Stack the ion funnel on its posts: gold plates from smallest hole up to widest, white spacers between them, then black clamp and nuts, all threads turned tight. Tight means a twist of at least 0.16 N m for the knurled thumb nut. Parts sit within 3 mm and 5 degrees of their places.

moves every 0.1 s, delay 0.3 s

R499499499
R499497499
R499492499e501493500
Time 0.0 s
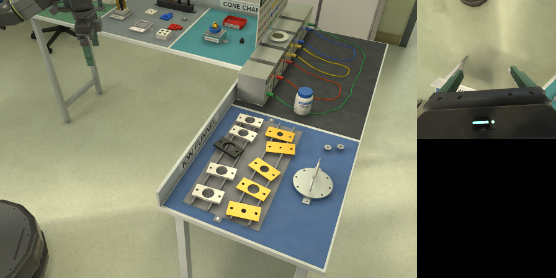C543 R408669533500600500494500600110e319635520

R499485500e500484500
R498478500e500479500
R499474500e503482501
R499472499e503482501
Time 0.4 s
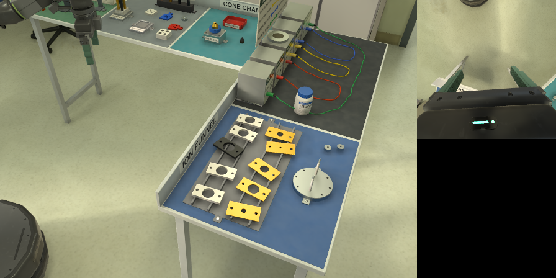C543 R408666533500600500494500600110e319632521

R499476499e502480500
R499478499e501479500
R499477499e501479500
R499477499e501479500
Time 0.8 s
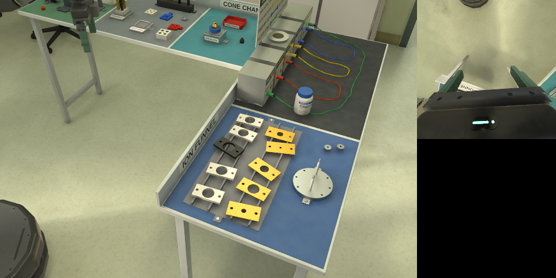C543 R408655534500600500494500600110e320623521

R498478499e500479500
R498479499e500480500
R499479499e501481500
R499482500e500479500
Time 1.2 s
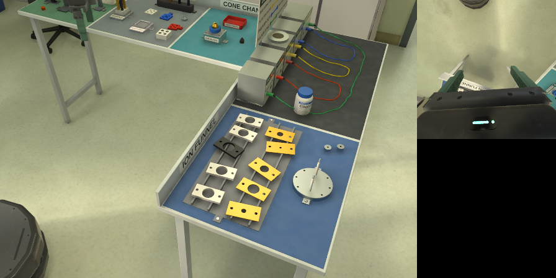C543 R408645533500600500494500600110e320613521

R499488500e498480499
Re499490500
hold
hold
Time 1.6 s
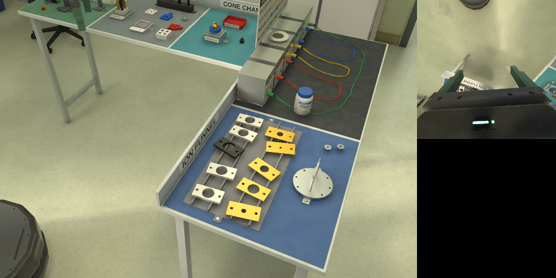C543 R408638534500600500494500600110e319604521

hold
hold
hold
B503502499
B509504496
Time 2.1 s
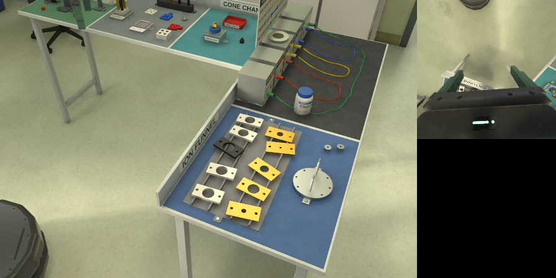C543 R408638534500600500494500600110e319604521

B515507494
B520509492
B525511490
B530514488
B535516486
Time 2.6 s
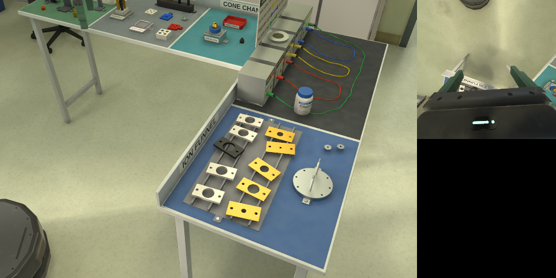C543 R413638534500600500495500600110e326604522

B539518484
B544520482
B548522481
B552523479
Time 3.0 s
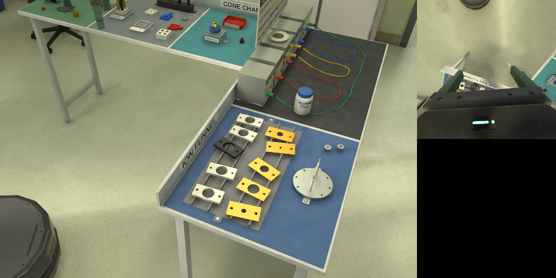C543 R427638534500600500499500600110e341604526

B555524478
B558526476
B560527475
B563528474
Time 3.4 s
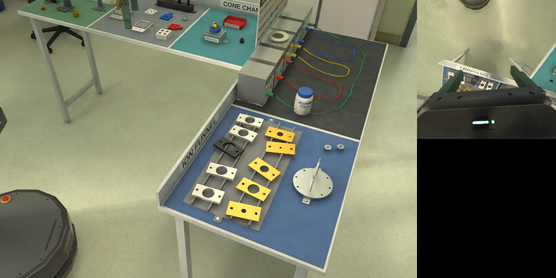C543 R450638533500600500505500600110e364604530

R498499499 B565529474
B566530473
B567530473
B568530473
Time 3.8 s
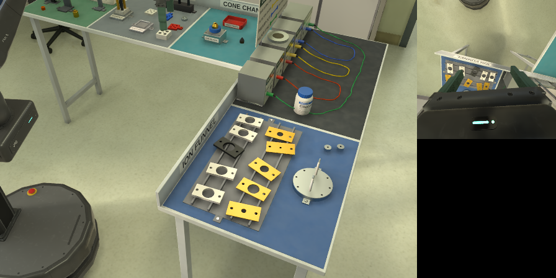C543 R478638530500600500512500599110e392604534

B568530473
B568530472
B567529473
B565529474
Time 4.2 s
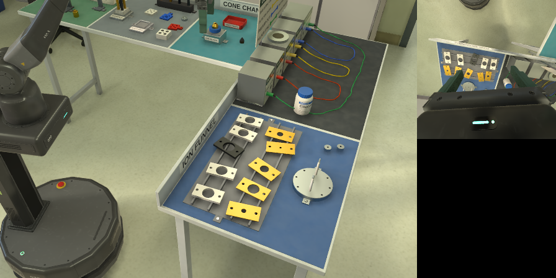C543 R508638525500600500520500598110e423603535

B563528474
B561527475
B559526476
B556525478
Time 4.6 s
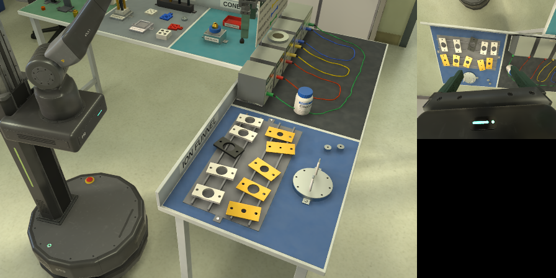C543 R538638516500600500528500596110e453603534

B552524479
B548522480
B545520481
B541518484
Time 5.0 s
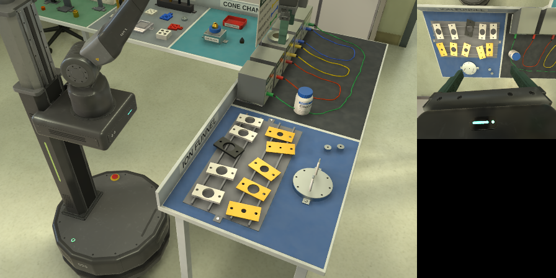C543 R563638507500600500535500594110e479603531

B536516486
B530514487
B525512489
B520510492
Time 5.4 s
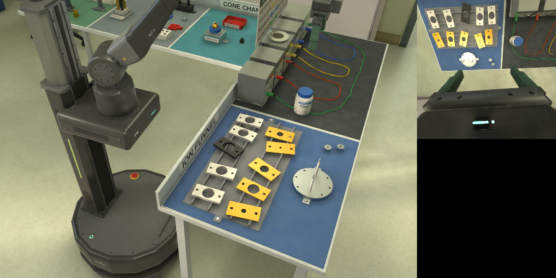C543 R581638499500600500540500592110e498603528

B516508494
B510505496
B505502498
hold
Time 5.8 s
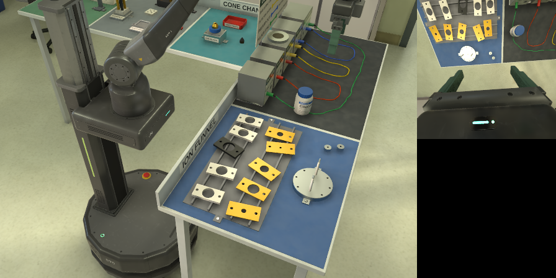C543 R591638495500600500543500591110e508603526

hold
hold
hold
R496508500501500502500
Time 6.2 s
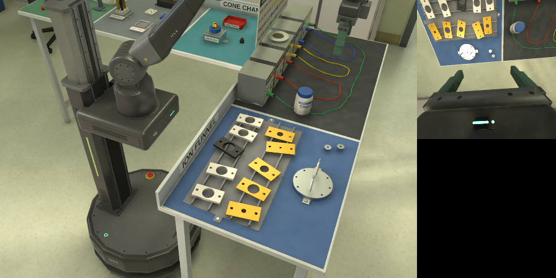C543 R593638494500600500543500590110e509603526

R492517500504500503500
R488526500510502502500
R486530500515504499460
R486530500519506496460
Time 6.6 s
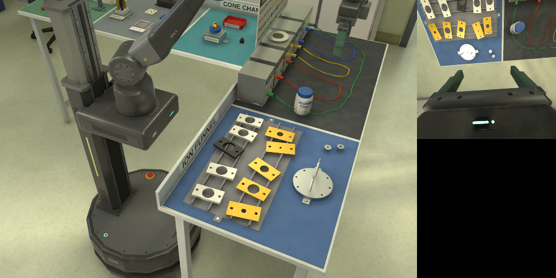C543 R592640494498600501543500590110e508603525

R487528501521509494460
R488526501522512493500
R489524501522514493500
R490523501522516493469
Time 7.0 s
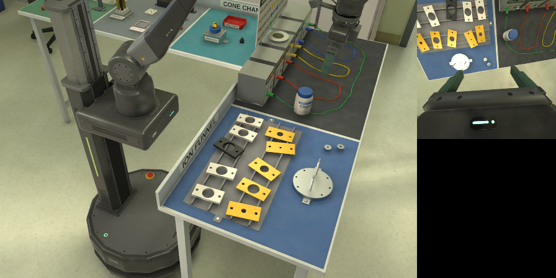C543 R587653494502597525549478584110e501597519

R491523501521517494500
R491523501520519495500
R491523502520520496500
R491522502520521498500
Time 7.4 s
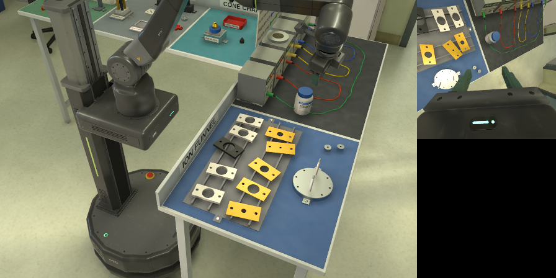C543 R583664495521583552561448560070e493593512

R491522501520522499500
R492522501520524500500
R492523501519525500500
R492523501518525502500
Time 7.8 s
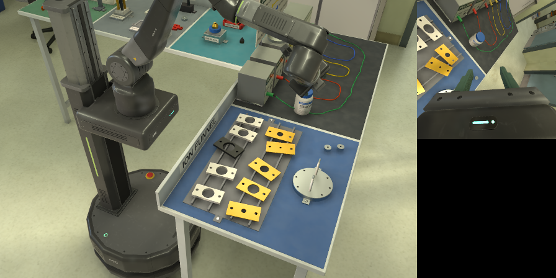C543 R580675495543563564570432521062e488592507

R491523500518526503500
R492523500518527504500
R491524500518527505500
R491525501517527507500
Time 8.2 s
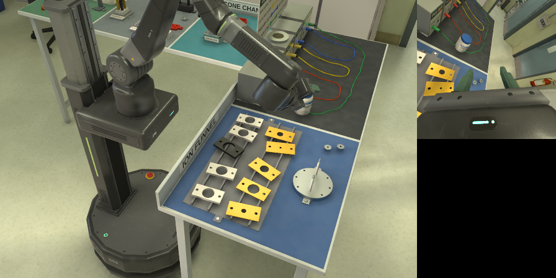C543 R577685496566546559570433474062e485592504

R492526500516528508500
R492526500515528509500
R491527500514527510500
R491528500514527511500
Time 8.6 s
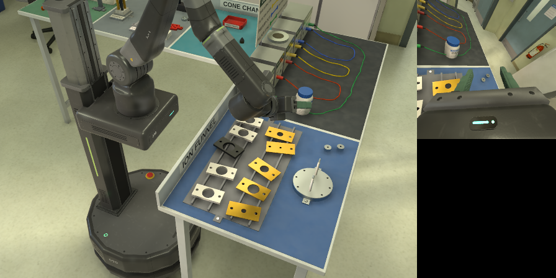C543 R573696495583539539555451432062e485592502

R491528499514527511500
R490529499513526512500
R490529499512525512500
R491529500511523512500
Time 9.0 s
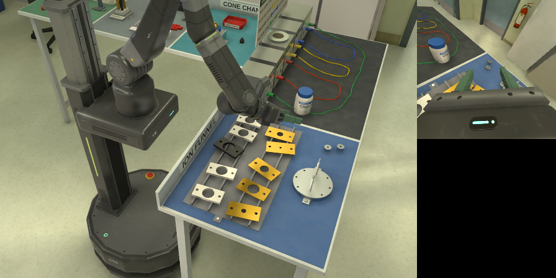C543 R570708495588546512526475407062e487593503

R491528499510520511500
R492525500507513509500
R494520500504507506500
R497512500502503503500
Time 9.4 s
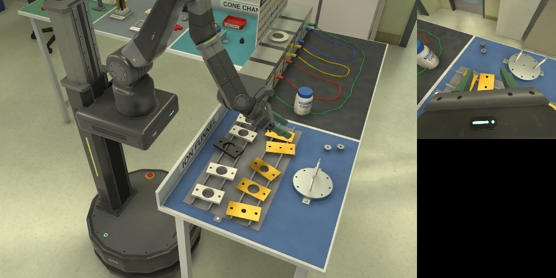C543 R566721494579561491493495400062e492596504

hold
hold
hold
hold
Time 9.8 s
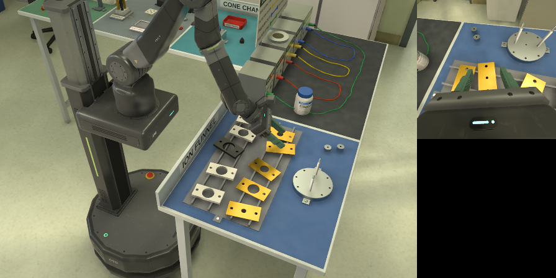C543 R564729494573567488483500401062e495599503

hold
hold
R499498501
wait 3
R498504501500500500495
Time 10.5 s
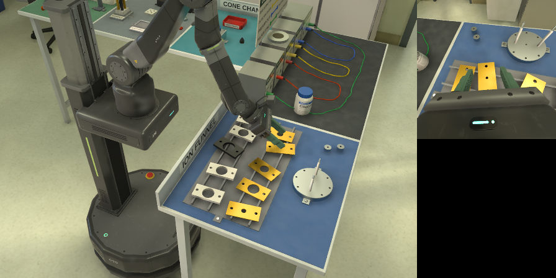C543 R564728494573567488484500401062e495598503

R497509501
R497514501
R497517502
R497516502
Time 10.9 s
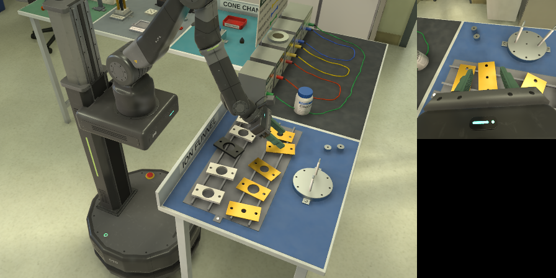C543 R564730495573567488484500401062e497600502

R498511501
R499505500
R499501500
hold
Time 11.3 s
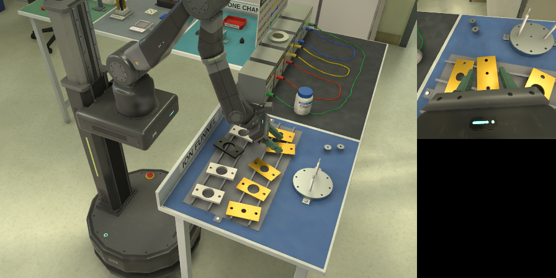C543 R563737495573567488484500401057e501605499

hold
R499499500500500500460
R499499500500500500460
R500499500500500500460
R500500501
hold
R498501501500500500490
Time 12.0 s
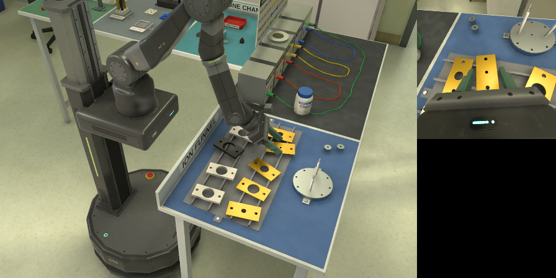C543 R563737495573567488484500401057e501606498

R499501500500500500482
hold
hold
hold
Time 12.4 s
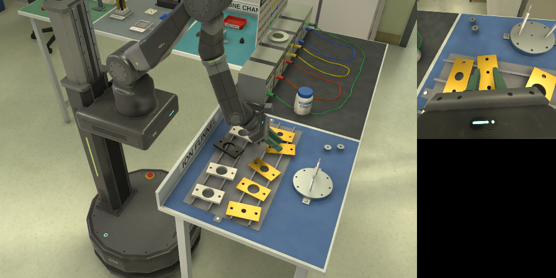C543 R563737495574567488484500401031e501606498

hold
hold
R499499501
R499493501
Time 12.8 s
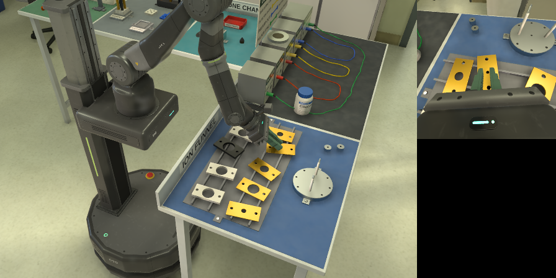C543 R563737495573567488484500401000e501606498

R501484498500501500500
R505475490501506502500
R510472483502513504500
R512475480502518507500
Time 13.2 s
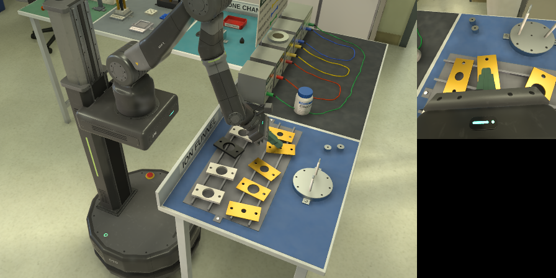C543 R563735495573567488483500401000e499603500

R512479480503522509500
R512480479504525509500
R511480478503527508500
R511480476500529506500
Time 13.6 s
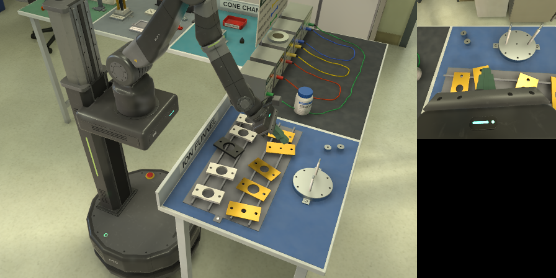C543 R568725487564573476463501407000e493595508

R511482478499529505500
R511484478499530504500
R510485479498530503500
R509487479496530501500
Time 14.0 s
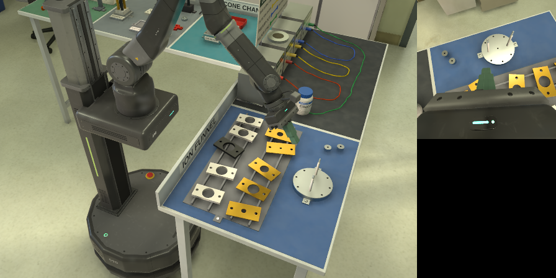C543 R573717478542580457430499429000e494594514

R509489480495531500500
R509491480495531499500
R509494481494530498500
R508498481493530498500
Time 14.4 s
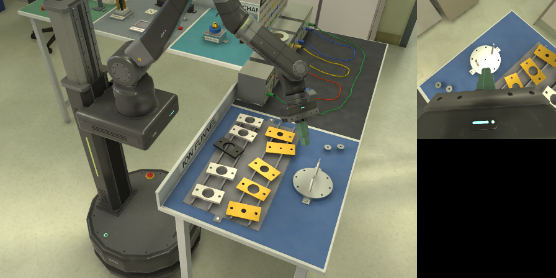C543 R577711468517579441406495467000e502600515

R507503482492530498500
R505508486492527498500
R503512491493523499500
R501514495495516500500
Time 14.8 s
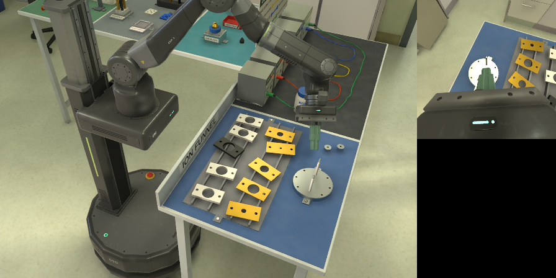C543 R581709460489573433401497512000e514612512

R500515498497509500500
R499509499498504500500
hold
R499499500500500500500
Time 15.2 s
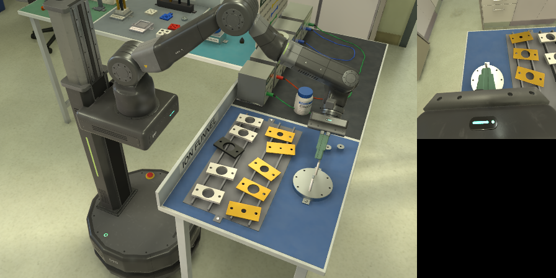C543 R583715456469568433409500541000e523625510

hold
R499498501500499500540
R497494504501496500540
R495490508503492501540
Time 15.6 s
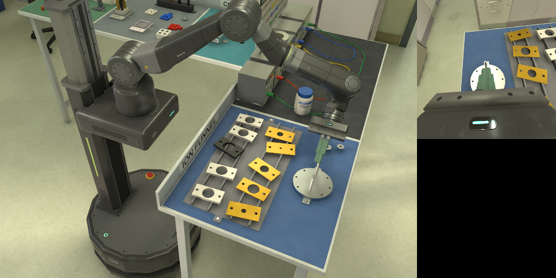C543 R583716456468567433410500544000e524626510

R493492512505485502540
R492497515507478504540
R491502516508473504535
R491504517509470503500
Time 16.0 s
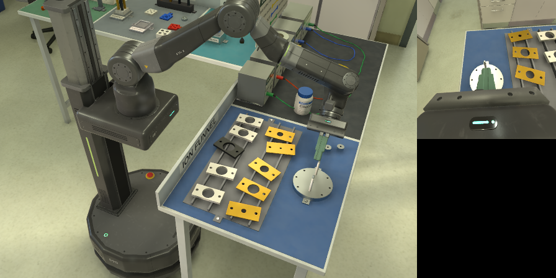C543 R582714459475569432405497532025e520619512

R490505517509468503500
R490506518508468502500
R491508518506469501500
R491508519505469499500
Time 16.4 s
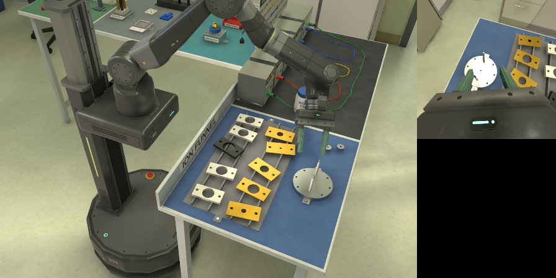C543 R579715466497576435401491494060e509606515

R490509519504469498500
R489509520503469497500
R489509521502469495500
R489510522501470493500
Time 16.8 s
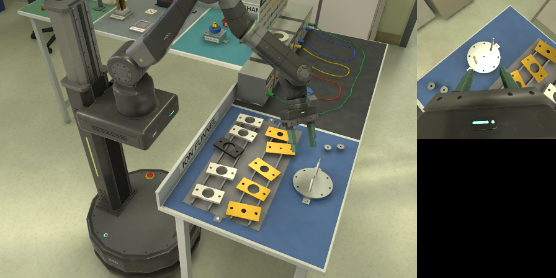C543 R575719474525581447415493448060e500598515

R489510522500471492500
R488511522499472491500
R488511521498475490500
R488511521497479490500
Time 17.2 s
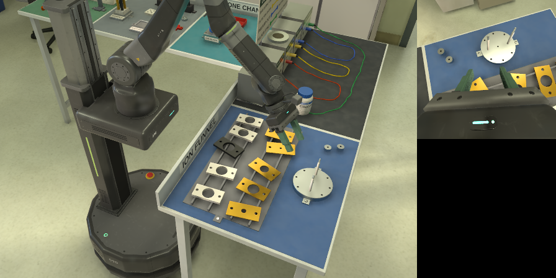C543 R571723483552578466446499416060e495595511

R490509518498485492500
R492508515499491495500
R495504509500495498500
hold
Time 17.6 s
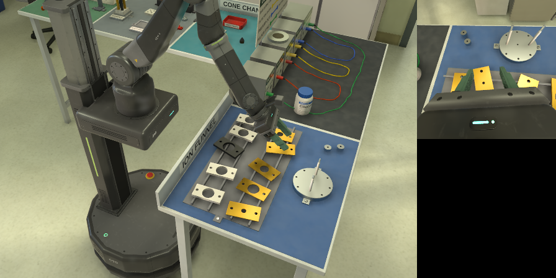C543 R566728492570569483477500403060e496598504

hold
hold
hold
R497503500
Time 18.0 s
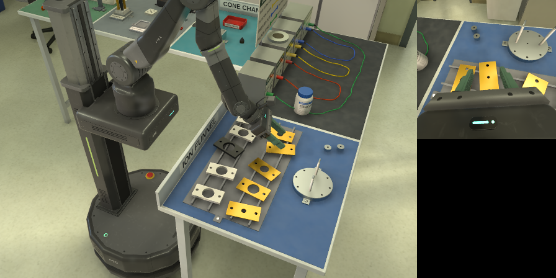C543 R565729495573567488484500401060e496599503

R495508500
R494513500
R494516499
R495515500
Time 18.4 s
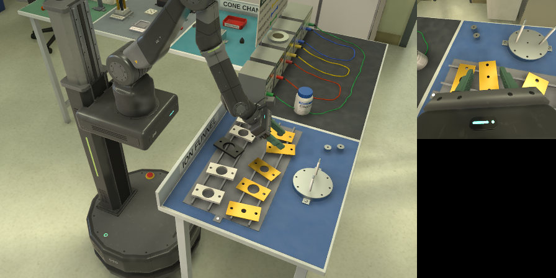C543 R564731495573567488484500401060e497601502

R497511500
hold
R499501501
hold
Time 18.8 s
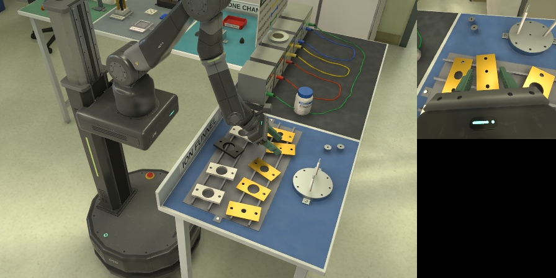C543 R562737494573567488483500401060e501606498

hold
R500499500500500500460
R499499500500500500460
R499499500499500500460
R499499501499500500460
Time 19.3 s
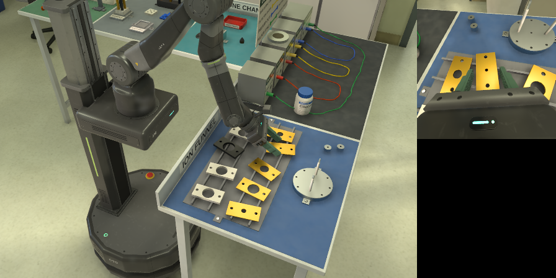C543 R562738494573567488483500401060e501606497

R500500501500500500490
R500500500500500500490
R499500500500500500490
hold
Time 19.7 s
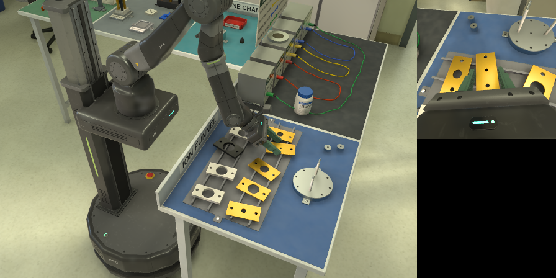C543 R562738494573567488483500401051e501606497

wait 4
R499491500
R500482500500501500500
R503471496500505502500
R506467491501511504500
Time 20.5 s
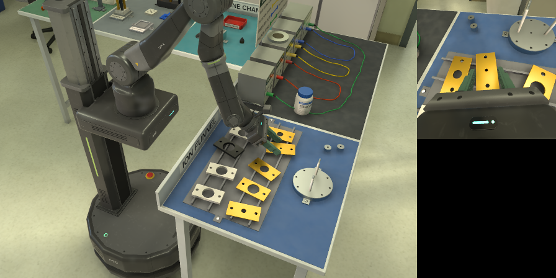C543 R562736494573567488483500401051e500605498

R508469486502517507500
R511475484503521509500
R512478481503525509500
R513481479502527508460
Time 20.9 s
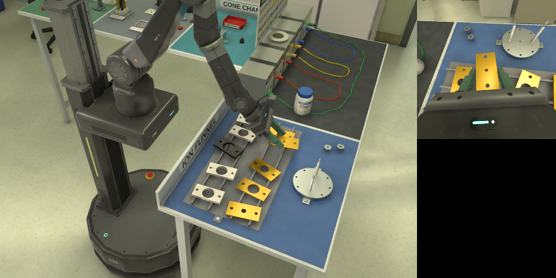C543 R564725491566572479469501405051e492595507

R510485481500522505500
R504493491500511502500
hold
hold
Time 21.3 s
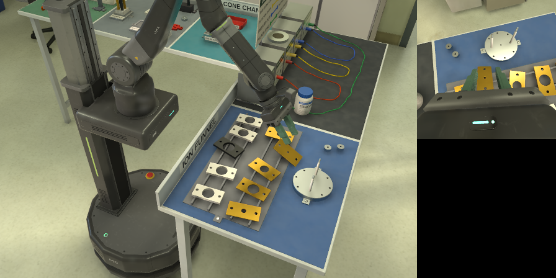C543 R570717482547579461438499422041e491592514

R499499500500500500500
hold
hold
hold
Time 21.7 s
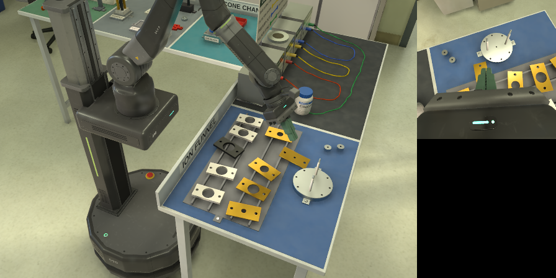C543 R570717482545580460435499424000e491592515

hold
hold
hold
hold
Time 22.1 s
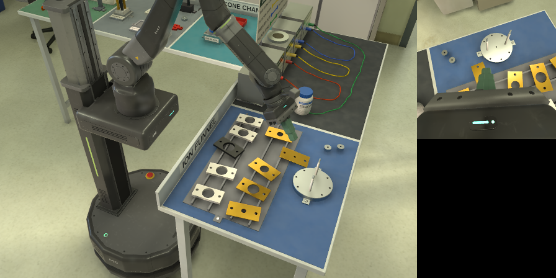C543 R570717482545580460435499424000e491592515

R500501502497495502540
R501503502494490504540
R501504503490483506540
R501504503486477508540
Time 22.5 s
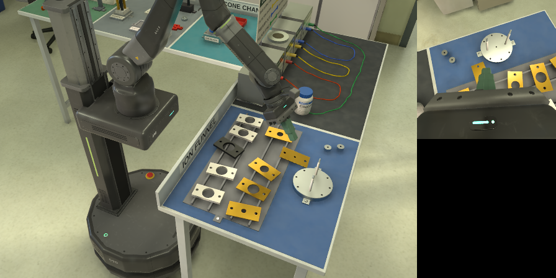C543 R570717482546580460438496422000e492592515

R501504504482472510538
R501503504480469511500
R500503504479467512500
R500503504479467512500
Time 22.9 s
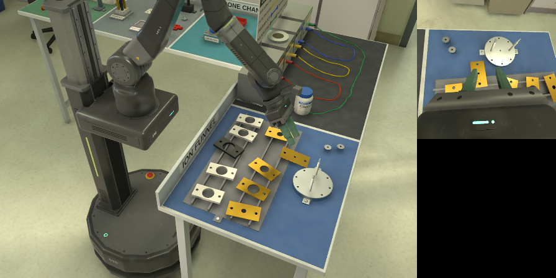C543 R571719483549577460467474409061e493593516

R500504504479467512500
R499504504479468512500
R498504504479468511500
R498504503479468511500
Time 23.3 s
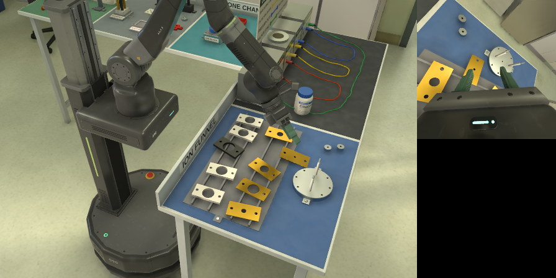C543 R571721485554575462519445419061e495594517

R498504503478467512500
R497505502478467512500
R497505502478468511500
R497505501478468511500
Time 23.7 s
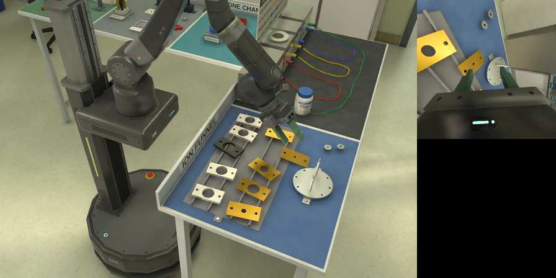C543 R571723486559573466562432460061e496594517

R497504501478468511500
R496504500478468511500
R497504500478468510500e502501496
R497504499478468510500e501502495
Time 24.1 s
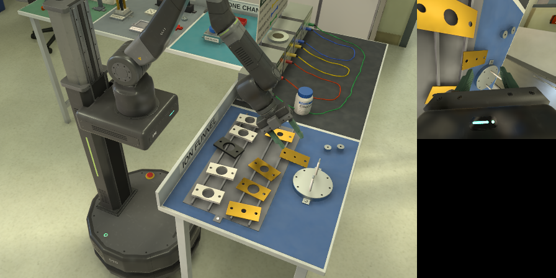C543 R570725487561574471579441517061e498595518

R497504498478468510500
R497503499478467510500
R498503499478467509500
R498503498478467509500
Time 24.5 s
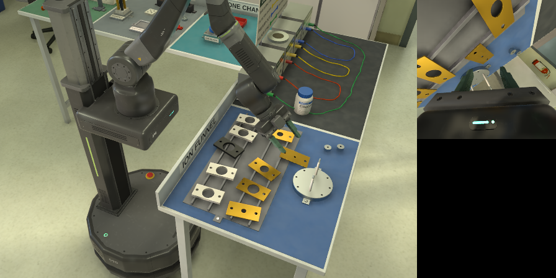C543 R569727486562575477565468569061e498596516

R499503497478467509500
R499502498478467508500
R499502498478467508500
R499502497478467508500
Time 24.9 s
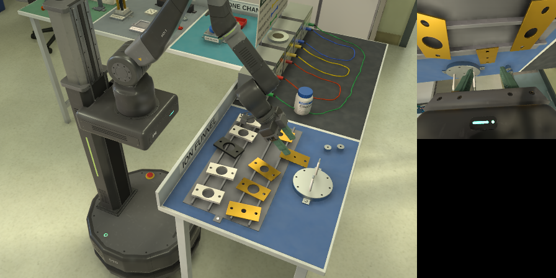C543 R569728485561578483524502597061e499597516

R501501498478467508500
R501501498478467507500
R501501498479466507500
R501501497479466507500
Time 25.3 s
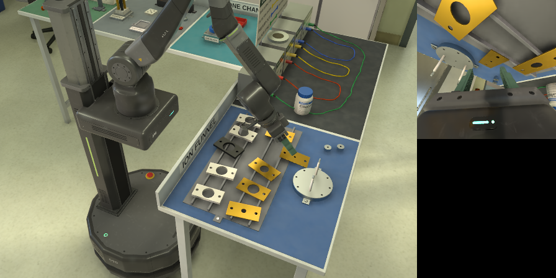C543 R569729484558581487473534590061e501598516

R502500499479466507500
R503500500479466507500
R503501500479466507500
R503501500480466508500
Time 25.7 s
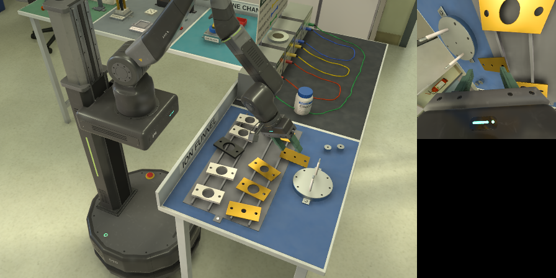C543 R570730483554583490430551550061e502599516

R503501501480466508500
R503500501480466507500
R502500502481465507500
R502501502481465508500
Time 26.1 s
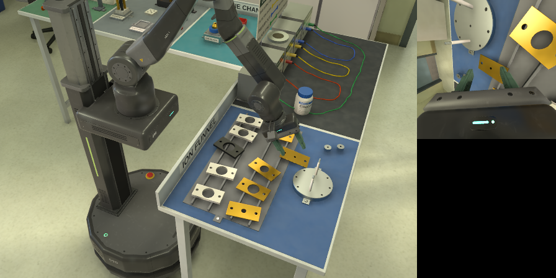C543 R572731483548587491413546485061e504600517

R503501502481465508500
R503501503482466508500
R502502503484469508500
R501503503486473507500
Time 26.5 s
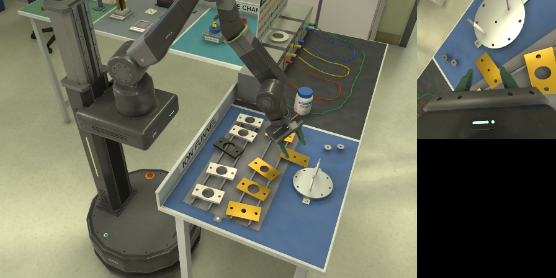C543 R574731484542590490427527438061e505601519

R501502503490480505500
R501502503493486503500
R500501501496493502500
hold
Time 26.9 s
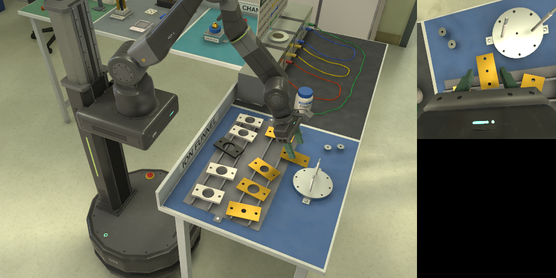C543 R575732485537592487456505410061e507603521

hold
hold
hold
hold
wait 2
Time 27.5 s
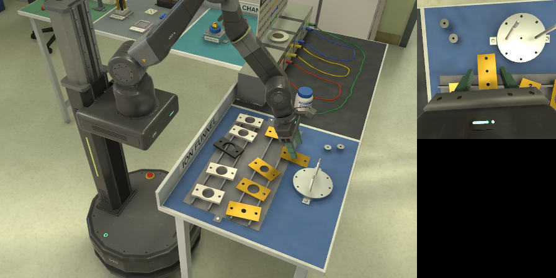C543 R575733485536592486462501408061e508603521

R499503501
R498508501
R497513501
R496515501499501499500
R496513501
R497509501
R499504500
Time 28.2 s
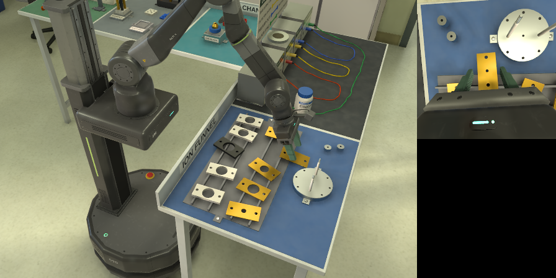C543 R574737486536592486462501408061e511606521

R499501500
hold
hold
R499499500500500500460
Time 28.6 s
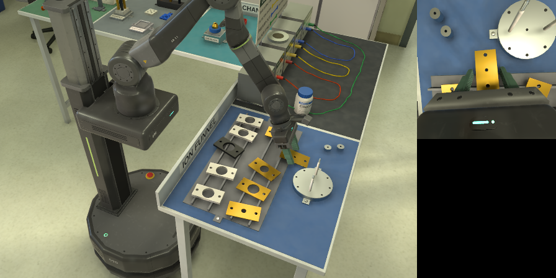C543 R574741486536592485461500408061e512608520

R499499500500500500460
R499499500500500500460
hold
R499499500500500500460
R499499500500500500490
R499499500500500500490
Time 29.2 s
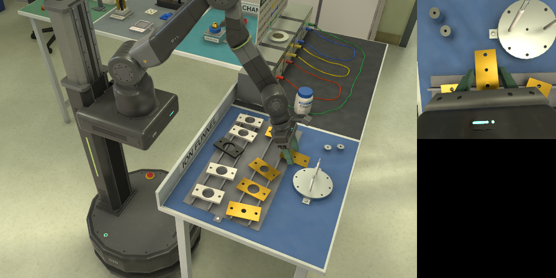C543 R574741486536592485461500408051e512608520

R499499501500500500490
hold
hold
hold
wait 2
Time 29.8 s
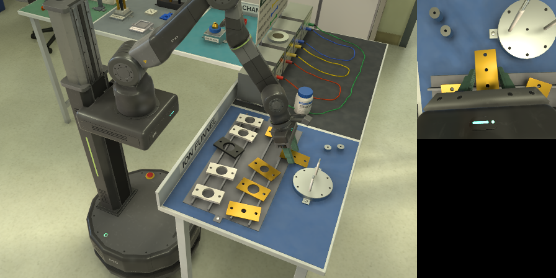C543 R574741486536592485461500408051e512608520

R499491500
R499482499500501500500
R500472498501508500500
R500465497502516501500
R501462494503524502500
R501463491503530504500
R503467487501533504500
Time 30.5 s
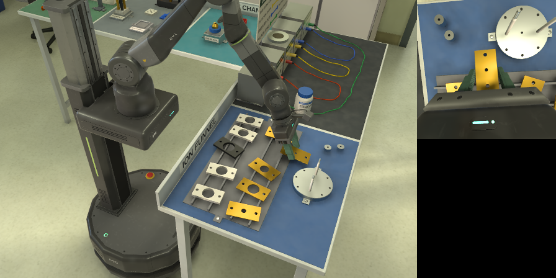C543 R574732485534592483454501411051e506602522

R505471483498534503500
R508477479497534502500
R509484476496534501500
R509493474494533501500
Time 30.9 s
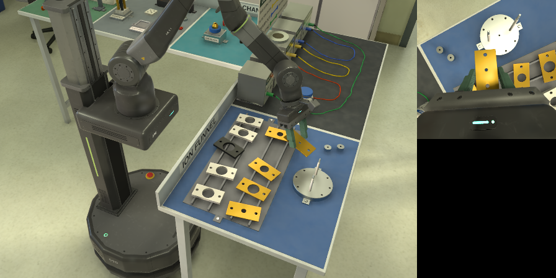C543 R575717481520594474420500440051e503598525

R509499474492532501500
R509503476491532500500
R508506478491531499500
R507508481490528499500
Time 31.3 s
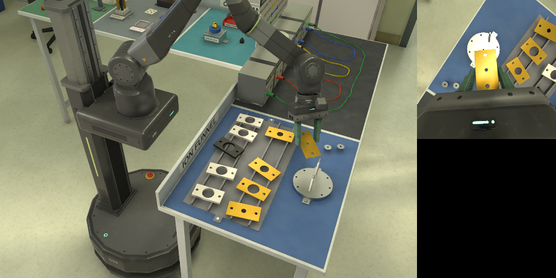C543 R579712470501592461401495487051e511606522

R506508483491523499500
R506508486493516499500
R504507488496510499500
R502504493498505499500
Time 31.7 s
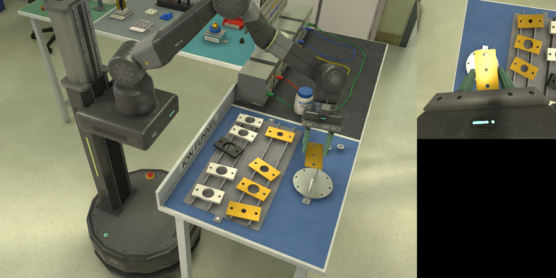C543 R582715461482586453405497531051e521619519

hold
hold
hold
R499499500
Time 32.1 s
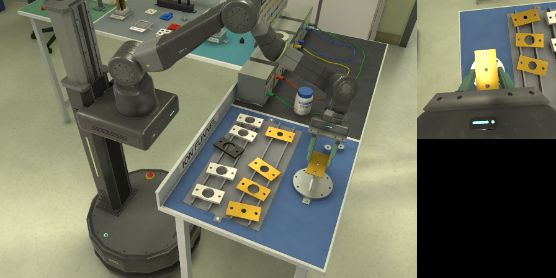C543 R584718457476584451410500543051e524624517

R499501500
R499504500
R499507500
R499510500
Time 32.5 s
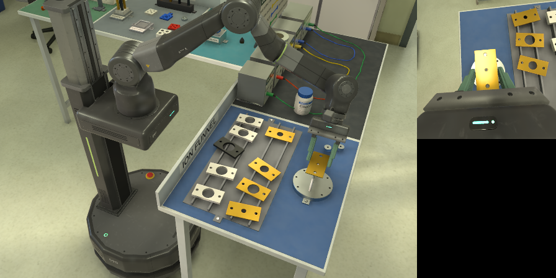C543 R584718457477584451410500543051e524624517

R499513501
R499516501
R499519500
R499523500
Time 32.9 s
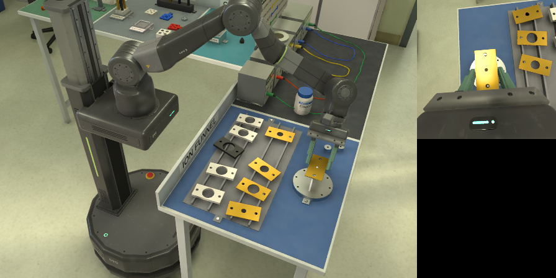C543 R584723457477584451410500543051e526626517

R499524500
R499520500
R499516500
R499511500
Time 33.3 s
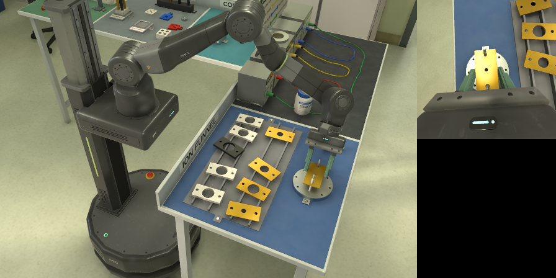C543 R584733457477584451410500543051e528632516

R499506500
hold
hold
R499501500500500500511
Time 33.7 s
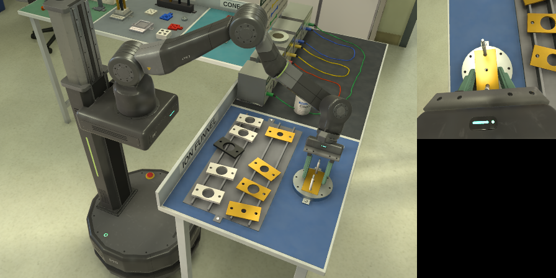C543 R584738457477584451410500543051e530635516

hold
hold
hold
hold
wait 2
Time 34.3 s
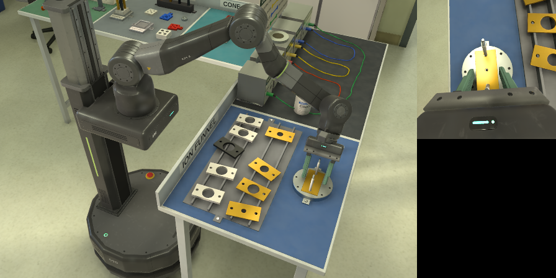C543 R584738457476584451410500543062e530635516

hold
R498493501
R498482501
R498466500
R496458500501502499500
R484463501504509495500
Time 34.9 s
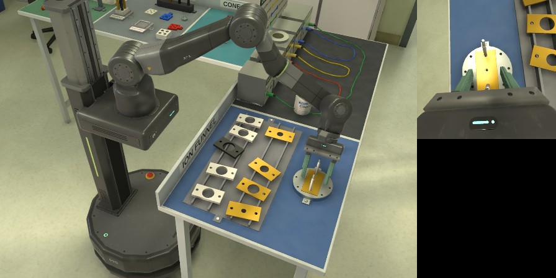C543 R584735457476584451410500543062e529633516

R472475503508516490494
R470487503512522486500
R474496503513526485500
R478501503513527486500
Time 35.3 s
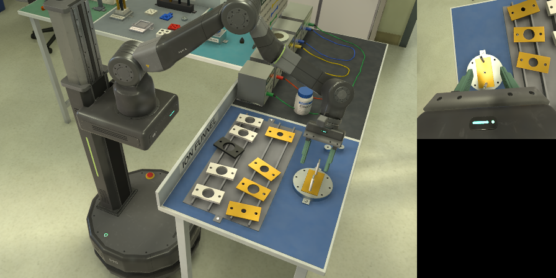C543 R578720458478588459416504554062e521620516

R479502504513528486500
R479501504513529487500
R480501504513530488500
R481502505513530489500
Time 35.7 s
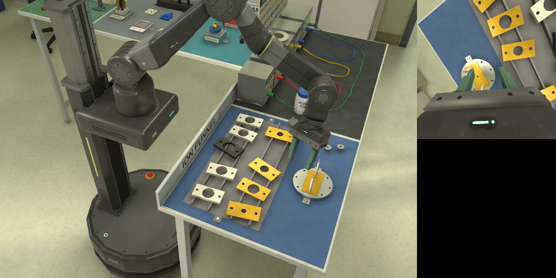C543 R568720459487598484445507583056e511610510

R481503505513531490500
R481503505513532491500
R481502505514532492500
R481502505514532492500
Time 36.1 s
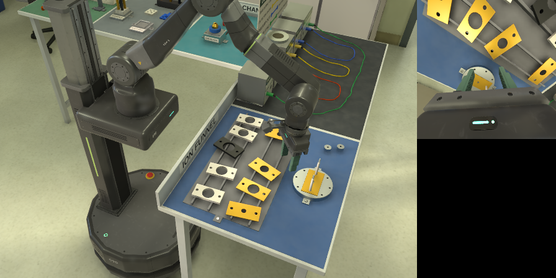C543 R560721461502600505489495599056e503604505

R482502505514533493500
R482502505515534495500
R483502505515534495500
R483502505515534496500
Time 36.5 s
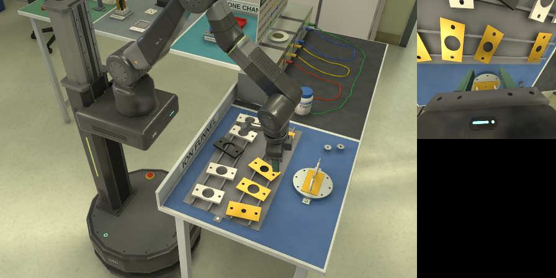C543 R552722463521596519535474590056e495600500

R484501505516534496500
R484501504516534497500
R484502504516534498500
R484502504517535498500
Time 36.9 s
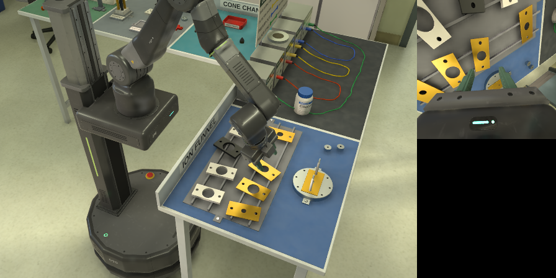C543 R546723465539588525570453554056e488597496

R484501503517535498500
R484501502517535499500
R484502502517535499500
R484502502517535499500
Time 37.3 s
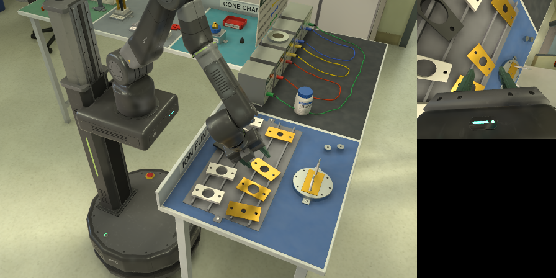C543 R539724467555581521583444499056e481595493

R484502502518535499500
R484502501518535499500
R483502501518534500500
R483502500518534500500
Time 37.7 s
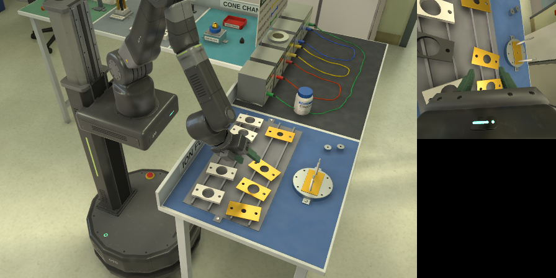C543 R532726467565575509566450443056e476593491

R483503500518535499500
R482503500517535499500
R481503500517534500500
R481503500516531500500
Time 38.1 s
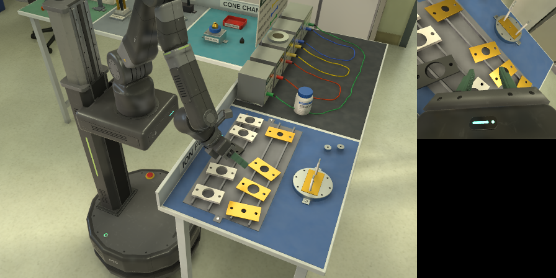C543 R524727467567574493518474405056e472592490

R482504500514528499500
R482504500510521500500
R484504501506513501500
R490502501503506501500
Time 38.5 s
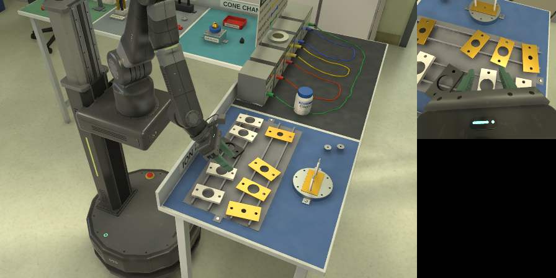C543 R517729467562576482478494403056e468591489

hold
hold
hold
hold
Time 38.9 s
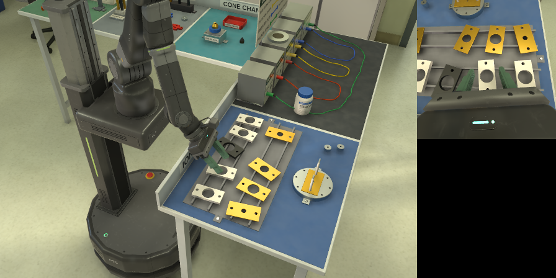C543 R513730467559578479466500406056e467591489

hold
R500503501
R500507501
R501513501
R501515501
R500514501
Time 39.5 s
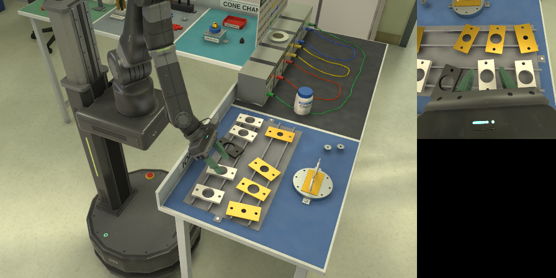C543 R513731467559578479467500406056e468592487

R499510501
hold
hold
R500499501
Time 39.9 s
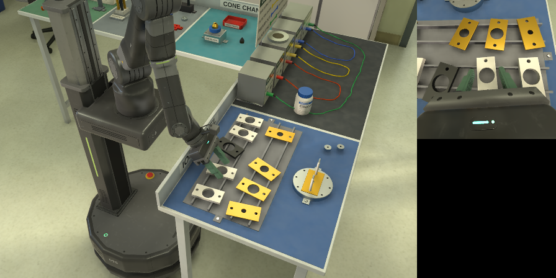C543 R513737467559578479466500406056e470597480

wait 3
R500499502
hold
R500500502
R500500501
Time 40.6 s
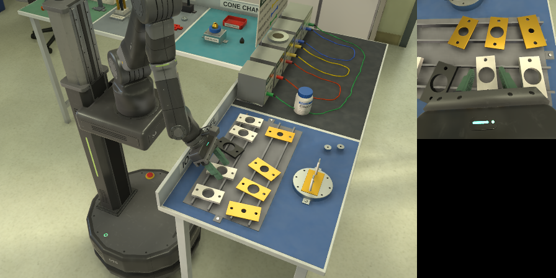C543 R513737467559578479467500406056e470598480

hold
hold
R500499501500500500460
R500499501500500500460
R499499501500500500460
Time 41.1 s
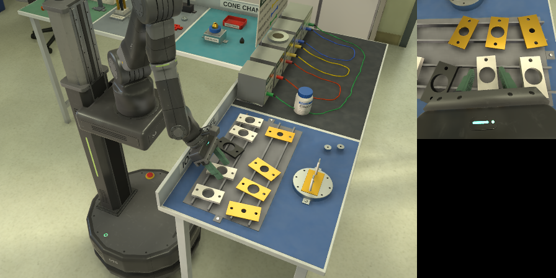C543 R514738467559578479467500406056e470598479

R499500501
hold
R500500501500500500460
R500500501499500500490
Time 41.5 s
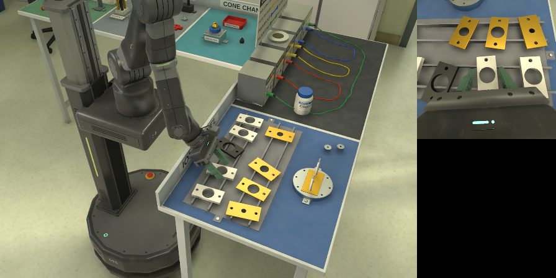C543 R513738467559578479467500406046e470598480

R500500501499500500490
R500495501500500500490
R502487500499500500500
R511481499498501500500
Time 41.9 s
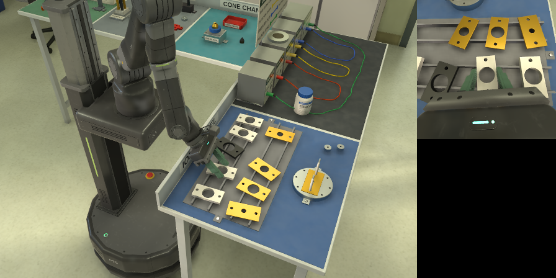C543 R513738467559578479466500406045e470598479

R526479497496503502500
R538481495495508505500
R542483494496516507500
R538487496497520507500
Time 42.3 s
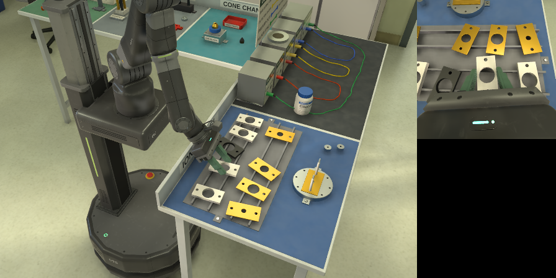C543 R521730466557578474463495407045e471592489

R531488496498519504500
R526490495498518502500
R526490494498519502500
R532489494498524502500
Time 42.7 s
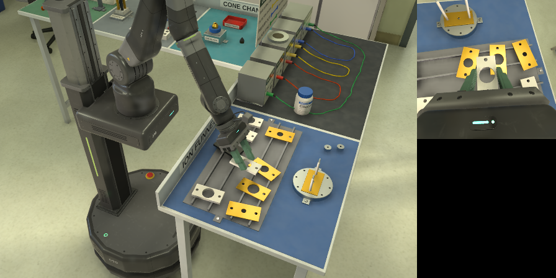C543 R535725464542581460443489419045e480590502

R537488493497529501500
R538489494497532499500
R536490494497533498500
R534490494497534497500
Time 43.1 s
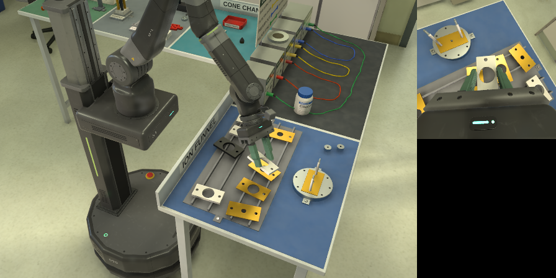C543 R549721460523581446419485444045e489593508

R534491495497534495500
R533492495497534494500
R532493495498533494500
R530494495498531494500
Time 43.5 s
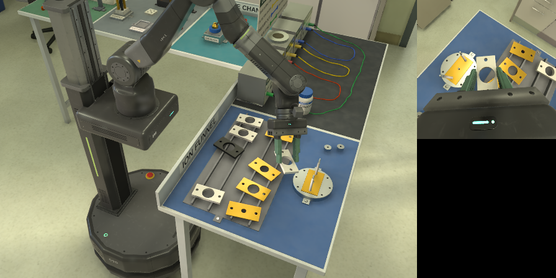C543 R565717457496578438401488491045e504603509

R527497496498526494500
R522501497498516495500
R516502498499508497500
R508501499
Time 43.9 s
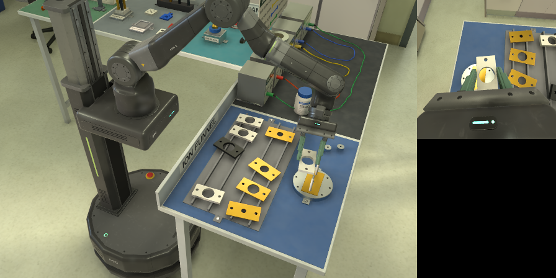C543 R580716455474578443408498539045e516618507

hold
hold
hold
hold
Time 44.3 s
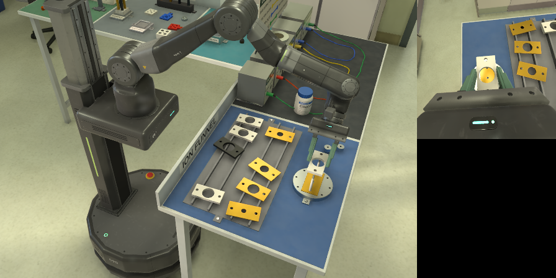C543 R583716455473578443410500543045e520623506

hold
R499499499
hold
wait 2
R499502500
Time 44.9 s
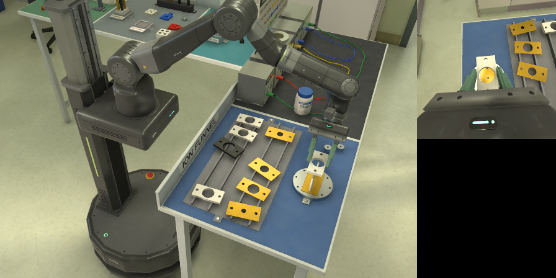C543 R583716454473578443410500543045e520623505

R498506500
R498509500
R499511501
R499514501
R499518500
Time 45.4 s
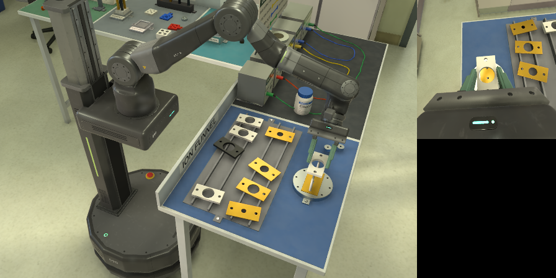C543 R583718454473578443410500543045e520624505

R499522500
R500524500
R499523501
R499519500499500499500
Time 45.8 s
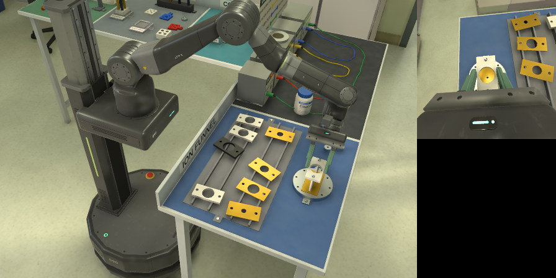C543 R583726454473578443410500543045e523628504

R499513500
R499508501
R499504501
hold
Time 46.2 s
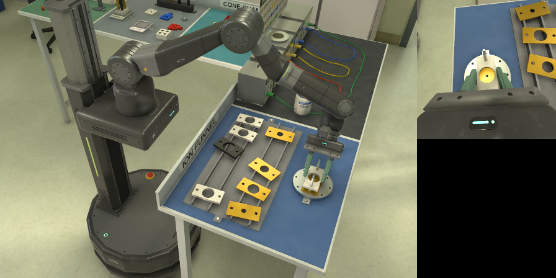C543 R583735454473577443410501543045e525633503

hold
R499501500500500500512
hold
hold
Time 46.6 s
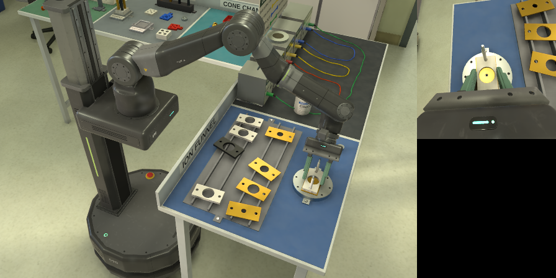C543 R583736454473578443410501543045e525634503

hold
hold
R499498500
hold
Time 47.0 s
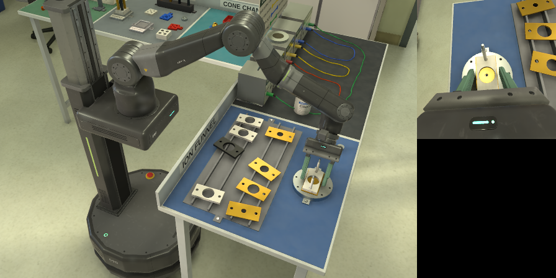C543 R583737454473578443410500543057e525634503

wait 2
R499491500
R499480500
R499466500
R497457500500499500500
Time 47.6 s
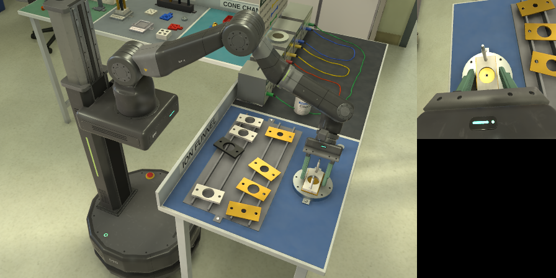C543 R583736454473578443410500543057e525633503

R487457494497491500500
R477465488494482501504
R472479485494474502500
R471492485494470504500
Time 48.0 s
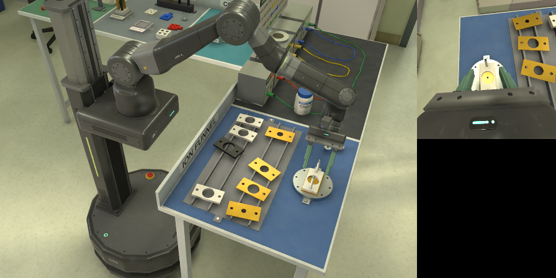C543 R581720453476577440408501538057e519621506

R471501485495469504500
R472505486496468504500
R470507485498468504500
R470508485499468504500
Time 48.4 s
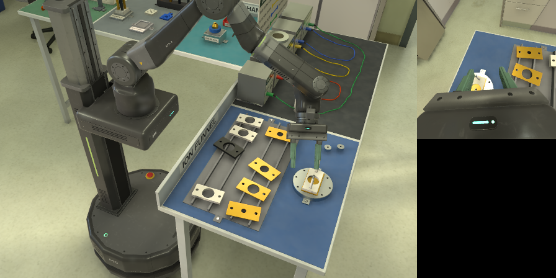C543 R567715446505570429400497491061e505605507

R469509485500469503500
R469511486501469502500
R469511486501470501500
R469513486502470500500
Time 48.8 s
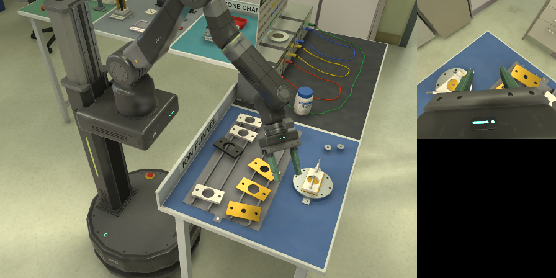C543 R556719440530570435413492451061e493598501

R469513486503471499500
R469513486503472498500
R471513487503474497500
R474512490503478497500
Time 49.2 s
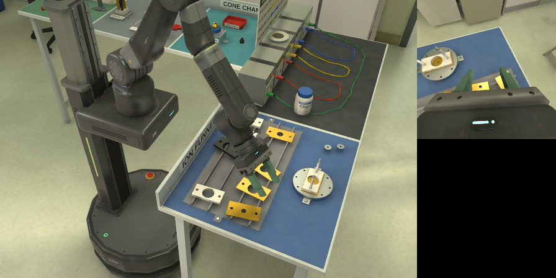C543 R542724434554572457443494418061e481597489

R477510492503486498500
R482507493502494499500
R490504497
R497501500
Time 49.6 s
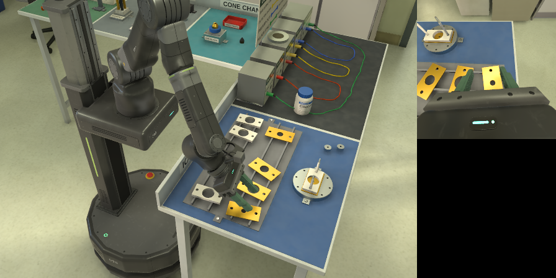C543 R531729429568571479472499404061e473602476

hold
hold
hold
hold
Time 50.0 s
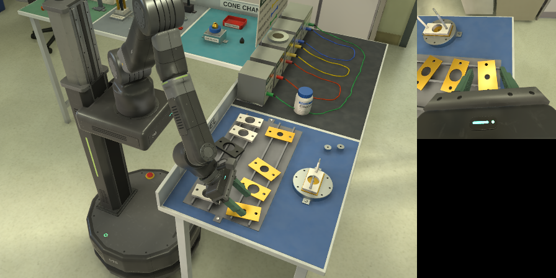C543 R528731428568571481473500404061e472603474

hold
R500498502
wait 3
R500503502
R500507502500499500500
R500512501
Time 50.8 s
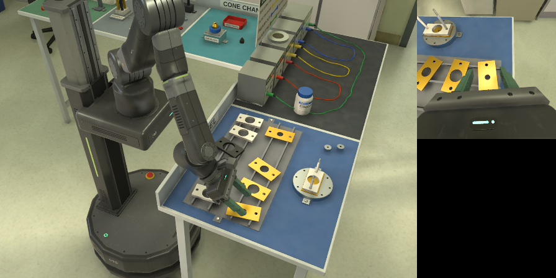C543 R528731428568571481473500404061e472602474

R500515501
R499513502
R499509501
hold
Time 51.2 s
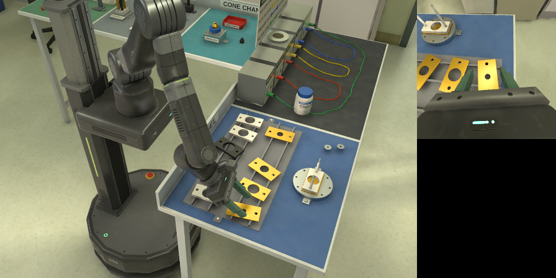C543 R529736428568571481473500404061e473606471

R500500501
R500499502
hold
R500499501500500500460
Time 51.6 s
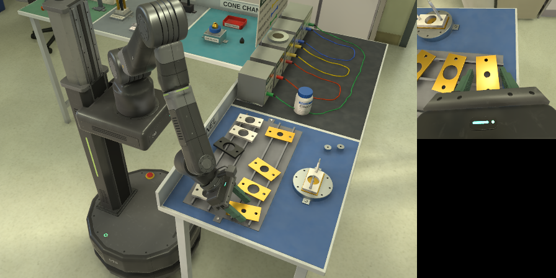C543 R529738428568571481473500404061e474608469

R500499501500500500460
R499499501500500500460
R499499502500500500460
R499498502499500500490
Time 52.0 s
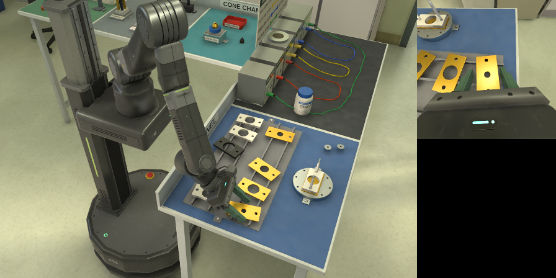C543 R529738428568571481473500404059e474608469

R500491502499500500490
R503483502499501500490
R512478508498504500500
R522477513497509501500
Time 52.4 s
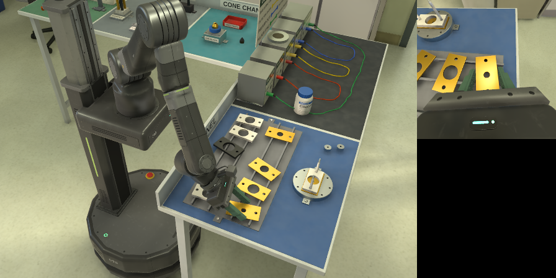C543 R529738429568571481473500404051e473607470

R528479515496516503500
R528482514496521504500
R521487512497519503500
R513492510498514502500
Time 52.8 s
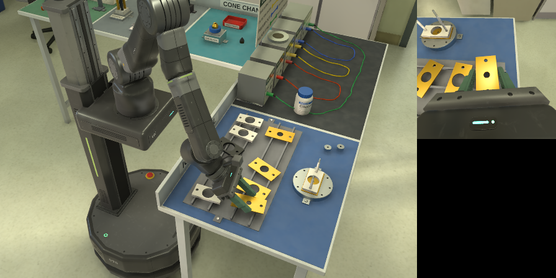C543 R535729432565571472464496407051e477600482

R510493507498511501500e515497520
R512492505498510500500e514498518
R517490507497514500500
R521489510497521500500
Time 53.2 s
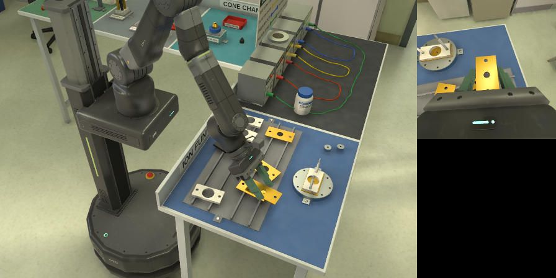C543 R544725436552573455442491419051e484597492

R526487514497525500500
R528486516497527499500
R527487515497528497500
R526488514497529496500
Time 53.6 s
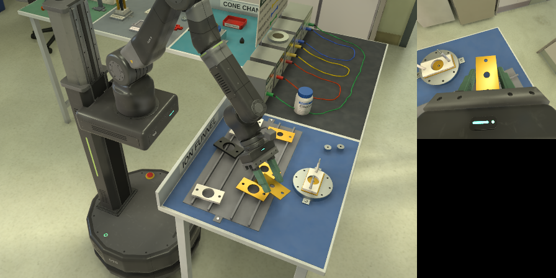C543 R554720440535570438420487441051e492597500

R525490514498529496500
R525491514499529495500
R524492514500530494500
R524494514501530494500
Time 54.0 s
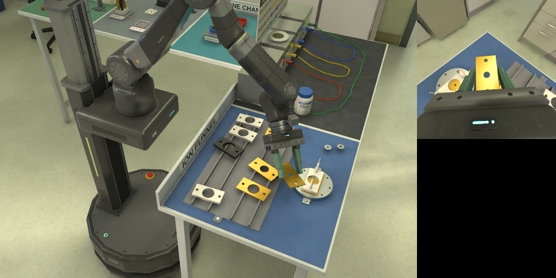C543 R564716445512567427404489475051e503603507

R523497513502528495500
R521500512502524496500
R516504510502519497500
R511509508501512498500
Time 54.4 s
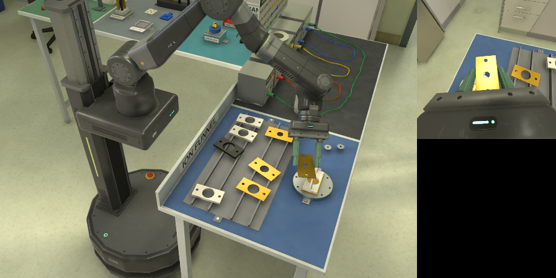C543 R576713451484568428402498519051e515615509

R507509504501506499500
hold
R500500500
hold
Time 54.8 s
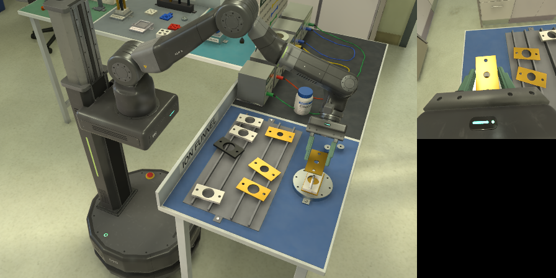C543 R583717455470571436410500543051e522625508

hold
hold
hold
R498499499
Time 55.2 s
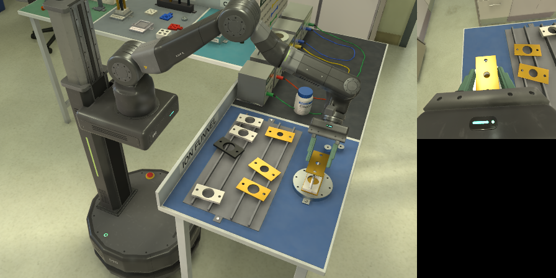C543 R583717455470571436410500543051e522625508

hold
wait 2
R499503500
R499507500
R499511500
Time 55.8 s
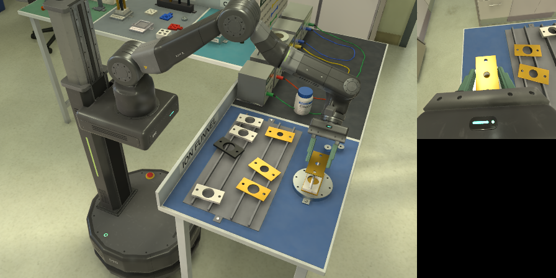C543 R583717455470571436410500543051e522625508

R499514500
R499518500
R499522500
R499524500
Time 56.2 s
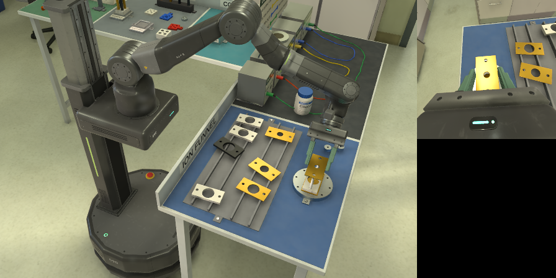C543 R583722454470571436410500543051e524628507

R499522500
R499517501
R499511501
hold
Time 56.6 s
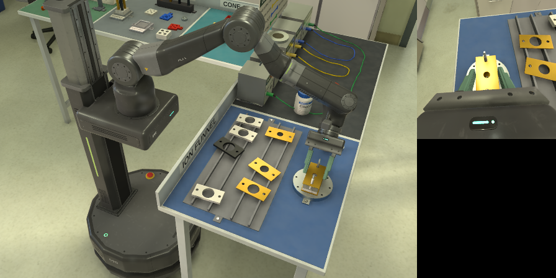C543 R583733454470571436410500543051e527634506

R499500500
hold
hold
R499500500500501500511
hold
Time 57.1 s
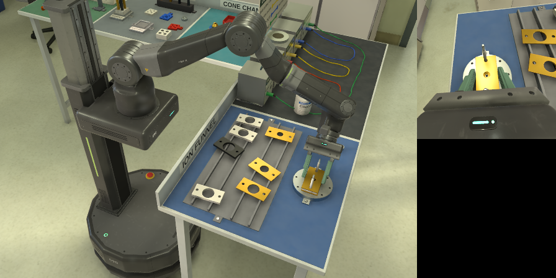C543 R583735454470571436410500543051e527636506

R499500500500500500500
hold
R499499500
hold
hold
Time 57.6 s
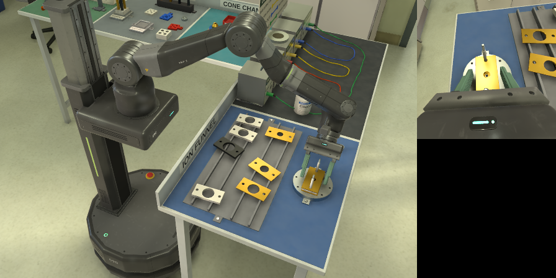C543 R583736454469571436410500544062e528636506

hold
R499490500
R499480500
R498466501
R496459504499499500494
R485464516495493502500
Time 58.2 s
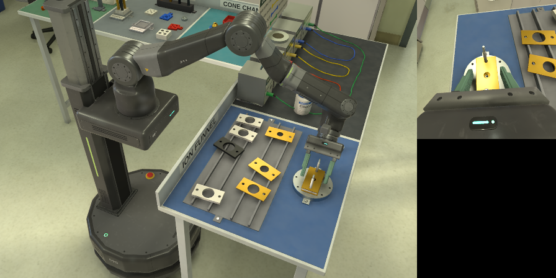C543 R583731454469571436410500543062e526633506

R473477529490486504500
R470489534488480504500
R472496532488477503500
R473500530490474502500
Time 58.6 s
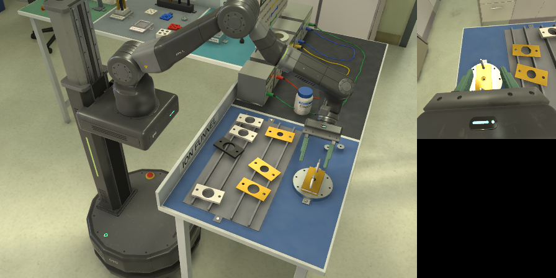C543 R576717463477563426405501530056e520619514

R473501530492473502500
R472503530495473502500
R472504530498473503500
R472505530501472503500
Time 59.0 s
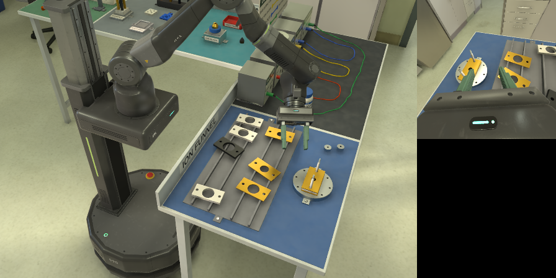C543 R566717475503552415400499496056e513607527

R472506530504472503500
R471507530506474504500
R471508531508475505500
R471509531510476506500
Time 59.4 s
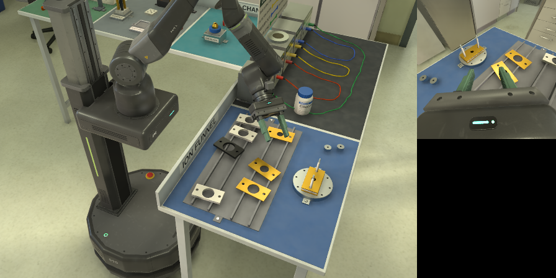C543 R555719488536553423411496455056e505598535

R471510531511477507500
R472511529511480508500
R475512526510483509500
R481513521507488508500
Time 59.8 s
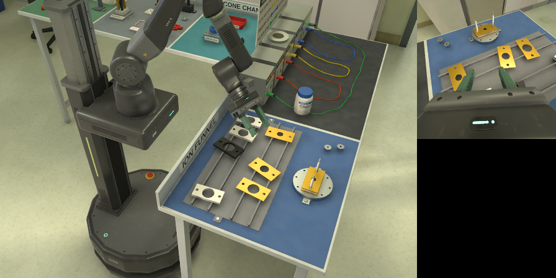C543 R541724504556568452436499423056e496592539

R487512515504493506500
R493508508501496503500
R497503502500499501500
R499500499
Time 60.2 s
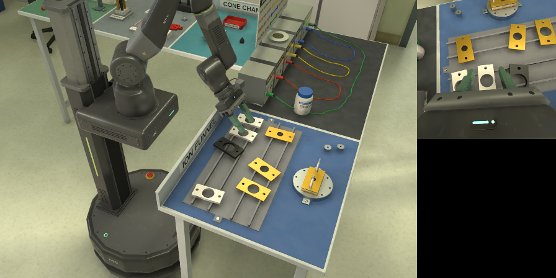C543 R535729512555577467448500414056e494590540

hold
hold
hold
R499503500
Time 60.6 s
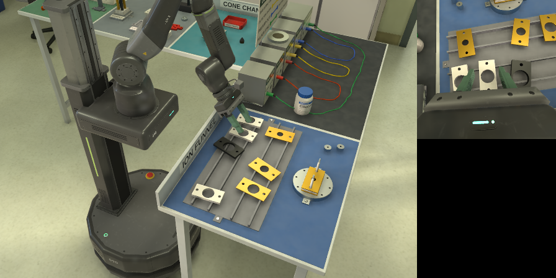C543 R534730512554578468449500414056e495591540

R500507499
R500513499
R500515500
R499514500
R499510500
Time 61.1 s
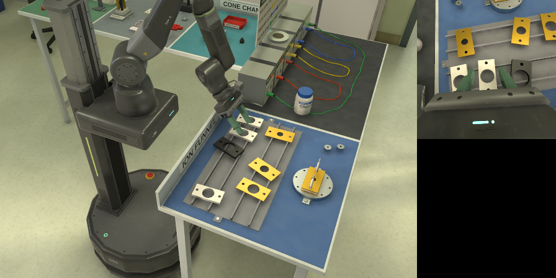C543 R534732512554577468449500414056e499594541

hold
hold
hold
R499500499500500500460
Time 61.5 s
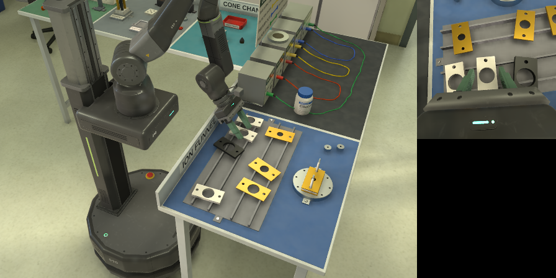C543 R534737512554578468449500414056e505599543

R499500499500500500460
R499500500500500500460
hold
R499499500500500500490
R499499500500500500490
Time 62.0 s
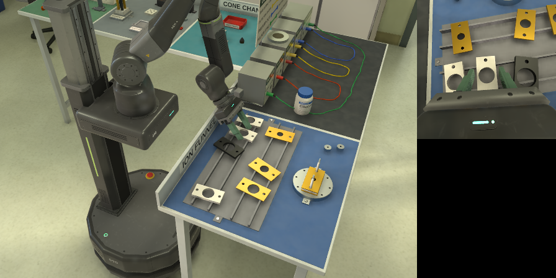C543 R534738512554578468449500414048e505599542

R499495499500500500490
R500488499
R506482492499503497500
R516479481497508492500
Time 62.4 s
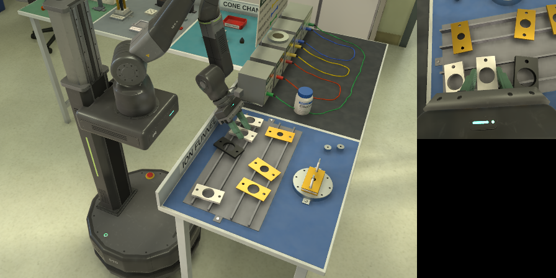C543 R534737512554578467449499414045e505598542

R523480473494513490500
R526483470490518490500
R526485470488521491500
R526487471489522493500
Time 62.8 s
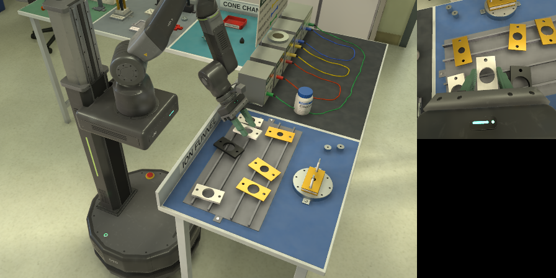C543 R542728503556569455437500422045e499594539

R525488471490523494500
R524488472492524495500
R523489472495526496500
R523490472498527496500
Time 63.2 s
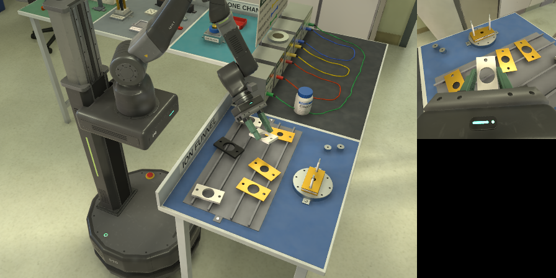C543 R551723492545556430417497444045e505598536

R523491473500526497500
R523491473503526498500
R523491473506525498500
R522492473509524498500
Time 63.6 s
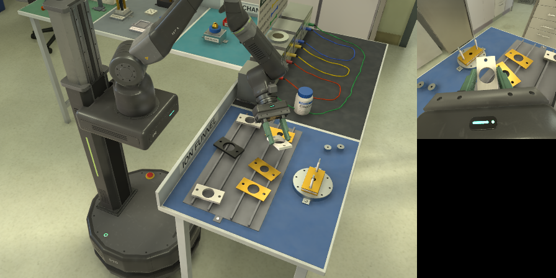C543 R562719479516551415402499480045e511604531

R522493473511523498500
R522494473513522497500
R521495474514519497500
R520497476514515497500
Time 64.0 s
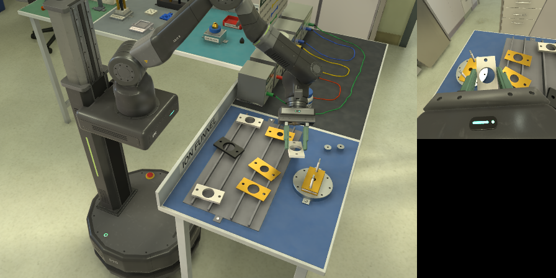C543 R572716468487561422402501518045e515611520

R517499480511510497500
R514502484507506497500
R509503490503503498500
hold
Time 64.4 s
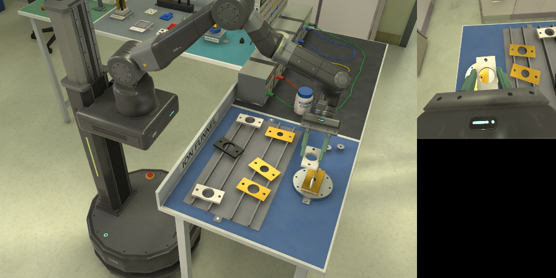C543 R580715457473576440409499540045e518620508

R500500500
hold
R499499500
R499501500
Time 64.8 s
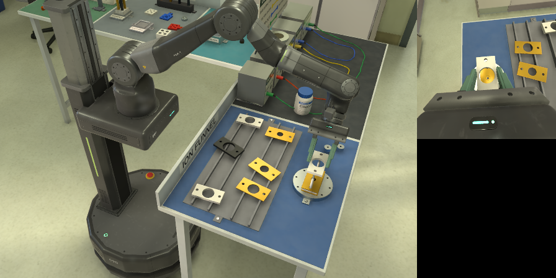C543 R583716454473578443410500543045e520623506

R499504500500501500500
R499508500
R499512500
R498516500
R498520500
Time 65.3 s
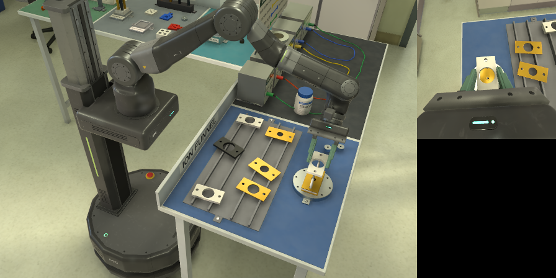C543 R583719454472578444410500544045e520624505

R499522500
R500522500
R499519500
R499513500
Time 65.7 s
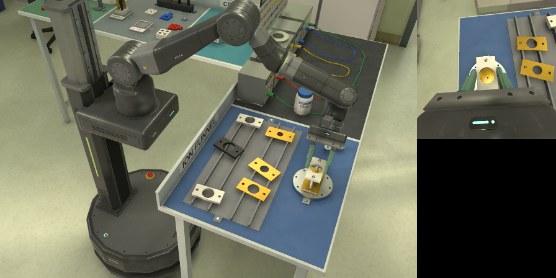C543 R583726454472578443410500544045e523628504

R499507501
hold
hold
R499500500
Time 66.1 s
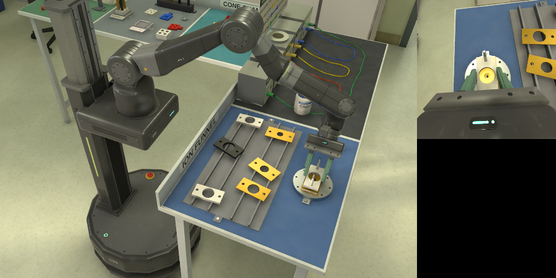C543 R583733454472578443410500544045e525632503

hold
R499500500500500500512
hold
hold
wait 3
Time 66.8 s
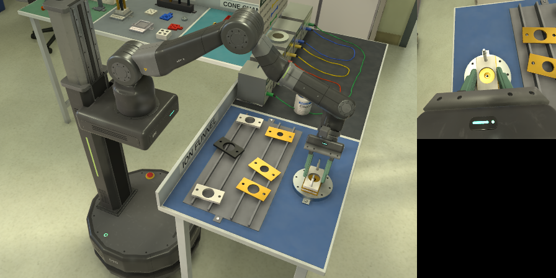C543 R583734454472578443410500544045e525632503

hold
hold
R499490500
R499479500
R498466501499499499500
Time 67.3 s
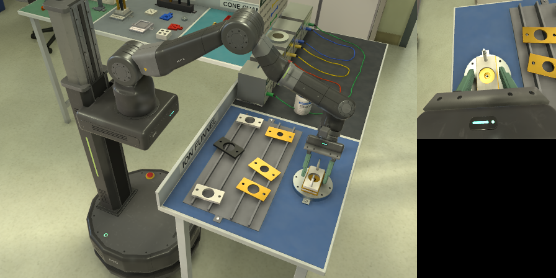C543 R583734454472578443410500544057e525632503

R497459505497497499504
R494463516492491499500
R491475527486484500500
R491488531484478501500
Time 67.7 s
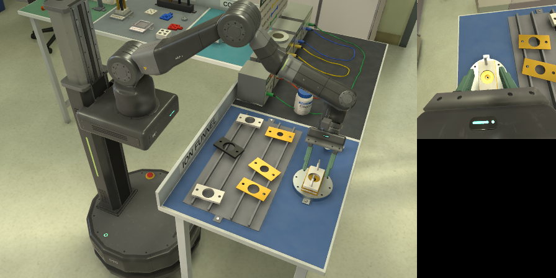C543 R582719455475576440408502540057e521624506

R491496530485476501500
R491502529488475501500
R490504530490474501500
R490506530492473502500
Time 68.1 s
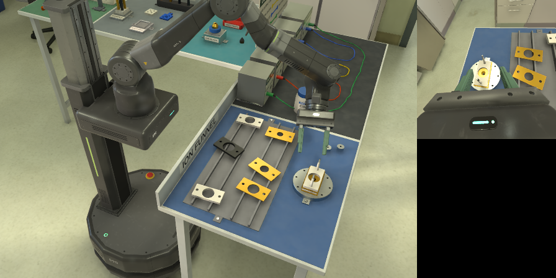C543 R579715467494562422401507512061e516611520

R490508530495472502500
R490509530497471503500
R490510531499471503500
R490510531502472504500
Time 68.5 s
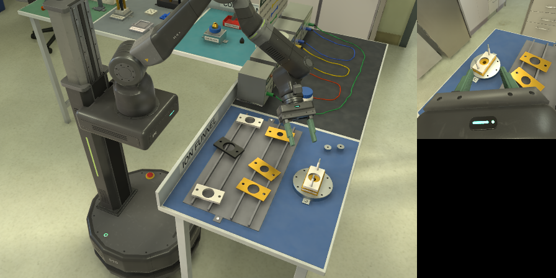C543 R576717480526552419404503471061e512605530

R490512531504473505500
R490513531505473506500
R490513531506474507500
R490512529506476507500
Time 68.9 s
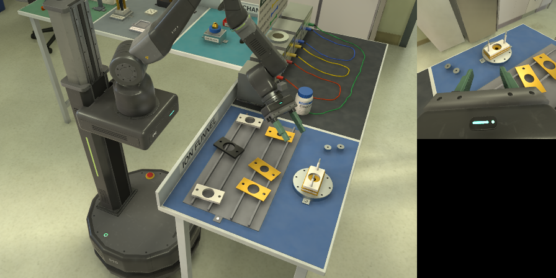C543 R572722493554556437425499434061e507601535

R490512526506480507500
R492511523504486507500
R493508519502491505500
R496505511501495502500
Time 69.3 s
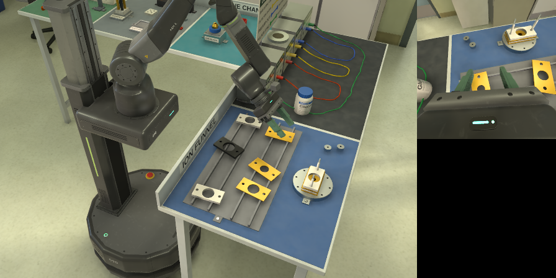C543 R568728506565567464452500412061e505598537

hold
hold
hold
hold
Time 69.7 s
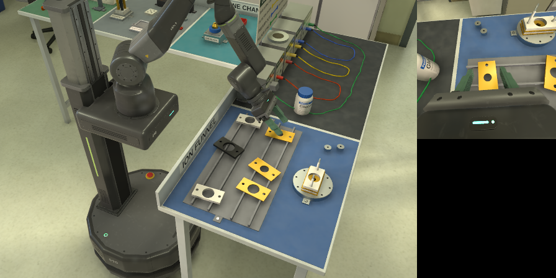C543 R567731512565571472460500408061e505599538

R499502500
R499507500
R499513500
R499515499
R499513500
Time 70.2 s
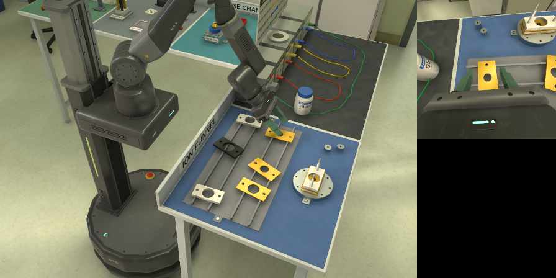C543 R567732512565571472460500408061e507600539

R499509500
R498505500
hold
hold
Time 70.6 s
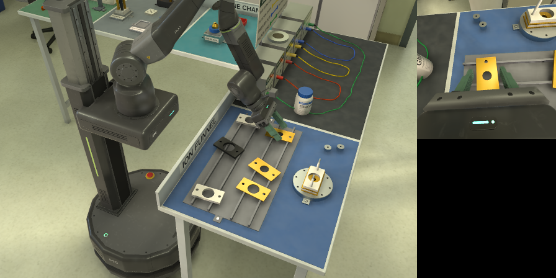C543 R567738511565571471460500408061e512605539

hold
R499499500500500500460
R499499500500500500460
R499499500500500500460
hold
R499499500501500500490
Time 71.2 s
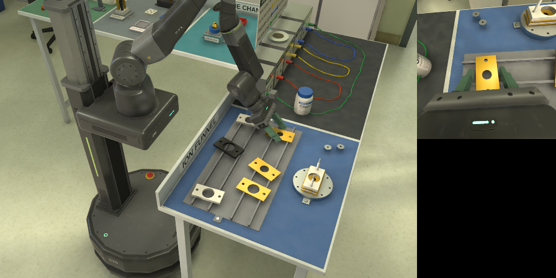C543 R567739511565571471460500408061e512605540

R499499500501500500490
R499495499500500500490
R499487498
R501479491499504497500
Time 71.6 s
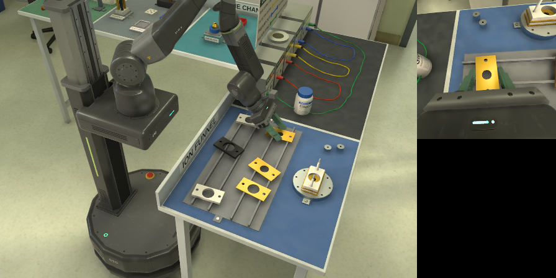C543 R567739511565571472460500408051e512605539

R505476479497510493500
R509477471494516491500
R509479469492520490500
R508482470491523491500
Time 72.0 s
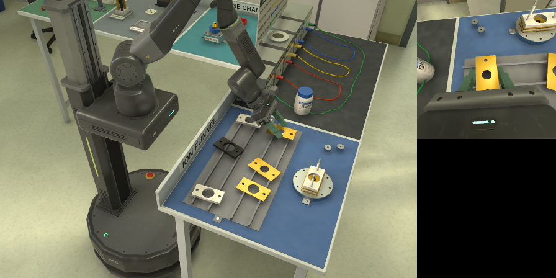C543 R568731507566567466454500411051e508601538

R507484471492524492500
R507485471493525494500
R508485471494525495500
R508487471496526496500
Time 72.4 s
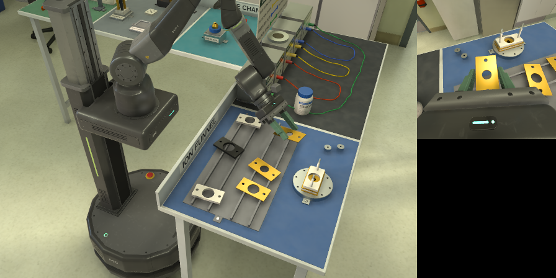C543 R572724494558553438428498431051e509602536

R507488472499527496500
R507489473501527497500
R507490473503526497500
R507491473505526497500
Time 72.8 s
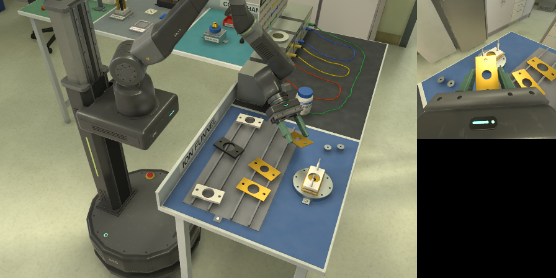C543 R576718481532546417407500464051e514607533

R507492472507526498500
R507493472509525498500
R507494472511523498500
R506497474512521498500
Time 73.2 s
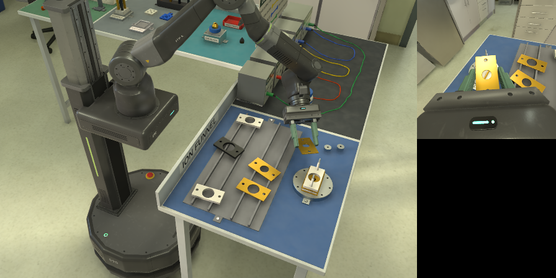C543 R579715470499552414400504504051e518613524

R506500476512518499500
R505505481510513499500
R503510486507508499500
R501510492504504500500
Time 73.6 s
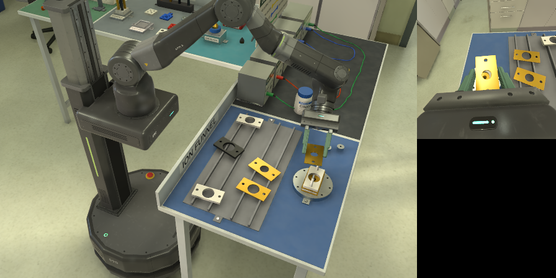C543 R582714458475566429407502536051e521620513

hold
hold
hold
hold
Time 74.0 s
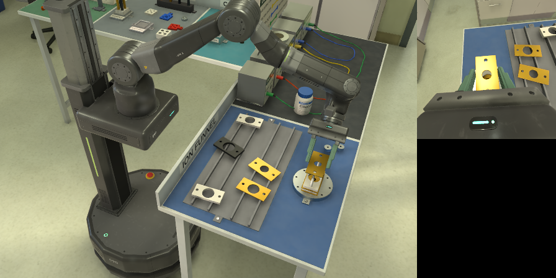C543 R583718454470571436410500543051e522625508

R499503500
R499506500
R499509500499501500500
R499511501
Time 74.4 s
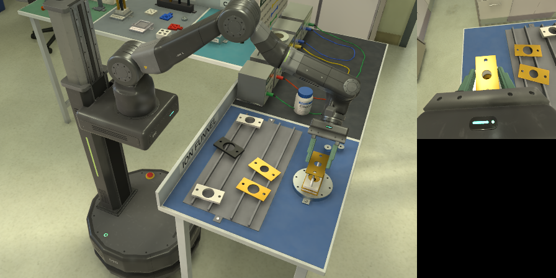C543 R583718454470571436410500543051e522626508

R499515501500500500500
R499518500
R499519500
R499518500
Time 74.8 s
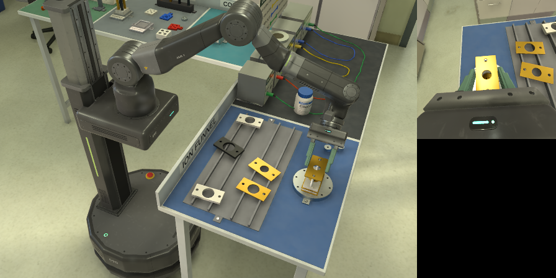C543 R583723454469571436410500544051e524629507

R499514500
R499508500
R499503501
hold
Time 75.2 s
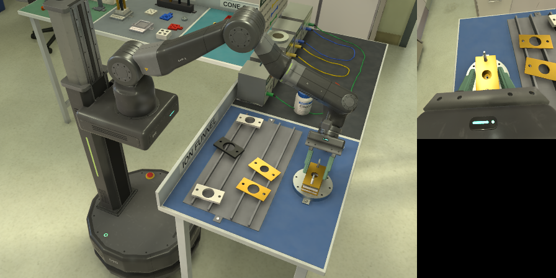C543 R583732454469571436410500543051e526634506

hold
hold
R499500500500500500511
hold
hold
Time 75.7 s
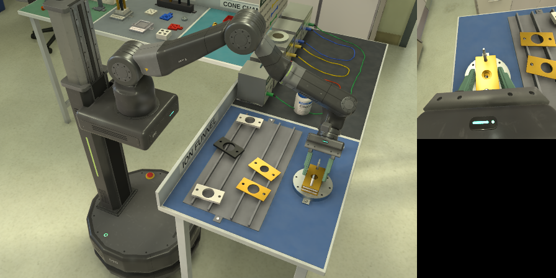C543 R583732454469571436410500543051e527634506

hold
hold
hold
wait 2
R499490500
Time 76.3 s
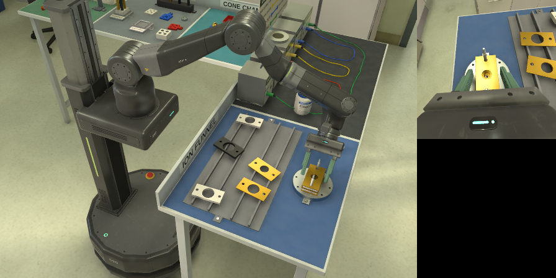C543 R583733454469571436410500543062e527634506

R499480500
R495469499
R488465498500497501494
R472473495501487504500
R459487493501477508500
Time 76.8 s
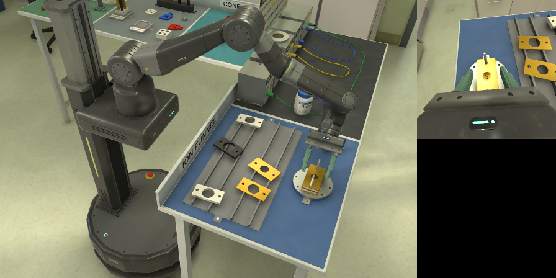C543 R582725454469571436410500543062e524629507

R456496493502471509500
R460501493503469508500
R461503494503468507500
R460504494504468506500
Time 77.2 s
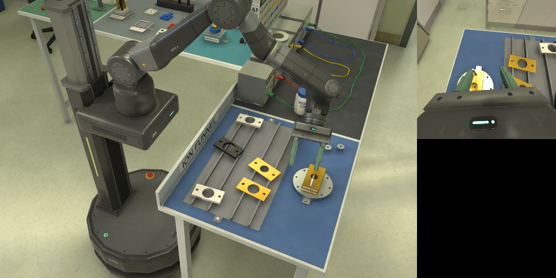C543 R568718452483569430402490515062e512611508

R459505495504469505500
R458506494505470504500
R457507495505470503500
R455507494505470501500
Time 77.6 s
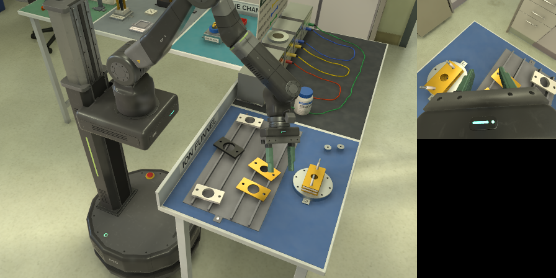C543 R551720449510573432407482467056e496598506

R455508495506472499500
R455509495506474497500
R455509495505476495500
R455509496505478494500
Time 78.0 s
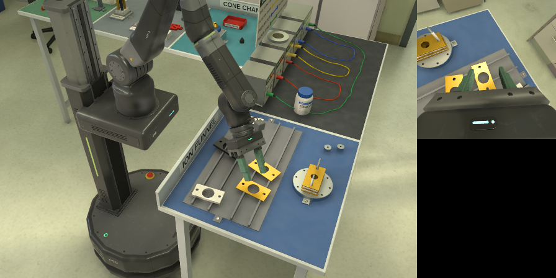C543 R532723447535578448431484429056e480591499

R457508495504481492500
R460507496504484492500
R468506497503492495500
R478504498502498498500
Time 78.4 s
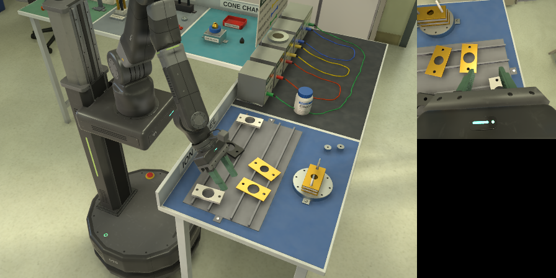C543 R512727445556577469457495410056e465591486

R490502500
R497500500
R500500500500501500500
hold
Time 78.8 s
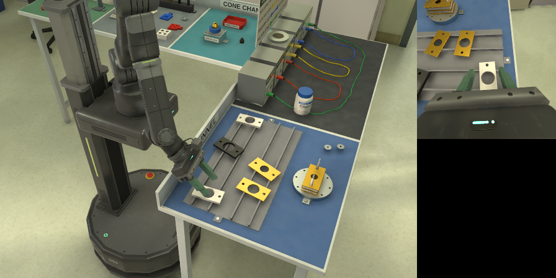C543 R502729444562574475464500407056e458594479

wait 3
R500499502
hold
R500499502
hold
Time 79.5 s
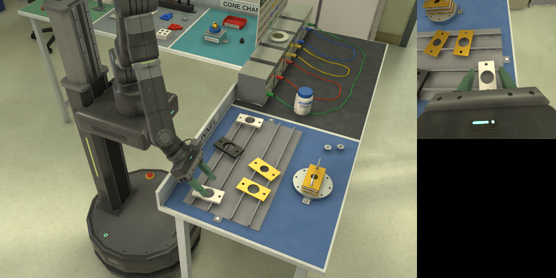C543 R502729444562574475463500407056e458594479

hold
R500503501
R500508501
R500513501
R500515501
R500513501
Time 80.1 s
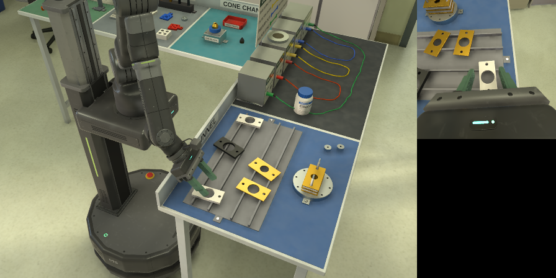C543 R502730444562574475463500407056e458595477

R500510501
R500505501
hold
hold
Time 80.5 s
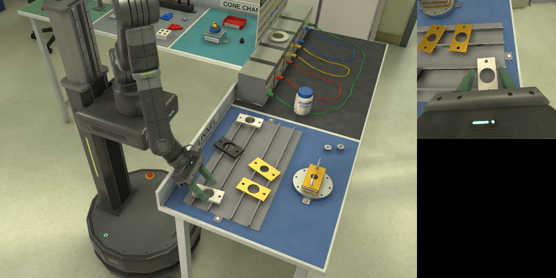C543 R502736444562574475463500407056e459600472

R500499502500499500460
R500499502500499500460
R500499501500500500460
hold
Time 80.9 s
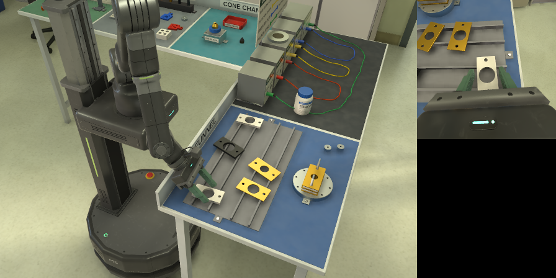C543 R502737444562574475463500407056e459600471

hold
R500500501500500500490
R500498501500500500490
R501492501500500500490
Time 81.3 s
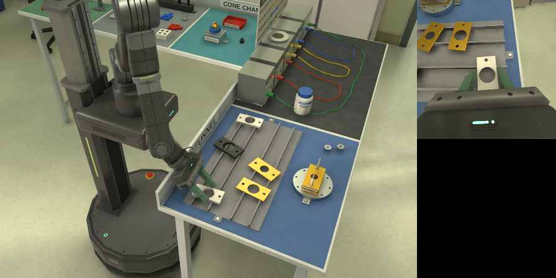C543 R502737444562574475463500407045e459600471

R504485502499500500500
R516482505497500501500
R530481506496502503500
R541483507496508506500
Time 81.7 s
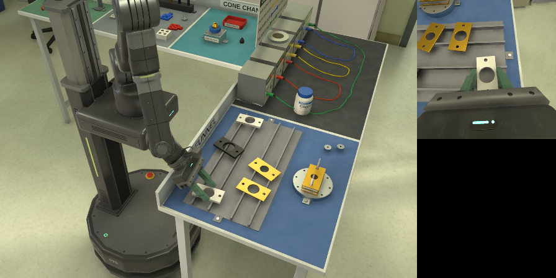C543 R503735444562574476463500407045e459597474

R544485507496515508500
R544487507496520507500
R542487506496522505500
R541488507496524504500
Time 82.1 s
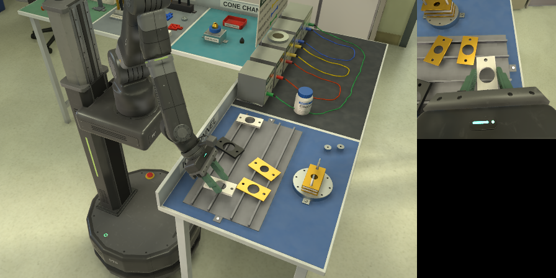C543 R517728446555577467456493410045e470592489

R542488506496526502500
R543488506496528500500
R541489506496529499500
R539490507496530498500
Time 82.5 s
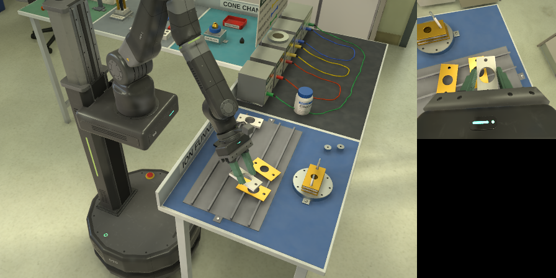C543 R535723448534578448430484431045e484592501

R538490506496530496500
R537491506497531495500
R536492506498531494500
R534493506498531494500
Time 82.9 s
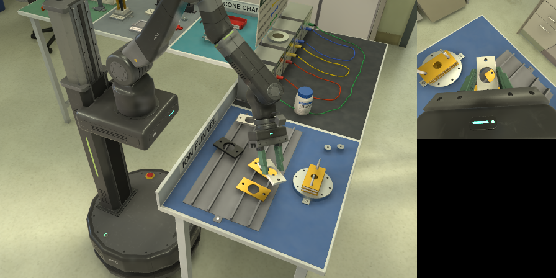C543 R554719450509575434407483469045e498599507

R533494506498530493500
R532496506499527493500
R529497505500523494500
R523500504500515495500
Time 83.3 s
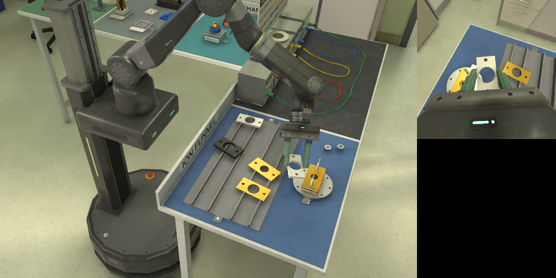C543 R570716453483573433402491515045e512612508

R517503503499507497500
R509502502499502498500
hold
hold
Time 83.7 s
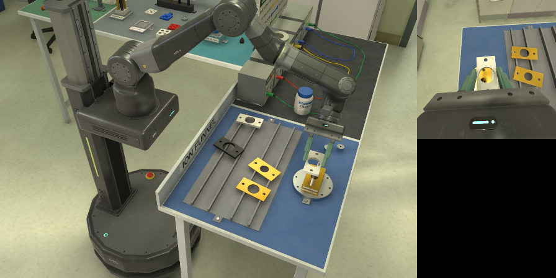C543 R582716454471574440410499543045e521623507

hold
hold
hold
R498499499
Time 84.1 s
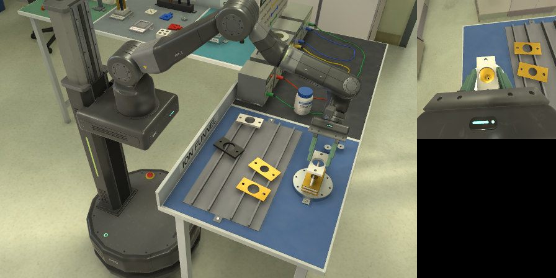C543 R583716455471574440410500544045e521624507

hold
hold
R499499500
hold
hold
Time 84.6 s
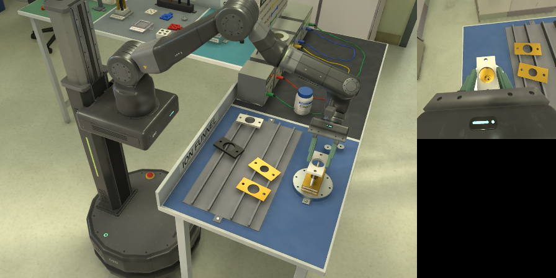C543 R583716454471574440410500544045e521624507

R499502500
R499506500
R499509500
R498511500
R498514500
R499517500
R500518501
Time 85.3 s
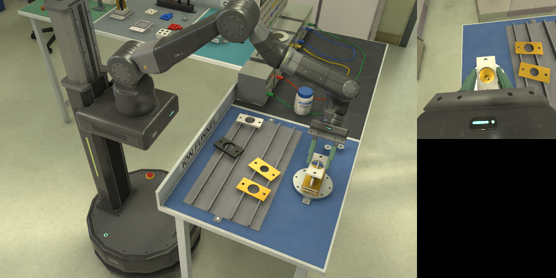C543 R583720454471574440410500544045e522626506

R499517501
R499512500
R499508500
hold
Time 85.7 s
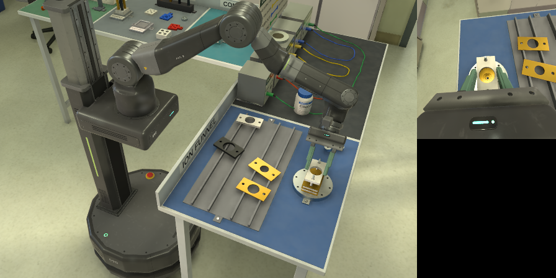C543 R583727454471574440410500544045e524630505

hold
hold
R499500500500500500512
hold
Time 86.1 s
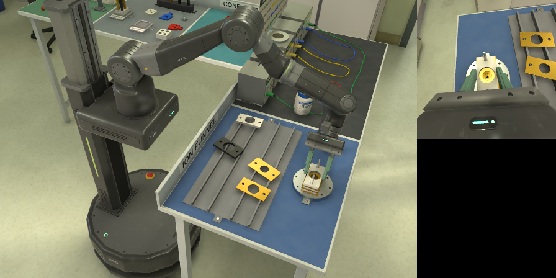C543 R583730454471574440410500543045e525631505

hold
hold
hold
hold
R499490501
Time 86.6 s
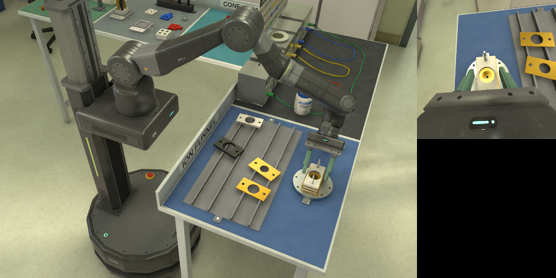C543 R583731454471574440410500544057e525632505

R498481501
R491475503497497501500
R484475506494493502504
R480483509490486502500
R478493509486480502500
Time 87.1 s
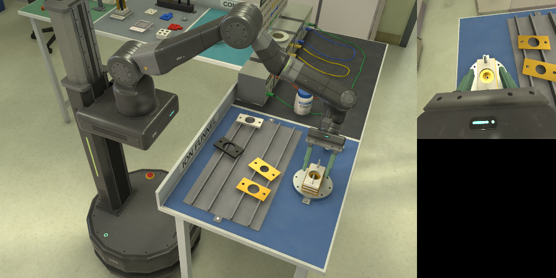C543 R582724455471573438409500542057e523627507

R478500509486477502500
R478501509488475502500
R477502509492473502500
R476504510495472502500
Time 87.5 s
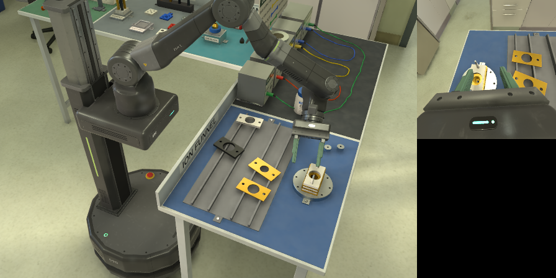C543 R573720459489560421401502516061e517615515

R476505509498472502500
R476506509501472503500
R475507509505473504500
R474508510508475504500
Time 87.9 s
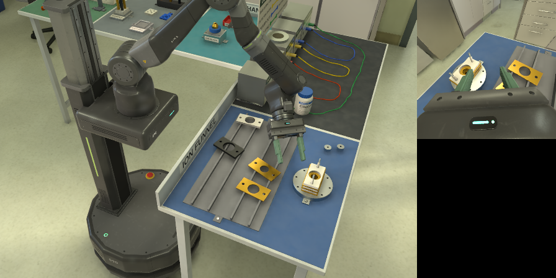C543 R563722463521553418403499475061e510606520

R476509509510478505500
R479511508510481505500
R484512505508487505500
R488511504505493505500
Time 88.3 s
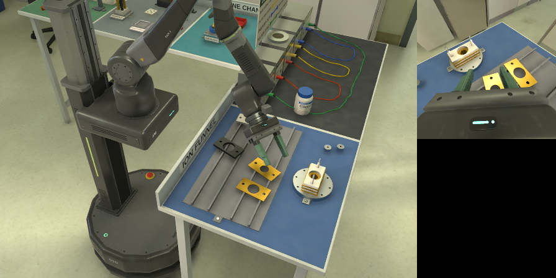C543 R553726467546563437420499440061e502598518

R494507503502497503500
R497502501
hold
R499499500
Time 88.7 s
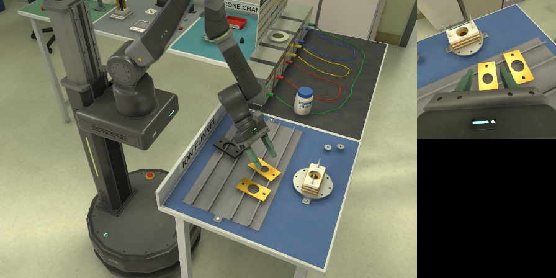C543 R548731469549571449428500430061e500598515

hold
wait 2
R500503500
R501507499
R501512499
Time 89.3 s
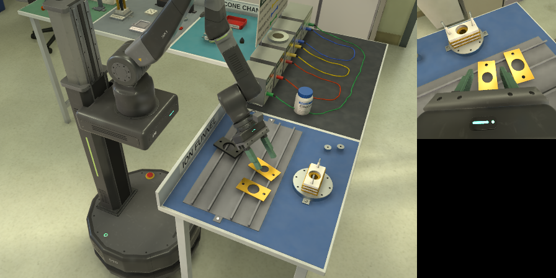C543 R548731469549571449428500430061e500598515

R500515500
R500514500
R499510500
R499505501
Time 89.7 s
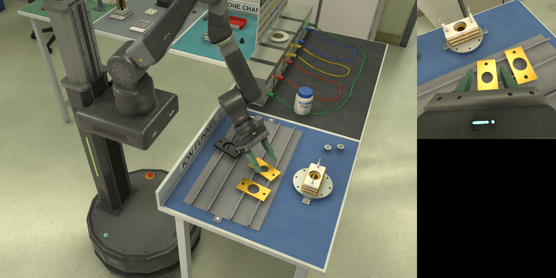C543 R548736469549571449428500430061e505602514

hold
R499499500
hold
R499499500500499500460
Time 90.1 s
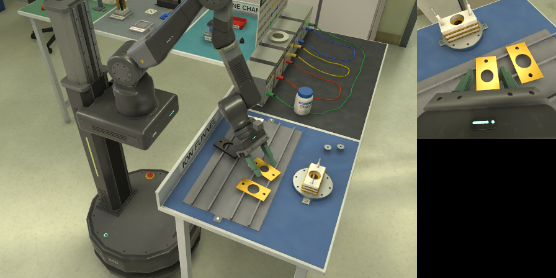C543 R549739469549571449428500430061e508605514

R499499500500499500460
R499499500500500500460
hold
hold
R500500500500500499490
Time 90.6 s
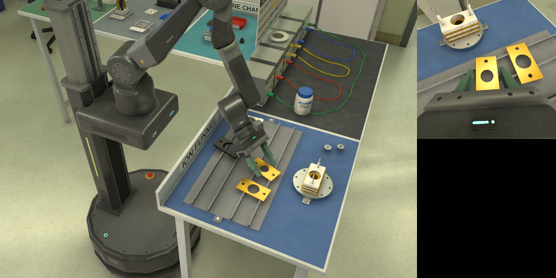C543 R548738469549571450429500430061e507605514

R499498500500500499490
R499491501500500500490
R501482500499501499500
R507475497495506496500
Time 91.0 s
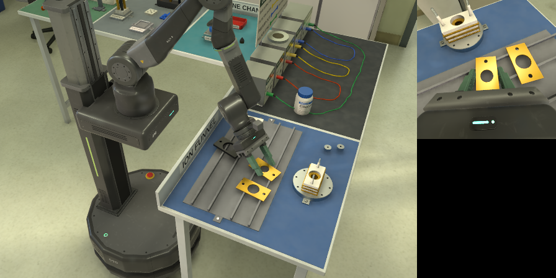C543 R549738469550571450429500430051e508605514

R513472494491511493500
R519475493488517492500
R522479492488521493500
R523483491489524495500
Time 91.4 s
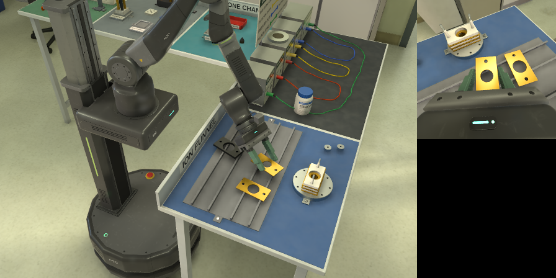C543 R552729467549564441423499436051e504600517

R522485491492525496500
R522487491495526496500
R521488491499527497500
R521490491503527497500
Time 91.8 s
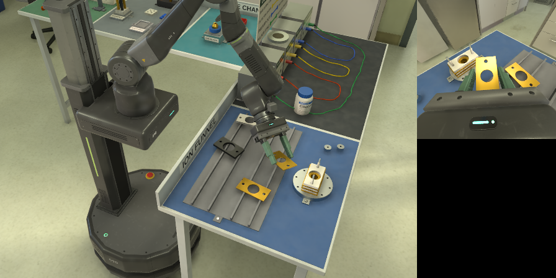C543 R562721463528550418406498467051e510605521

R521491491506527497500
R521493491509526497500
R520495491512523497500
R518496491513520497500
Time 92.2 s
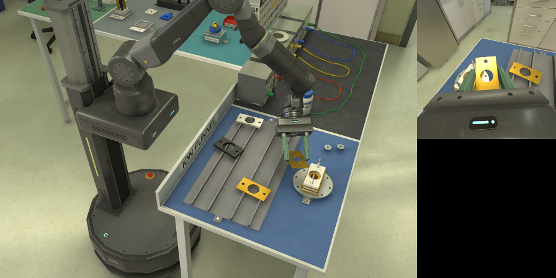C543 R571717459495551414400502507051e516612518

R516498492512516498500
R514502493509511498500
R511505495506506498500
R505503497503503499500
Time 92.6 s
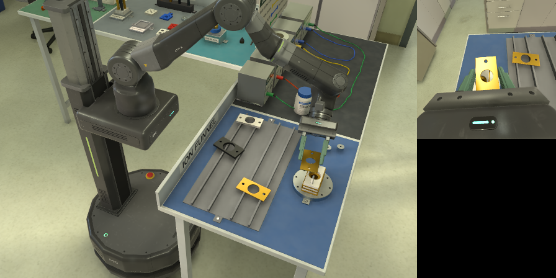C543 R579716455473566430407501537051e520621510

hold
hold
hold
R500503501
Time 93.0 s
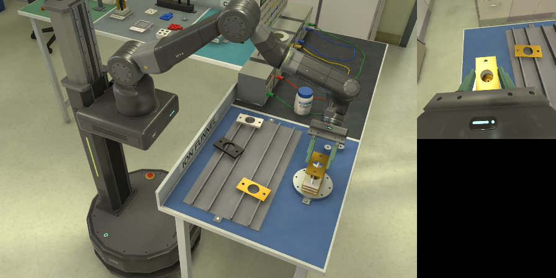C543 R583718454469571436410500543051e522625507

R500507501
R499511500
R499514500
R499517500
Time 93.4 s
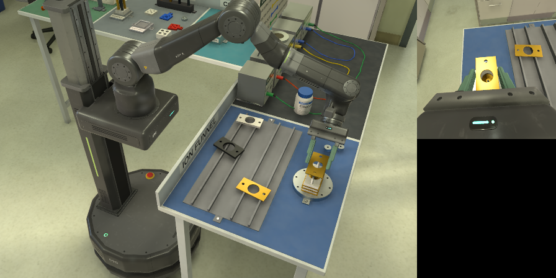C543 R583719454469571436410500543051e523626507

R499518500
R499515500
R499510501
R499504501
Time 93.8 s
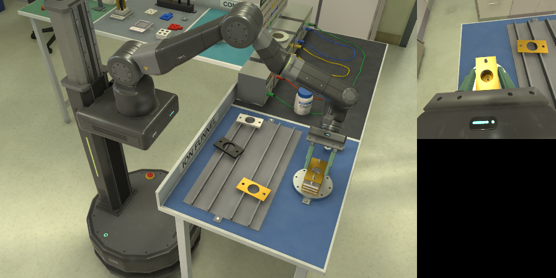C543 R583727454469571436410500543051e525631507

hold
R499500500
hold
R499500500500500500511
hold
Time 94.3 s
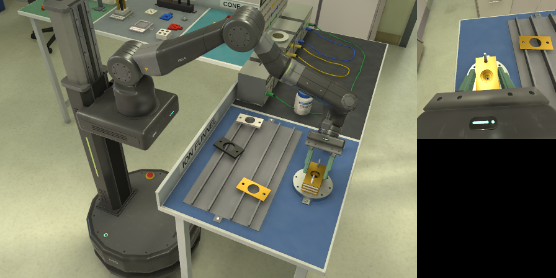C543 R583729454469571436410500543051e526632506

hold
hold
hold
hold
R499490500
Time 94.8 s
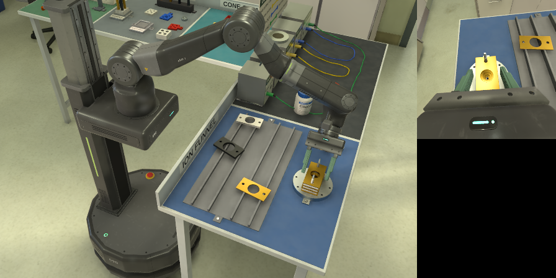C543 R583730454469571436410500543062e526632506

R498481501
R495470506499498499500
R491465514497495500494
R484471527493488501500
R478484537490481502500
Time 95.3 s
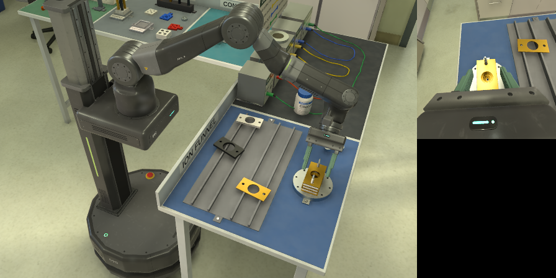C543 R582723455470570435409500542062e523627508

R476494542490476503500
R476499541491474503500
R477503539493473503500
R477505538495473502500
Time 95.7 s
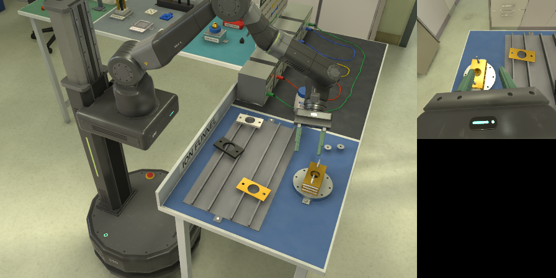C543 R574714469487561422401502517056e516611521

R477506538498472502500
R477507539500472503500
R476509539502472504500
R477510538504473504500
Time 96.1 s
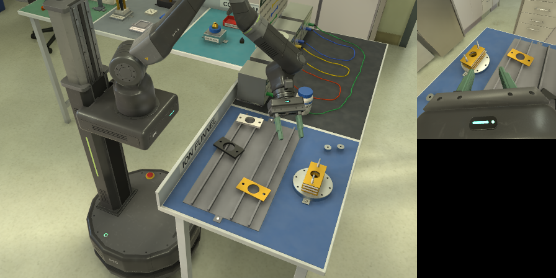C543 R565716486520554418403498476056e508601533

R477510538506474504500
R476511539507474505500
R476512540509475506500
R476513539510476507500
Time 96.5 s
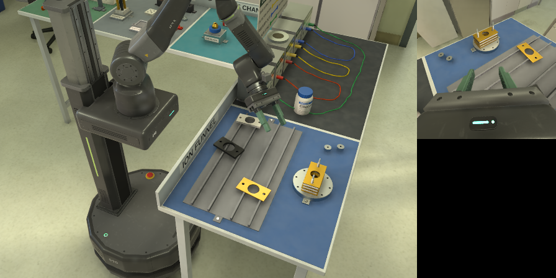C543 R556721503547560435421496439056e501595541

R477512537509478508500
R479511534507481508500
R484509527505487506500
R488507519502492504500
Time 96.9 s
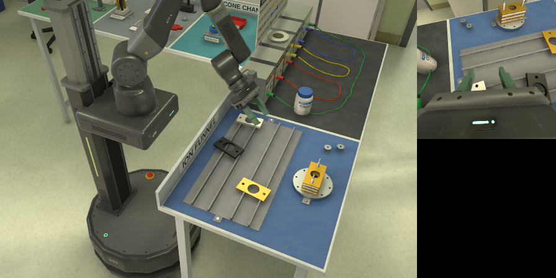C543 R546726520559572464448499414056e495591546

R493504510501496502500
hold
hold
R500499499500500500500
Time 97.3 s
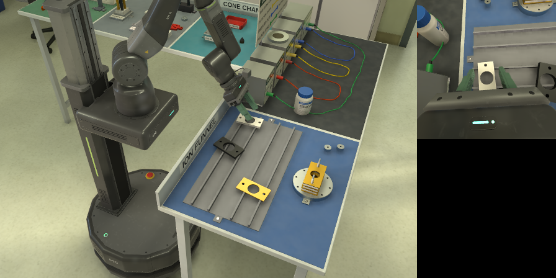C543 R541729530558577475461500408056e494591549

hold
hold
hold
R499504500
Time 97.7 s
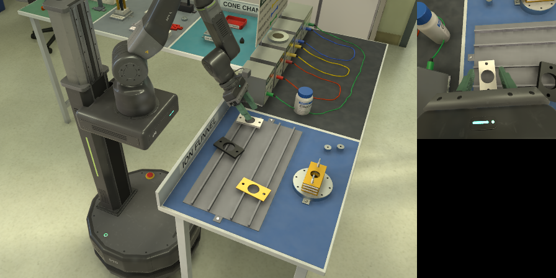C543 R542729530558578476461500408056e494591549

R499508500
R500513500
R500515500
R499514500
R499510500
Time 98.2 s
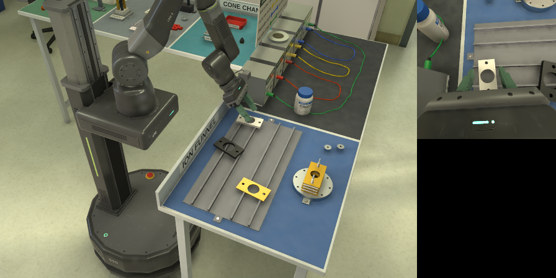C543 R542733530558578476461500408056e498594551

hold
hold
R499499499
hold
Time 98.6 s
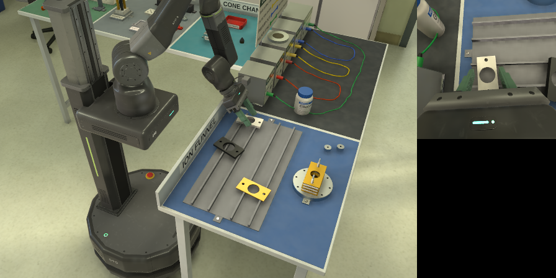C543 R542737530558578476461500408056e503598553

R499500499500499500460
R499500499500499500460
R499499500500500500460
R499499500
hold
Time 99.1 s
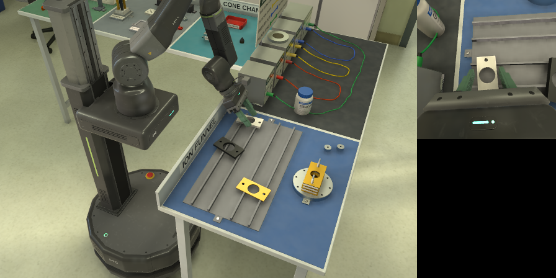C543 R542738530558578476462500407056e504598553

R499500499500500500490
R499498499500500500490
R500492498500501500490
R502484495500502498500
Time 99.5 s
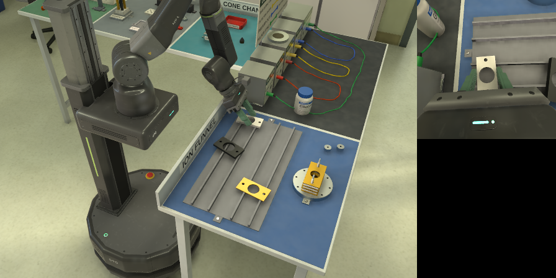C543 R542737530558578476462500408045e503598553

R509480483499507495500
R517480469497513492500
R522483462494518491500
R522485461491522491500
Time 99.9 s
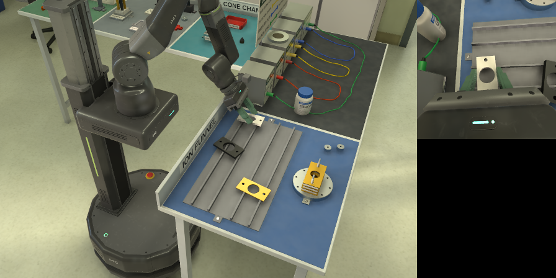C543 R543732526559576472457501410045e499594550

R521486461490524492500
R521487462491525494500
R520488462493526495500
R520489463494527496500
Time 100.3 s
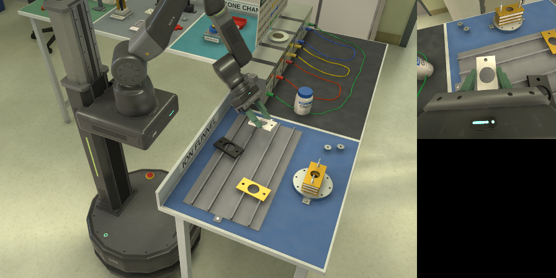C543 R553725510556563446432498427045e501595544

R520490464496527497500
R519491464498527497500
R519491464501527497500
R519491464503527498500
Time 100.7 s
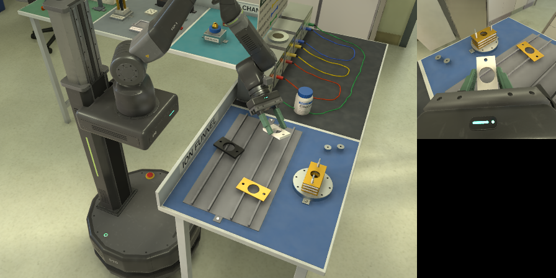C543 R562721493532555423409497460045e508601538

R519492464506527498500
R519493464509526498500
R519493464511524498500
R519494464512523498500
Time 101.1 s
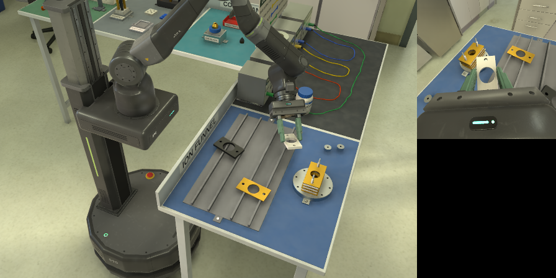C543 R570718478500558419400500500045e514607527

R519496466513519497500
R517498469512515497500
R513500476508510497500
R510503483504505497500
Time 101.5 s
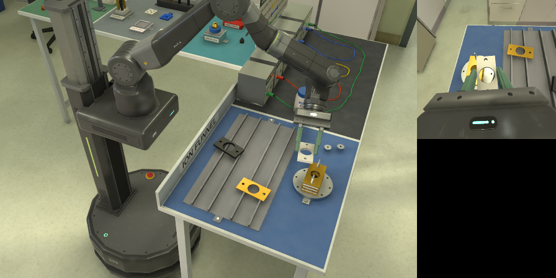C543 R579716462477572435406500534045e518616513

R505502491501502498500
hold
hold
R499499501
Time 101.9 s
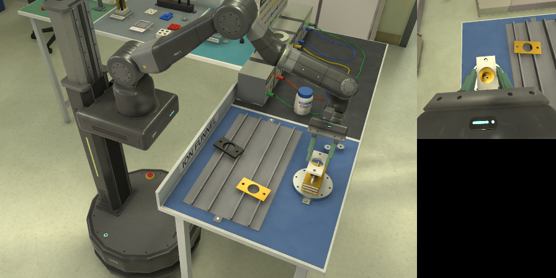C543 R583717454473578443410500543045e520623505

hold
hold
R499499501
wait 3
R499503500500500501500
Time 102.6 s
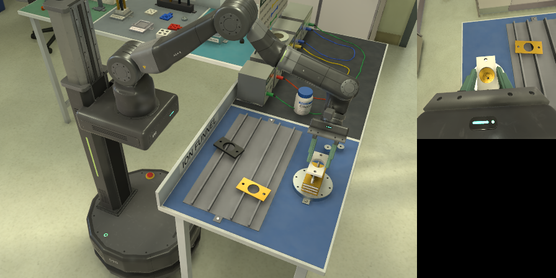C543 R583717454473578443410500543045e520623505

R499507500
R499511500
R499512501
R499515501
R499516500
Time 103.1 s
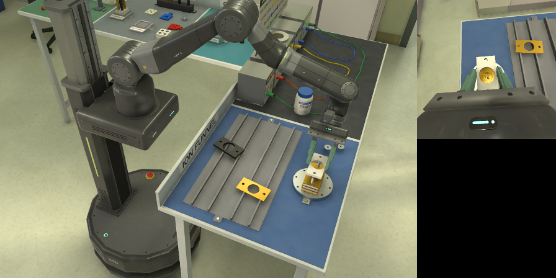C543 R583720454473578443410499543045e521625505

R499514500
R499509500
R499504501
hold
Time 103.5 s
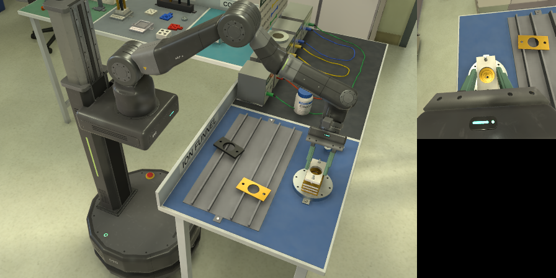C543 R583727454472578443410499543045e523628504

hold
R499501500500500500512
hold
hold
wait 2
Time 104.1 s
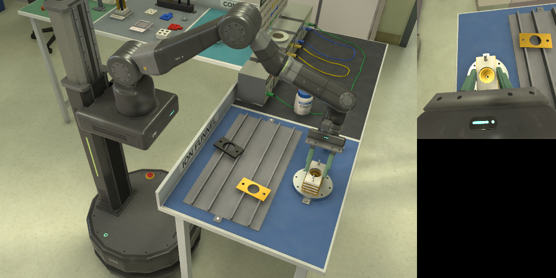C543 R583727454473578443410500543045e523629504

hold
hold
hold
R499490501
R497481500500499500500
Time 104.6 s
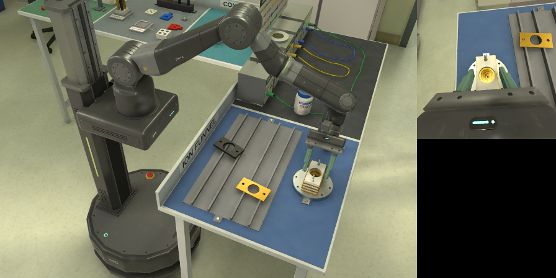C543 R583728454473578443410500543057e523629504

R489477498502493500500
R479480496504485501504
R474488495505476502500
R472497495506470502500
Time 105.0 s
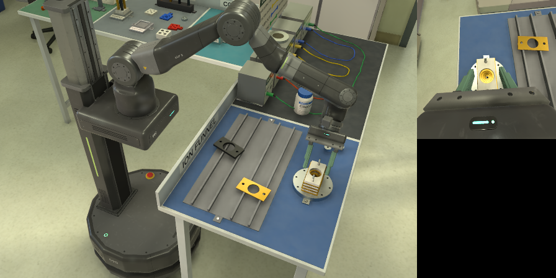C543 R581722454475578443408499539057e520623505

R472504496505468501500
R472506496504467500500
R472507496503467499500
R471507496501468497500
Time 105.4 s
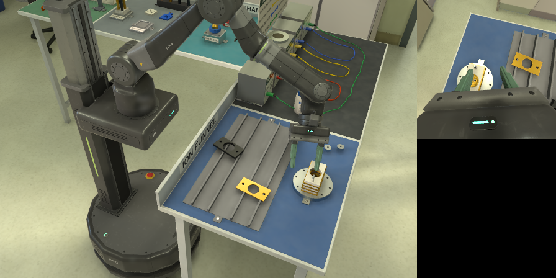C543 R570720452497582443400495499061e506607504

R470509496499469496500
R469509496498470495500
R469509497496472494500
R470509498495475492500
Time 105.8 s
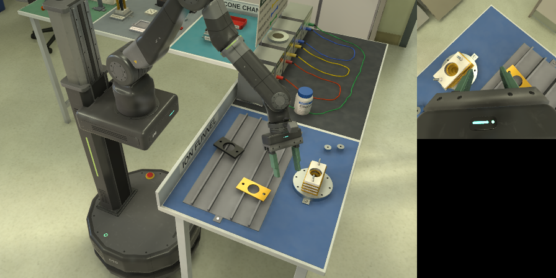C543 R557724450526583450412498452061e492598500

R474510499494479492500
R476508498494483493500
R479507498495490495500
R482506499497495497500
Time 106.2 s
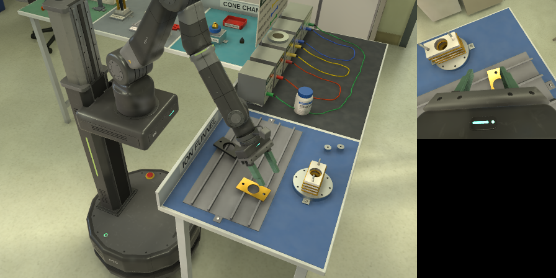C543 R545728449551576459436501423061e483597490

R490503500
R496501500
R499500501
hold
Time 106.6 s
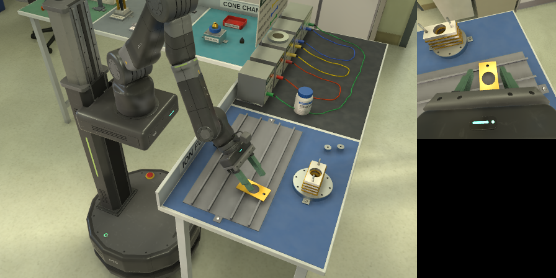C543 R538730449559571460444500417061e479599483

hold
R500503501
R499507501
R499513501
R499515501
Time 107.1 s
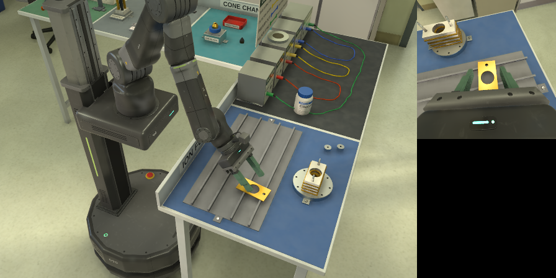C543 R538731449559571460444500417061e479599483

R499514501
R499509500
R499505501
hold
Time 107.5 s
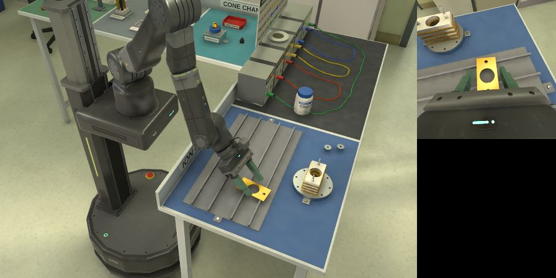C543 R537737448558571461444500417061e481604478

hold
hold
R500499501500500500460
R499499501500500500460
R499499501500500500460
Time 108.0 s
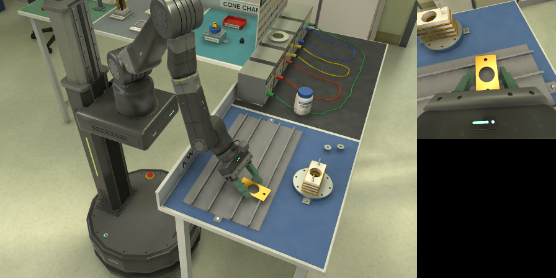C543 R537739449558571461444500417061e482606477

hold
R500499501500500500460
R500499501500500500490
R500495501500499500490
R500487501499499500490
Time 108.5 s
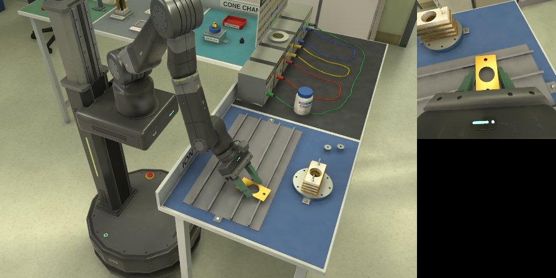C543 R537739448558571461444500417051e482606477

R505480502500502500500
R515477504502504502500
R524477504503508504500
R526480503505513506500
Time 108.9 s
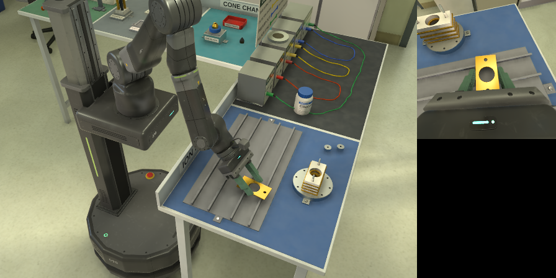C543 R538734449558571460444500417051e481602481

R526483505506517507500
R526483504505520507500
R527483504503523507500
R528483504501526506500
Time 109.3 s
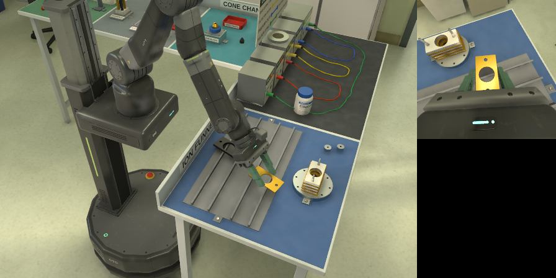C543 R549726450545578457430501429051e485596493

R527485505499528504500
R526486505498529503500
R525487504496529502500
R525489504495529501500
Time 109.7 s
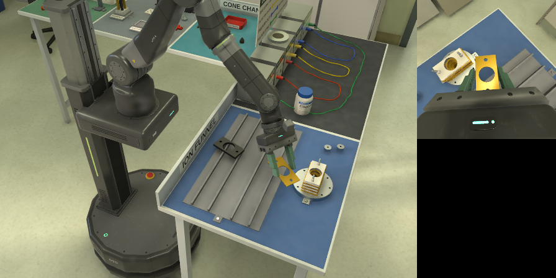C543 R561720451520582447409496459051e494598502

R524491505493529499500
R523493505492530498500
R521496505491528497500
R519500505492524497500
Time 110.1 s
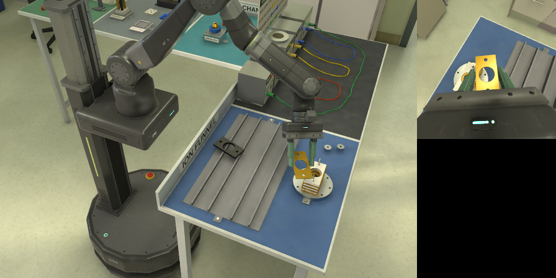C543 R573715452493579439400493502051e507607507

R514504504494518498500
R509509502496512499500
R505509501497506500500
R501505501499502500500
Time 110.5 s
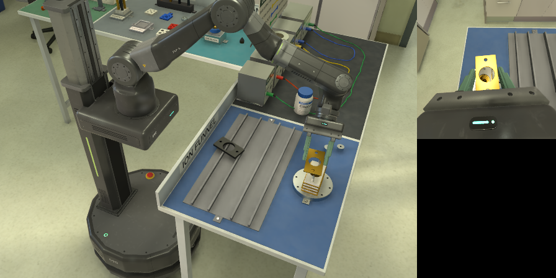C543 R582716454472572436408499540051e520621508

hold
R499499500500500500500
R499499500
hold
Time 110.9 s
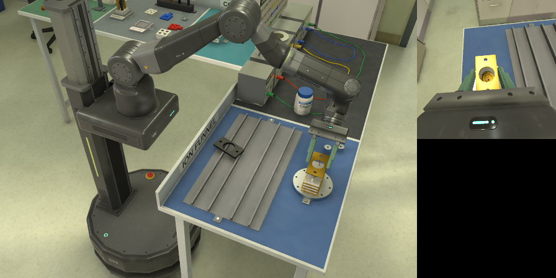C543 R583718455469571436410500543051e523626508

R499500500
R499503500
R499507500
R499509500
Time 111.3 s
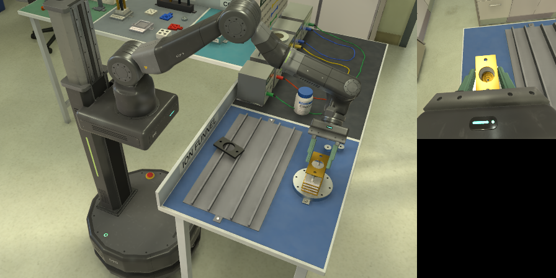C543 R583718455469571436410500543051e523626508

R499511501
R499513501
R499513500
R499509500
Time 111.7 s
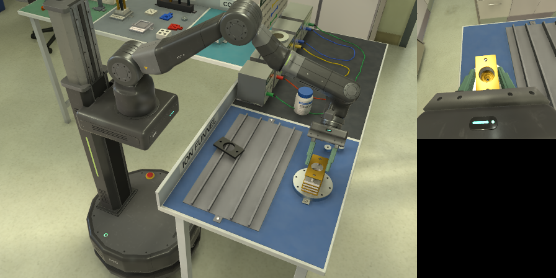C543 R583722455469571436410500543051e524628507

R499505500
hold
hold
R499500500500500500511
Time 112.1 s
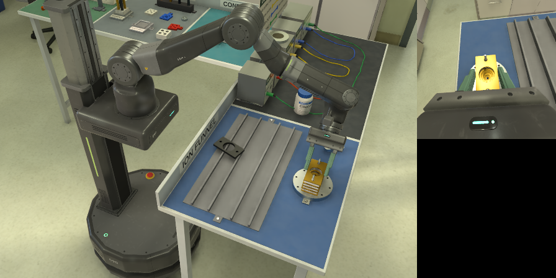C543 R583727455469571436410500543051e525631507

hold
hold
hold
hold
hold
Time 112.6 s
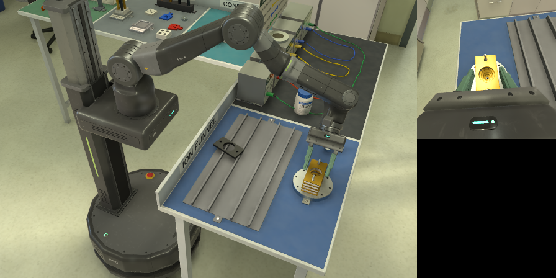C543 R583727455469571436410500543062e525631507

hold
R499492501
R497484502
R487482507499497502500
R475485514498493504500
R467491519494486505500
R464495521492480504500
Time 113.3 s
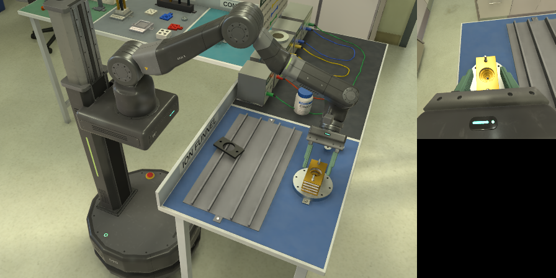C543 R582723455469570436410500543062e523626508

R464499523492476504500
R464500522494475503500
R463502521497474503500
R463502521500473503500
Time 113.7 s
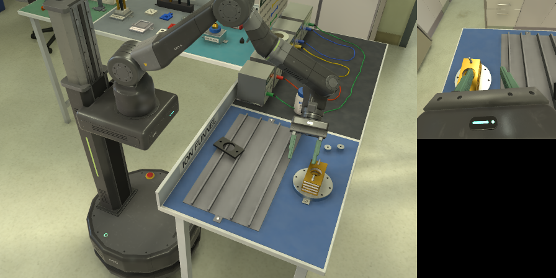C543 R567720465485561422401496516062e515611518

R462503522503474503500
R461504523505475502500
R461505522508476502500
R461506522510477503500
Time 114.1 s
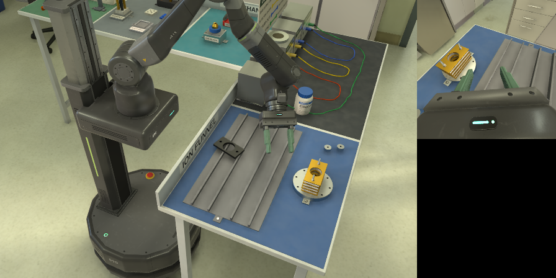C543 R554721473511559420402493480062e504599525

R460507522512478504500
R461508523513480505500
R464509521513484505500
R468510518512488505500
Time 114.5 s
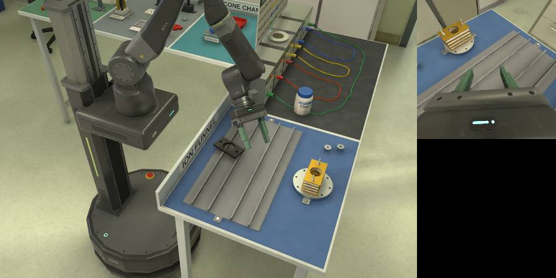C543 R535724485537571440418495443062e492590526

R476511513508492505500
R484510509504496505500
R492506505502498503500
hold
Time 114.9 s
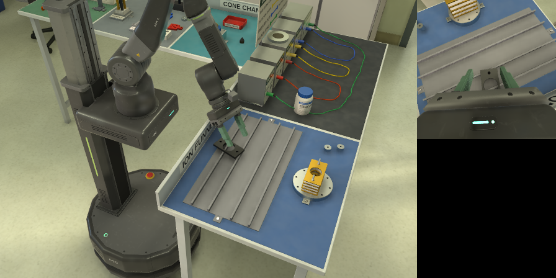C543 R523727492542581460430501428062e486586525

hold
R499500500
hold
hold
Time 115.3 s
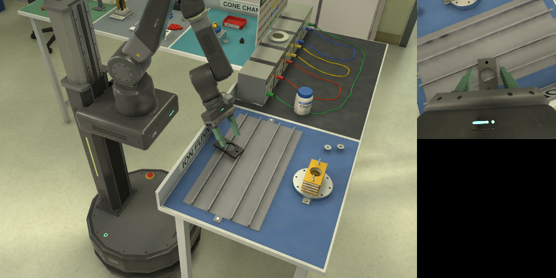C543 R520729494540584463432500426062e486587525

hold
R499504500
R499508500
R500513500
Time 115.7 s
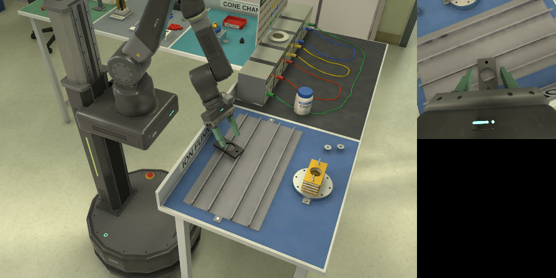C543 R520730494540584463432500426062e487587525

R500515500
R500514500
R499510500
hold
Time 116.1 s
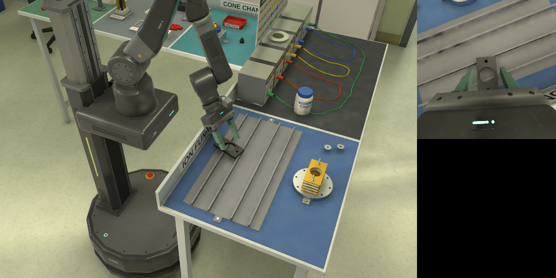C543 R520735494540584463432500426062e495592525

R499501500
hold
hold
R499499500500500500460
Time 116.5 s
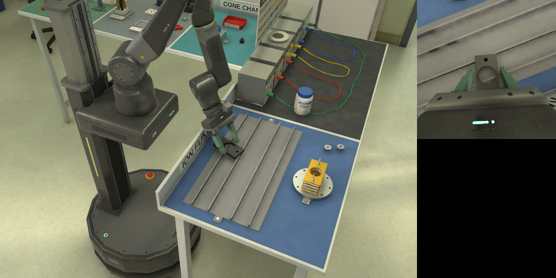C543 R520738494540584463432500426062e499595526

R499499500500500500460
R499499500500500500460
R499500500500500500460
R499500500500500500490
R499500501500500500490
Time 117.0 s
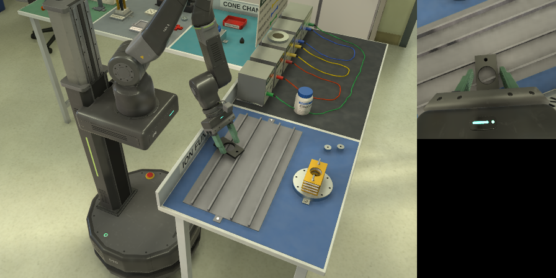C543 R520737494540584463432500426051e499595526

R499498500500500500490
R500492500
R503485498499501498500
R515480491496504495500
R527479483493508492500
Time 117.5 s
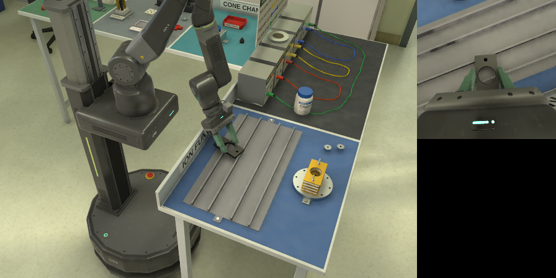C543 R520737494540584463432500426050e497593525

R535481479490514491500
R538483478487518491500
R538485478487521493500
R537486477489523495500
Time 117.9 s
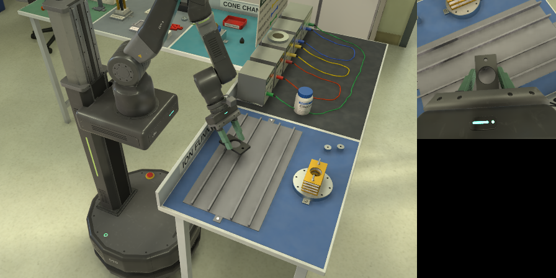C543 R528729489543577453426500433050e493590526

R537487477492525496500
R536488478495527497500
R535489478499527497500
R535490478502527497500
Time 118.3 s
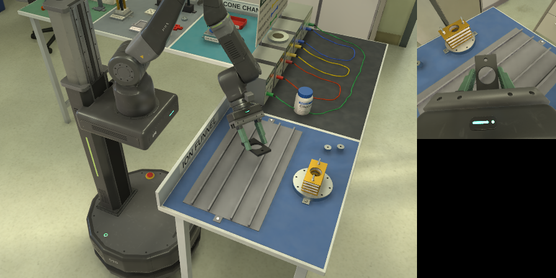C543 R545723478529564429408498460050e501596525

R534491478506526498500
R533492479509525498500
R532493479512523497500
R532494480514521497500
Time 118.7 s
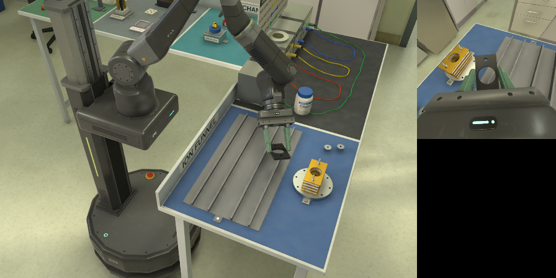C543 R560719469500563422400500500050e509604519

R530496481515517497500
R526498483513512496500
R520501487509507496500
R515503491504504497500
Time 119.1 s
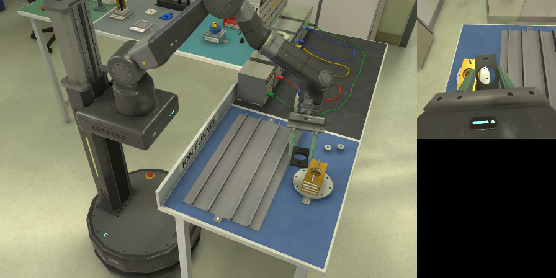C543 R574716459478576439406500534050e515615508

R508502495
hold
R499499501500500500500
R499499501
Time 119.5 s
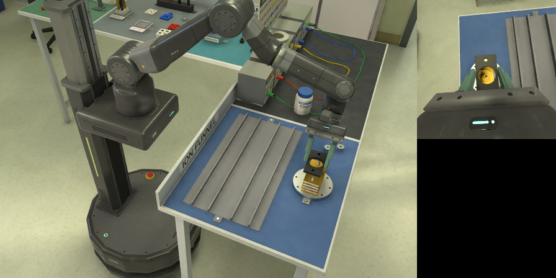C543 R583717454476584451410500543050e517621503

hold
R499500500
R499503500
R499507500
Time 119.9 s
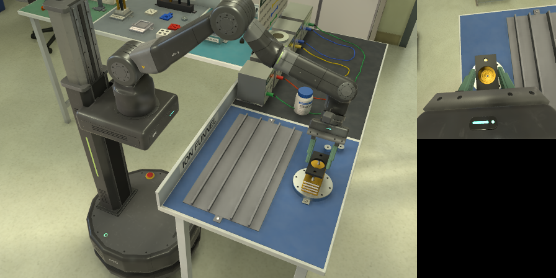C543 R583717454476584451410500543050e518621503

R499512501
R499515501
R499514501
R499510500
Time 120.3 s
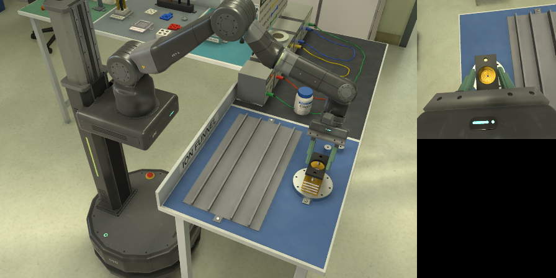C543 R583719454476584451410500543050e518623502

hold
R499501500
hold
hold
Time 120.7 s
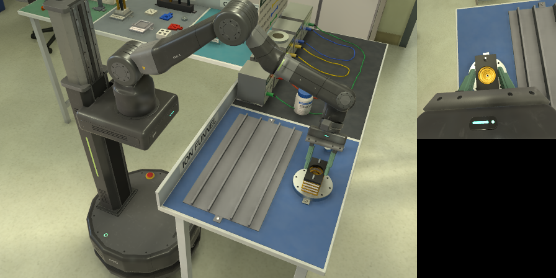C543 R583725454476584451410500543050e520625502

R499501500501500500512
hold
hold
hold
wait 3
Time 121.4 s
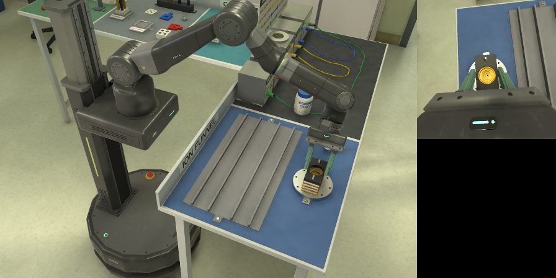C543 R583725454476584451410500543060e520625502

hold
hold
R499491501499499500500
R500484503498496500500
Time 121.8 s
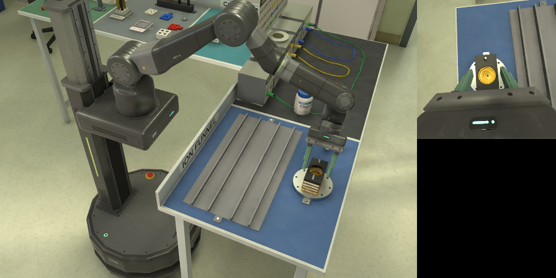C543 R583725454476584451410500543062e520625502

R502483507496488502500
R505488511494478505500
R506493513492471508500
R505496512490467509475
R504498511490464511500
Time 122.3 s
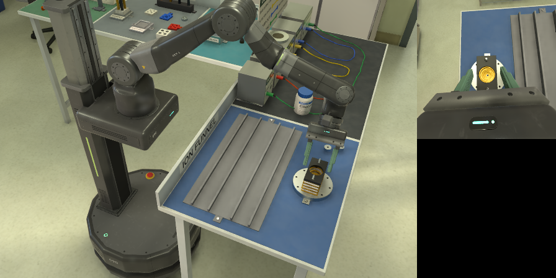C543 R584720456481581445405499531062e518619506

R504499511490464512500
R504500511489464513500
R504501511489463514500
R505501510489463514500
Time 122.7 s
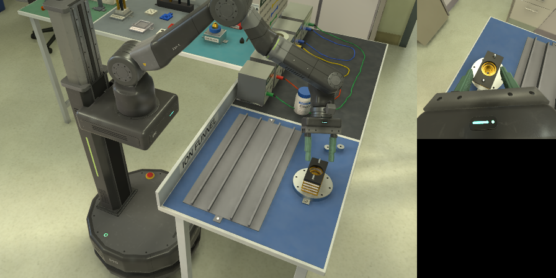C543 R586719461501571430403485483056e516613514

R504501510489464514500
R504501510489464515500
R504501510489463515500
R504502510488463515500
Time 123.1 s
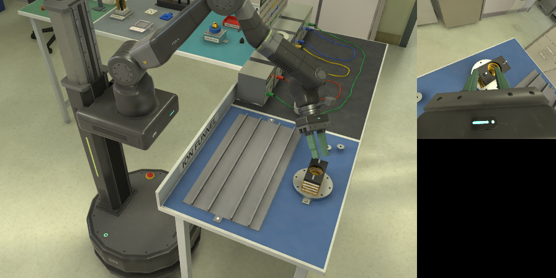C543 R589719465527562427431460440037e513609518

R504502511488463514500
R505503511488464514500
R504503511487464513500
R504503511486463512500
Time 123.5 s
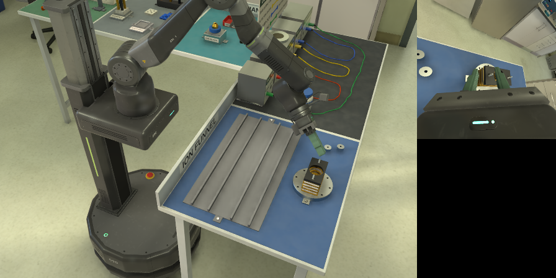C543 R591720470551560438483437424037e510606518

R504502511486463512500
R505503510486464512500
R505503510486464511500
R504503511485463510500
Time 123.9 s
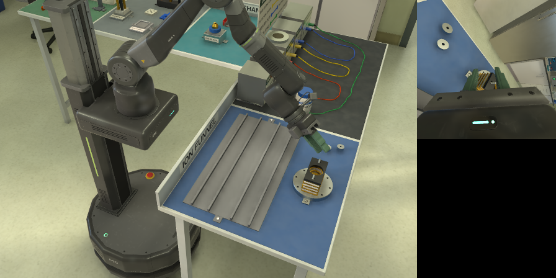C543 R594722475567562460535425443037e508604516

R504503511484463510500
R505504510484462510500
R505504511484462509500
R504504511483462509500
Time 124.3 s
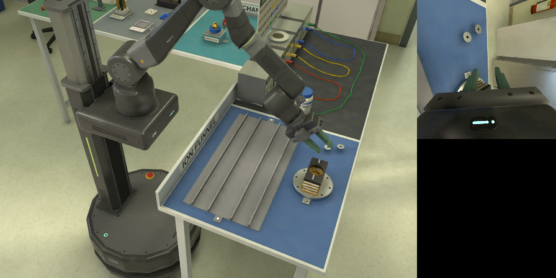C543 R596724479571569487569428496037e508605513

R504504511483461509500
R505504511483461509500
R505504510483461509500
R504505510483462509500
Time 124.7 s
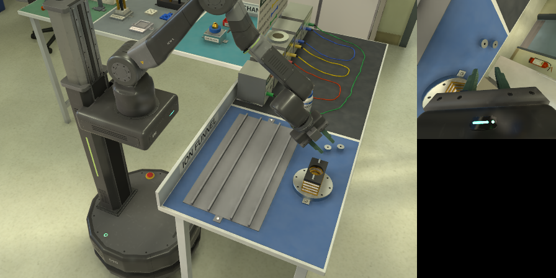C543 R598726484563577506567442546037e510608511

R504505510484462509500
R504505510484463510500
R504505510484464511500
R504505510484465511500
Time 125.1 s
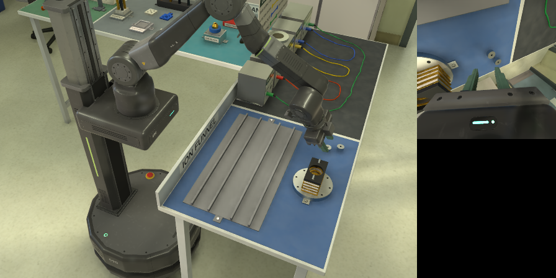C543 R601728488544588517532467588037e516614513

R503505509485466511500
R503506509487470511500
R503506508489475511500
R503508507491481509500
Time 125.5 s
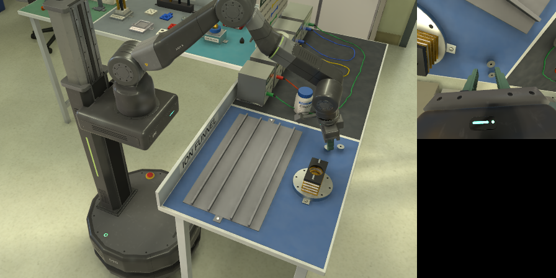C543 R603730492519597513484490598037e523621518

R502508506494487506500
R501505504497494503500
R500501501499498500500
hold
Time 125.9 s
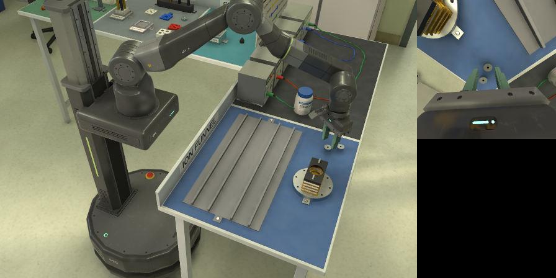C543 R605734495500600501450499587037e529629524

hold
hold
R499503500
R498508500
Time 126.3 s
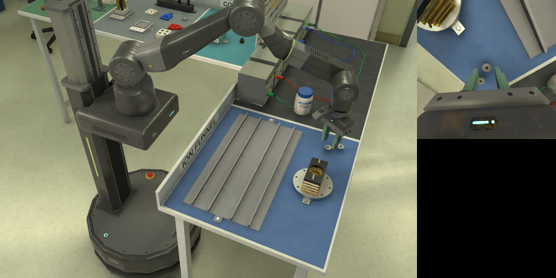C543 R605735496500600500448500586037e529630524

R498513500
R498515500
R499513500
R499509500
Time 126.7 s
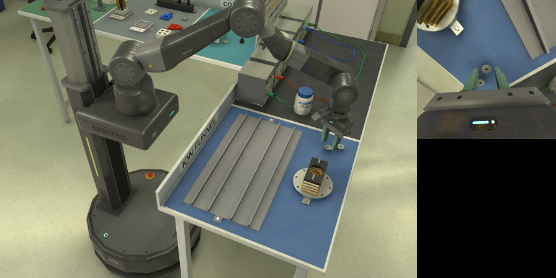C543 R605738496500600500448500586037e530632524

R499504499
hold
R499499500
hold
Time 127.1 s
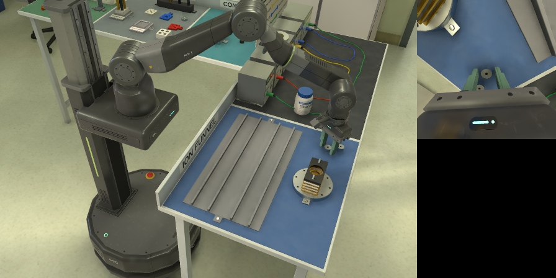C543 R605743495500600500448500586037e531634524

R499499500500500500463
hold
hold
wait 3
R499498500
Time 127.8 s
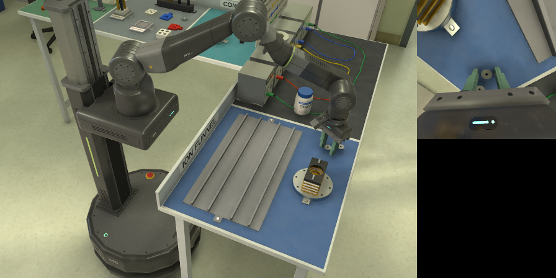C543 R605743495500600500448500586023e531634524

R498491500
R498481499500498500500
R495474493500486499500
R493471486500473499500
R490474481500464499500
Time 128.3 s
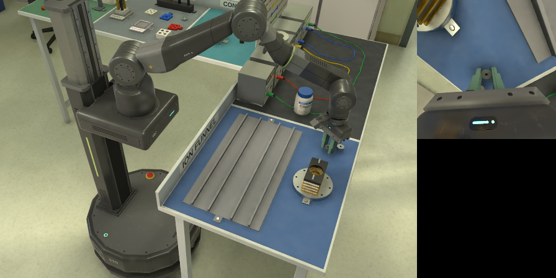C543 R604739495500600500448500585022e530632524

R489477479499458499500
R488480478499456500500
R487481477499456500500
R486483476499456500500
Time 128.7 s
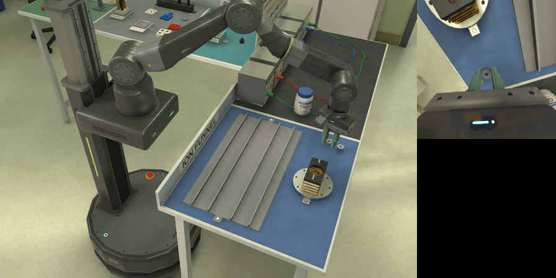C543 R601730489501600500418501557022e525624520

R486484475499455500500
R486486475499455501500
R486488475499457501500
R487490476499460500500
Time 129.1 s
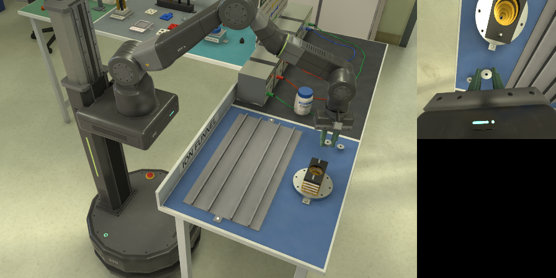C543 R596722479502600500400502494022e521619515

R488492478500465500500
R490498482500475501500
R492503486500485501500
R496503493
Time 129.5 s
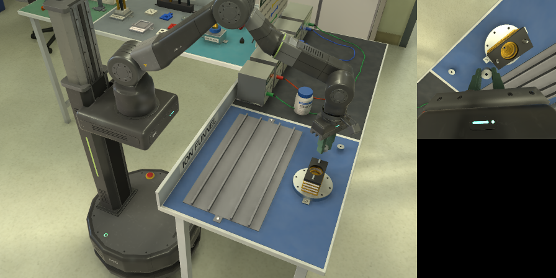C543 R590717468501600500426501433022e517617510

R498500498500498500500
hold
hold
hold
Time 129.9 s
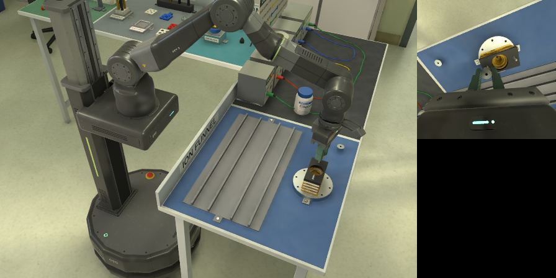C543 R588718464500600500436500423022e517618508

R499501501
R498503501
R498504501
R499505501
R499507501
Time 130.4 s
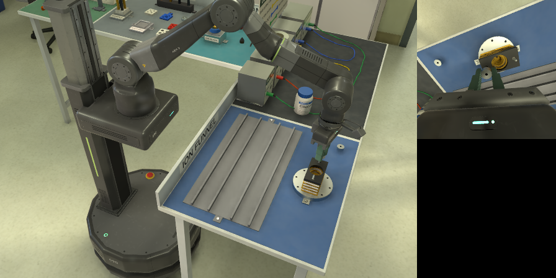C543 R588719464500600500436500423022e517618508

R499507500
R499505500
R499504500
hold
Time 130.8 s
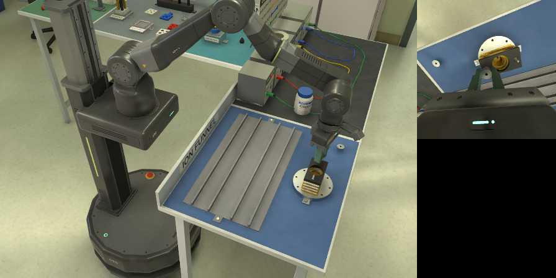C543 R588722464500600500436500423022e518619508

hold
R499500500500525500500
R499500500500549500500
R499500500500558500500
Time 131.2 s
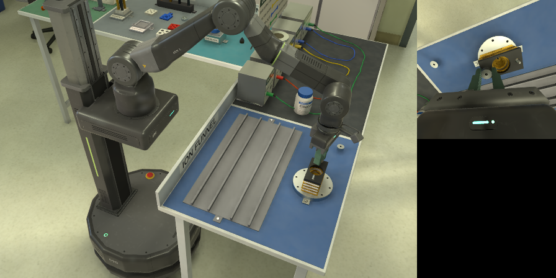C543 R588723464500600500436500423022e518620508

R499500500500559500500
R499500500500560500500
R499500500500560500500
R498500500500559500500
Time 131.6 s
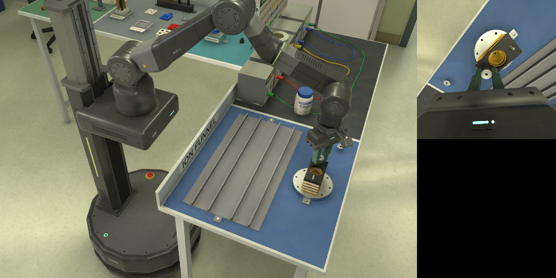C543 R588723464500600500402500480022e518620508

R498500500500559500500
R498500500500560500500
R498500500500560500500
R498500500500559500500
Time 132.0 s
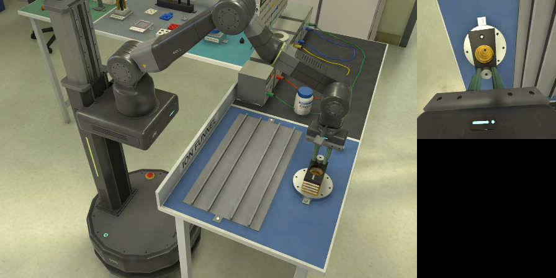C543 R588723464500600500423500564022e518620508

R498500500500559500500
R498500500500560500500
R498500501500560500500
R498500501500559500500
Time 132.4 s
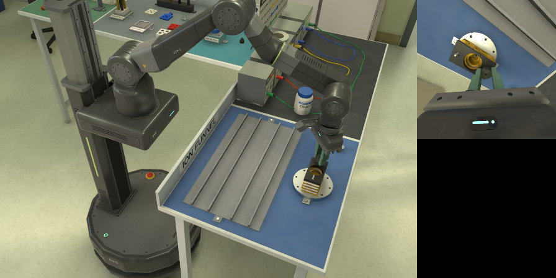C543 R588723464500600500500500600022e518620508

R498500501500559500500
R498500501500560500500
R498500501500560500500
R498500501500559500500
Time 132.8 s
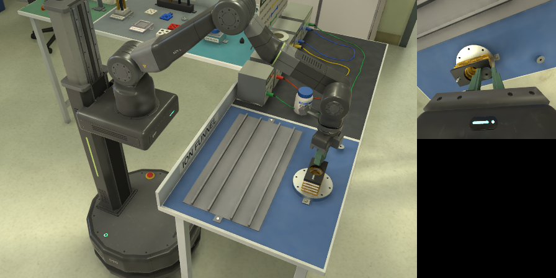C543 R588723464500600500578500563022e518620508

R498500501500559500500
R498500501500560500500
R499500501500560500500
R499500501500559500500
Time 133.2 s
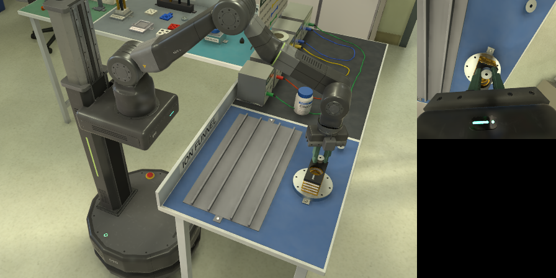C543 R588723464500600500595500469022e518620508

R499500501500559500500
R499500501500559500500
R499500501500556500510
R499500501500535500500
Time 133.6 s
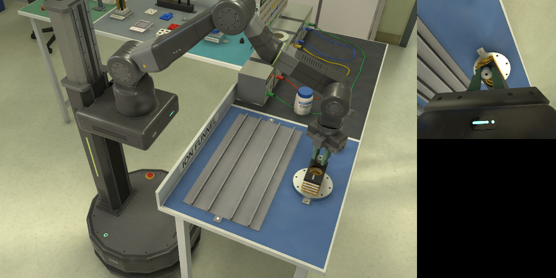C543 R587723464500600500546500411022e519620508

R499500500500513500500
hold
hold
hold
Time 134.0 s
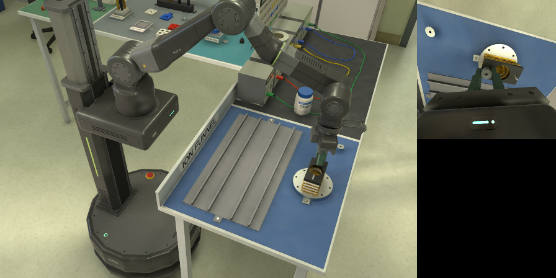C543 R587723464500600500484500401023e519620508

hold
hold
R499499501500475499500
R499499501500451499500
R499499500500441500500
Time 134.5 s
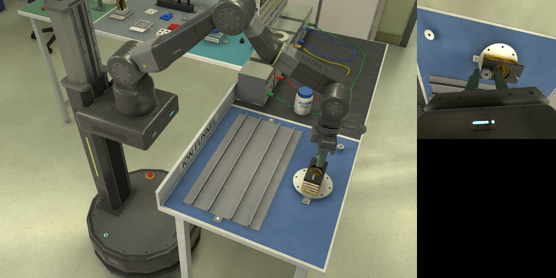C543 R587723464500600500483500401032e519620508

R499499500500440500500
R499499500500440500500
R499499500500441500500
R499499500500441500500
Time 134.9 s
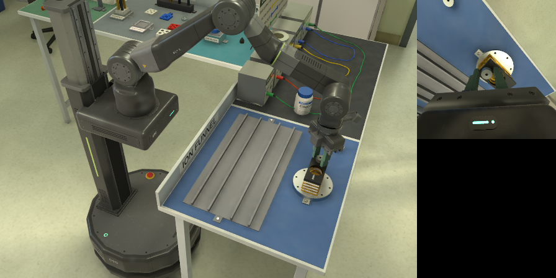C543 R588723464500600500559500419032e518620508

R499499501500441500500
R499499501500441500500
R499499500500440500500
R499499500500440500500
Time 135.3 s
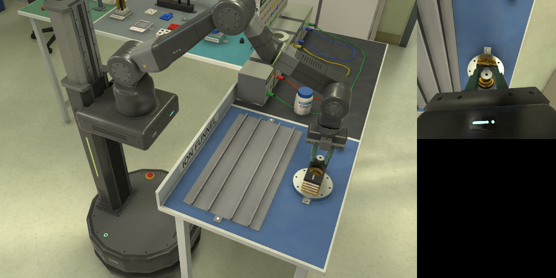C543 R587723464500600500600500494032e518620508

R499499500500441500500
R499499500500441500500
R499499500500440500500
R499499500500440499500
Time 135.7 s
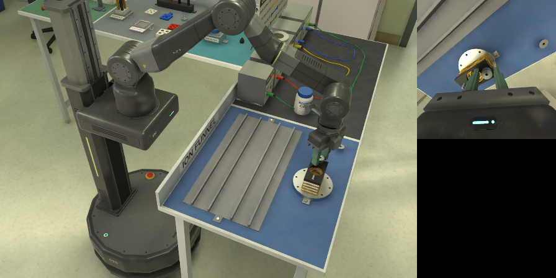C543 R587723464500600500568500574032e518620508

R500499501500441499500
R499499501500441500500
R499500500500440500500
R499499500500440500500
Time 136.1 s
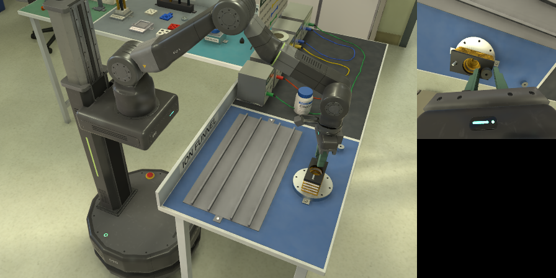C543 R588723464500600500486500599032e518620508

R499499500499441500500
R499499501499441500500
R499499501500441500500
R499499500500440500500
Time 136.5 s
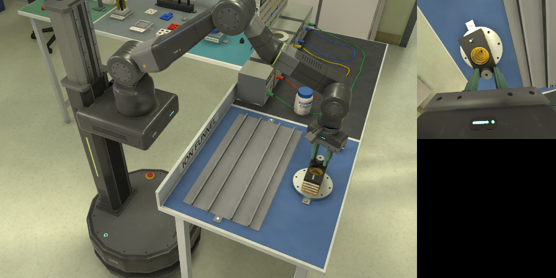C543 R588723464500600500414500551032e518620508

R499499500500440500500
R499499500500441500500
R500499500500445500468
R499499500500465500500
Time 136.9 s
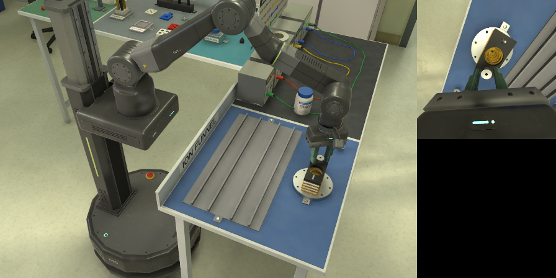C543 R588723464500600500406500466032e519620508

R499499500500487500500
hold
hold
hold
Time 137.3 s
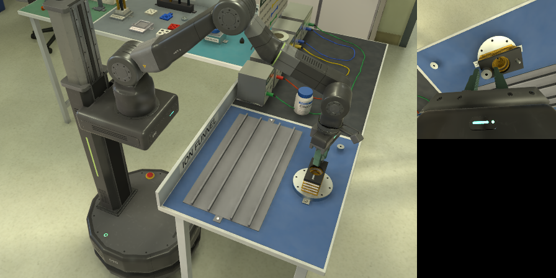C543 R588723464500600500436499423025e519620508

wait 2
R499499501500525499500
R499499501500549499500
R499499501500558500500
R499499500500559500500
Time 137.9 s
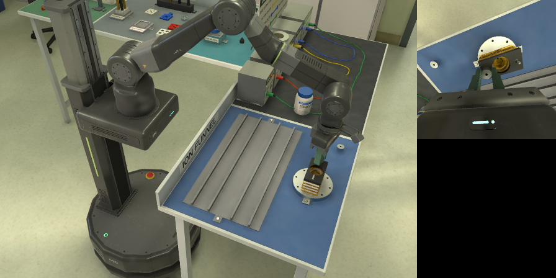C543 R588723464500600500433500426022e519620508

R499499500500560499500
R499499500500560499500
R499499500500559500500
R499499501500559500500
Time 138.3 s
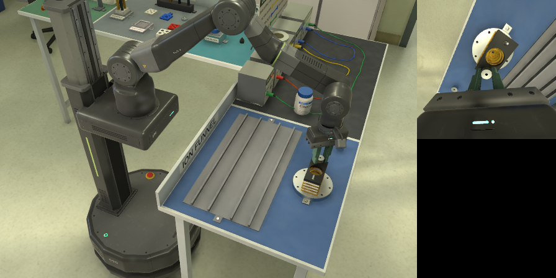C543 R588723464500600500400500503022e518620508

R499499501500560500500
R500499500500560500500
R500499500500559500500
R500499500500559500500
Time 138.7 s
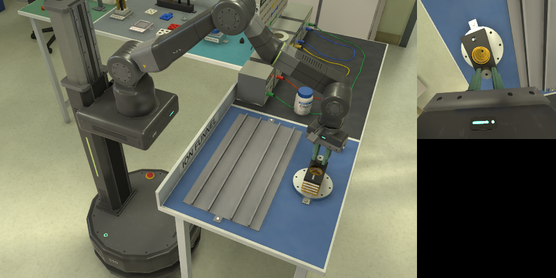C543 R588723464500600500439500579022e518620508

R500499500500560500500
R500499500500560500500
R500499500500559500500
R500499500500559500500
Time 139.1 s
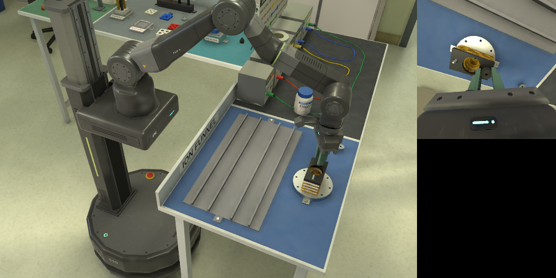C543 R588723464500600500522500597022e518620508

R499499500500559500500
R499499500500560500500
R499499500500560500500
R499499500500559500500
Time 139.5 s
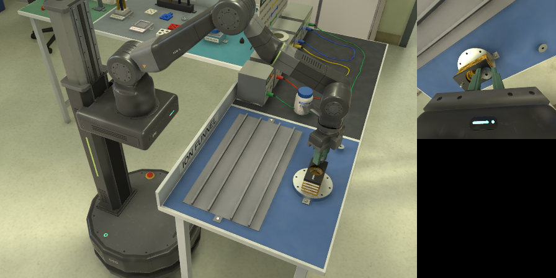C543 R588723464500600500590500544022e518620508

R499499500500559500500
R499499500500560500500
R499499500500560500500
R499499500500559500500
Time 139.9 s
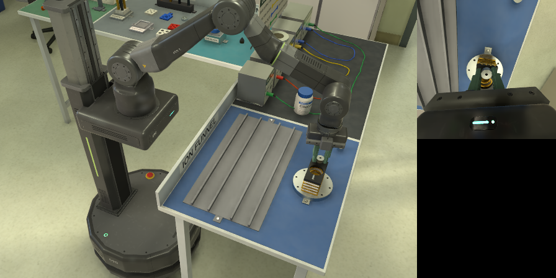C543 R588723464500600500591500459022e518620508

R499499500501559500500
R499499500501556500510
R499499500500535500500
R499499500500513500500
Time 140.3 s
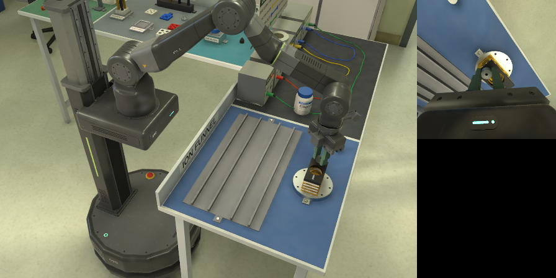C543 R588723464500600500526500403022e518620508

hold
hold
hold
hold
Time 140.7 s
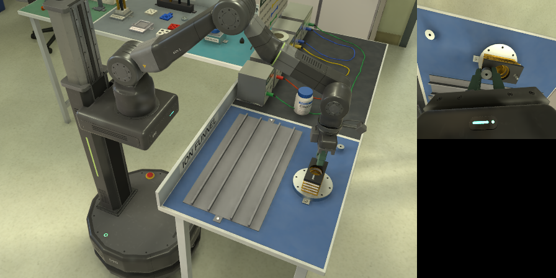C543 R588723464500600500483500401032e518620508

hold
R499500501500475500500
R499500501500451500500
R499499500500441500500
R499499500500440500500
R499499500500440500500
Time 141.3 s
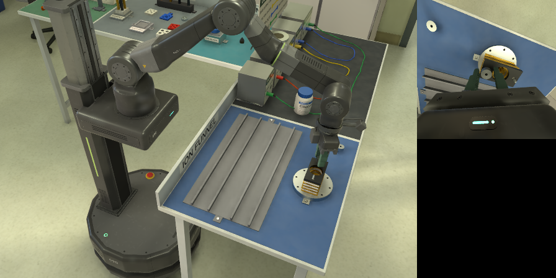C543 R588723464500600500519500402032e519620508

R499499500500441500500
R499499500500441500500
R499499500500441500500
R499499501500441500500
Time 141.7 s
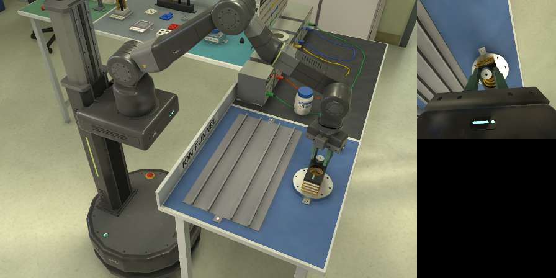C543 R588723464500600500588500452032e519620508

R499499501500440500500
R499499501500440500500
R499499500500441500500
R499499500500441500500
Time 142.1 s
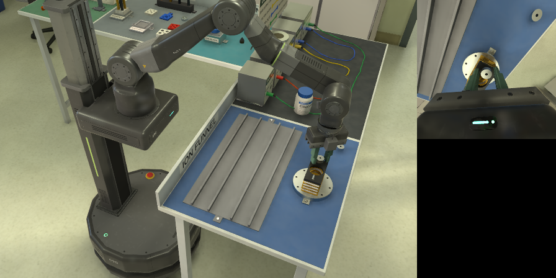C543 R588723464500600500593500538032e518620508

R499499500500440500500
R499500500500440500500
R499500500500441500500
R499499500500441500500
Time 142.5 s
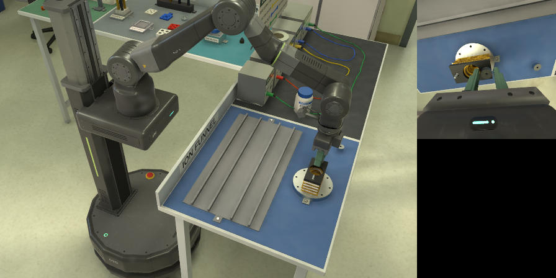C543 R588723464500600500529500596032e518620508

R499498500500440500500
R499499501500440499500
R499499501500441499500
R499499500499441500500
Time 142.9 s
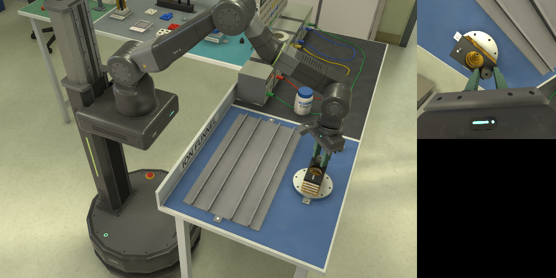C543 R588723464500600500444499583032e519620507

R499499500499441500500
R499500501500440500500
R499499500500440500500
R499499500500441500500
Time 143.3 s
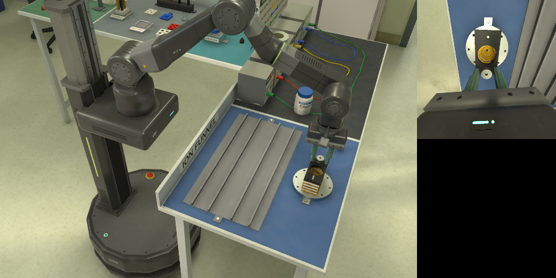C543 R588723464500600500400500510032e519620508

R499499500500445500468
R499499500500465500500
R499499500500487500500
hold
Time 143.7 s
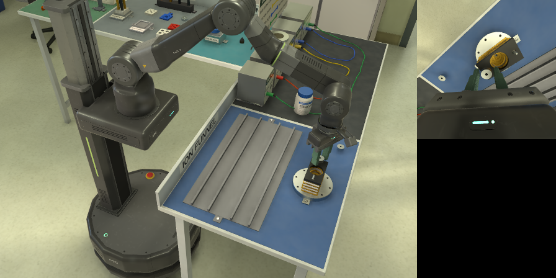C543 R588723464500600500428500431032e519620508

hold
hold
hold
hold
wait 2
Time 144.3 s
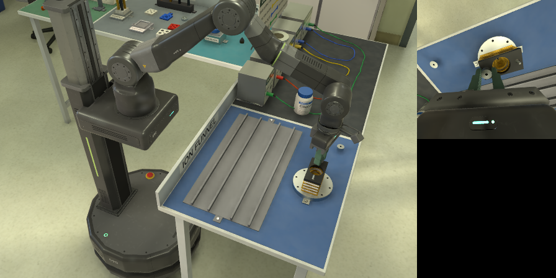C543 R588723464500600500436500423022e519620508

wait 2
R498499500500524500500
R498499500500549500500
R498499500500559500500
R498499500500560500500
R499499500500560500500
R499499500500560500500
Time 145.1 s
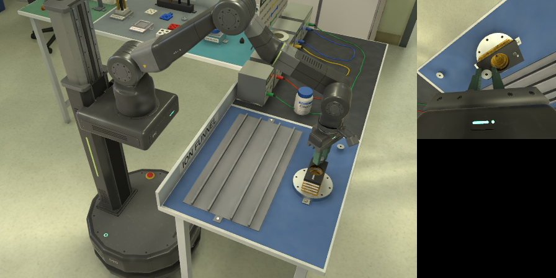C543 R588723464500600500409500459022e519620508

R499499500500559500500
R499499500500559500500
R499499500500559500500
R499499500500560500500
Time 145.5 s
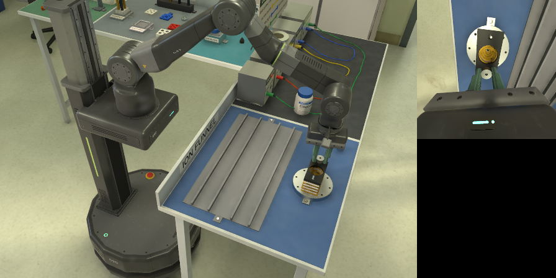C543 R588723464500600500411500545022e519620508

R499499500500560500500
R499499500500559500500
R499499500500559500500
R499499500500560500500
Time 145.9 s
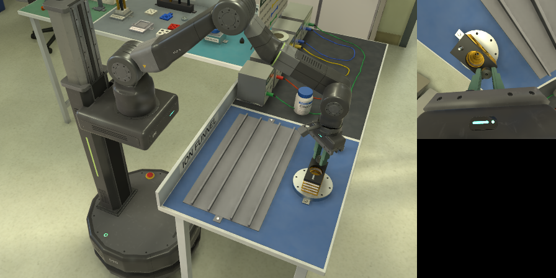C543 R588723464500600500479500598022e518620508

R499499500500560500500
R499499500500559500500
R499499499500559500500
R499499499500560500500
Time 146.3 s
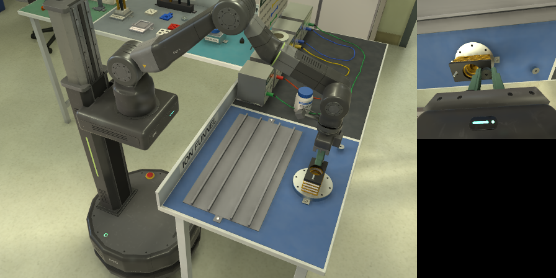C543 R588723464500600500562500578022e518620508

R499499499500560500500
R499499499500559500500
R499499500500559500500
R498499500500560500500
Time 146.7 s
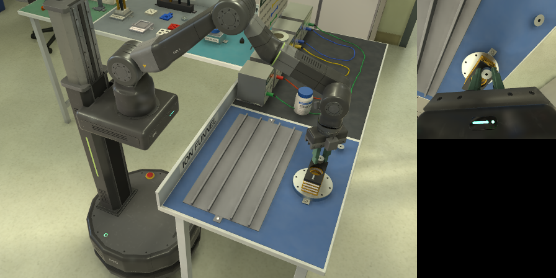C543 R588723464500600500600500501022e518620508

R498499500500560500500
R498499499501559500500
R498499500501559500500
R498499500500556500510
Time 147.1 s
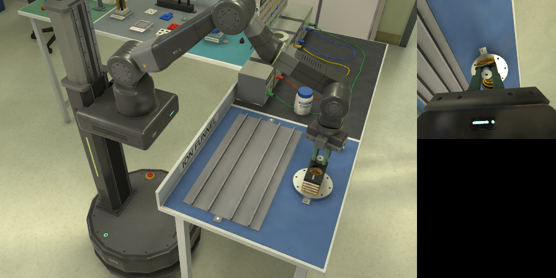C543 R588723464500600500564500423022e518620508

R498499500500535500500
R498499500500513500500
R499499500
hold
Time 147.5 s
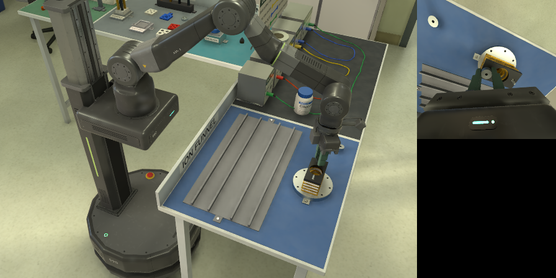C543 R588723464500600500488500401026e518620508

hold
hold
hold
hold
R499499500500475500500
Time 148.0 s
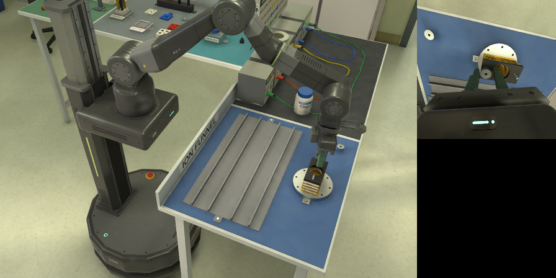C543 R587723464500600500483500401032e518620508

R499499500500451500500
R499499500500442500500
R499500501500441500500
R499500501500440500500
R499499500500440500500
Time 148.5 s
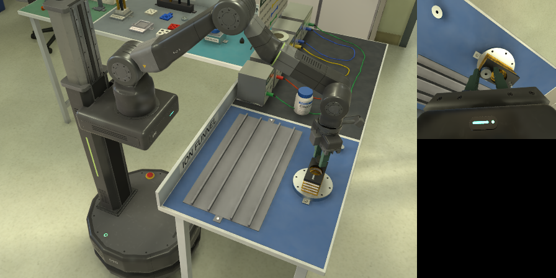C543 R588723464500600500539500408032e518620508

R499499500500440500500
R499499500500441500500
R499499501500441500500
R499499500500441500500
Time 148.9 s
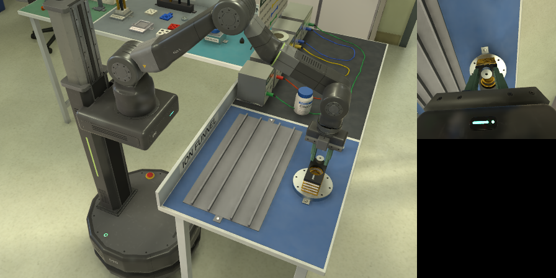C543 R587723464500600500596500473032e518620508

R499499500500440500500
R499499500500440500500
R499499501500441500500
R499499501500441500500
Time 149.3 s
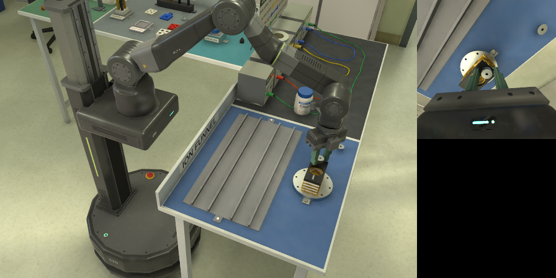C543 R587723464500600500582500557032e518620507

R499499500500440500500
R499499500500440500500
R499500500500441500500
R499499500500441500500
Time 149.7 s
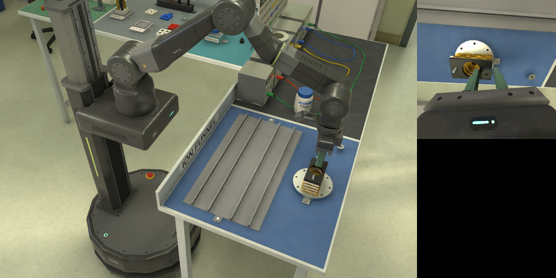C543 R587723464500600500507500600032e518620507

R499499500500440499500
R499499500500440499500
R499499501499441500500
R499499501499441500500
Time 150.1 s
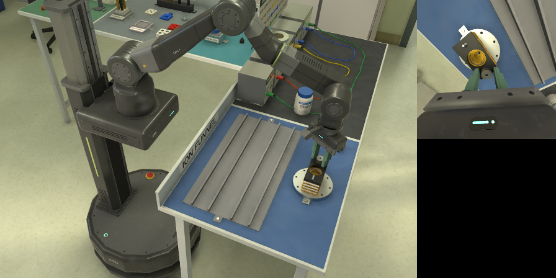C543 R587723464500600501427499569032e518620507

R499499501500441500500
R499499500500440500500
R499500500500440500500
R499499500500445500468
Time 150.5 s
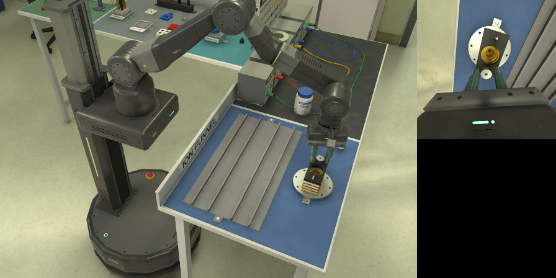C543 R587723464500600500401500488032e518620508

R499499500500465500500
hold
hold
hold
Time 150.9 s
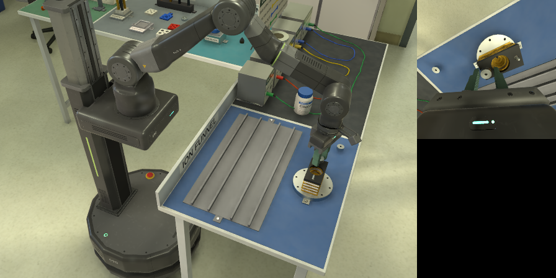C543 R588723464500600500435500424023e519620508

hold
R499499500500525500500
R499499500500549500500
R499499500500558500500
R499499500500559500500
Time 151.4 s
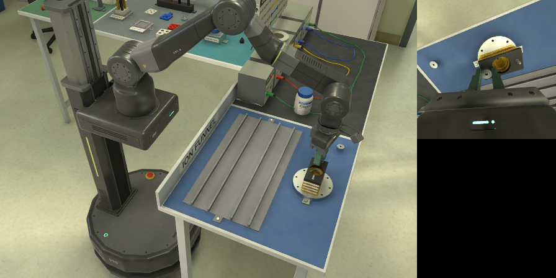C543 R588723464500600500419500441022e519620508

R499499500500560500500
R499499500500560500500
R499499500500559500500
R499499500500559500500
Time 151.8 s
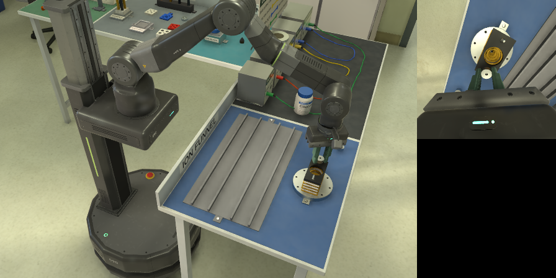C543 R588723464500600500401500514022e519620508

R499499500500560500500
R499499500500560500500
R499499500500559500500
R498499500500559500500
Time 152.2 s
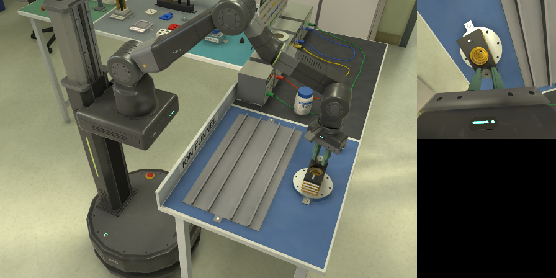C543 R588723464500600500448500585022e519620508

R498499500500560500500
R499499500500560500500
R499499500500560500500
R499499500500559500500
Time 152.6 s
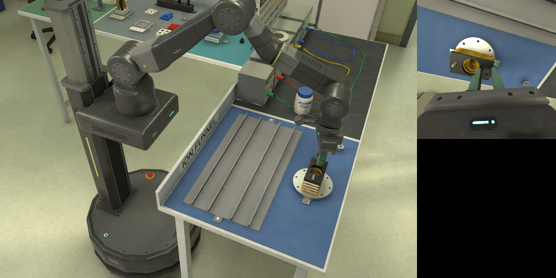C543 R588723464500600500533500594022e518620508

R499499500500559500500
R499499500500560500500
R499499500500560500500
R499499500500560500500
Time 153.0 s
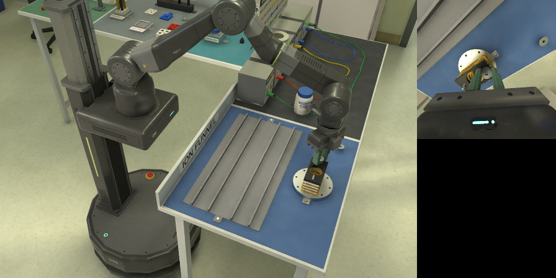C543 R588723464500600500594500535022e518620508

R499499500500560500500
R499499500501560500500
R499499500501560500500
R498499500500561500500
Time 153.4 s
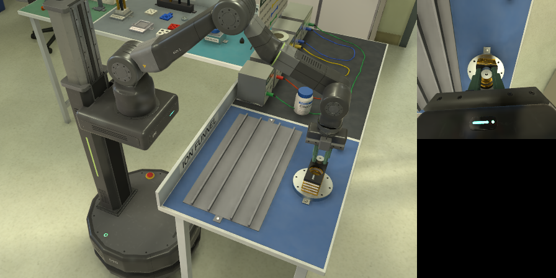C543 R588723464500600500586500449022e518620508

R499499500500561500500
R499499500501556500510
R499499500501536500509
hold
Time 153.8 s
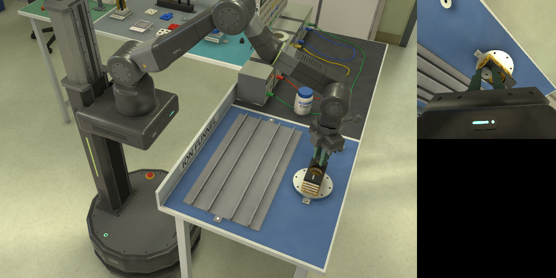C543 R588723464500600500515500401022e518620508

R499499500500503500500
hold
hold
hold
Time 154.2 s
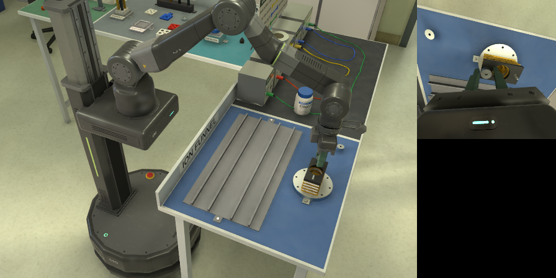C543 R588723464500600500484500401031e519620508

hold
R499500500500476500500
R499500500500451500500
R499499500500441500500
R499498500500440500500
R499499500500440500500
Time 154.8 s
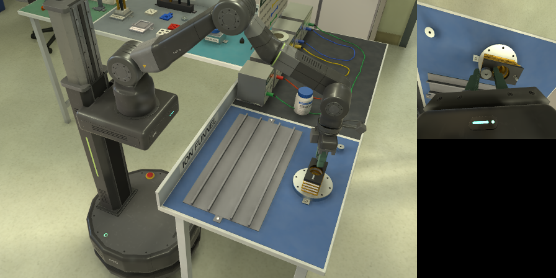C543 R588724464500600500508500400031e519620508

R499499501500441500500
R499499501500441500500
R499499500500441500500
R499500500500441500500
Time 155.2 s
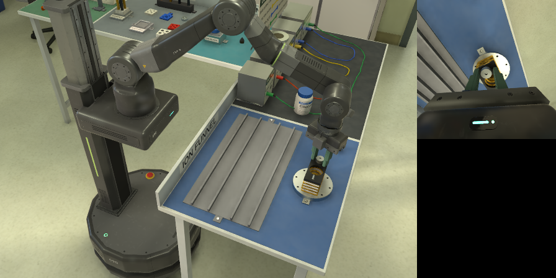C543 R588724464500600500582500443031e519620508

R499500500500440500500
R499499501500440500500
R499499500500441500500
R499499500500441500500
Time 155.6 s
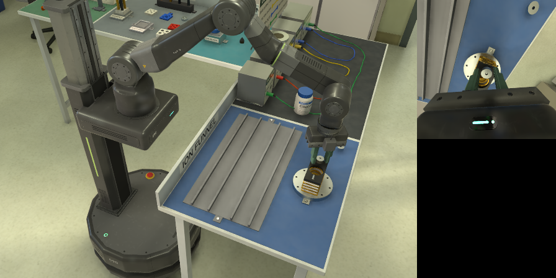C543 R588724464500600500596500527031e519620508

R499499500500440500500
R499499501500440500500
R499499501500441500500
R499499500500441500500
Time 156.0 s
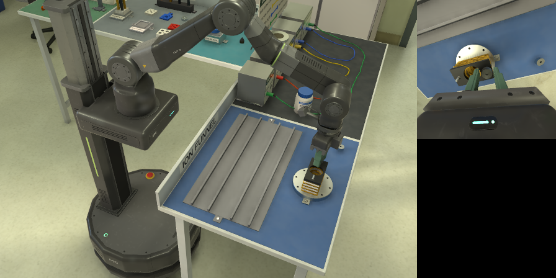C543 R588724464500600500540500592031e519620508

R499499500500440500500
R499499500500440500500
R499499500500441500500
R499499500500441499500
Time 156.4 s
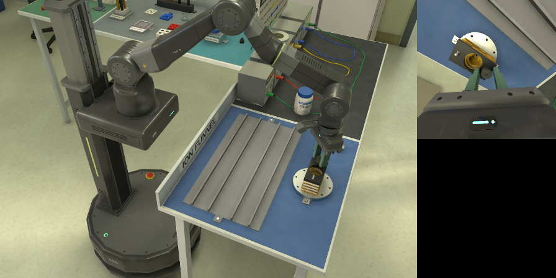C543 R588723464500600500454500589031e519620507

R499499500500440499500
R499499501500440500500
R499500501499441500500
R499500500500441500500
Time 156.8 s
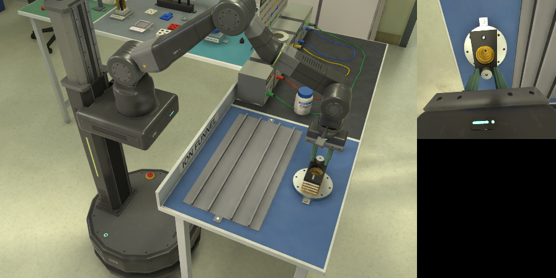C543 R588723464500600500402500521031e518620507

R499499500500445500469
R499499500500465499500
R499499501500487499500
R499499500500498500500
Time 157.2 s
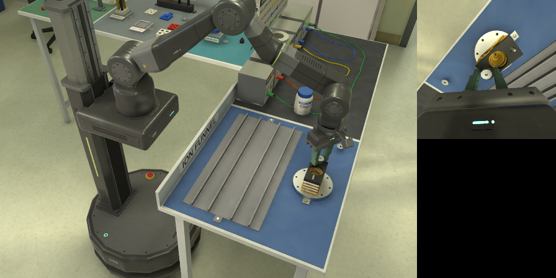C543 R587724464499600500422500438031e519620507

hold
hold
hold
hold
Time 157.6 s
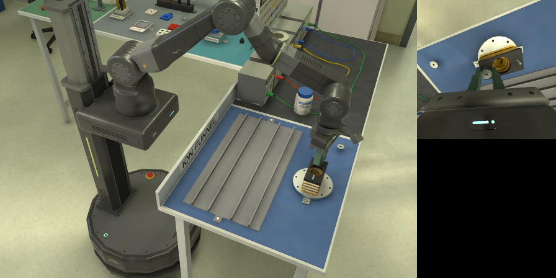C543 R588724464500600500437500423023e519620508

R499499500500524500500
R499499500500549500500
R499499500500559500500
R498499500500560500500
R498499500500560500500
R498499500500560500500
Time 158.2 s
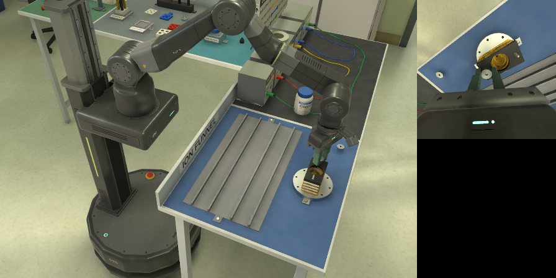C543 R588724464500600500409500458023e519620508

R499499500500560500500
R499499500501561500500
R499500500501560500500
R499500500500556500500
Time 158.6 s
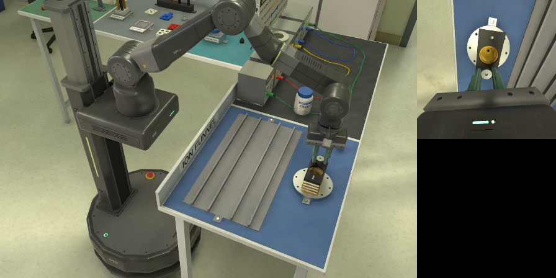C543 R588724464500600500409500542024e518620508

R500499500500536500500
R500499500500514500500
hold
hold
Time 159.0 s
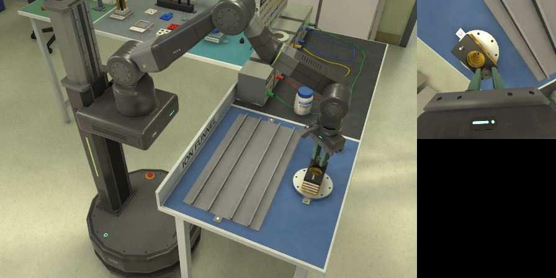C543 R587724464500600500468500595023e519620507

R499499500500509500500
R499499500500515500500
R500499500500512500500
hold
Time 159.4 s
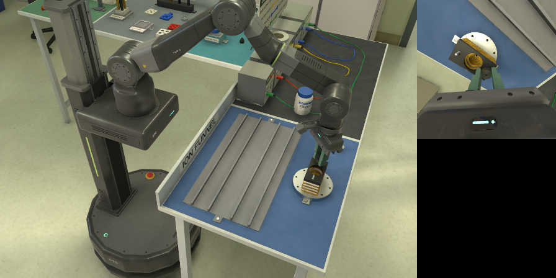C543 R587724464500600500473500596022e519620507

hold
R499499500500501499515
hold
R499499500500501500500
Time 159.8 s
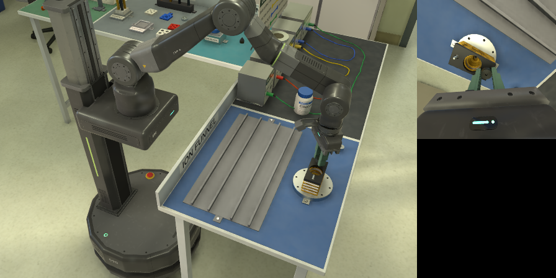C543 R587724464500600500486500599023e519620507

hold
hold
hold
hold
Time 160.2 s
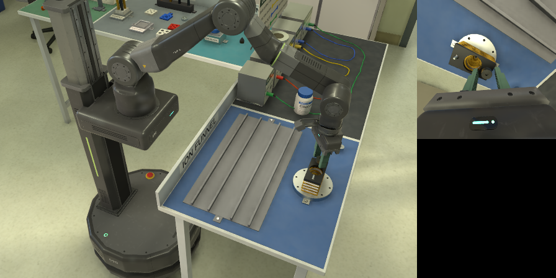C543 R587723464500600500486500599038e519620507

R500491500
R501484503500497499500
R510485514499486499500
R520493526499472499500
R529505535500459500500
R531515538500450501500
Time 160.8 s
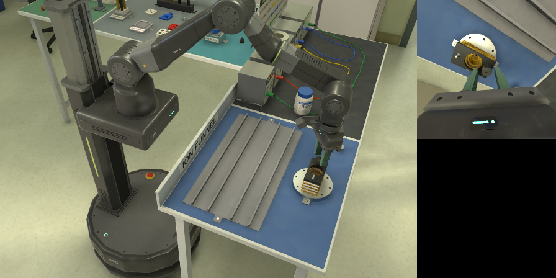C543 R588719465501600500482500598038e518618509

R532521539500446501500
R531523538500446500500
R527522534500451500500
R523520529500458500500
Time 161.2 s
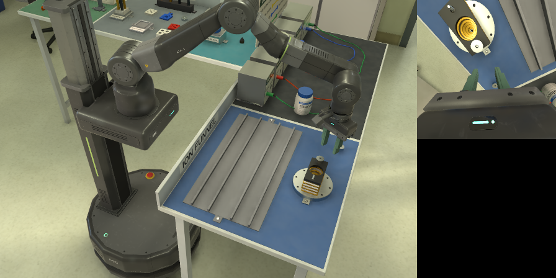C543 R601723480500600500427500568038e526627517

R518515522500471499500
R512511515501483499500
R505504507
R501501502500498499500
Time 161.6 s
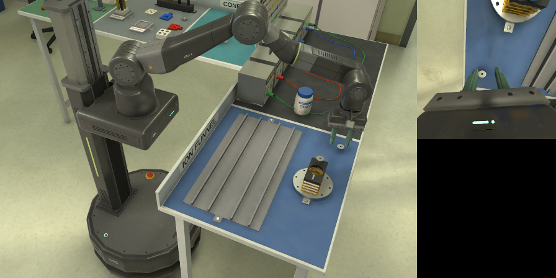C543 R613732493499600500400499507038e533639524

hold
hold
hold
R498503500
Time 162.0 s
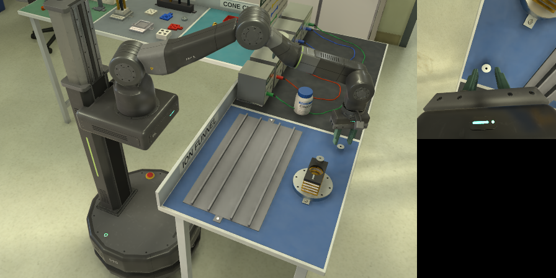C543 R616735496500600500400500497038e534641525

R499508500
R499513500
R499515500
R499513500
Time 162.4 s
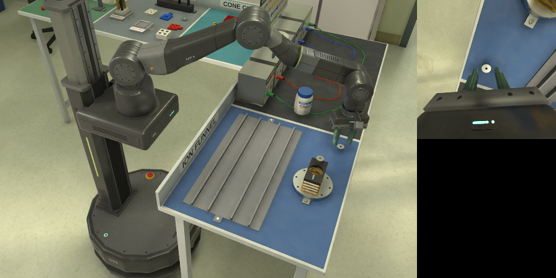C543 R616736496500600500400500497038e535642525

R499510500
hold
hold
R499499499
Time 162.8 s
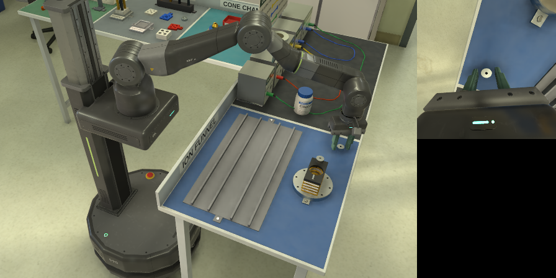C543 R616743496500600500400500497038e536645524

hold
hold
hold
R498499500500500500462
hold
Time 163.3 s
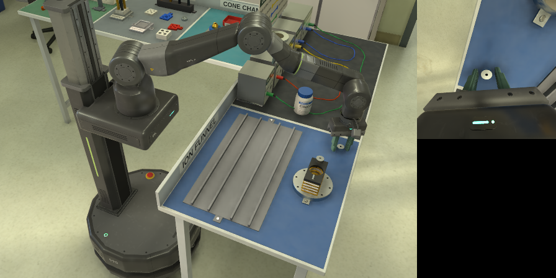C543 R616743496500600500400500497038e536645524

R499499500
hold
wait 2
R499494500
R498487499
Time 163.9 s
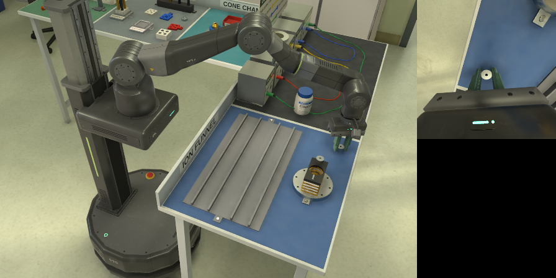C543 R616743496500600500400500497022e536645524

R494479493500499500500
R487473483500497500500
R480469473500492500500
R474467466500486500500
R471467461500481499500
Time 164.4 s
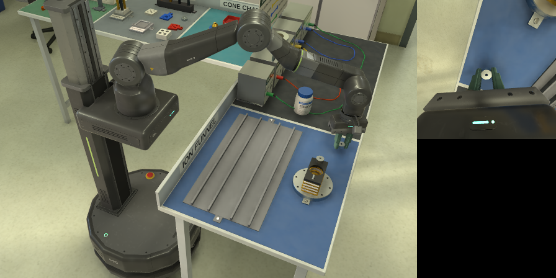C543 R614737494500600500400500496022e533639523

R470469459500480499500
R470471459499480499500
R469473458499480499500
R468476457499481499500
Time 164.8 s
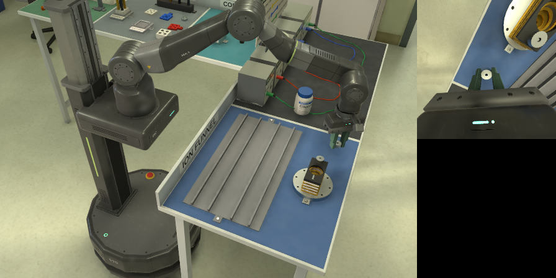C543 R603723479501600500404501474022e524625515

R467481455499482500500
R470491458499483500500
R474504465499485501500
R481513476500489502500
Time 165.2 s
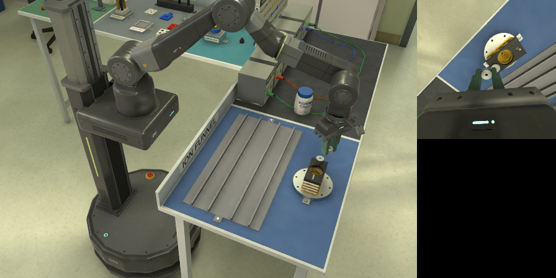C543 R590713461503600500415502447022e515616506

R490517488501493503500
R496514496
hold
R499500501
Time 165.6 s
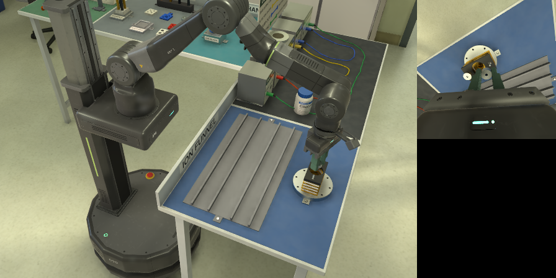C543 R580715448501600500427501432022e513618499

hold
hold
hold
hold
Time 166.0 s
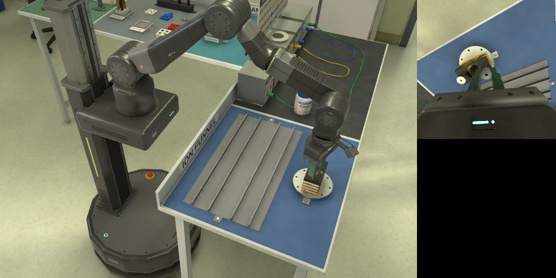C543 R579718447500600500428500431022e514619499

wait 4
R500501501
R500503501
R499505501
R499506501
R499506501
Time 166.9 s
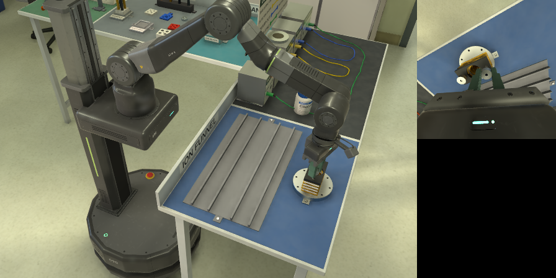C543 R580719448500600500428500431022e514619499

R499506501
R499505501
R499504500
hold
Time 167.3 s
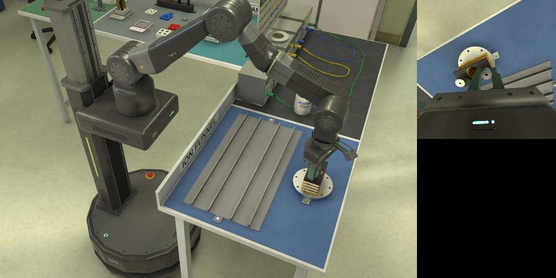C543 R580722448500600500428500431022e515620499

hold
R499499501499524500500
R499499501500549500500
R499499501500559500500
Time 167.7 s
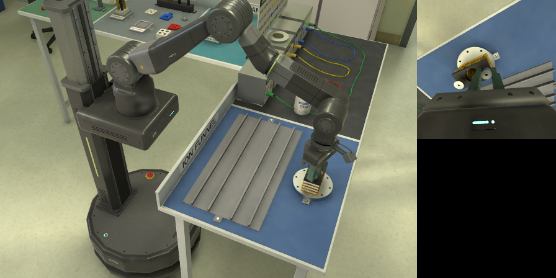C543 R580723448500600500428500431022e515621498

R499499501500560500500
R499499501500559500500
R499499501500559500500
R499499501500559500500
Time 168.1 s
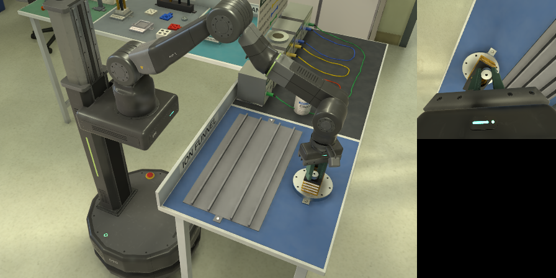C543 R580723448500600500400500503022e515620498

R499499501500560500500
R499499501500560500500
R499499501500560500500
R499499501500559500500
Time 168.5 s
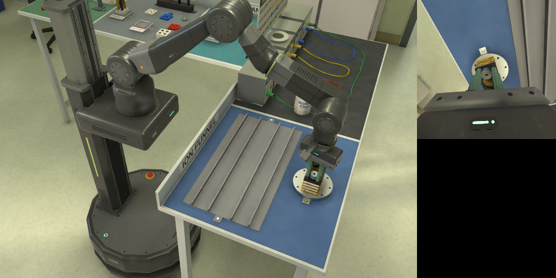C543 R580723448500600500448500585022e515620499

R500499501500559500500
R500499501500559500500
R500499501500560500500
R499499501500560500500
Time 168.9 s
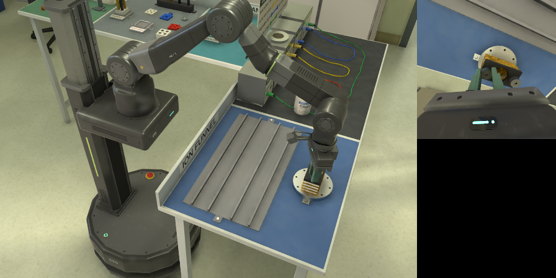C543 R580723448500600500522500597022e515621499

R499499501500559500500
R499499501500559500500
R499499501500560500500
R499499501500560500500
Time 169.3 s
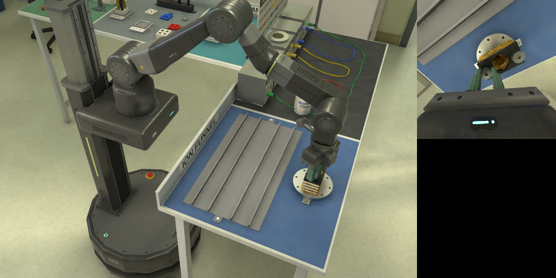C543 R580723448500600500590500544022e515621499

R499499501500559500500
R499499501500559500500
R499499501500560500500
R499499501500560500500
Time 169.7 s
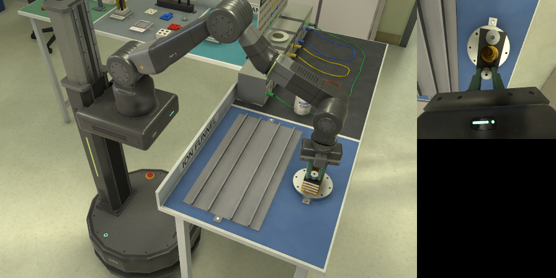C543 R580723448500600500591500459022e515621498

R499499501500559500500
R499499501500559500500
R499499501500556500510
R499499501500535500500
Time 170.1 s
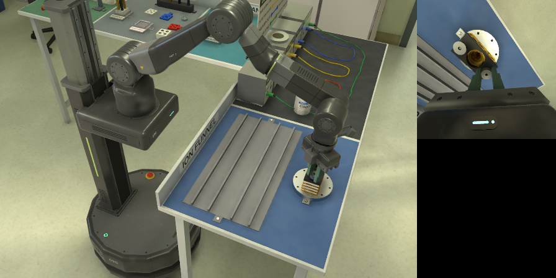C543 R580723448500600500525500403022e515621498

R499499501500513500500
hold
hold
hold
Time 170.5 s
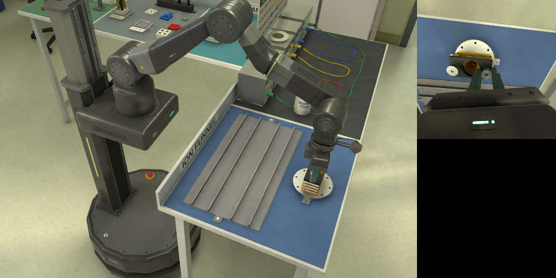C543 R580723448500600500472500404032e515621498

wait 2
R499499500500475500500
R499499500500450500500
R499499500500441500500
R499499501500441500500
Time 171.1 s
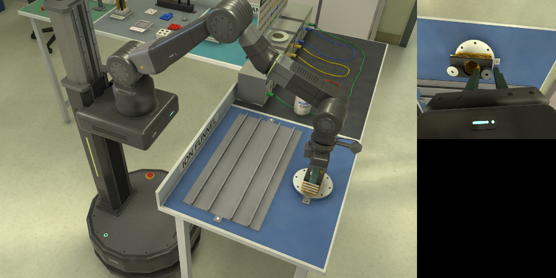C543 R580723448500600500497500400032e515621498

R499499501500441500500
R499499501500440499500
R499499501500440499500
R499499500500441500500
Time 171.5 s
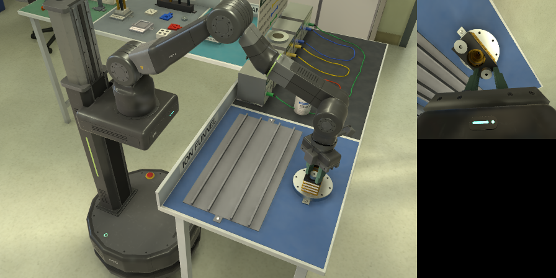C543 R580723448500600500567500426032e515621498

R500499500500441500500
R500499500500441500500
R499499501500441500500
R499499501500440500500
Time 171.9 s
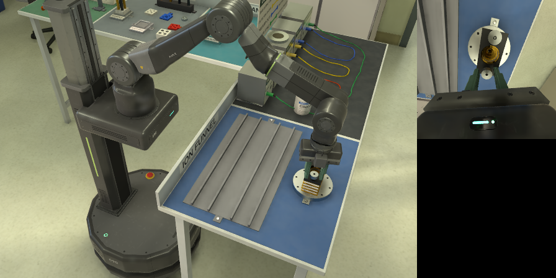C543 R580723448500600500600500505032e515621498

R499499501500440500500
R499499501500441500500
R499499501500441500500
R499499500500440500500
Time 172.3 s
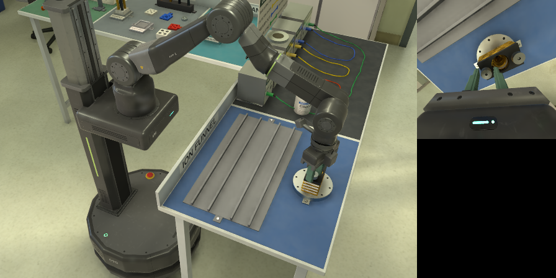C543 R580723448500600500559500581032e515621498

R499499500500440500500
R499499501500441500500
R499499501500441499500
R499499501500440499500
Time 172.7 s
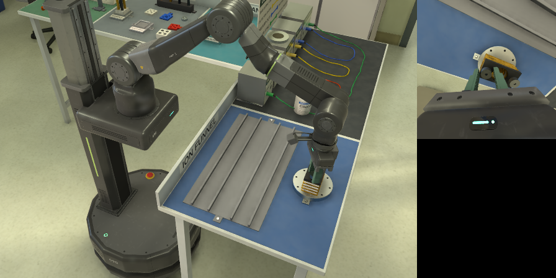C543 R580723448500600500474500597032e515621498

R499499500500440500500
R500499500499441500500
R500500501499441500500
R499499501500440500500
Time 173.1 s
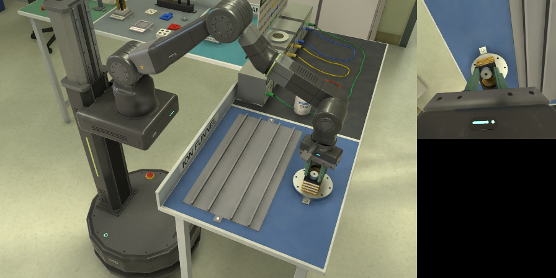C543 R580723448500600500405500531032e515621498

R499499500500440500500
R499499500500445500468
R499499501500465500500
hold
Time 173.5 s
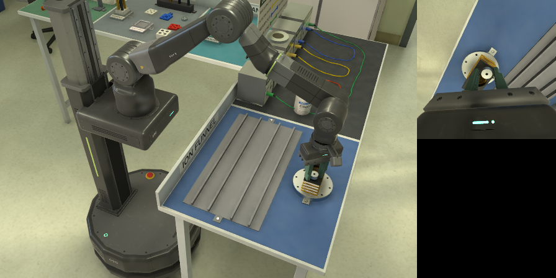C543 R580723448500600500410500456032e515621499

hold
hold
hold
hold
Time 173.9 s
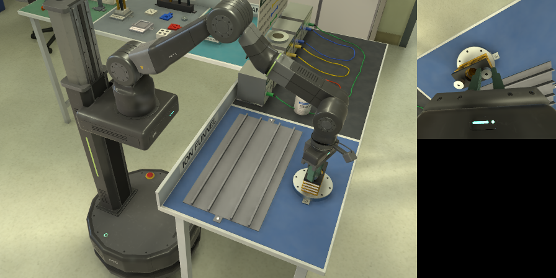C543 R580723448500600500428499430022e515621499

hold
R499499501500524499500
R499499501500549499500
R499499501500559500500
R499499501500559500500
R499499501500559499500
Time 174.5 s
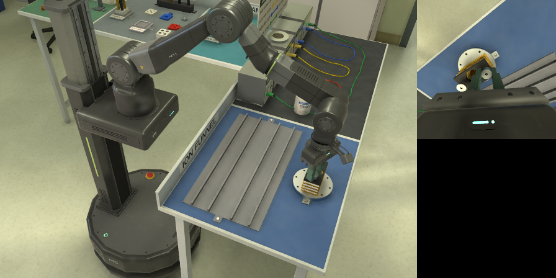C543 R580723448500600500408500460022e515621499

R499499501500559499500
R499499501500560500500
R499499501500560500500
R499499501500559500500
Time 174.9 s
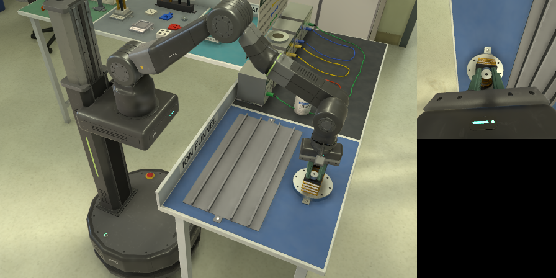C543 R580723448500600500411500545022e515621499

R499499501500559500500
R499499501500559500500
R499499501500560500500
R499499501500560500500
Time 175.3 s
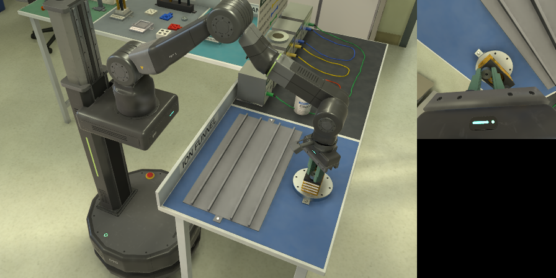C543 R580723448500600500489500599022e515621498

R499499501500559500500
R499499501500559500500
R499499501500559500500
R499499501500560500500
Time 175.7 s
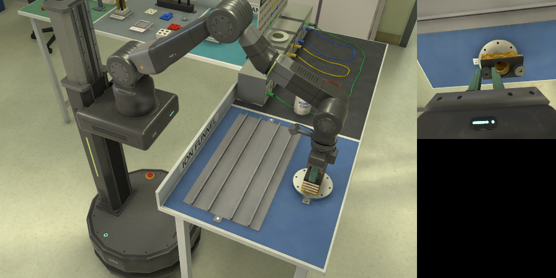C543 R580723448500600500562500579022e515621498

R499499501500560500500
R499499501500559500500
R499499501500559500500
R499499501500560500500
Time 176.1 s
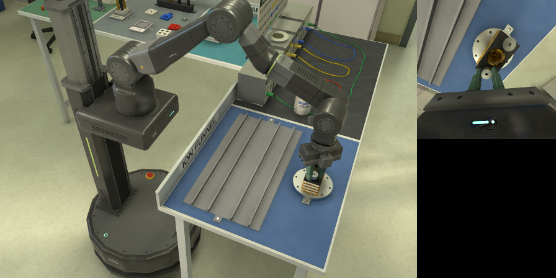C543 R580723448500600500600500502022e515621498

R499499501500560500500
R499499501500559500500
R499499501500559500500
R500499501500559500500
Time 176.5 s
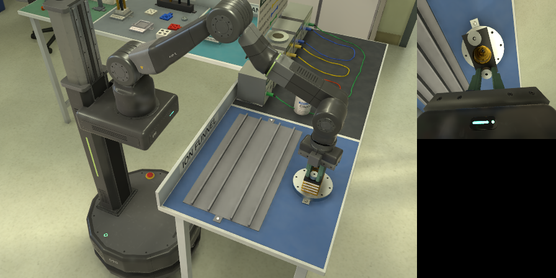C543 R580723448500600500565500424022e515621498

R500499501500555500510
R500499501500535500500
R500499501500513500500
hold
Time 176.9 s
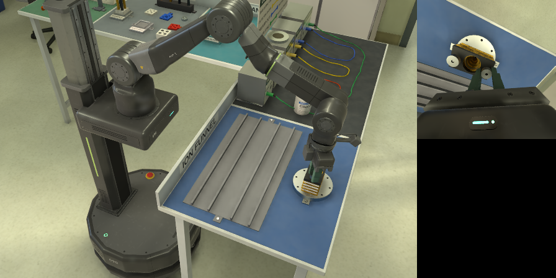C543 R580723448500600500485500401022e515621499

hold
hold
R498499500500476500500
R498499500500451500500
R499499501500441500500
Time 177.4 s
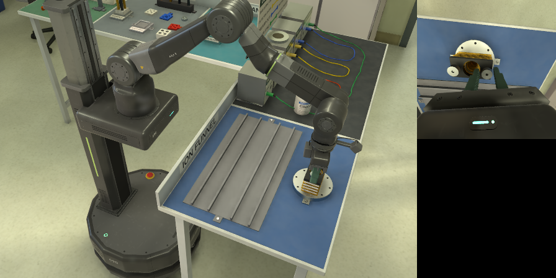C543 R580723448500600500473500404032e515621499

R500499501500440500500
R500499501500440500500
R499499500500441500500
R499499500500441500500
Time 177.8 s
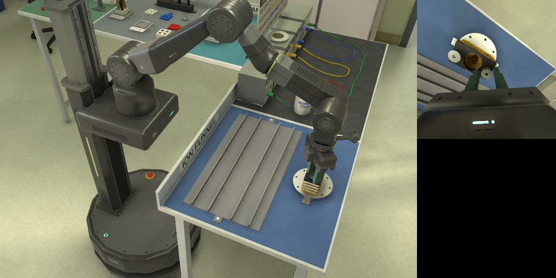C543 R580723448500600500540500408032e515621499

R499499500500441500500
R499500501500441500500
R499500501500440500500
R499499501500440500500
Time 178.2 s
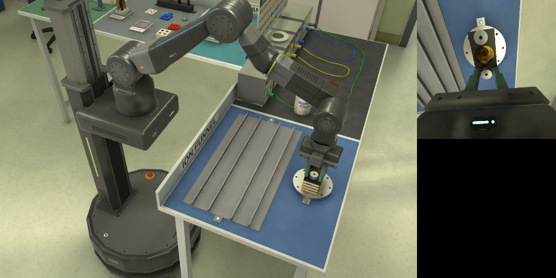C543 R580723448500600500596500473032e515621499

R499499500500441500500
R499499500500441500500
R499499501500440500500
R499499501500440500500
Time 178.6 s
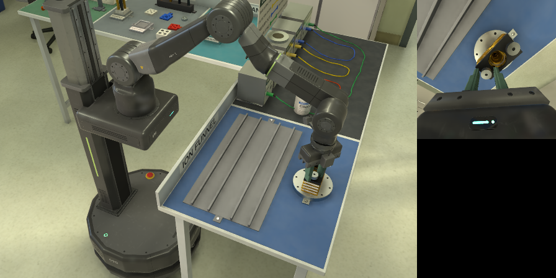C543 R580723448500600500582500558032e515621498

R499499501500441500500
R499499500500441500500
R499499500500440500500
R499499501499440500500
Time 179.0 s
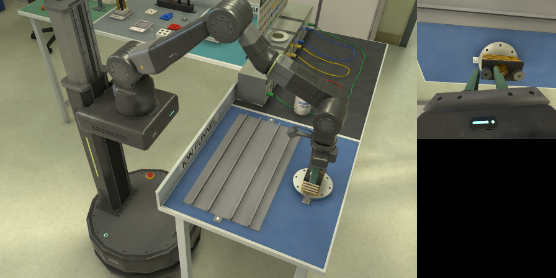C543 R580723448500600500496500600032e515621498

R499499501499441500500
R500499501500441500500
R500499500500440500500
R499500500500440500500
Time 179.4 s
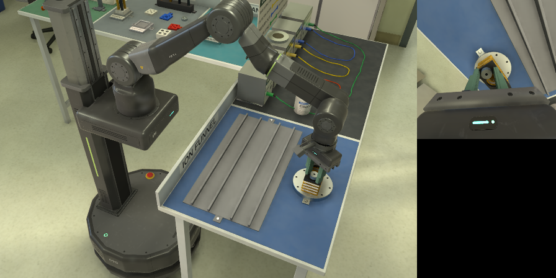C543 R580723448500600500427500568032e515621499

R499499501500441500500
R499499501500441500500
R499499501500444500468
R499499500500465500500
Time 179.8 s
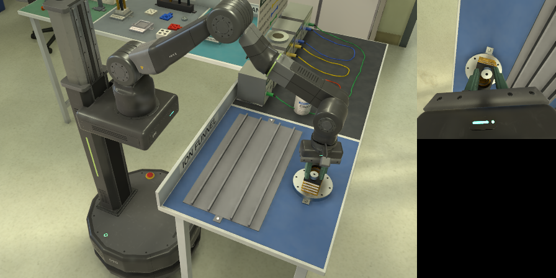C543 R580723448500600500401500487032e515621499

R499499500500487500500
hold
hold
hold
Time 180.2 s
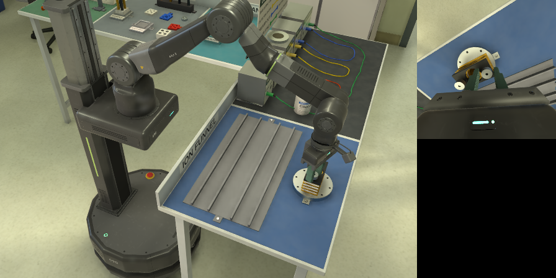C543 R580723448500600500429499430023e515621499

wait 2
R499499501500525499500
R499499501500550499500
R499499501500559500500
R499499501500559500500
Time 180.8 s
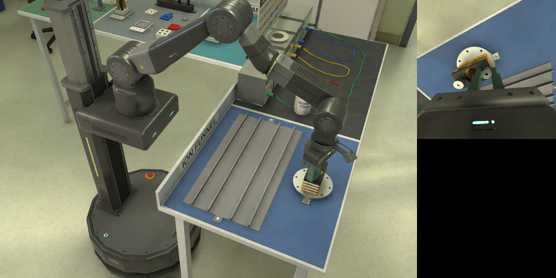C543 R580723448500600500420500440022e515621499

R499499501500559499500
R499499501500559499500
R499499501500560500500
R499499501500560500500
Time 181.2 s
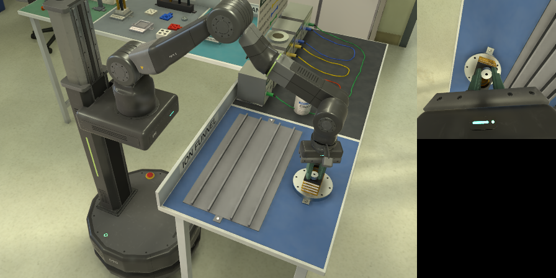C543 R580723448500600500403500524022e515621499

R499499501500560500500
R499499501500560500500
R499499501500559500500
R499499501500559500500
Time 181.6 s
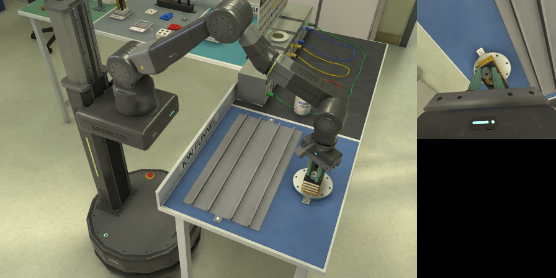C543 R580723448500600500457500590022e515621498

R499499501500560500500
R499499501500560500500
R499499501500559500500
R499499501500559500500
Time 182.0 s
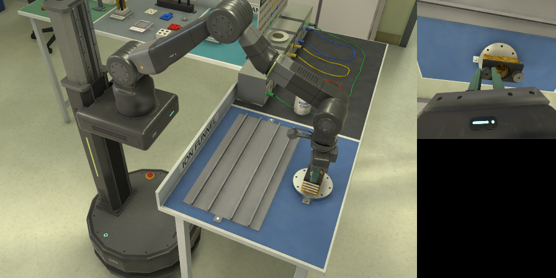C543 R580723448500600500543500590022e515621498

R499499501500560500500
R499499501500560500500
R499499501500560500500
R499499501500559500500
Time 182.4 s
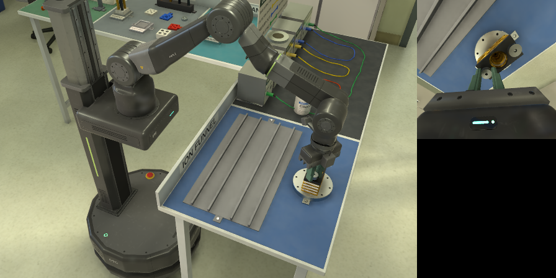C543 R580723448500600500597500524022e515621498

R499499501500559500500
R499499501500560500500
R499499501500560500500
R499499501500559500500
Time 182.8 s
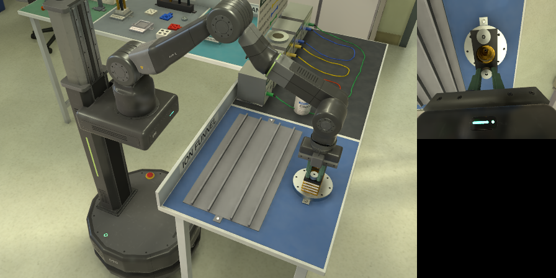C543 R580723448500600500580500440022e515621498

R499499501500559500500
R499499501500556500510
R499499501500535500500
R500499501500513500500
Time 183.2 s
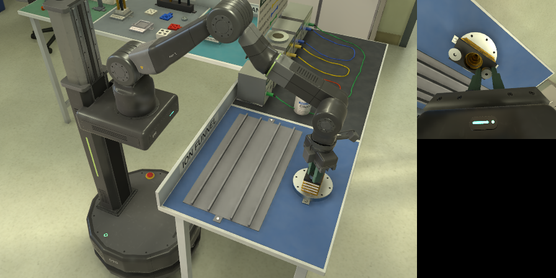C543 R580723448500600500493500400022e515621499

hold
hold
hold
hold
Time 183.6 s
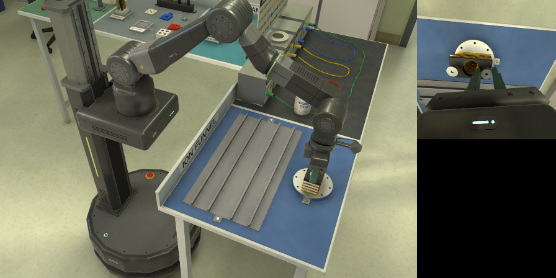C543 R580723448500600500472500404032e515621499

hold
R499499500500475500500
R499499500500451500500
R499499501500441500500
R499500501500441500500
R499499501500441500500
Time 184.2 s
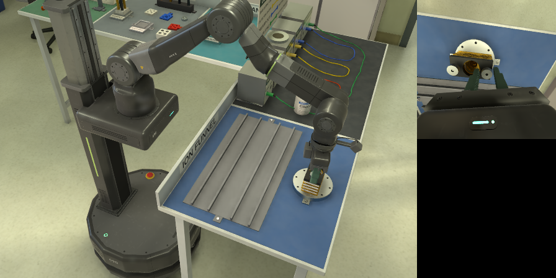C543 R580723448500600500497500400032e515621499

R499499500500440500500
R499499500500440500500
R499499501500441500500
R499499501500441500500
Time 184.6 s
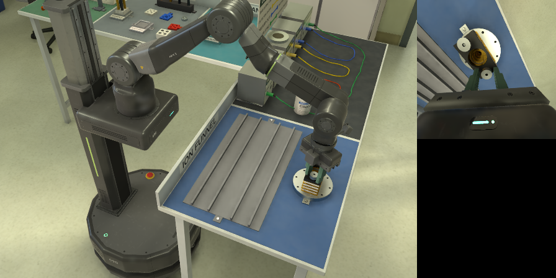C543 R580723448500600500575500434032e515621499

R499499501500440500500
R499499500500440500500
R499499500500441500500
R499499500500441500500
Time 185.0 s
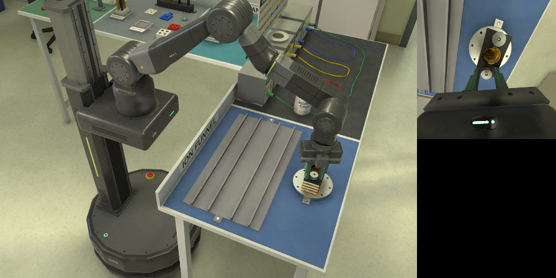C543 R580723448500600500599500516032e515621499

R499500501500440500500
R499499501500440500500
R500499501500441500500
R500499500500441500500
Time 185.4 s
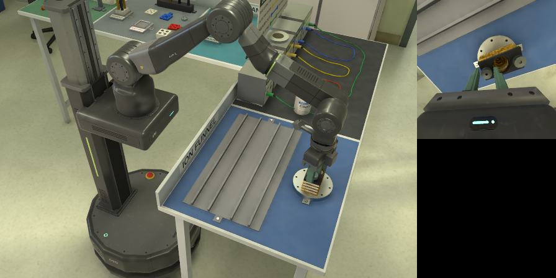C543 R580723448500600500550500587032e515621498

R499500501500440500500
R498499501499440500500
R499499501499441500500
R500499500500441500500
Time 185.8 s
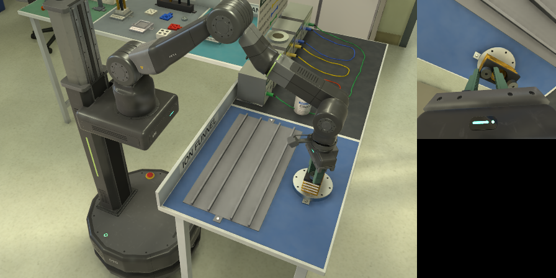C543 R580723448500600500464500593032e515621498

R500499500500441500500
R499499500500440500500
R498499501500440500500
R499499501500441500500
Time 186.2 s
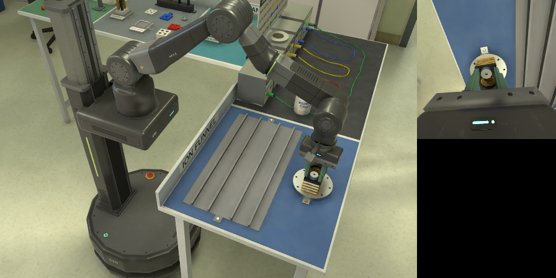C543 R580723448500600500405500531032e515621498

R499499501500445500468
R499499500500465500500
R499499500500487500500
hold
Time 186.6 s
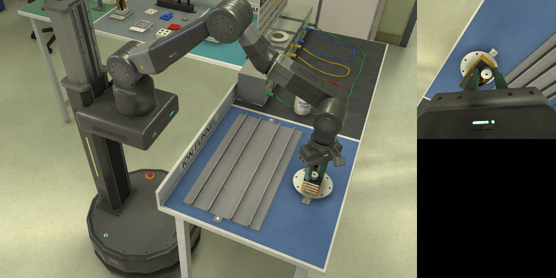C543 R580723448500600500415500447032e515621499

hold
hold
hold
hold
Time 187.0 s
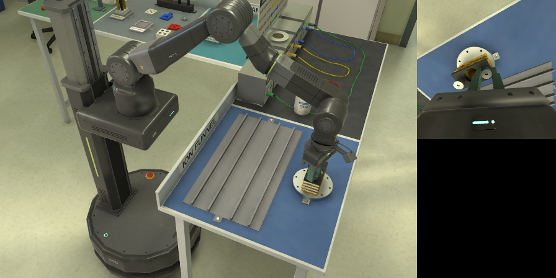C543 R580723448500600500428499430022e515621499

R499500501500525499500
R499500501500549499500
R499500501500558500500
R499500501500559500500
R499500501500560500500
R499500501500560500500
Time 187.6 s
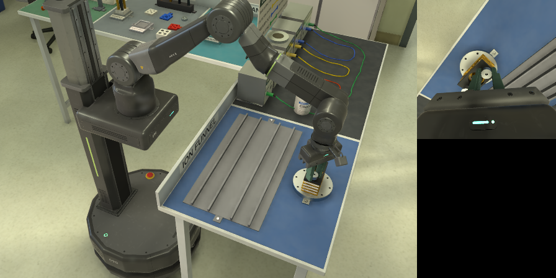C543 R580723448500600500400500491022e515621499

R499500501500559500500
R499500501500559500500
R499500501500559500500
R499499501500560500500
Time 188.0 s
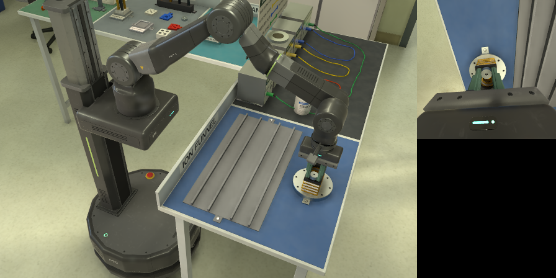C543 R580723448500600500423500564022e515621498

R499499501500560500500
R499500501500559500500
R499500501500559500500
R499500501500560500500
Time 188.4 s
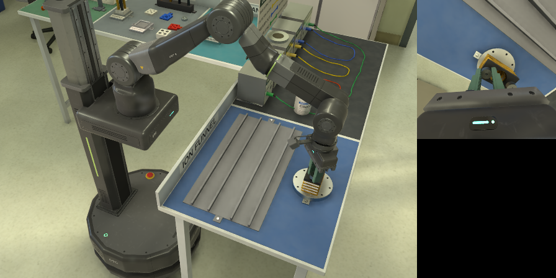C543 R580723448500600500500500600022e515621498

R499500501500560500500
R499499501500560500500
R499499501500560500500
R499499501500560500500
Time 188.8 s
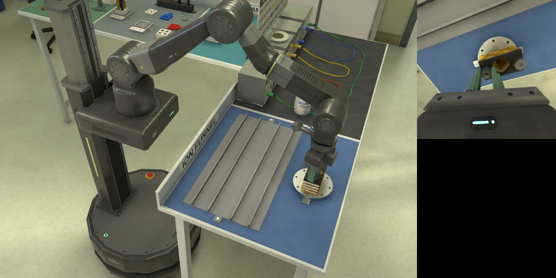C543 R580723448500600500578500563022e515621498

R499500501500560500500
R499500501500560500500
R499499501500560500500
R499499501500560500500
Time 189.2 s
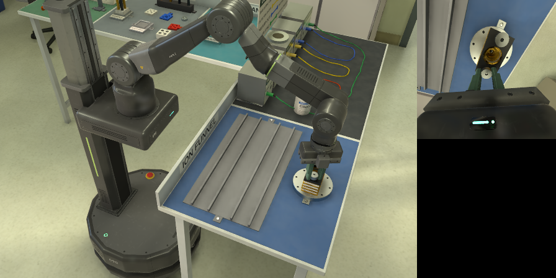C543 R580724448500600500598500480022e515621498

R499499501500560500500
R499499501500560500500
R499499501500560500500
R500500501500556500510
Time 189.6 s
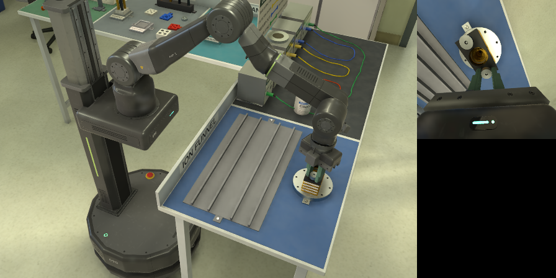C543 R580724448500600500547500412022e515621499

R500499501500536500500
hold
R499499501500503500500
hold
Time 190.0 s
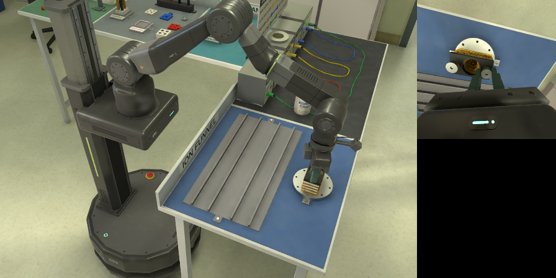C543 R580724448500600500476500403024e515621499

hold
hold
R499499500500476500500
R499500500500451500500
R499500501500441500500
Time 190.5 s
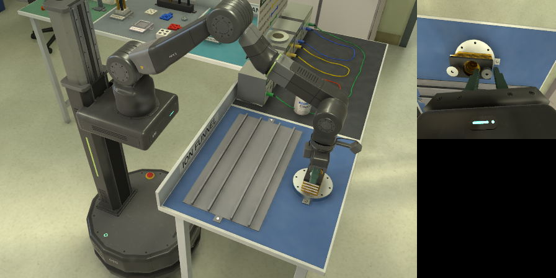C543 R580724448500600500473500404032e515621499

R499499501500440500500
R500498501500440500500
R499499500500441500500
R499500500500441500500
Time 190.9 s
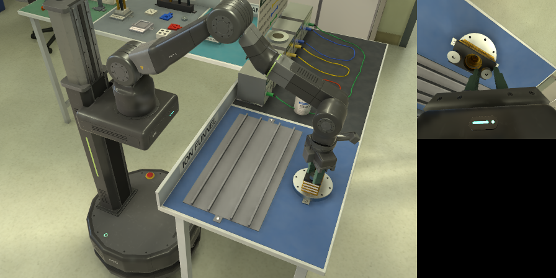C543 R580724448500600500540500408032e515621499

R499499500500441500500
R499499501500441500500
R499499501500440500500
R499499501500440500500
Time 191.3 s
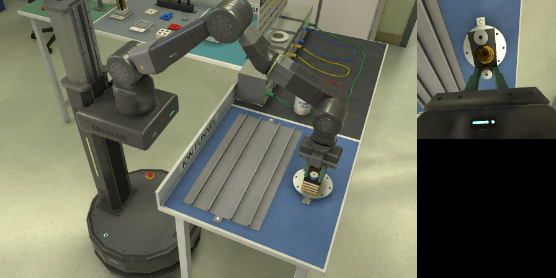C543 R580724448500600500596500473032e515621498

R500499500500441500500
R500499500500441500500
R499499501500440500500
R499499501500440500500
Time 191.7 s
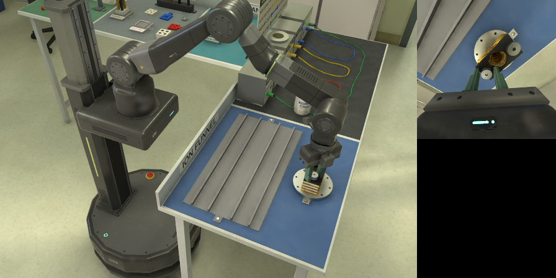C543 R580724448500600500582500557032e515621498

R499499501500441500500
R499500500500441500500
R499500500500440500500
R499499500500440500500
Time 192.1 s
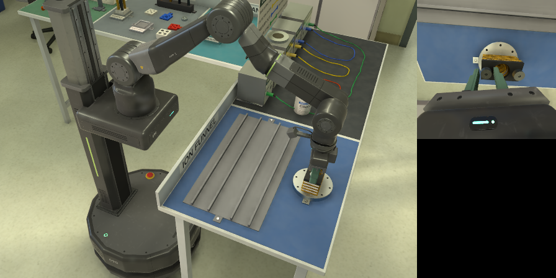C543 R580724448500600500507500600032e515621498

R499499501499441500500
R499499501499441500500
R499499501500440500500
R499499500500440500500
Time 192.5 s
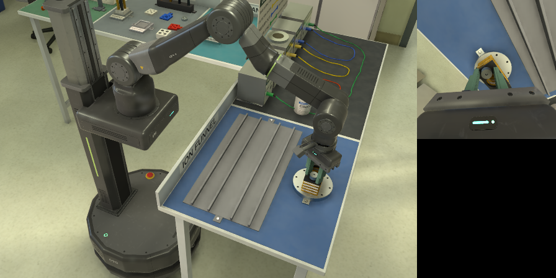C543 R580724448500600500420500560032e515621498

R499499500500441500500
R499499501500441500500
R500499501500445500468
R499499501500465500500
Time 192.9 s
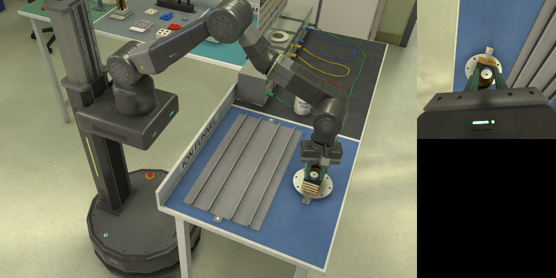C543 R580724448500600500401500487032e515621498

R499499500500487500500
hold
hold
hold
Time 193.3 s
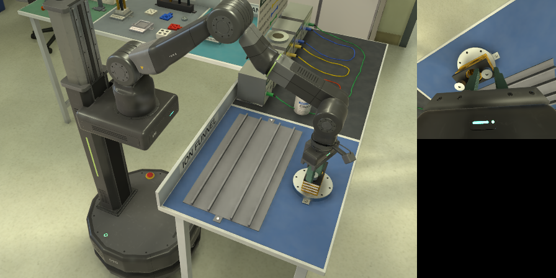C543 R580724448500600500428499430029e515621499

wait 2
R500499501500524499500
R500499501500549499500
R499499501500559500500
R499499501500559500500
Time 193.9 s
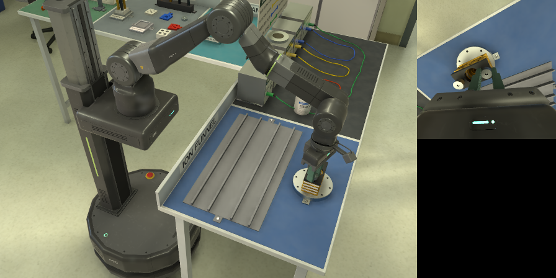C543 R580724448500600500420500439023e515621498

R499499501500560500500
R499500501500560500500
R499500500500560500500
R499500500500561500500
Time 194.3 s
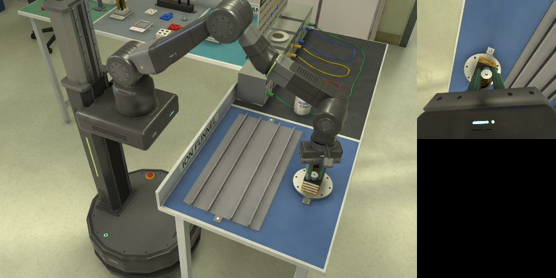C543 R580724448500600500402500521023e515621499

R499499500500560500500
R499499501500556500500
R499499501500536500500
hold
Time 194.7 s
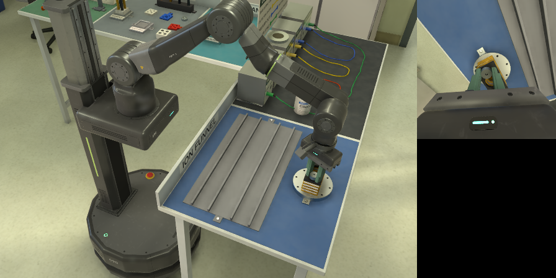C543 R580724448500600500454500589023e515621498

hold
hold
R499499501500509500500
R499499501500515500500
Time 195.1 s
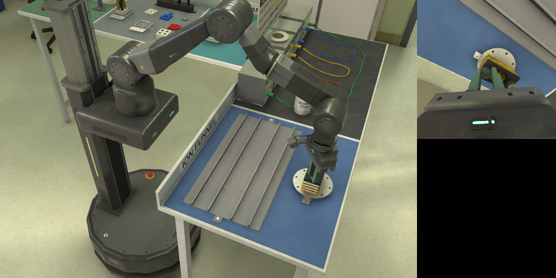C543 R580724448500600500482500598023e515621498

R499499501500512500500
hold
hold
R499499501500522500500
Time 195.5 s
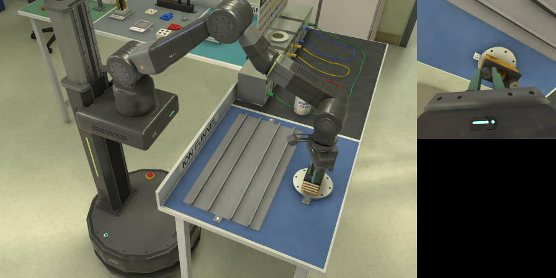C543 R580724448500600500495500600023e515621498

R499500501500541500500
R499500501500531500500
R499500501500513500500
hold
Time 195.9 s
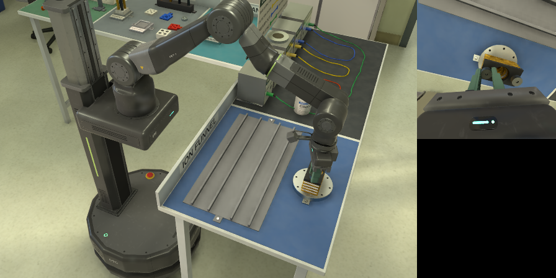C543 R580724448500600500524500597023e515621498

hold
R499499501500525499500
R499500501500550499500
R499499501500559500500
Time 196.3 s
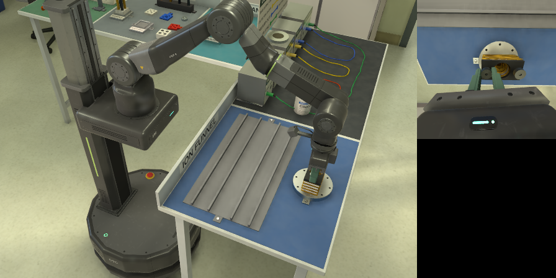C543 R580724448500600500534500594023e515621498

R500499501500559500500
R500499500500560500500
R499499501500560500500
R499499501500561499500
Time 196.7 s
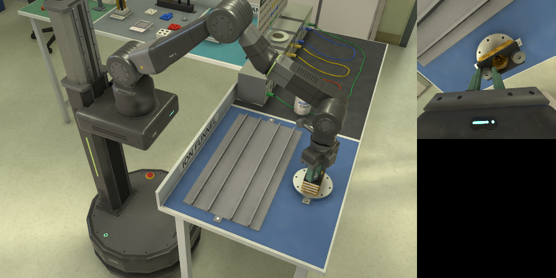C543 R580724448500600500590500543023e515621499

R499499501500560499500
R499499500500560500500
R499499500500561500500
R499500500500560500500
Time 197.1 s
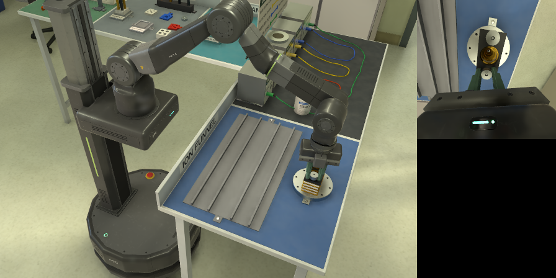C543 R580724448500600500591500459024e515621499

R499500501500556500500
R499500501500536500500
hold
R499499501500504500500
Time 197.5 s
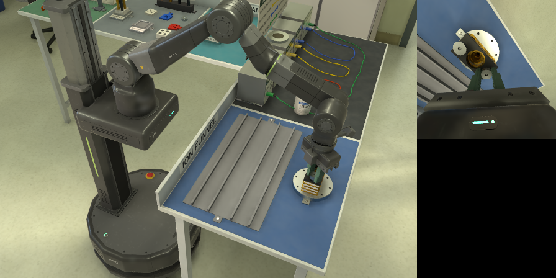C543 R580724448500600500529500404023e515621498

hold
hold
R499499501500509500500
R499499501500515500500
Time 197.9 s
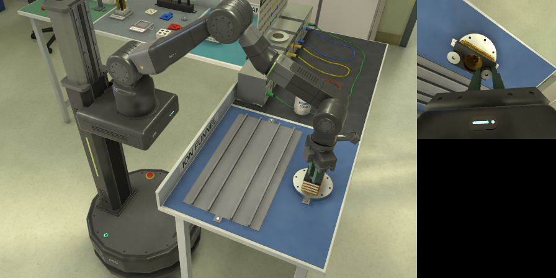C543 R580724448500600500518500402023e515621498

R499499501500511500500
hold
hold
R499499501500501500522
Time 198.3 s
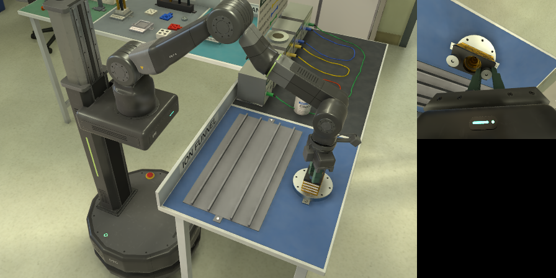C543 R580724448500600500505500400023e515621498

hold
hold
hold
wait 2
R499498500
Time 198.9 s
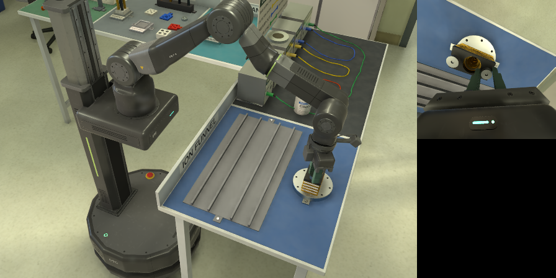C543 R580724448500600500504500400045e515621498

R499492500
R499484500
R498473502
R495465503
R487459508
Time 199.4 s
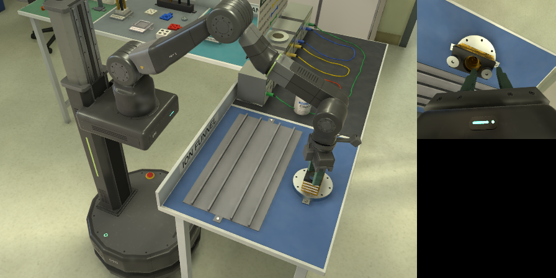C543 R580722448500600500504500400045e514620499

R478459513
R472466516
R472476516
R478484513
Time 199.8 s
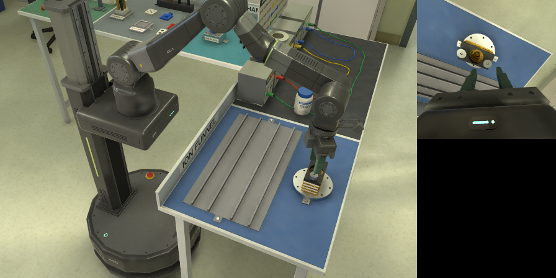C543 R576707450500600500504500400045e507609503

R484489510
R491495505
R497498502
hold
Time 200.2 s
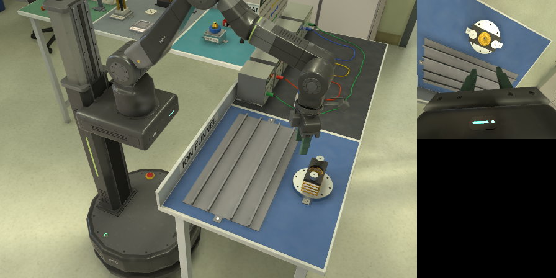C543 R566697456500600500504500400045e498599508

hold
hold
hold
hold
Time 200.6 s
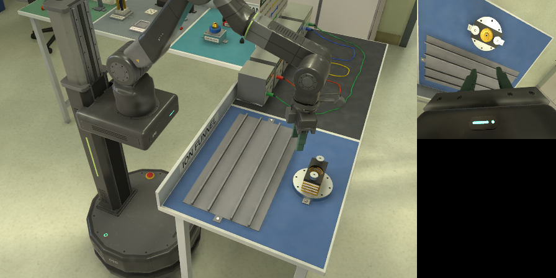C543 R565696457500600500504500400045e498598508

hold
hold
hold
hold
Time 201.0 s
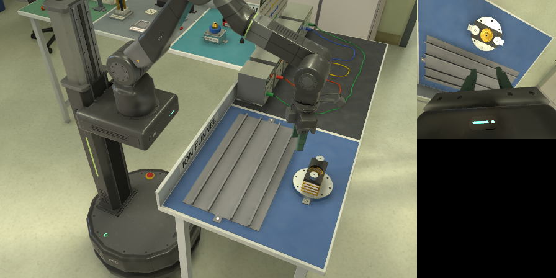C543 R565696457500600500504500400045e498598508

hold
hold
hold
hold
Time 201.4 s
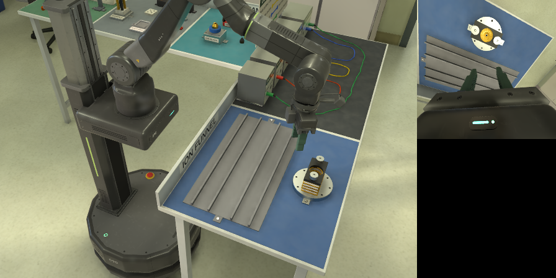C543 R565696457500600500504500400045e498598508

done
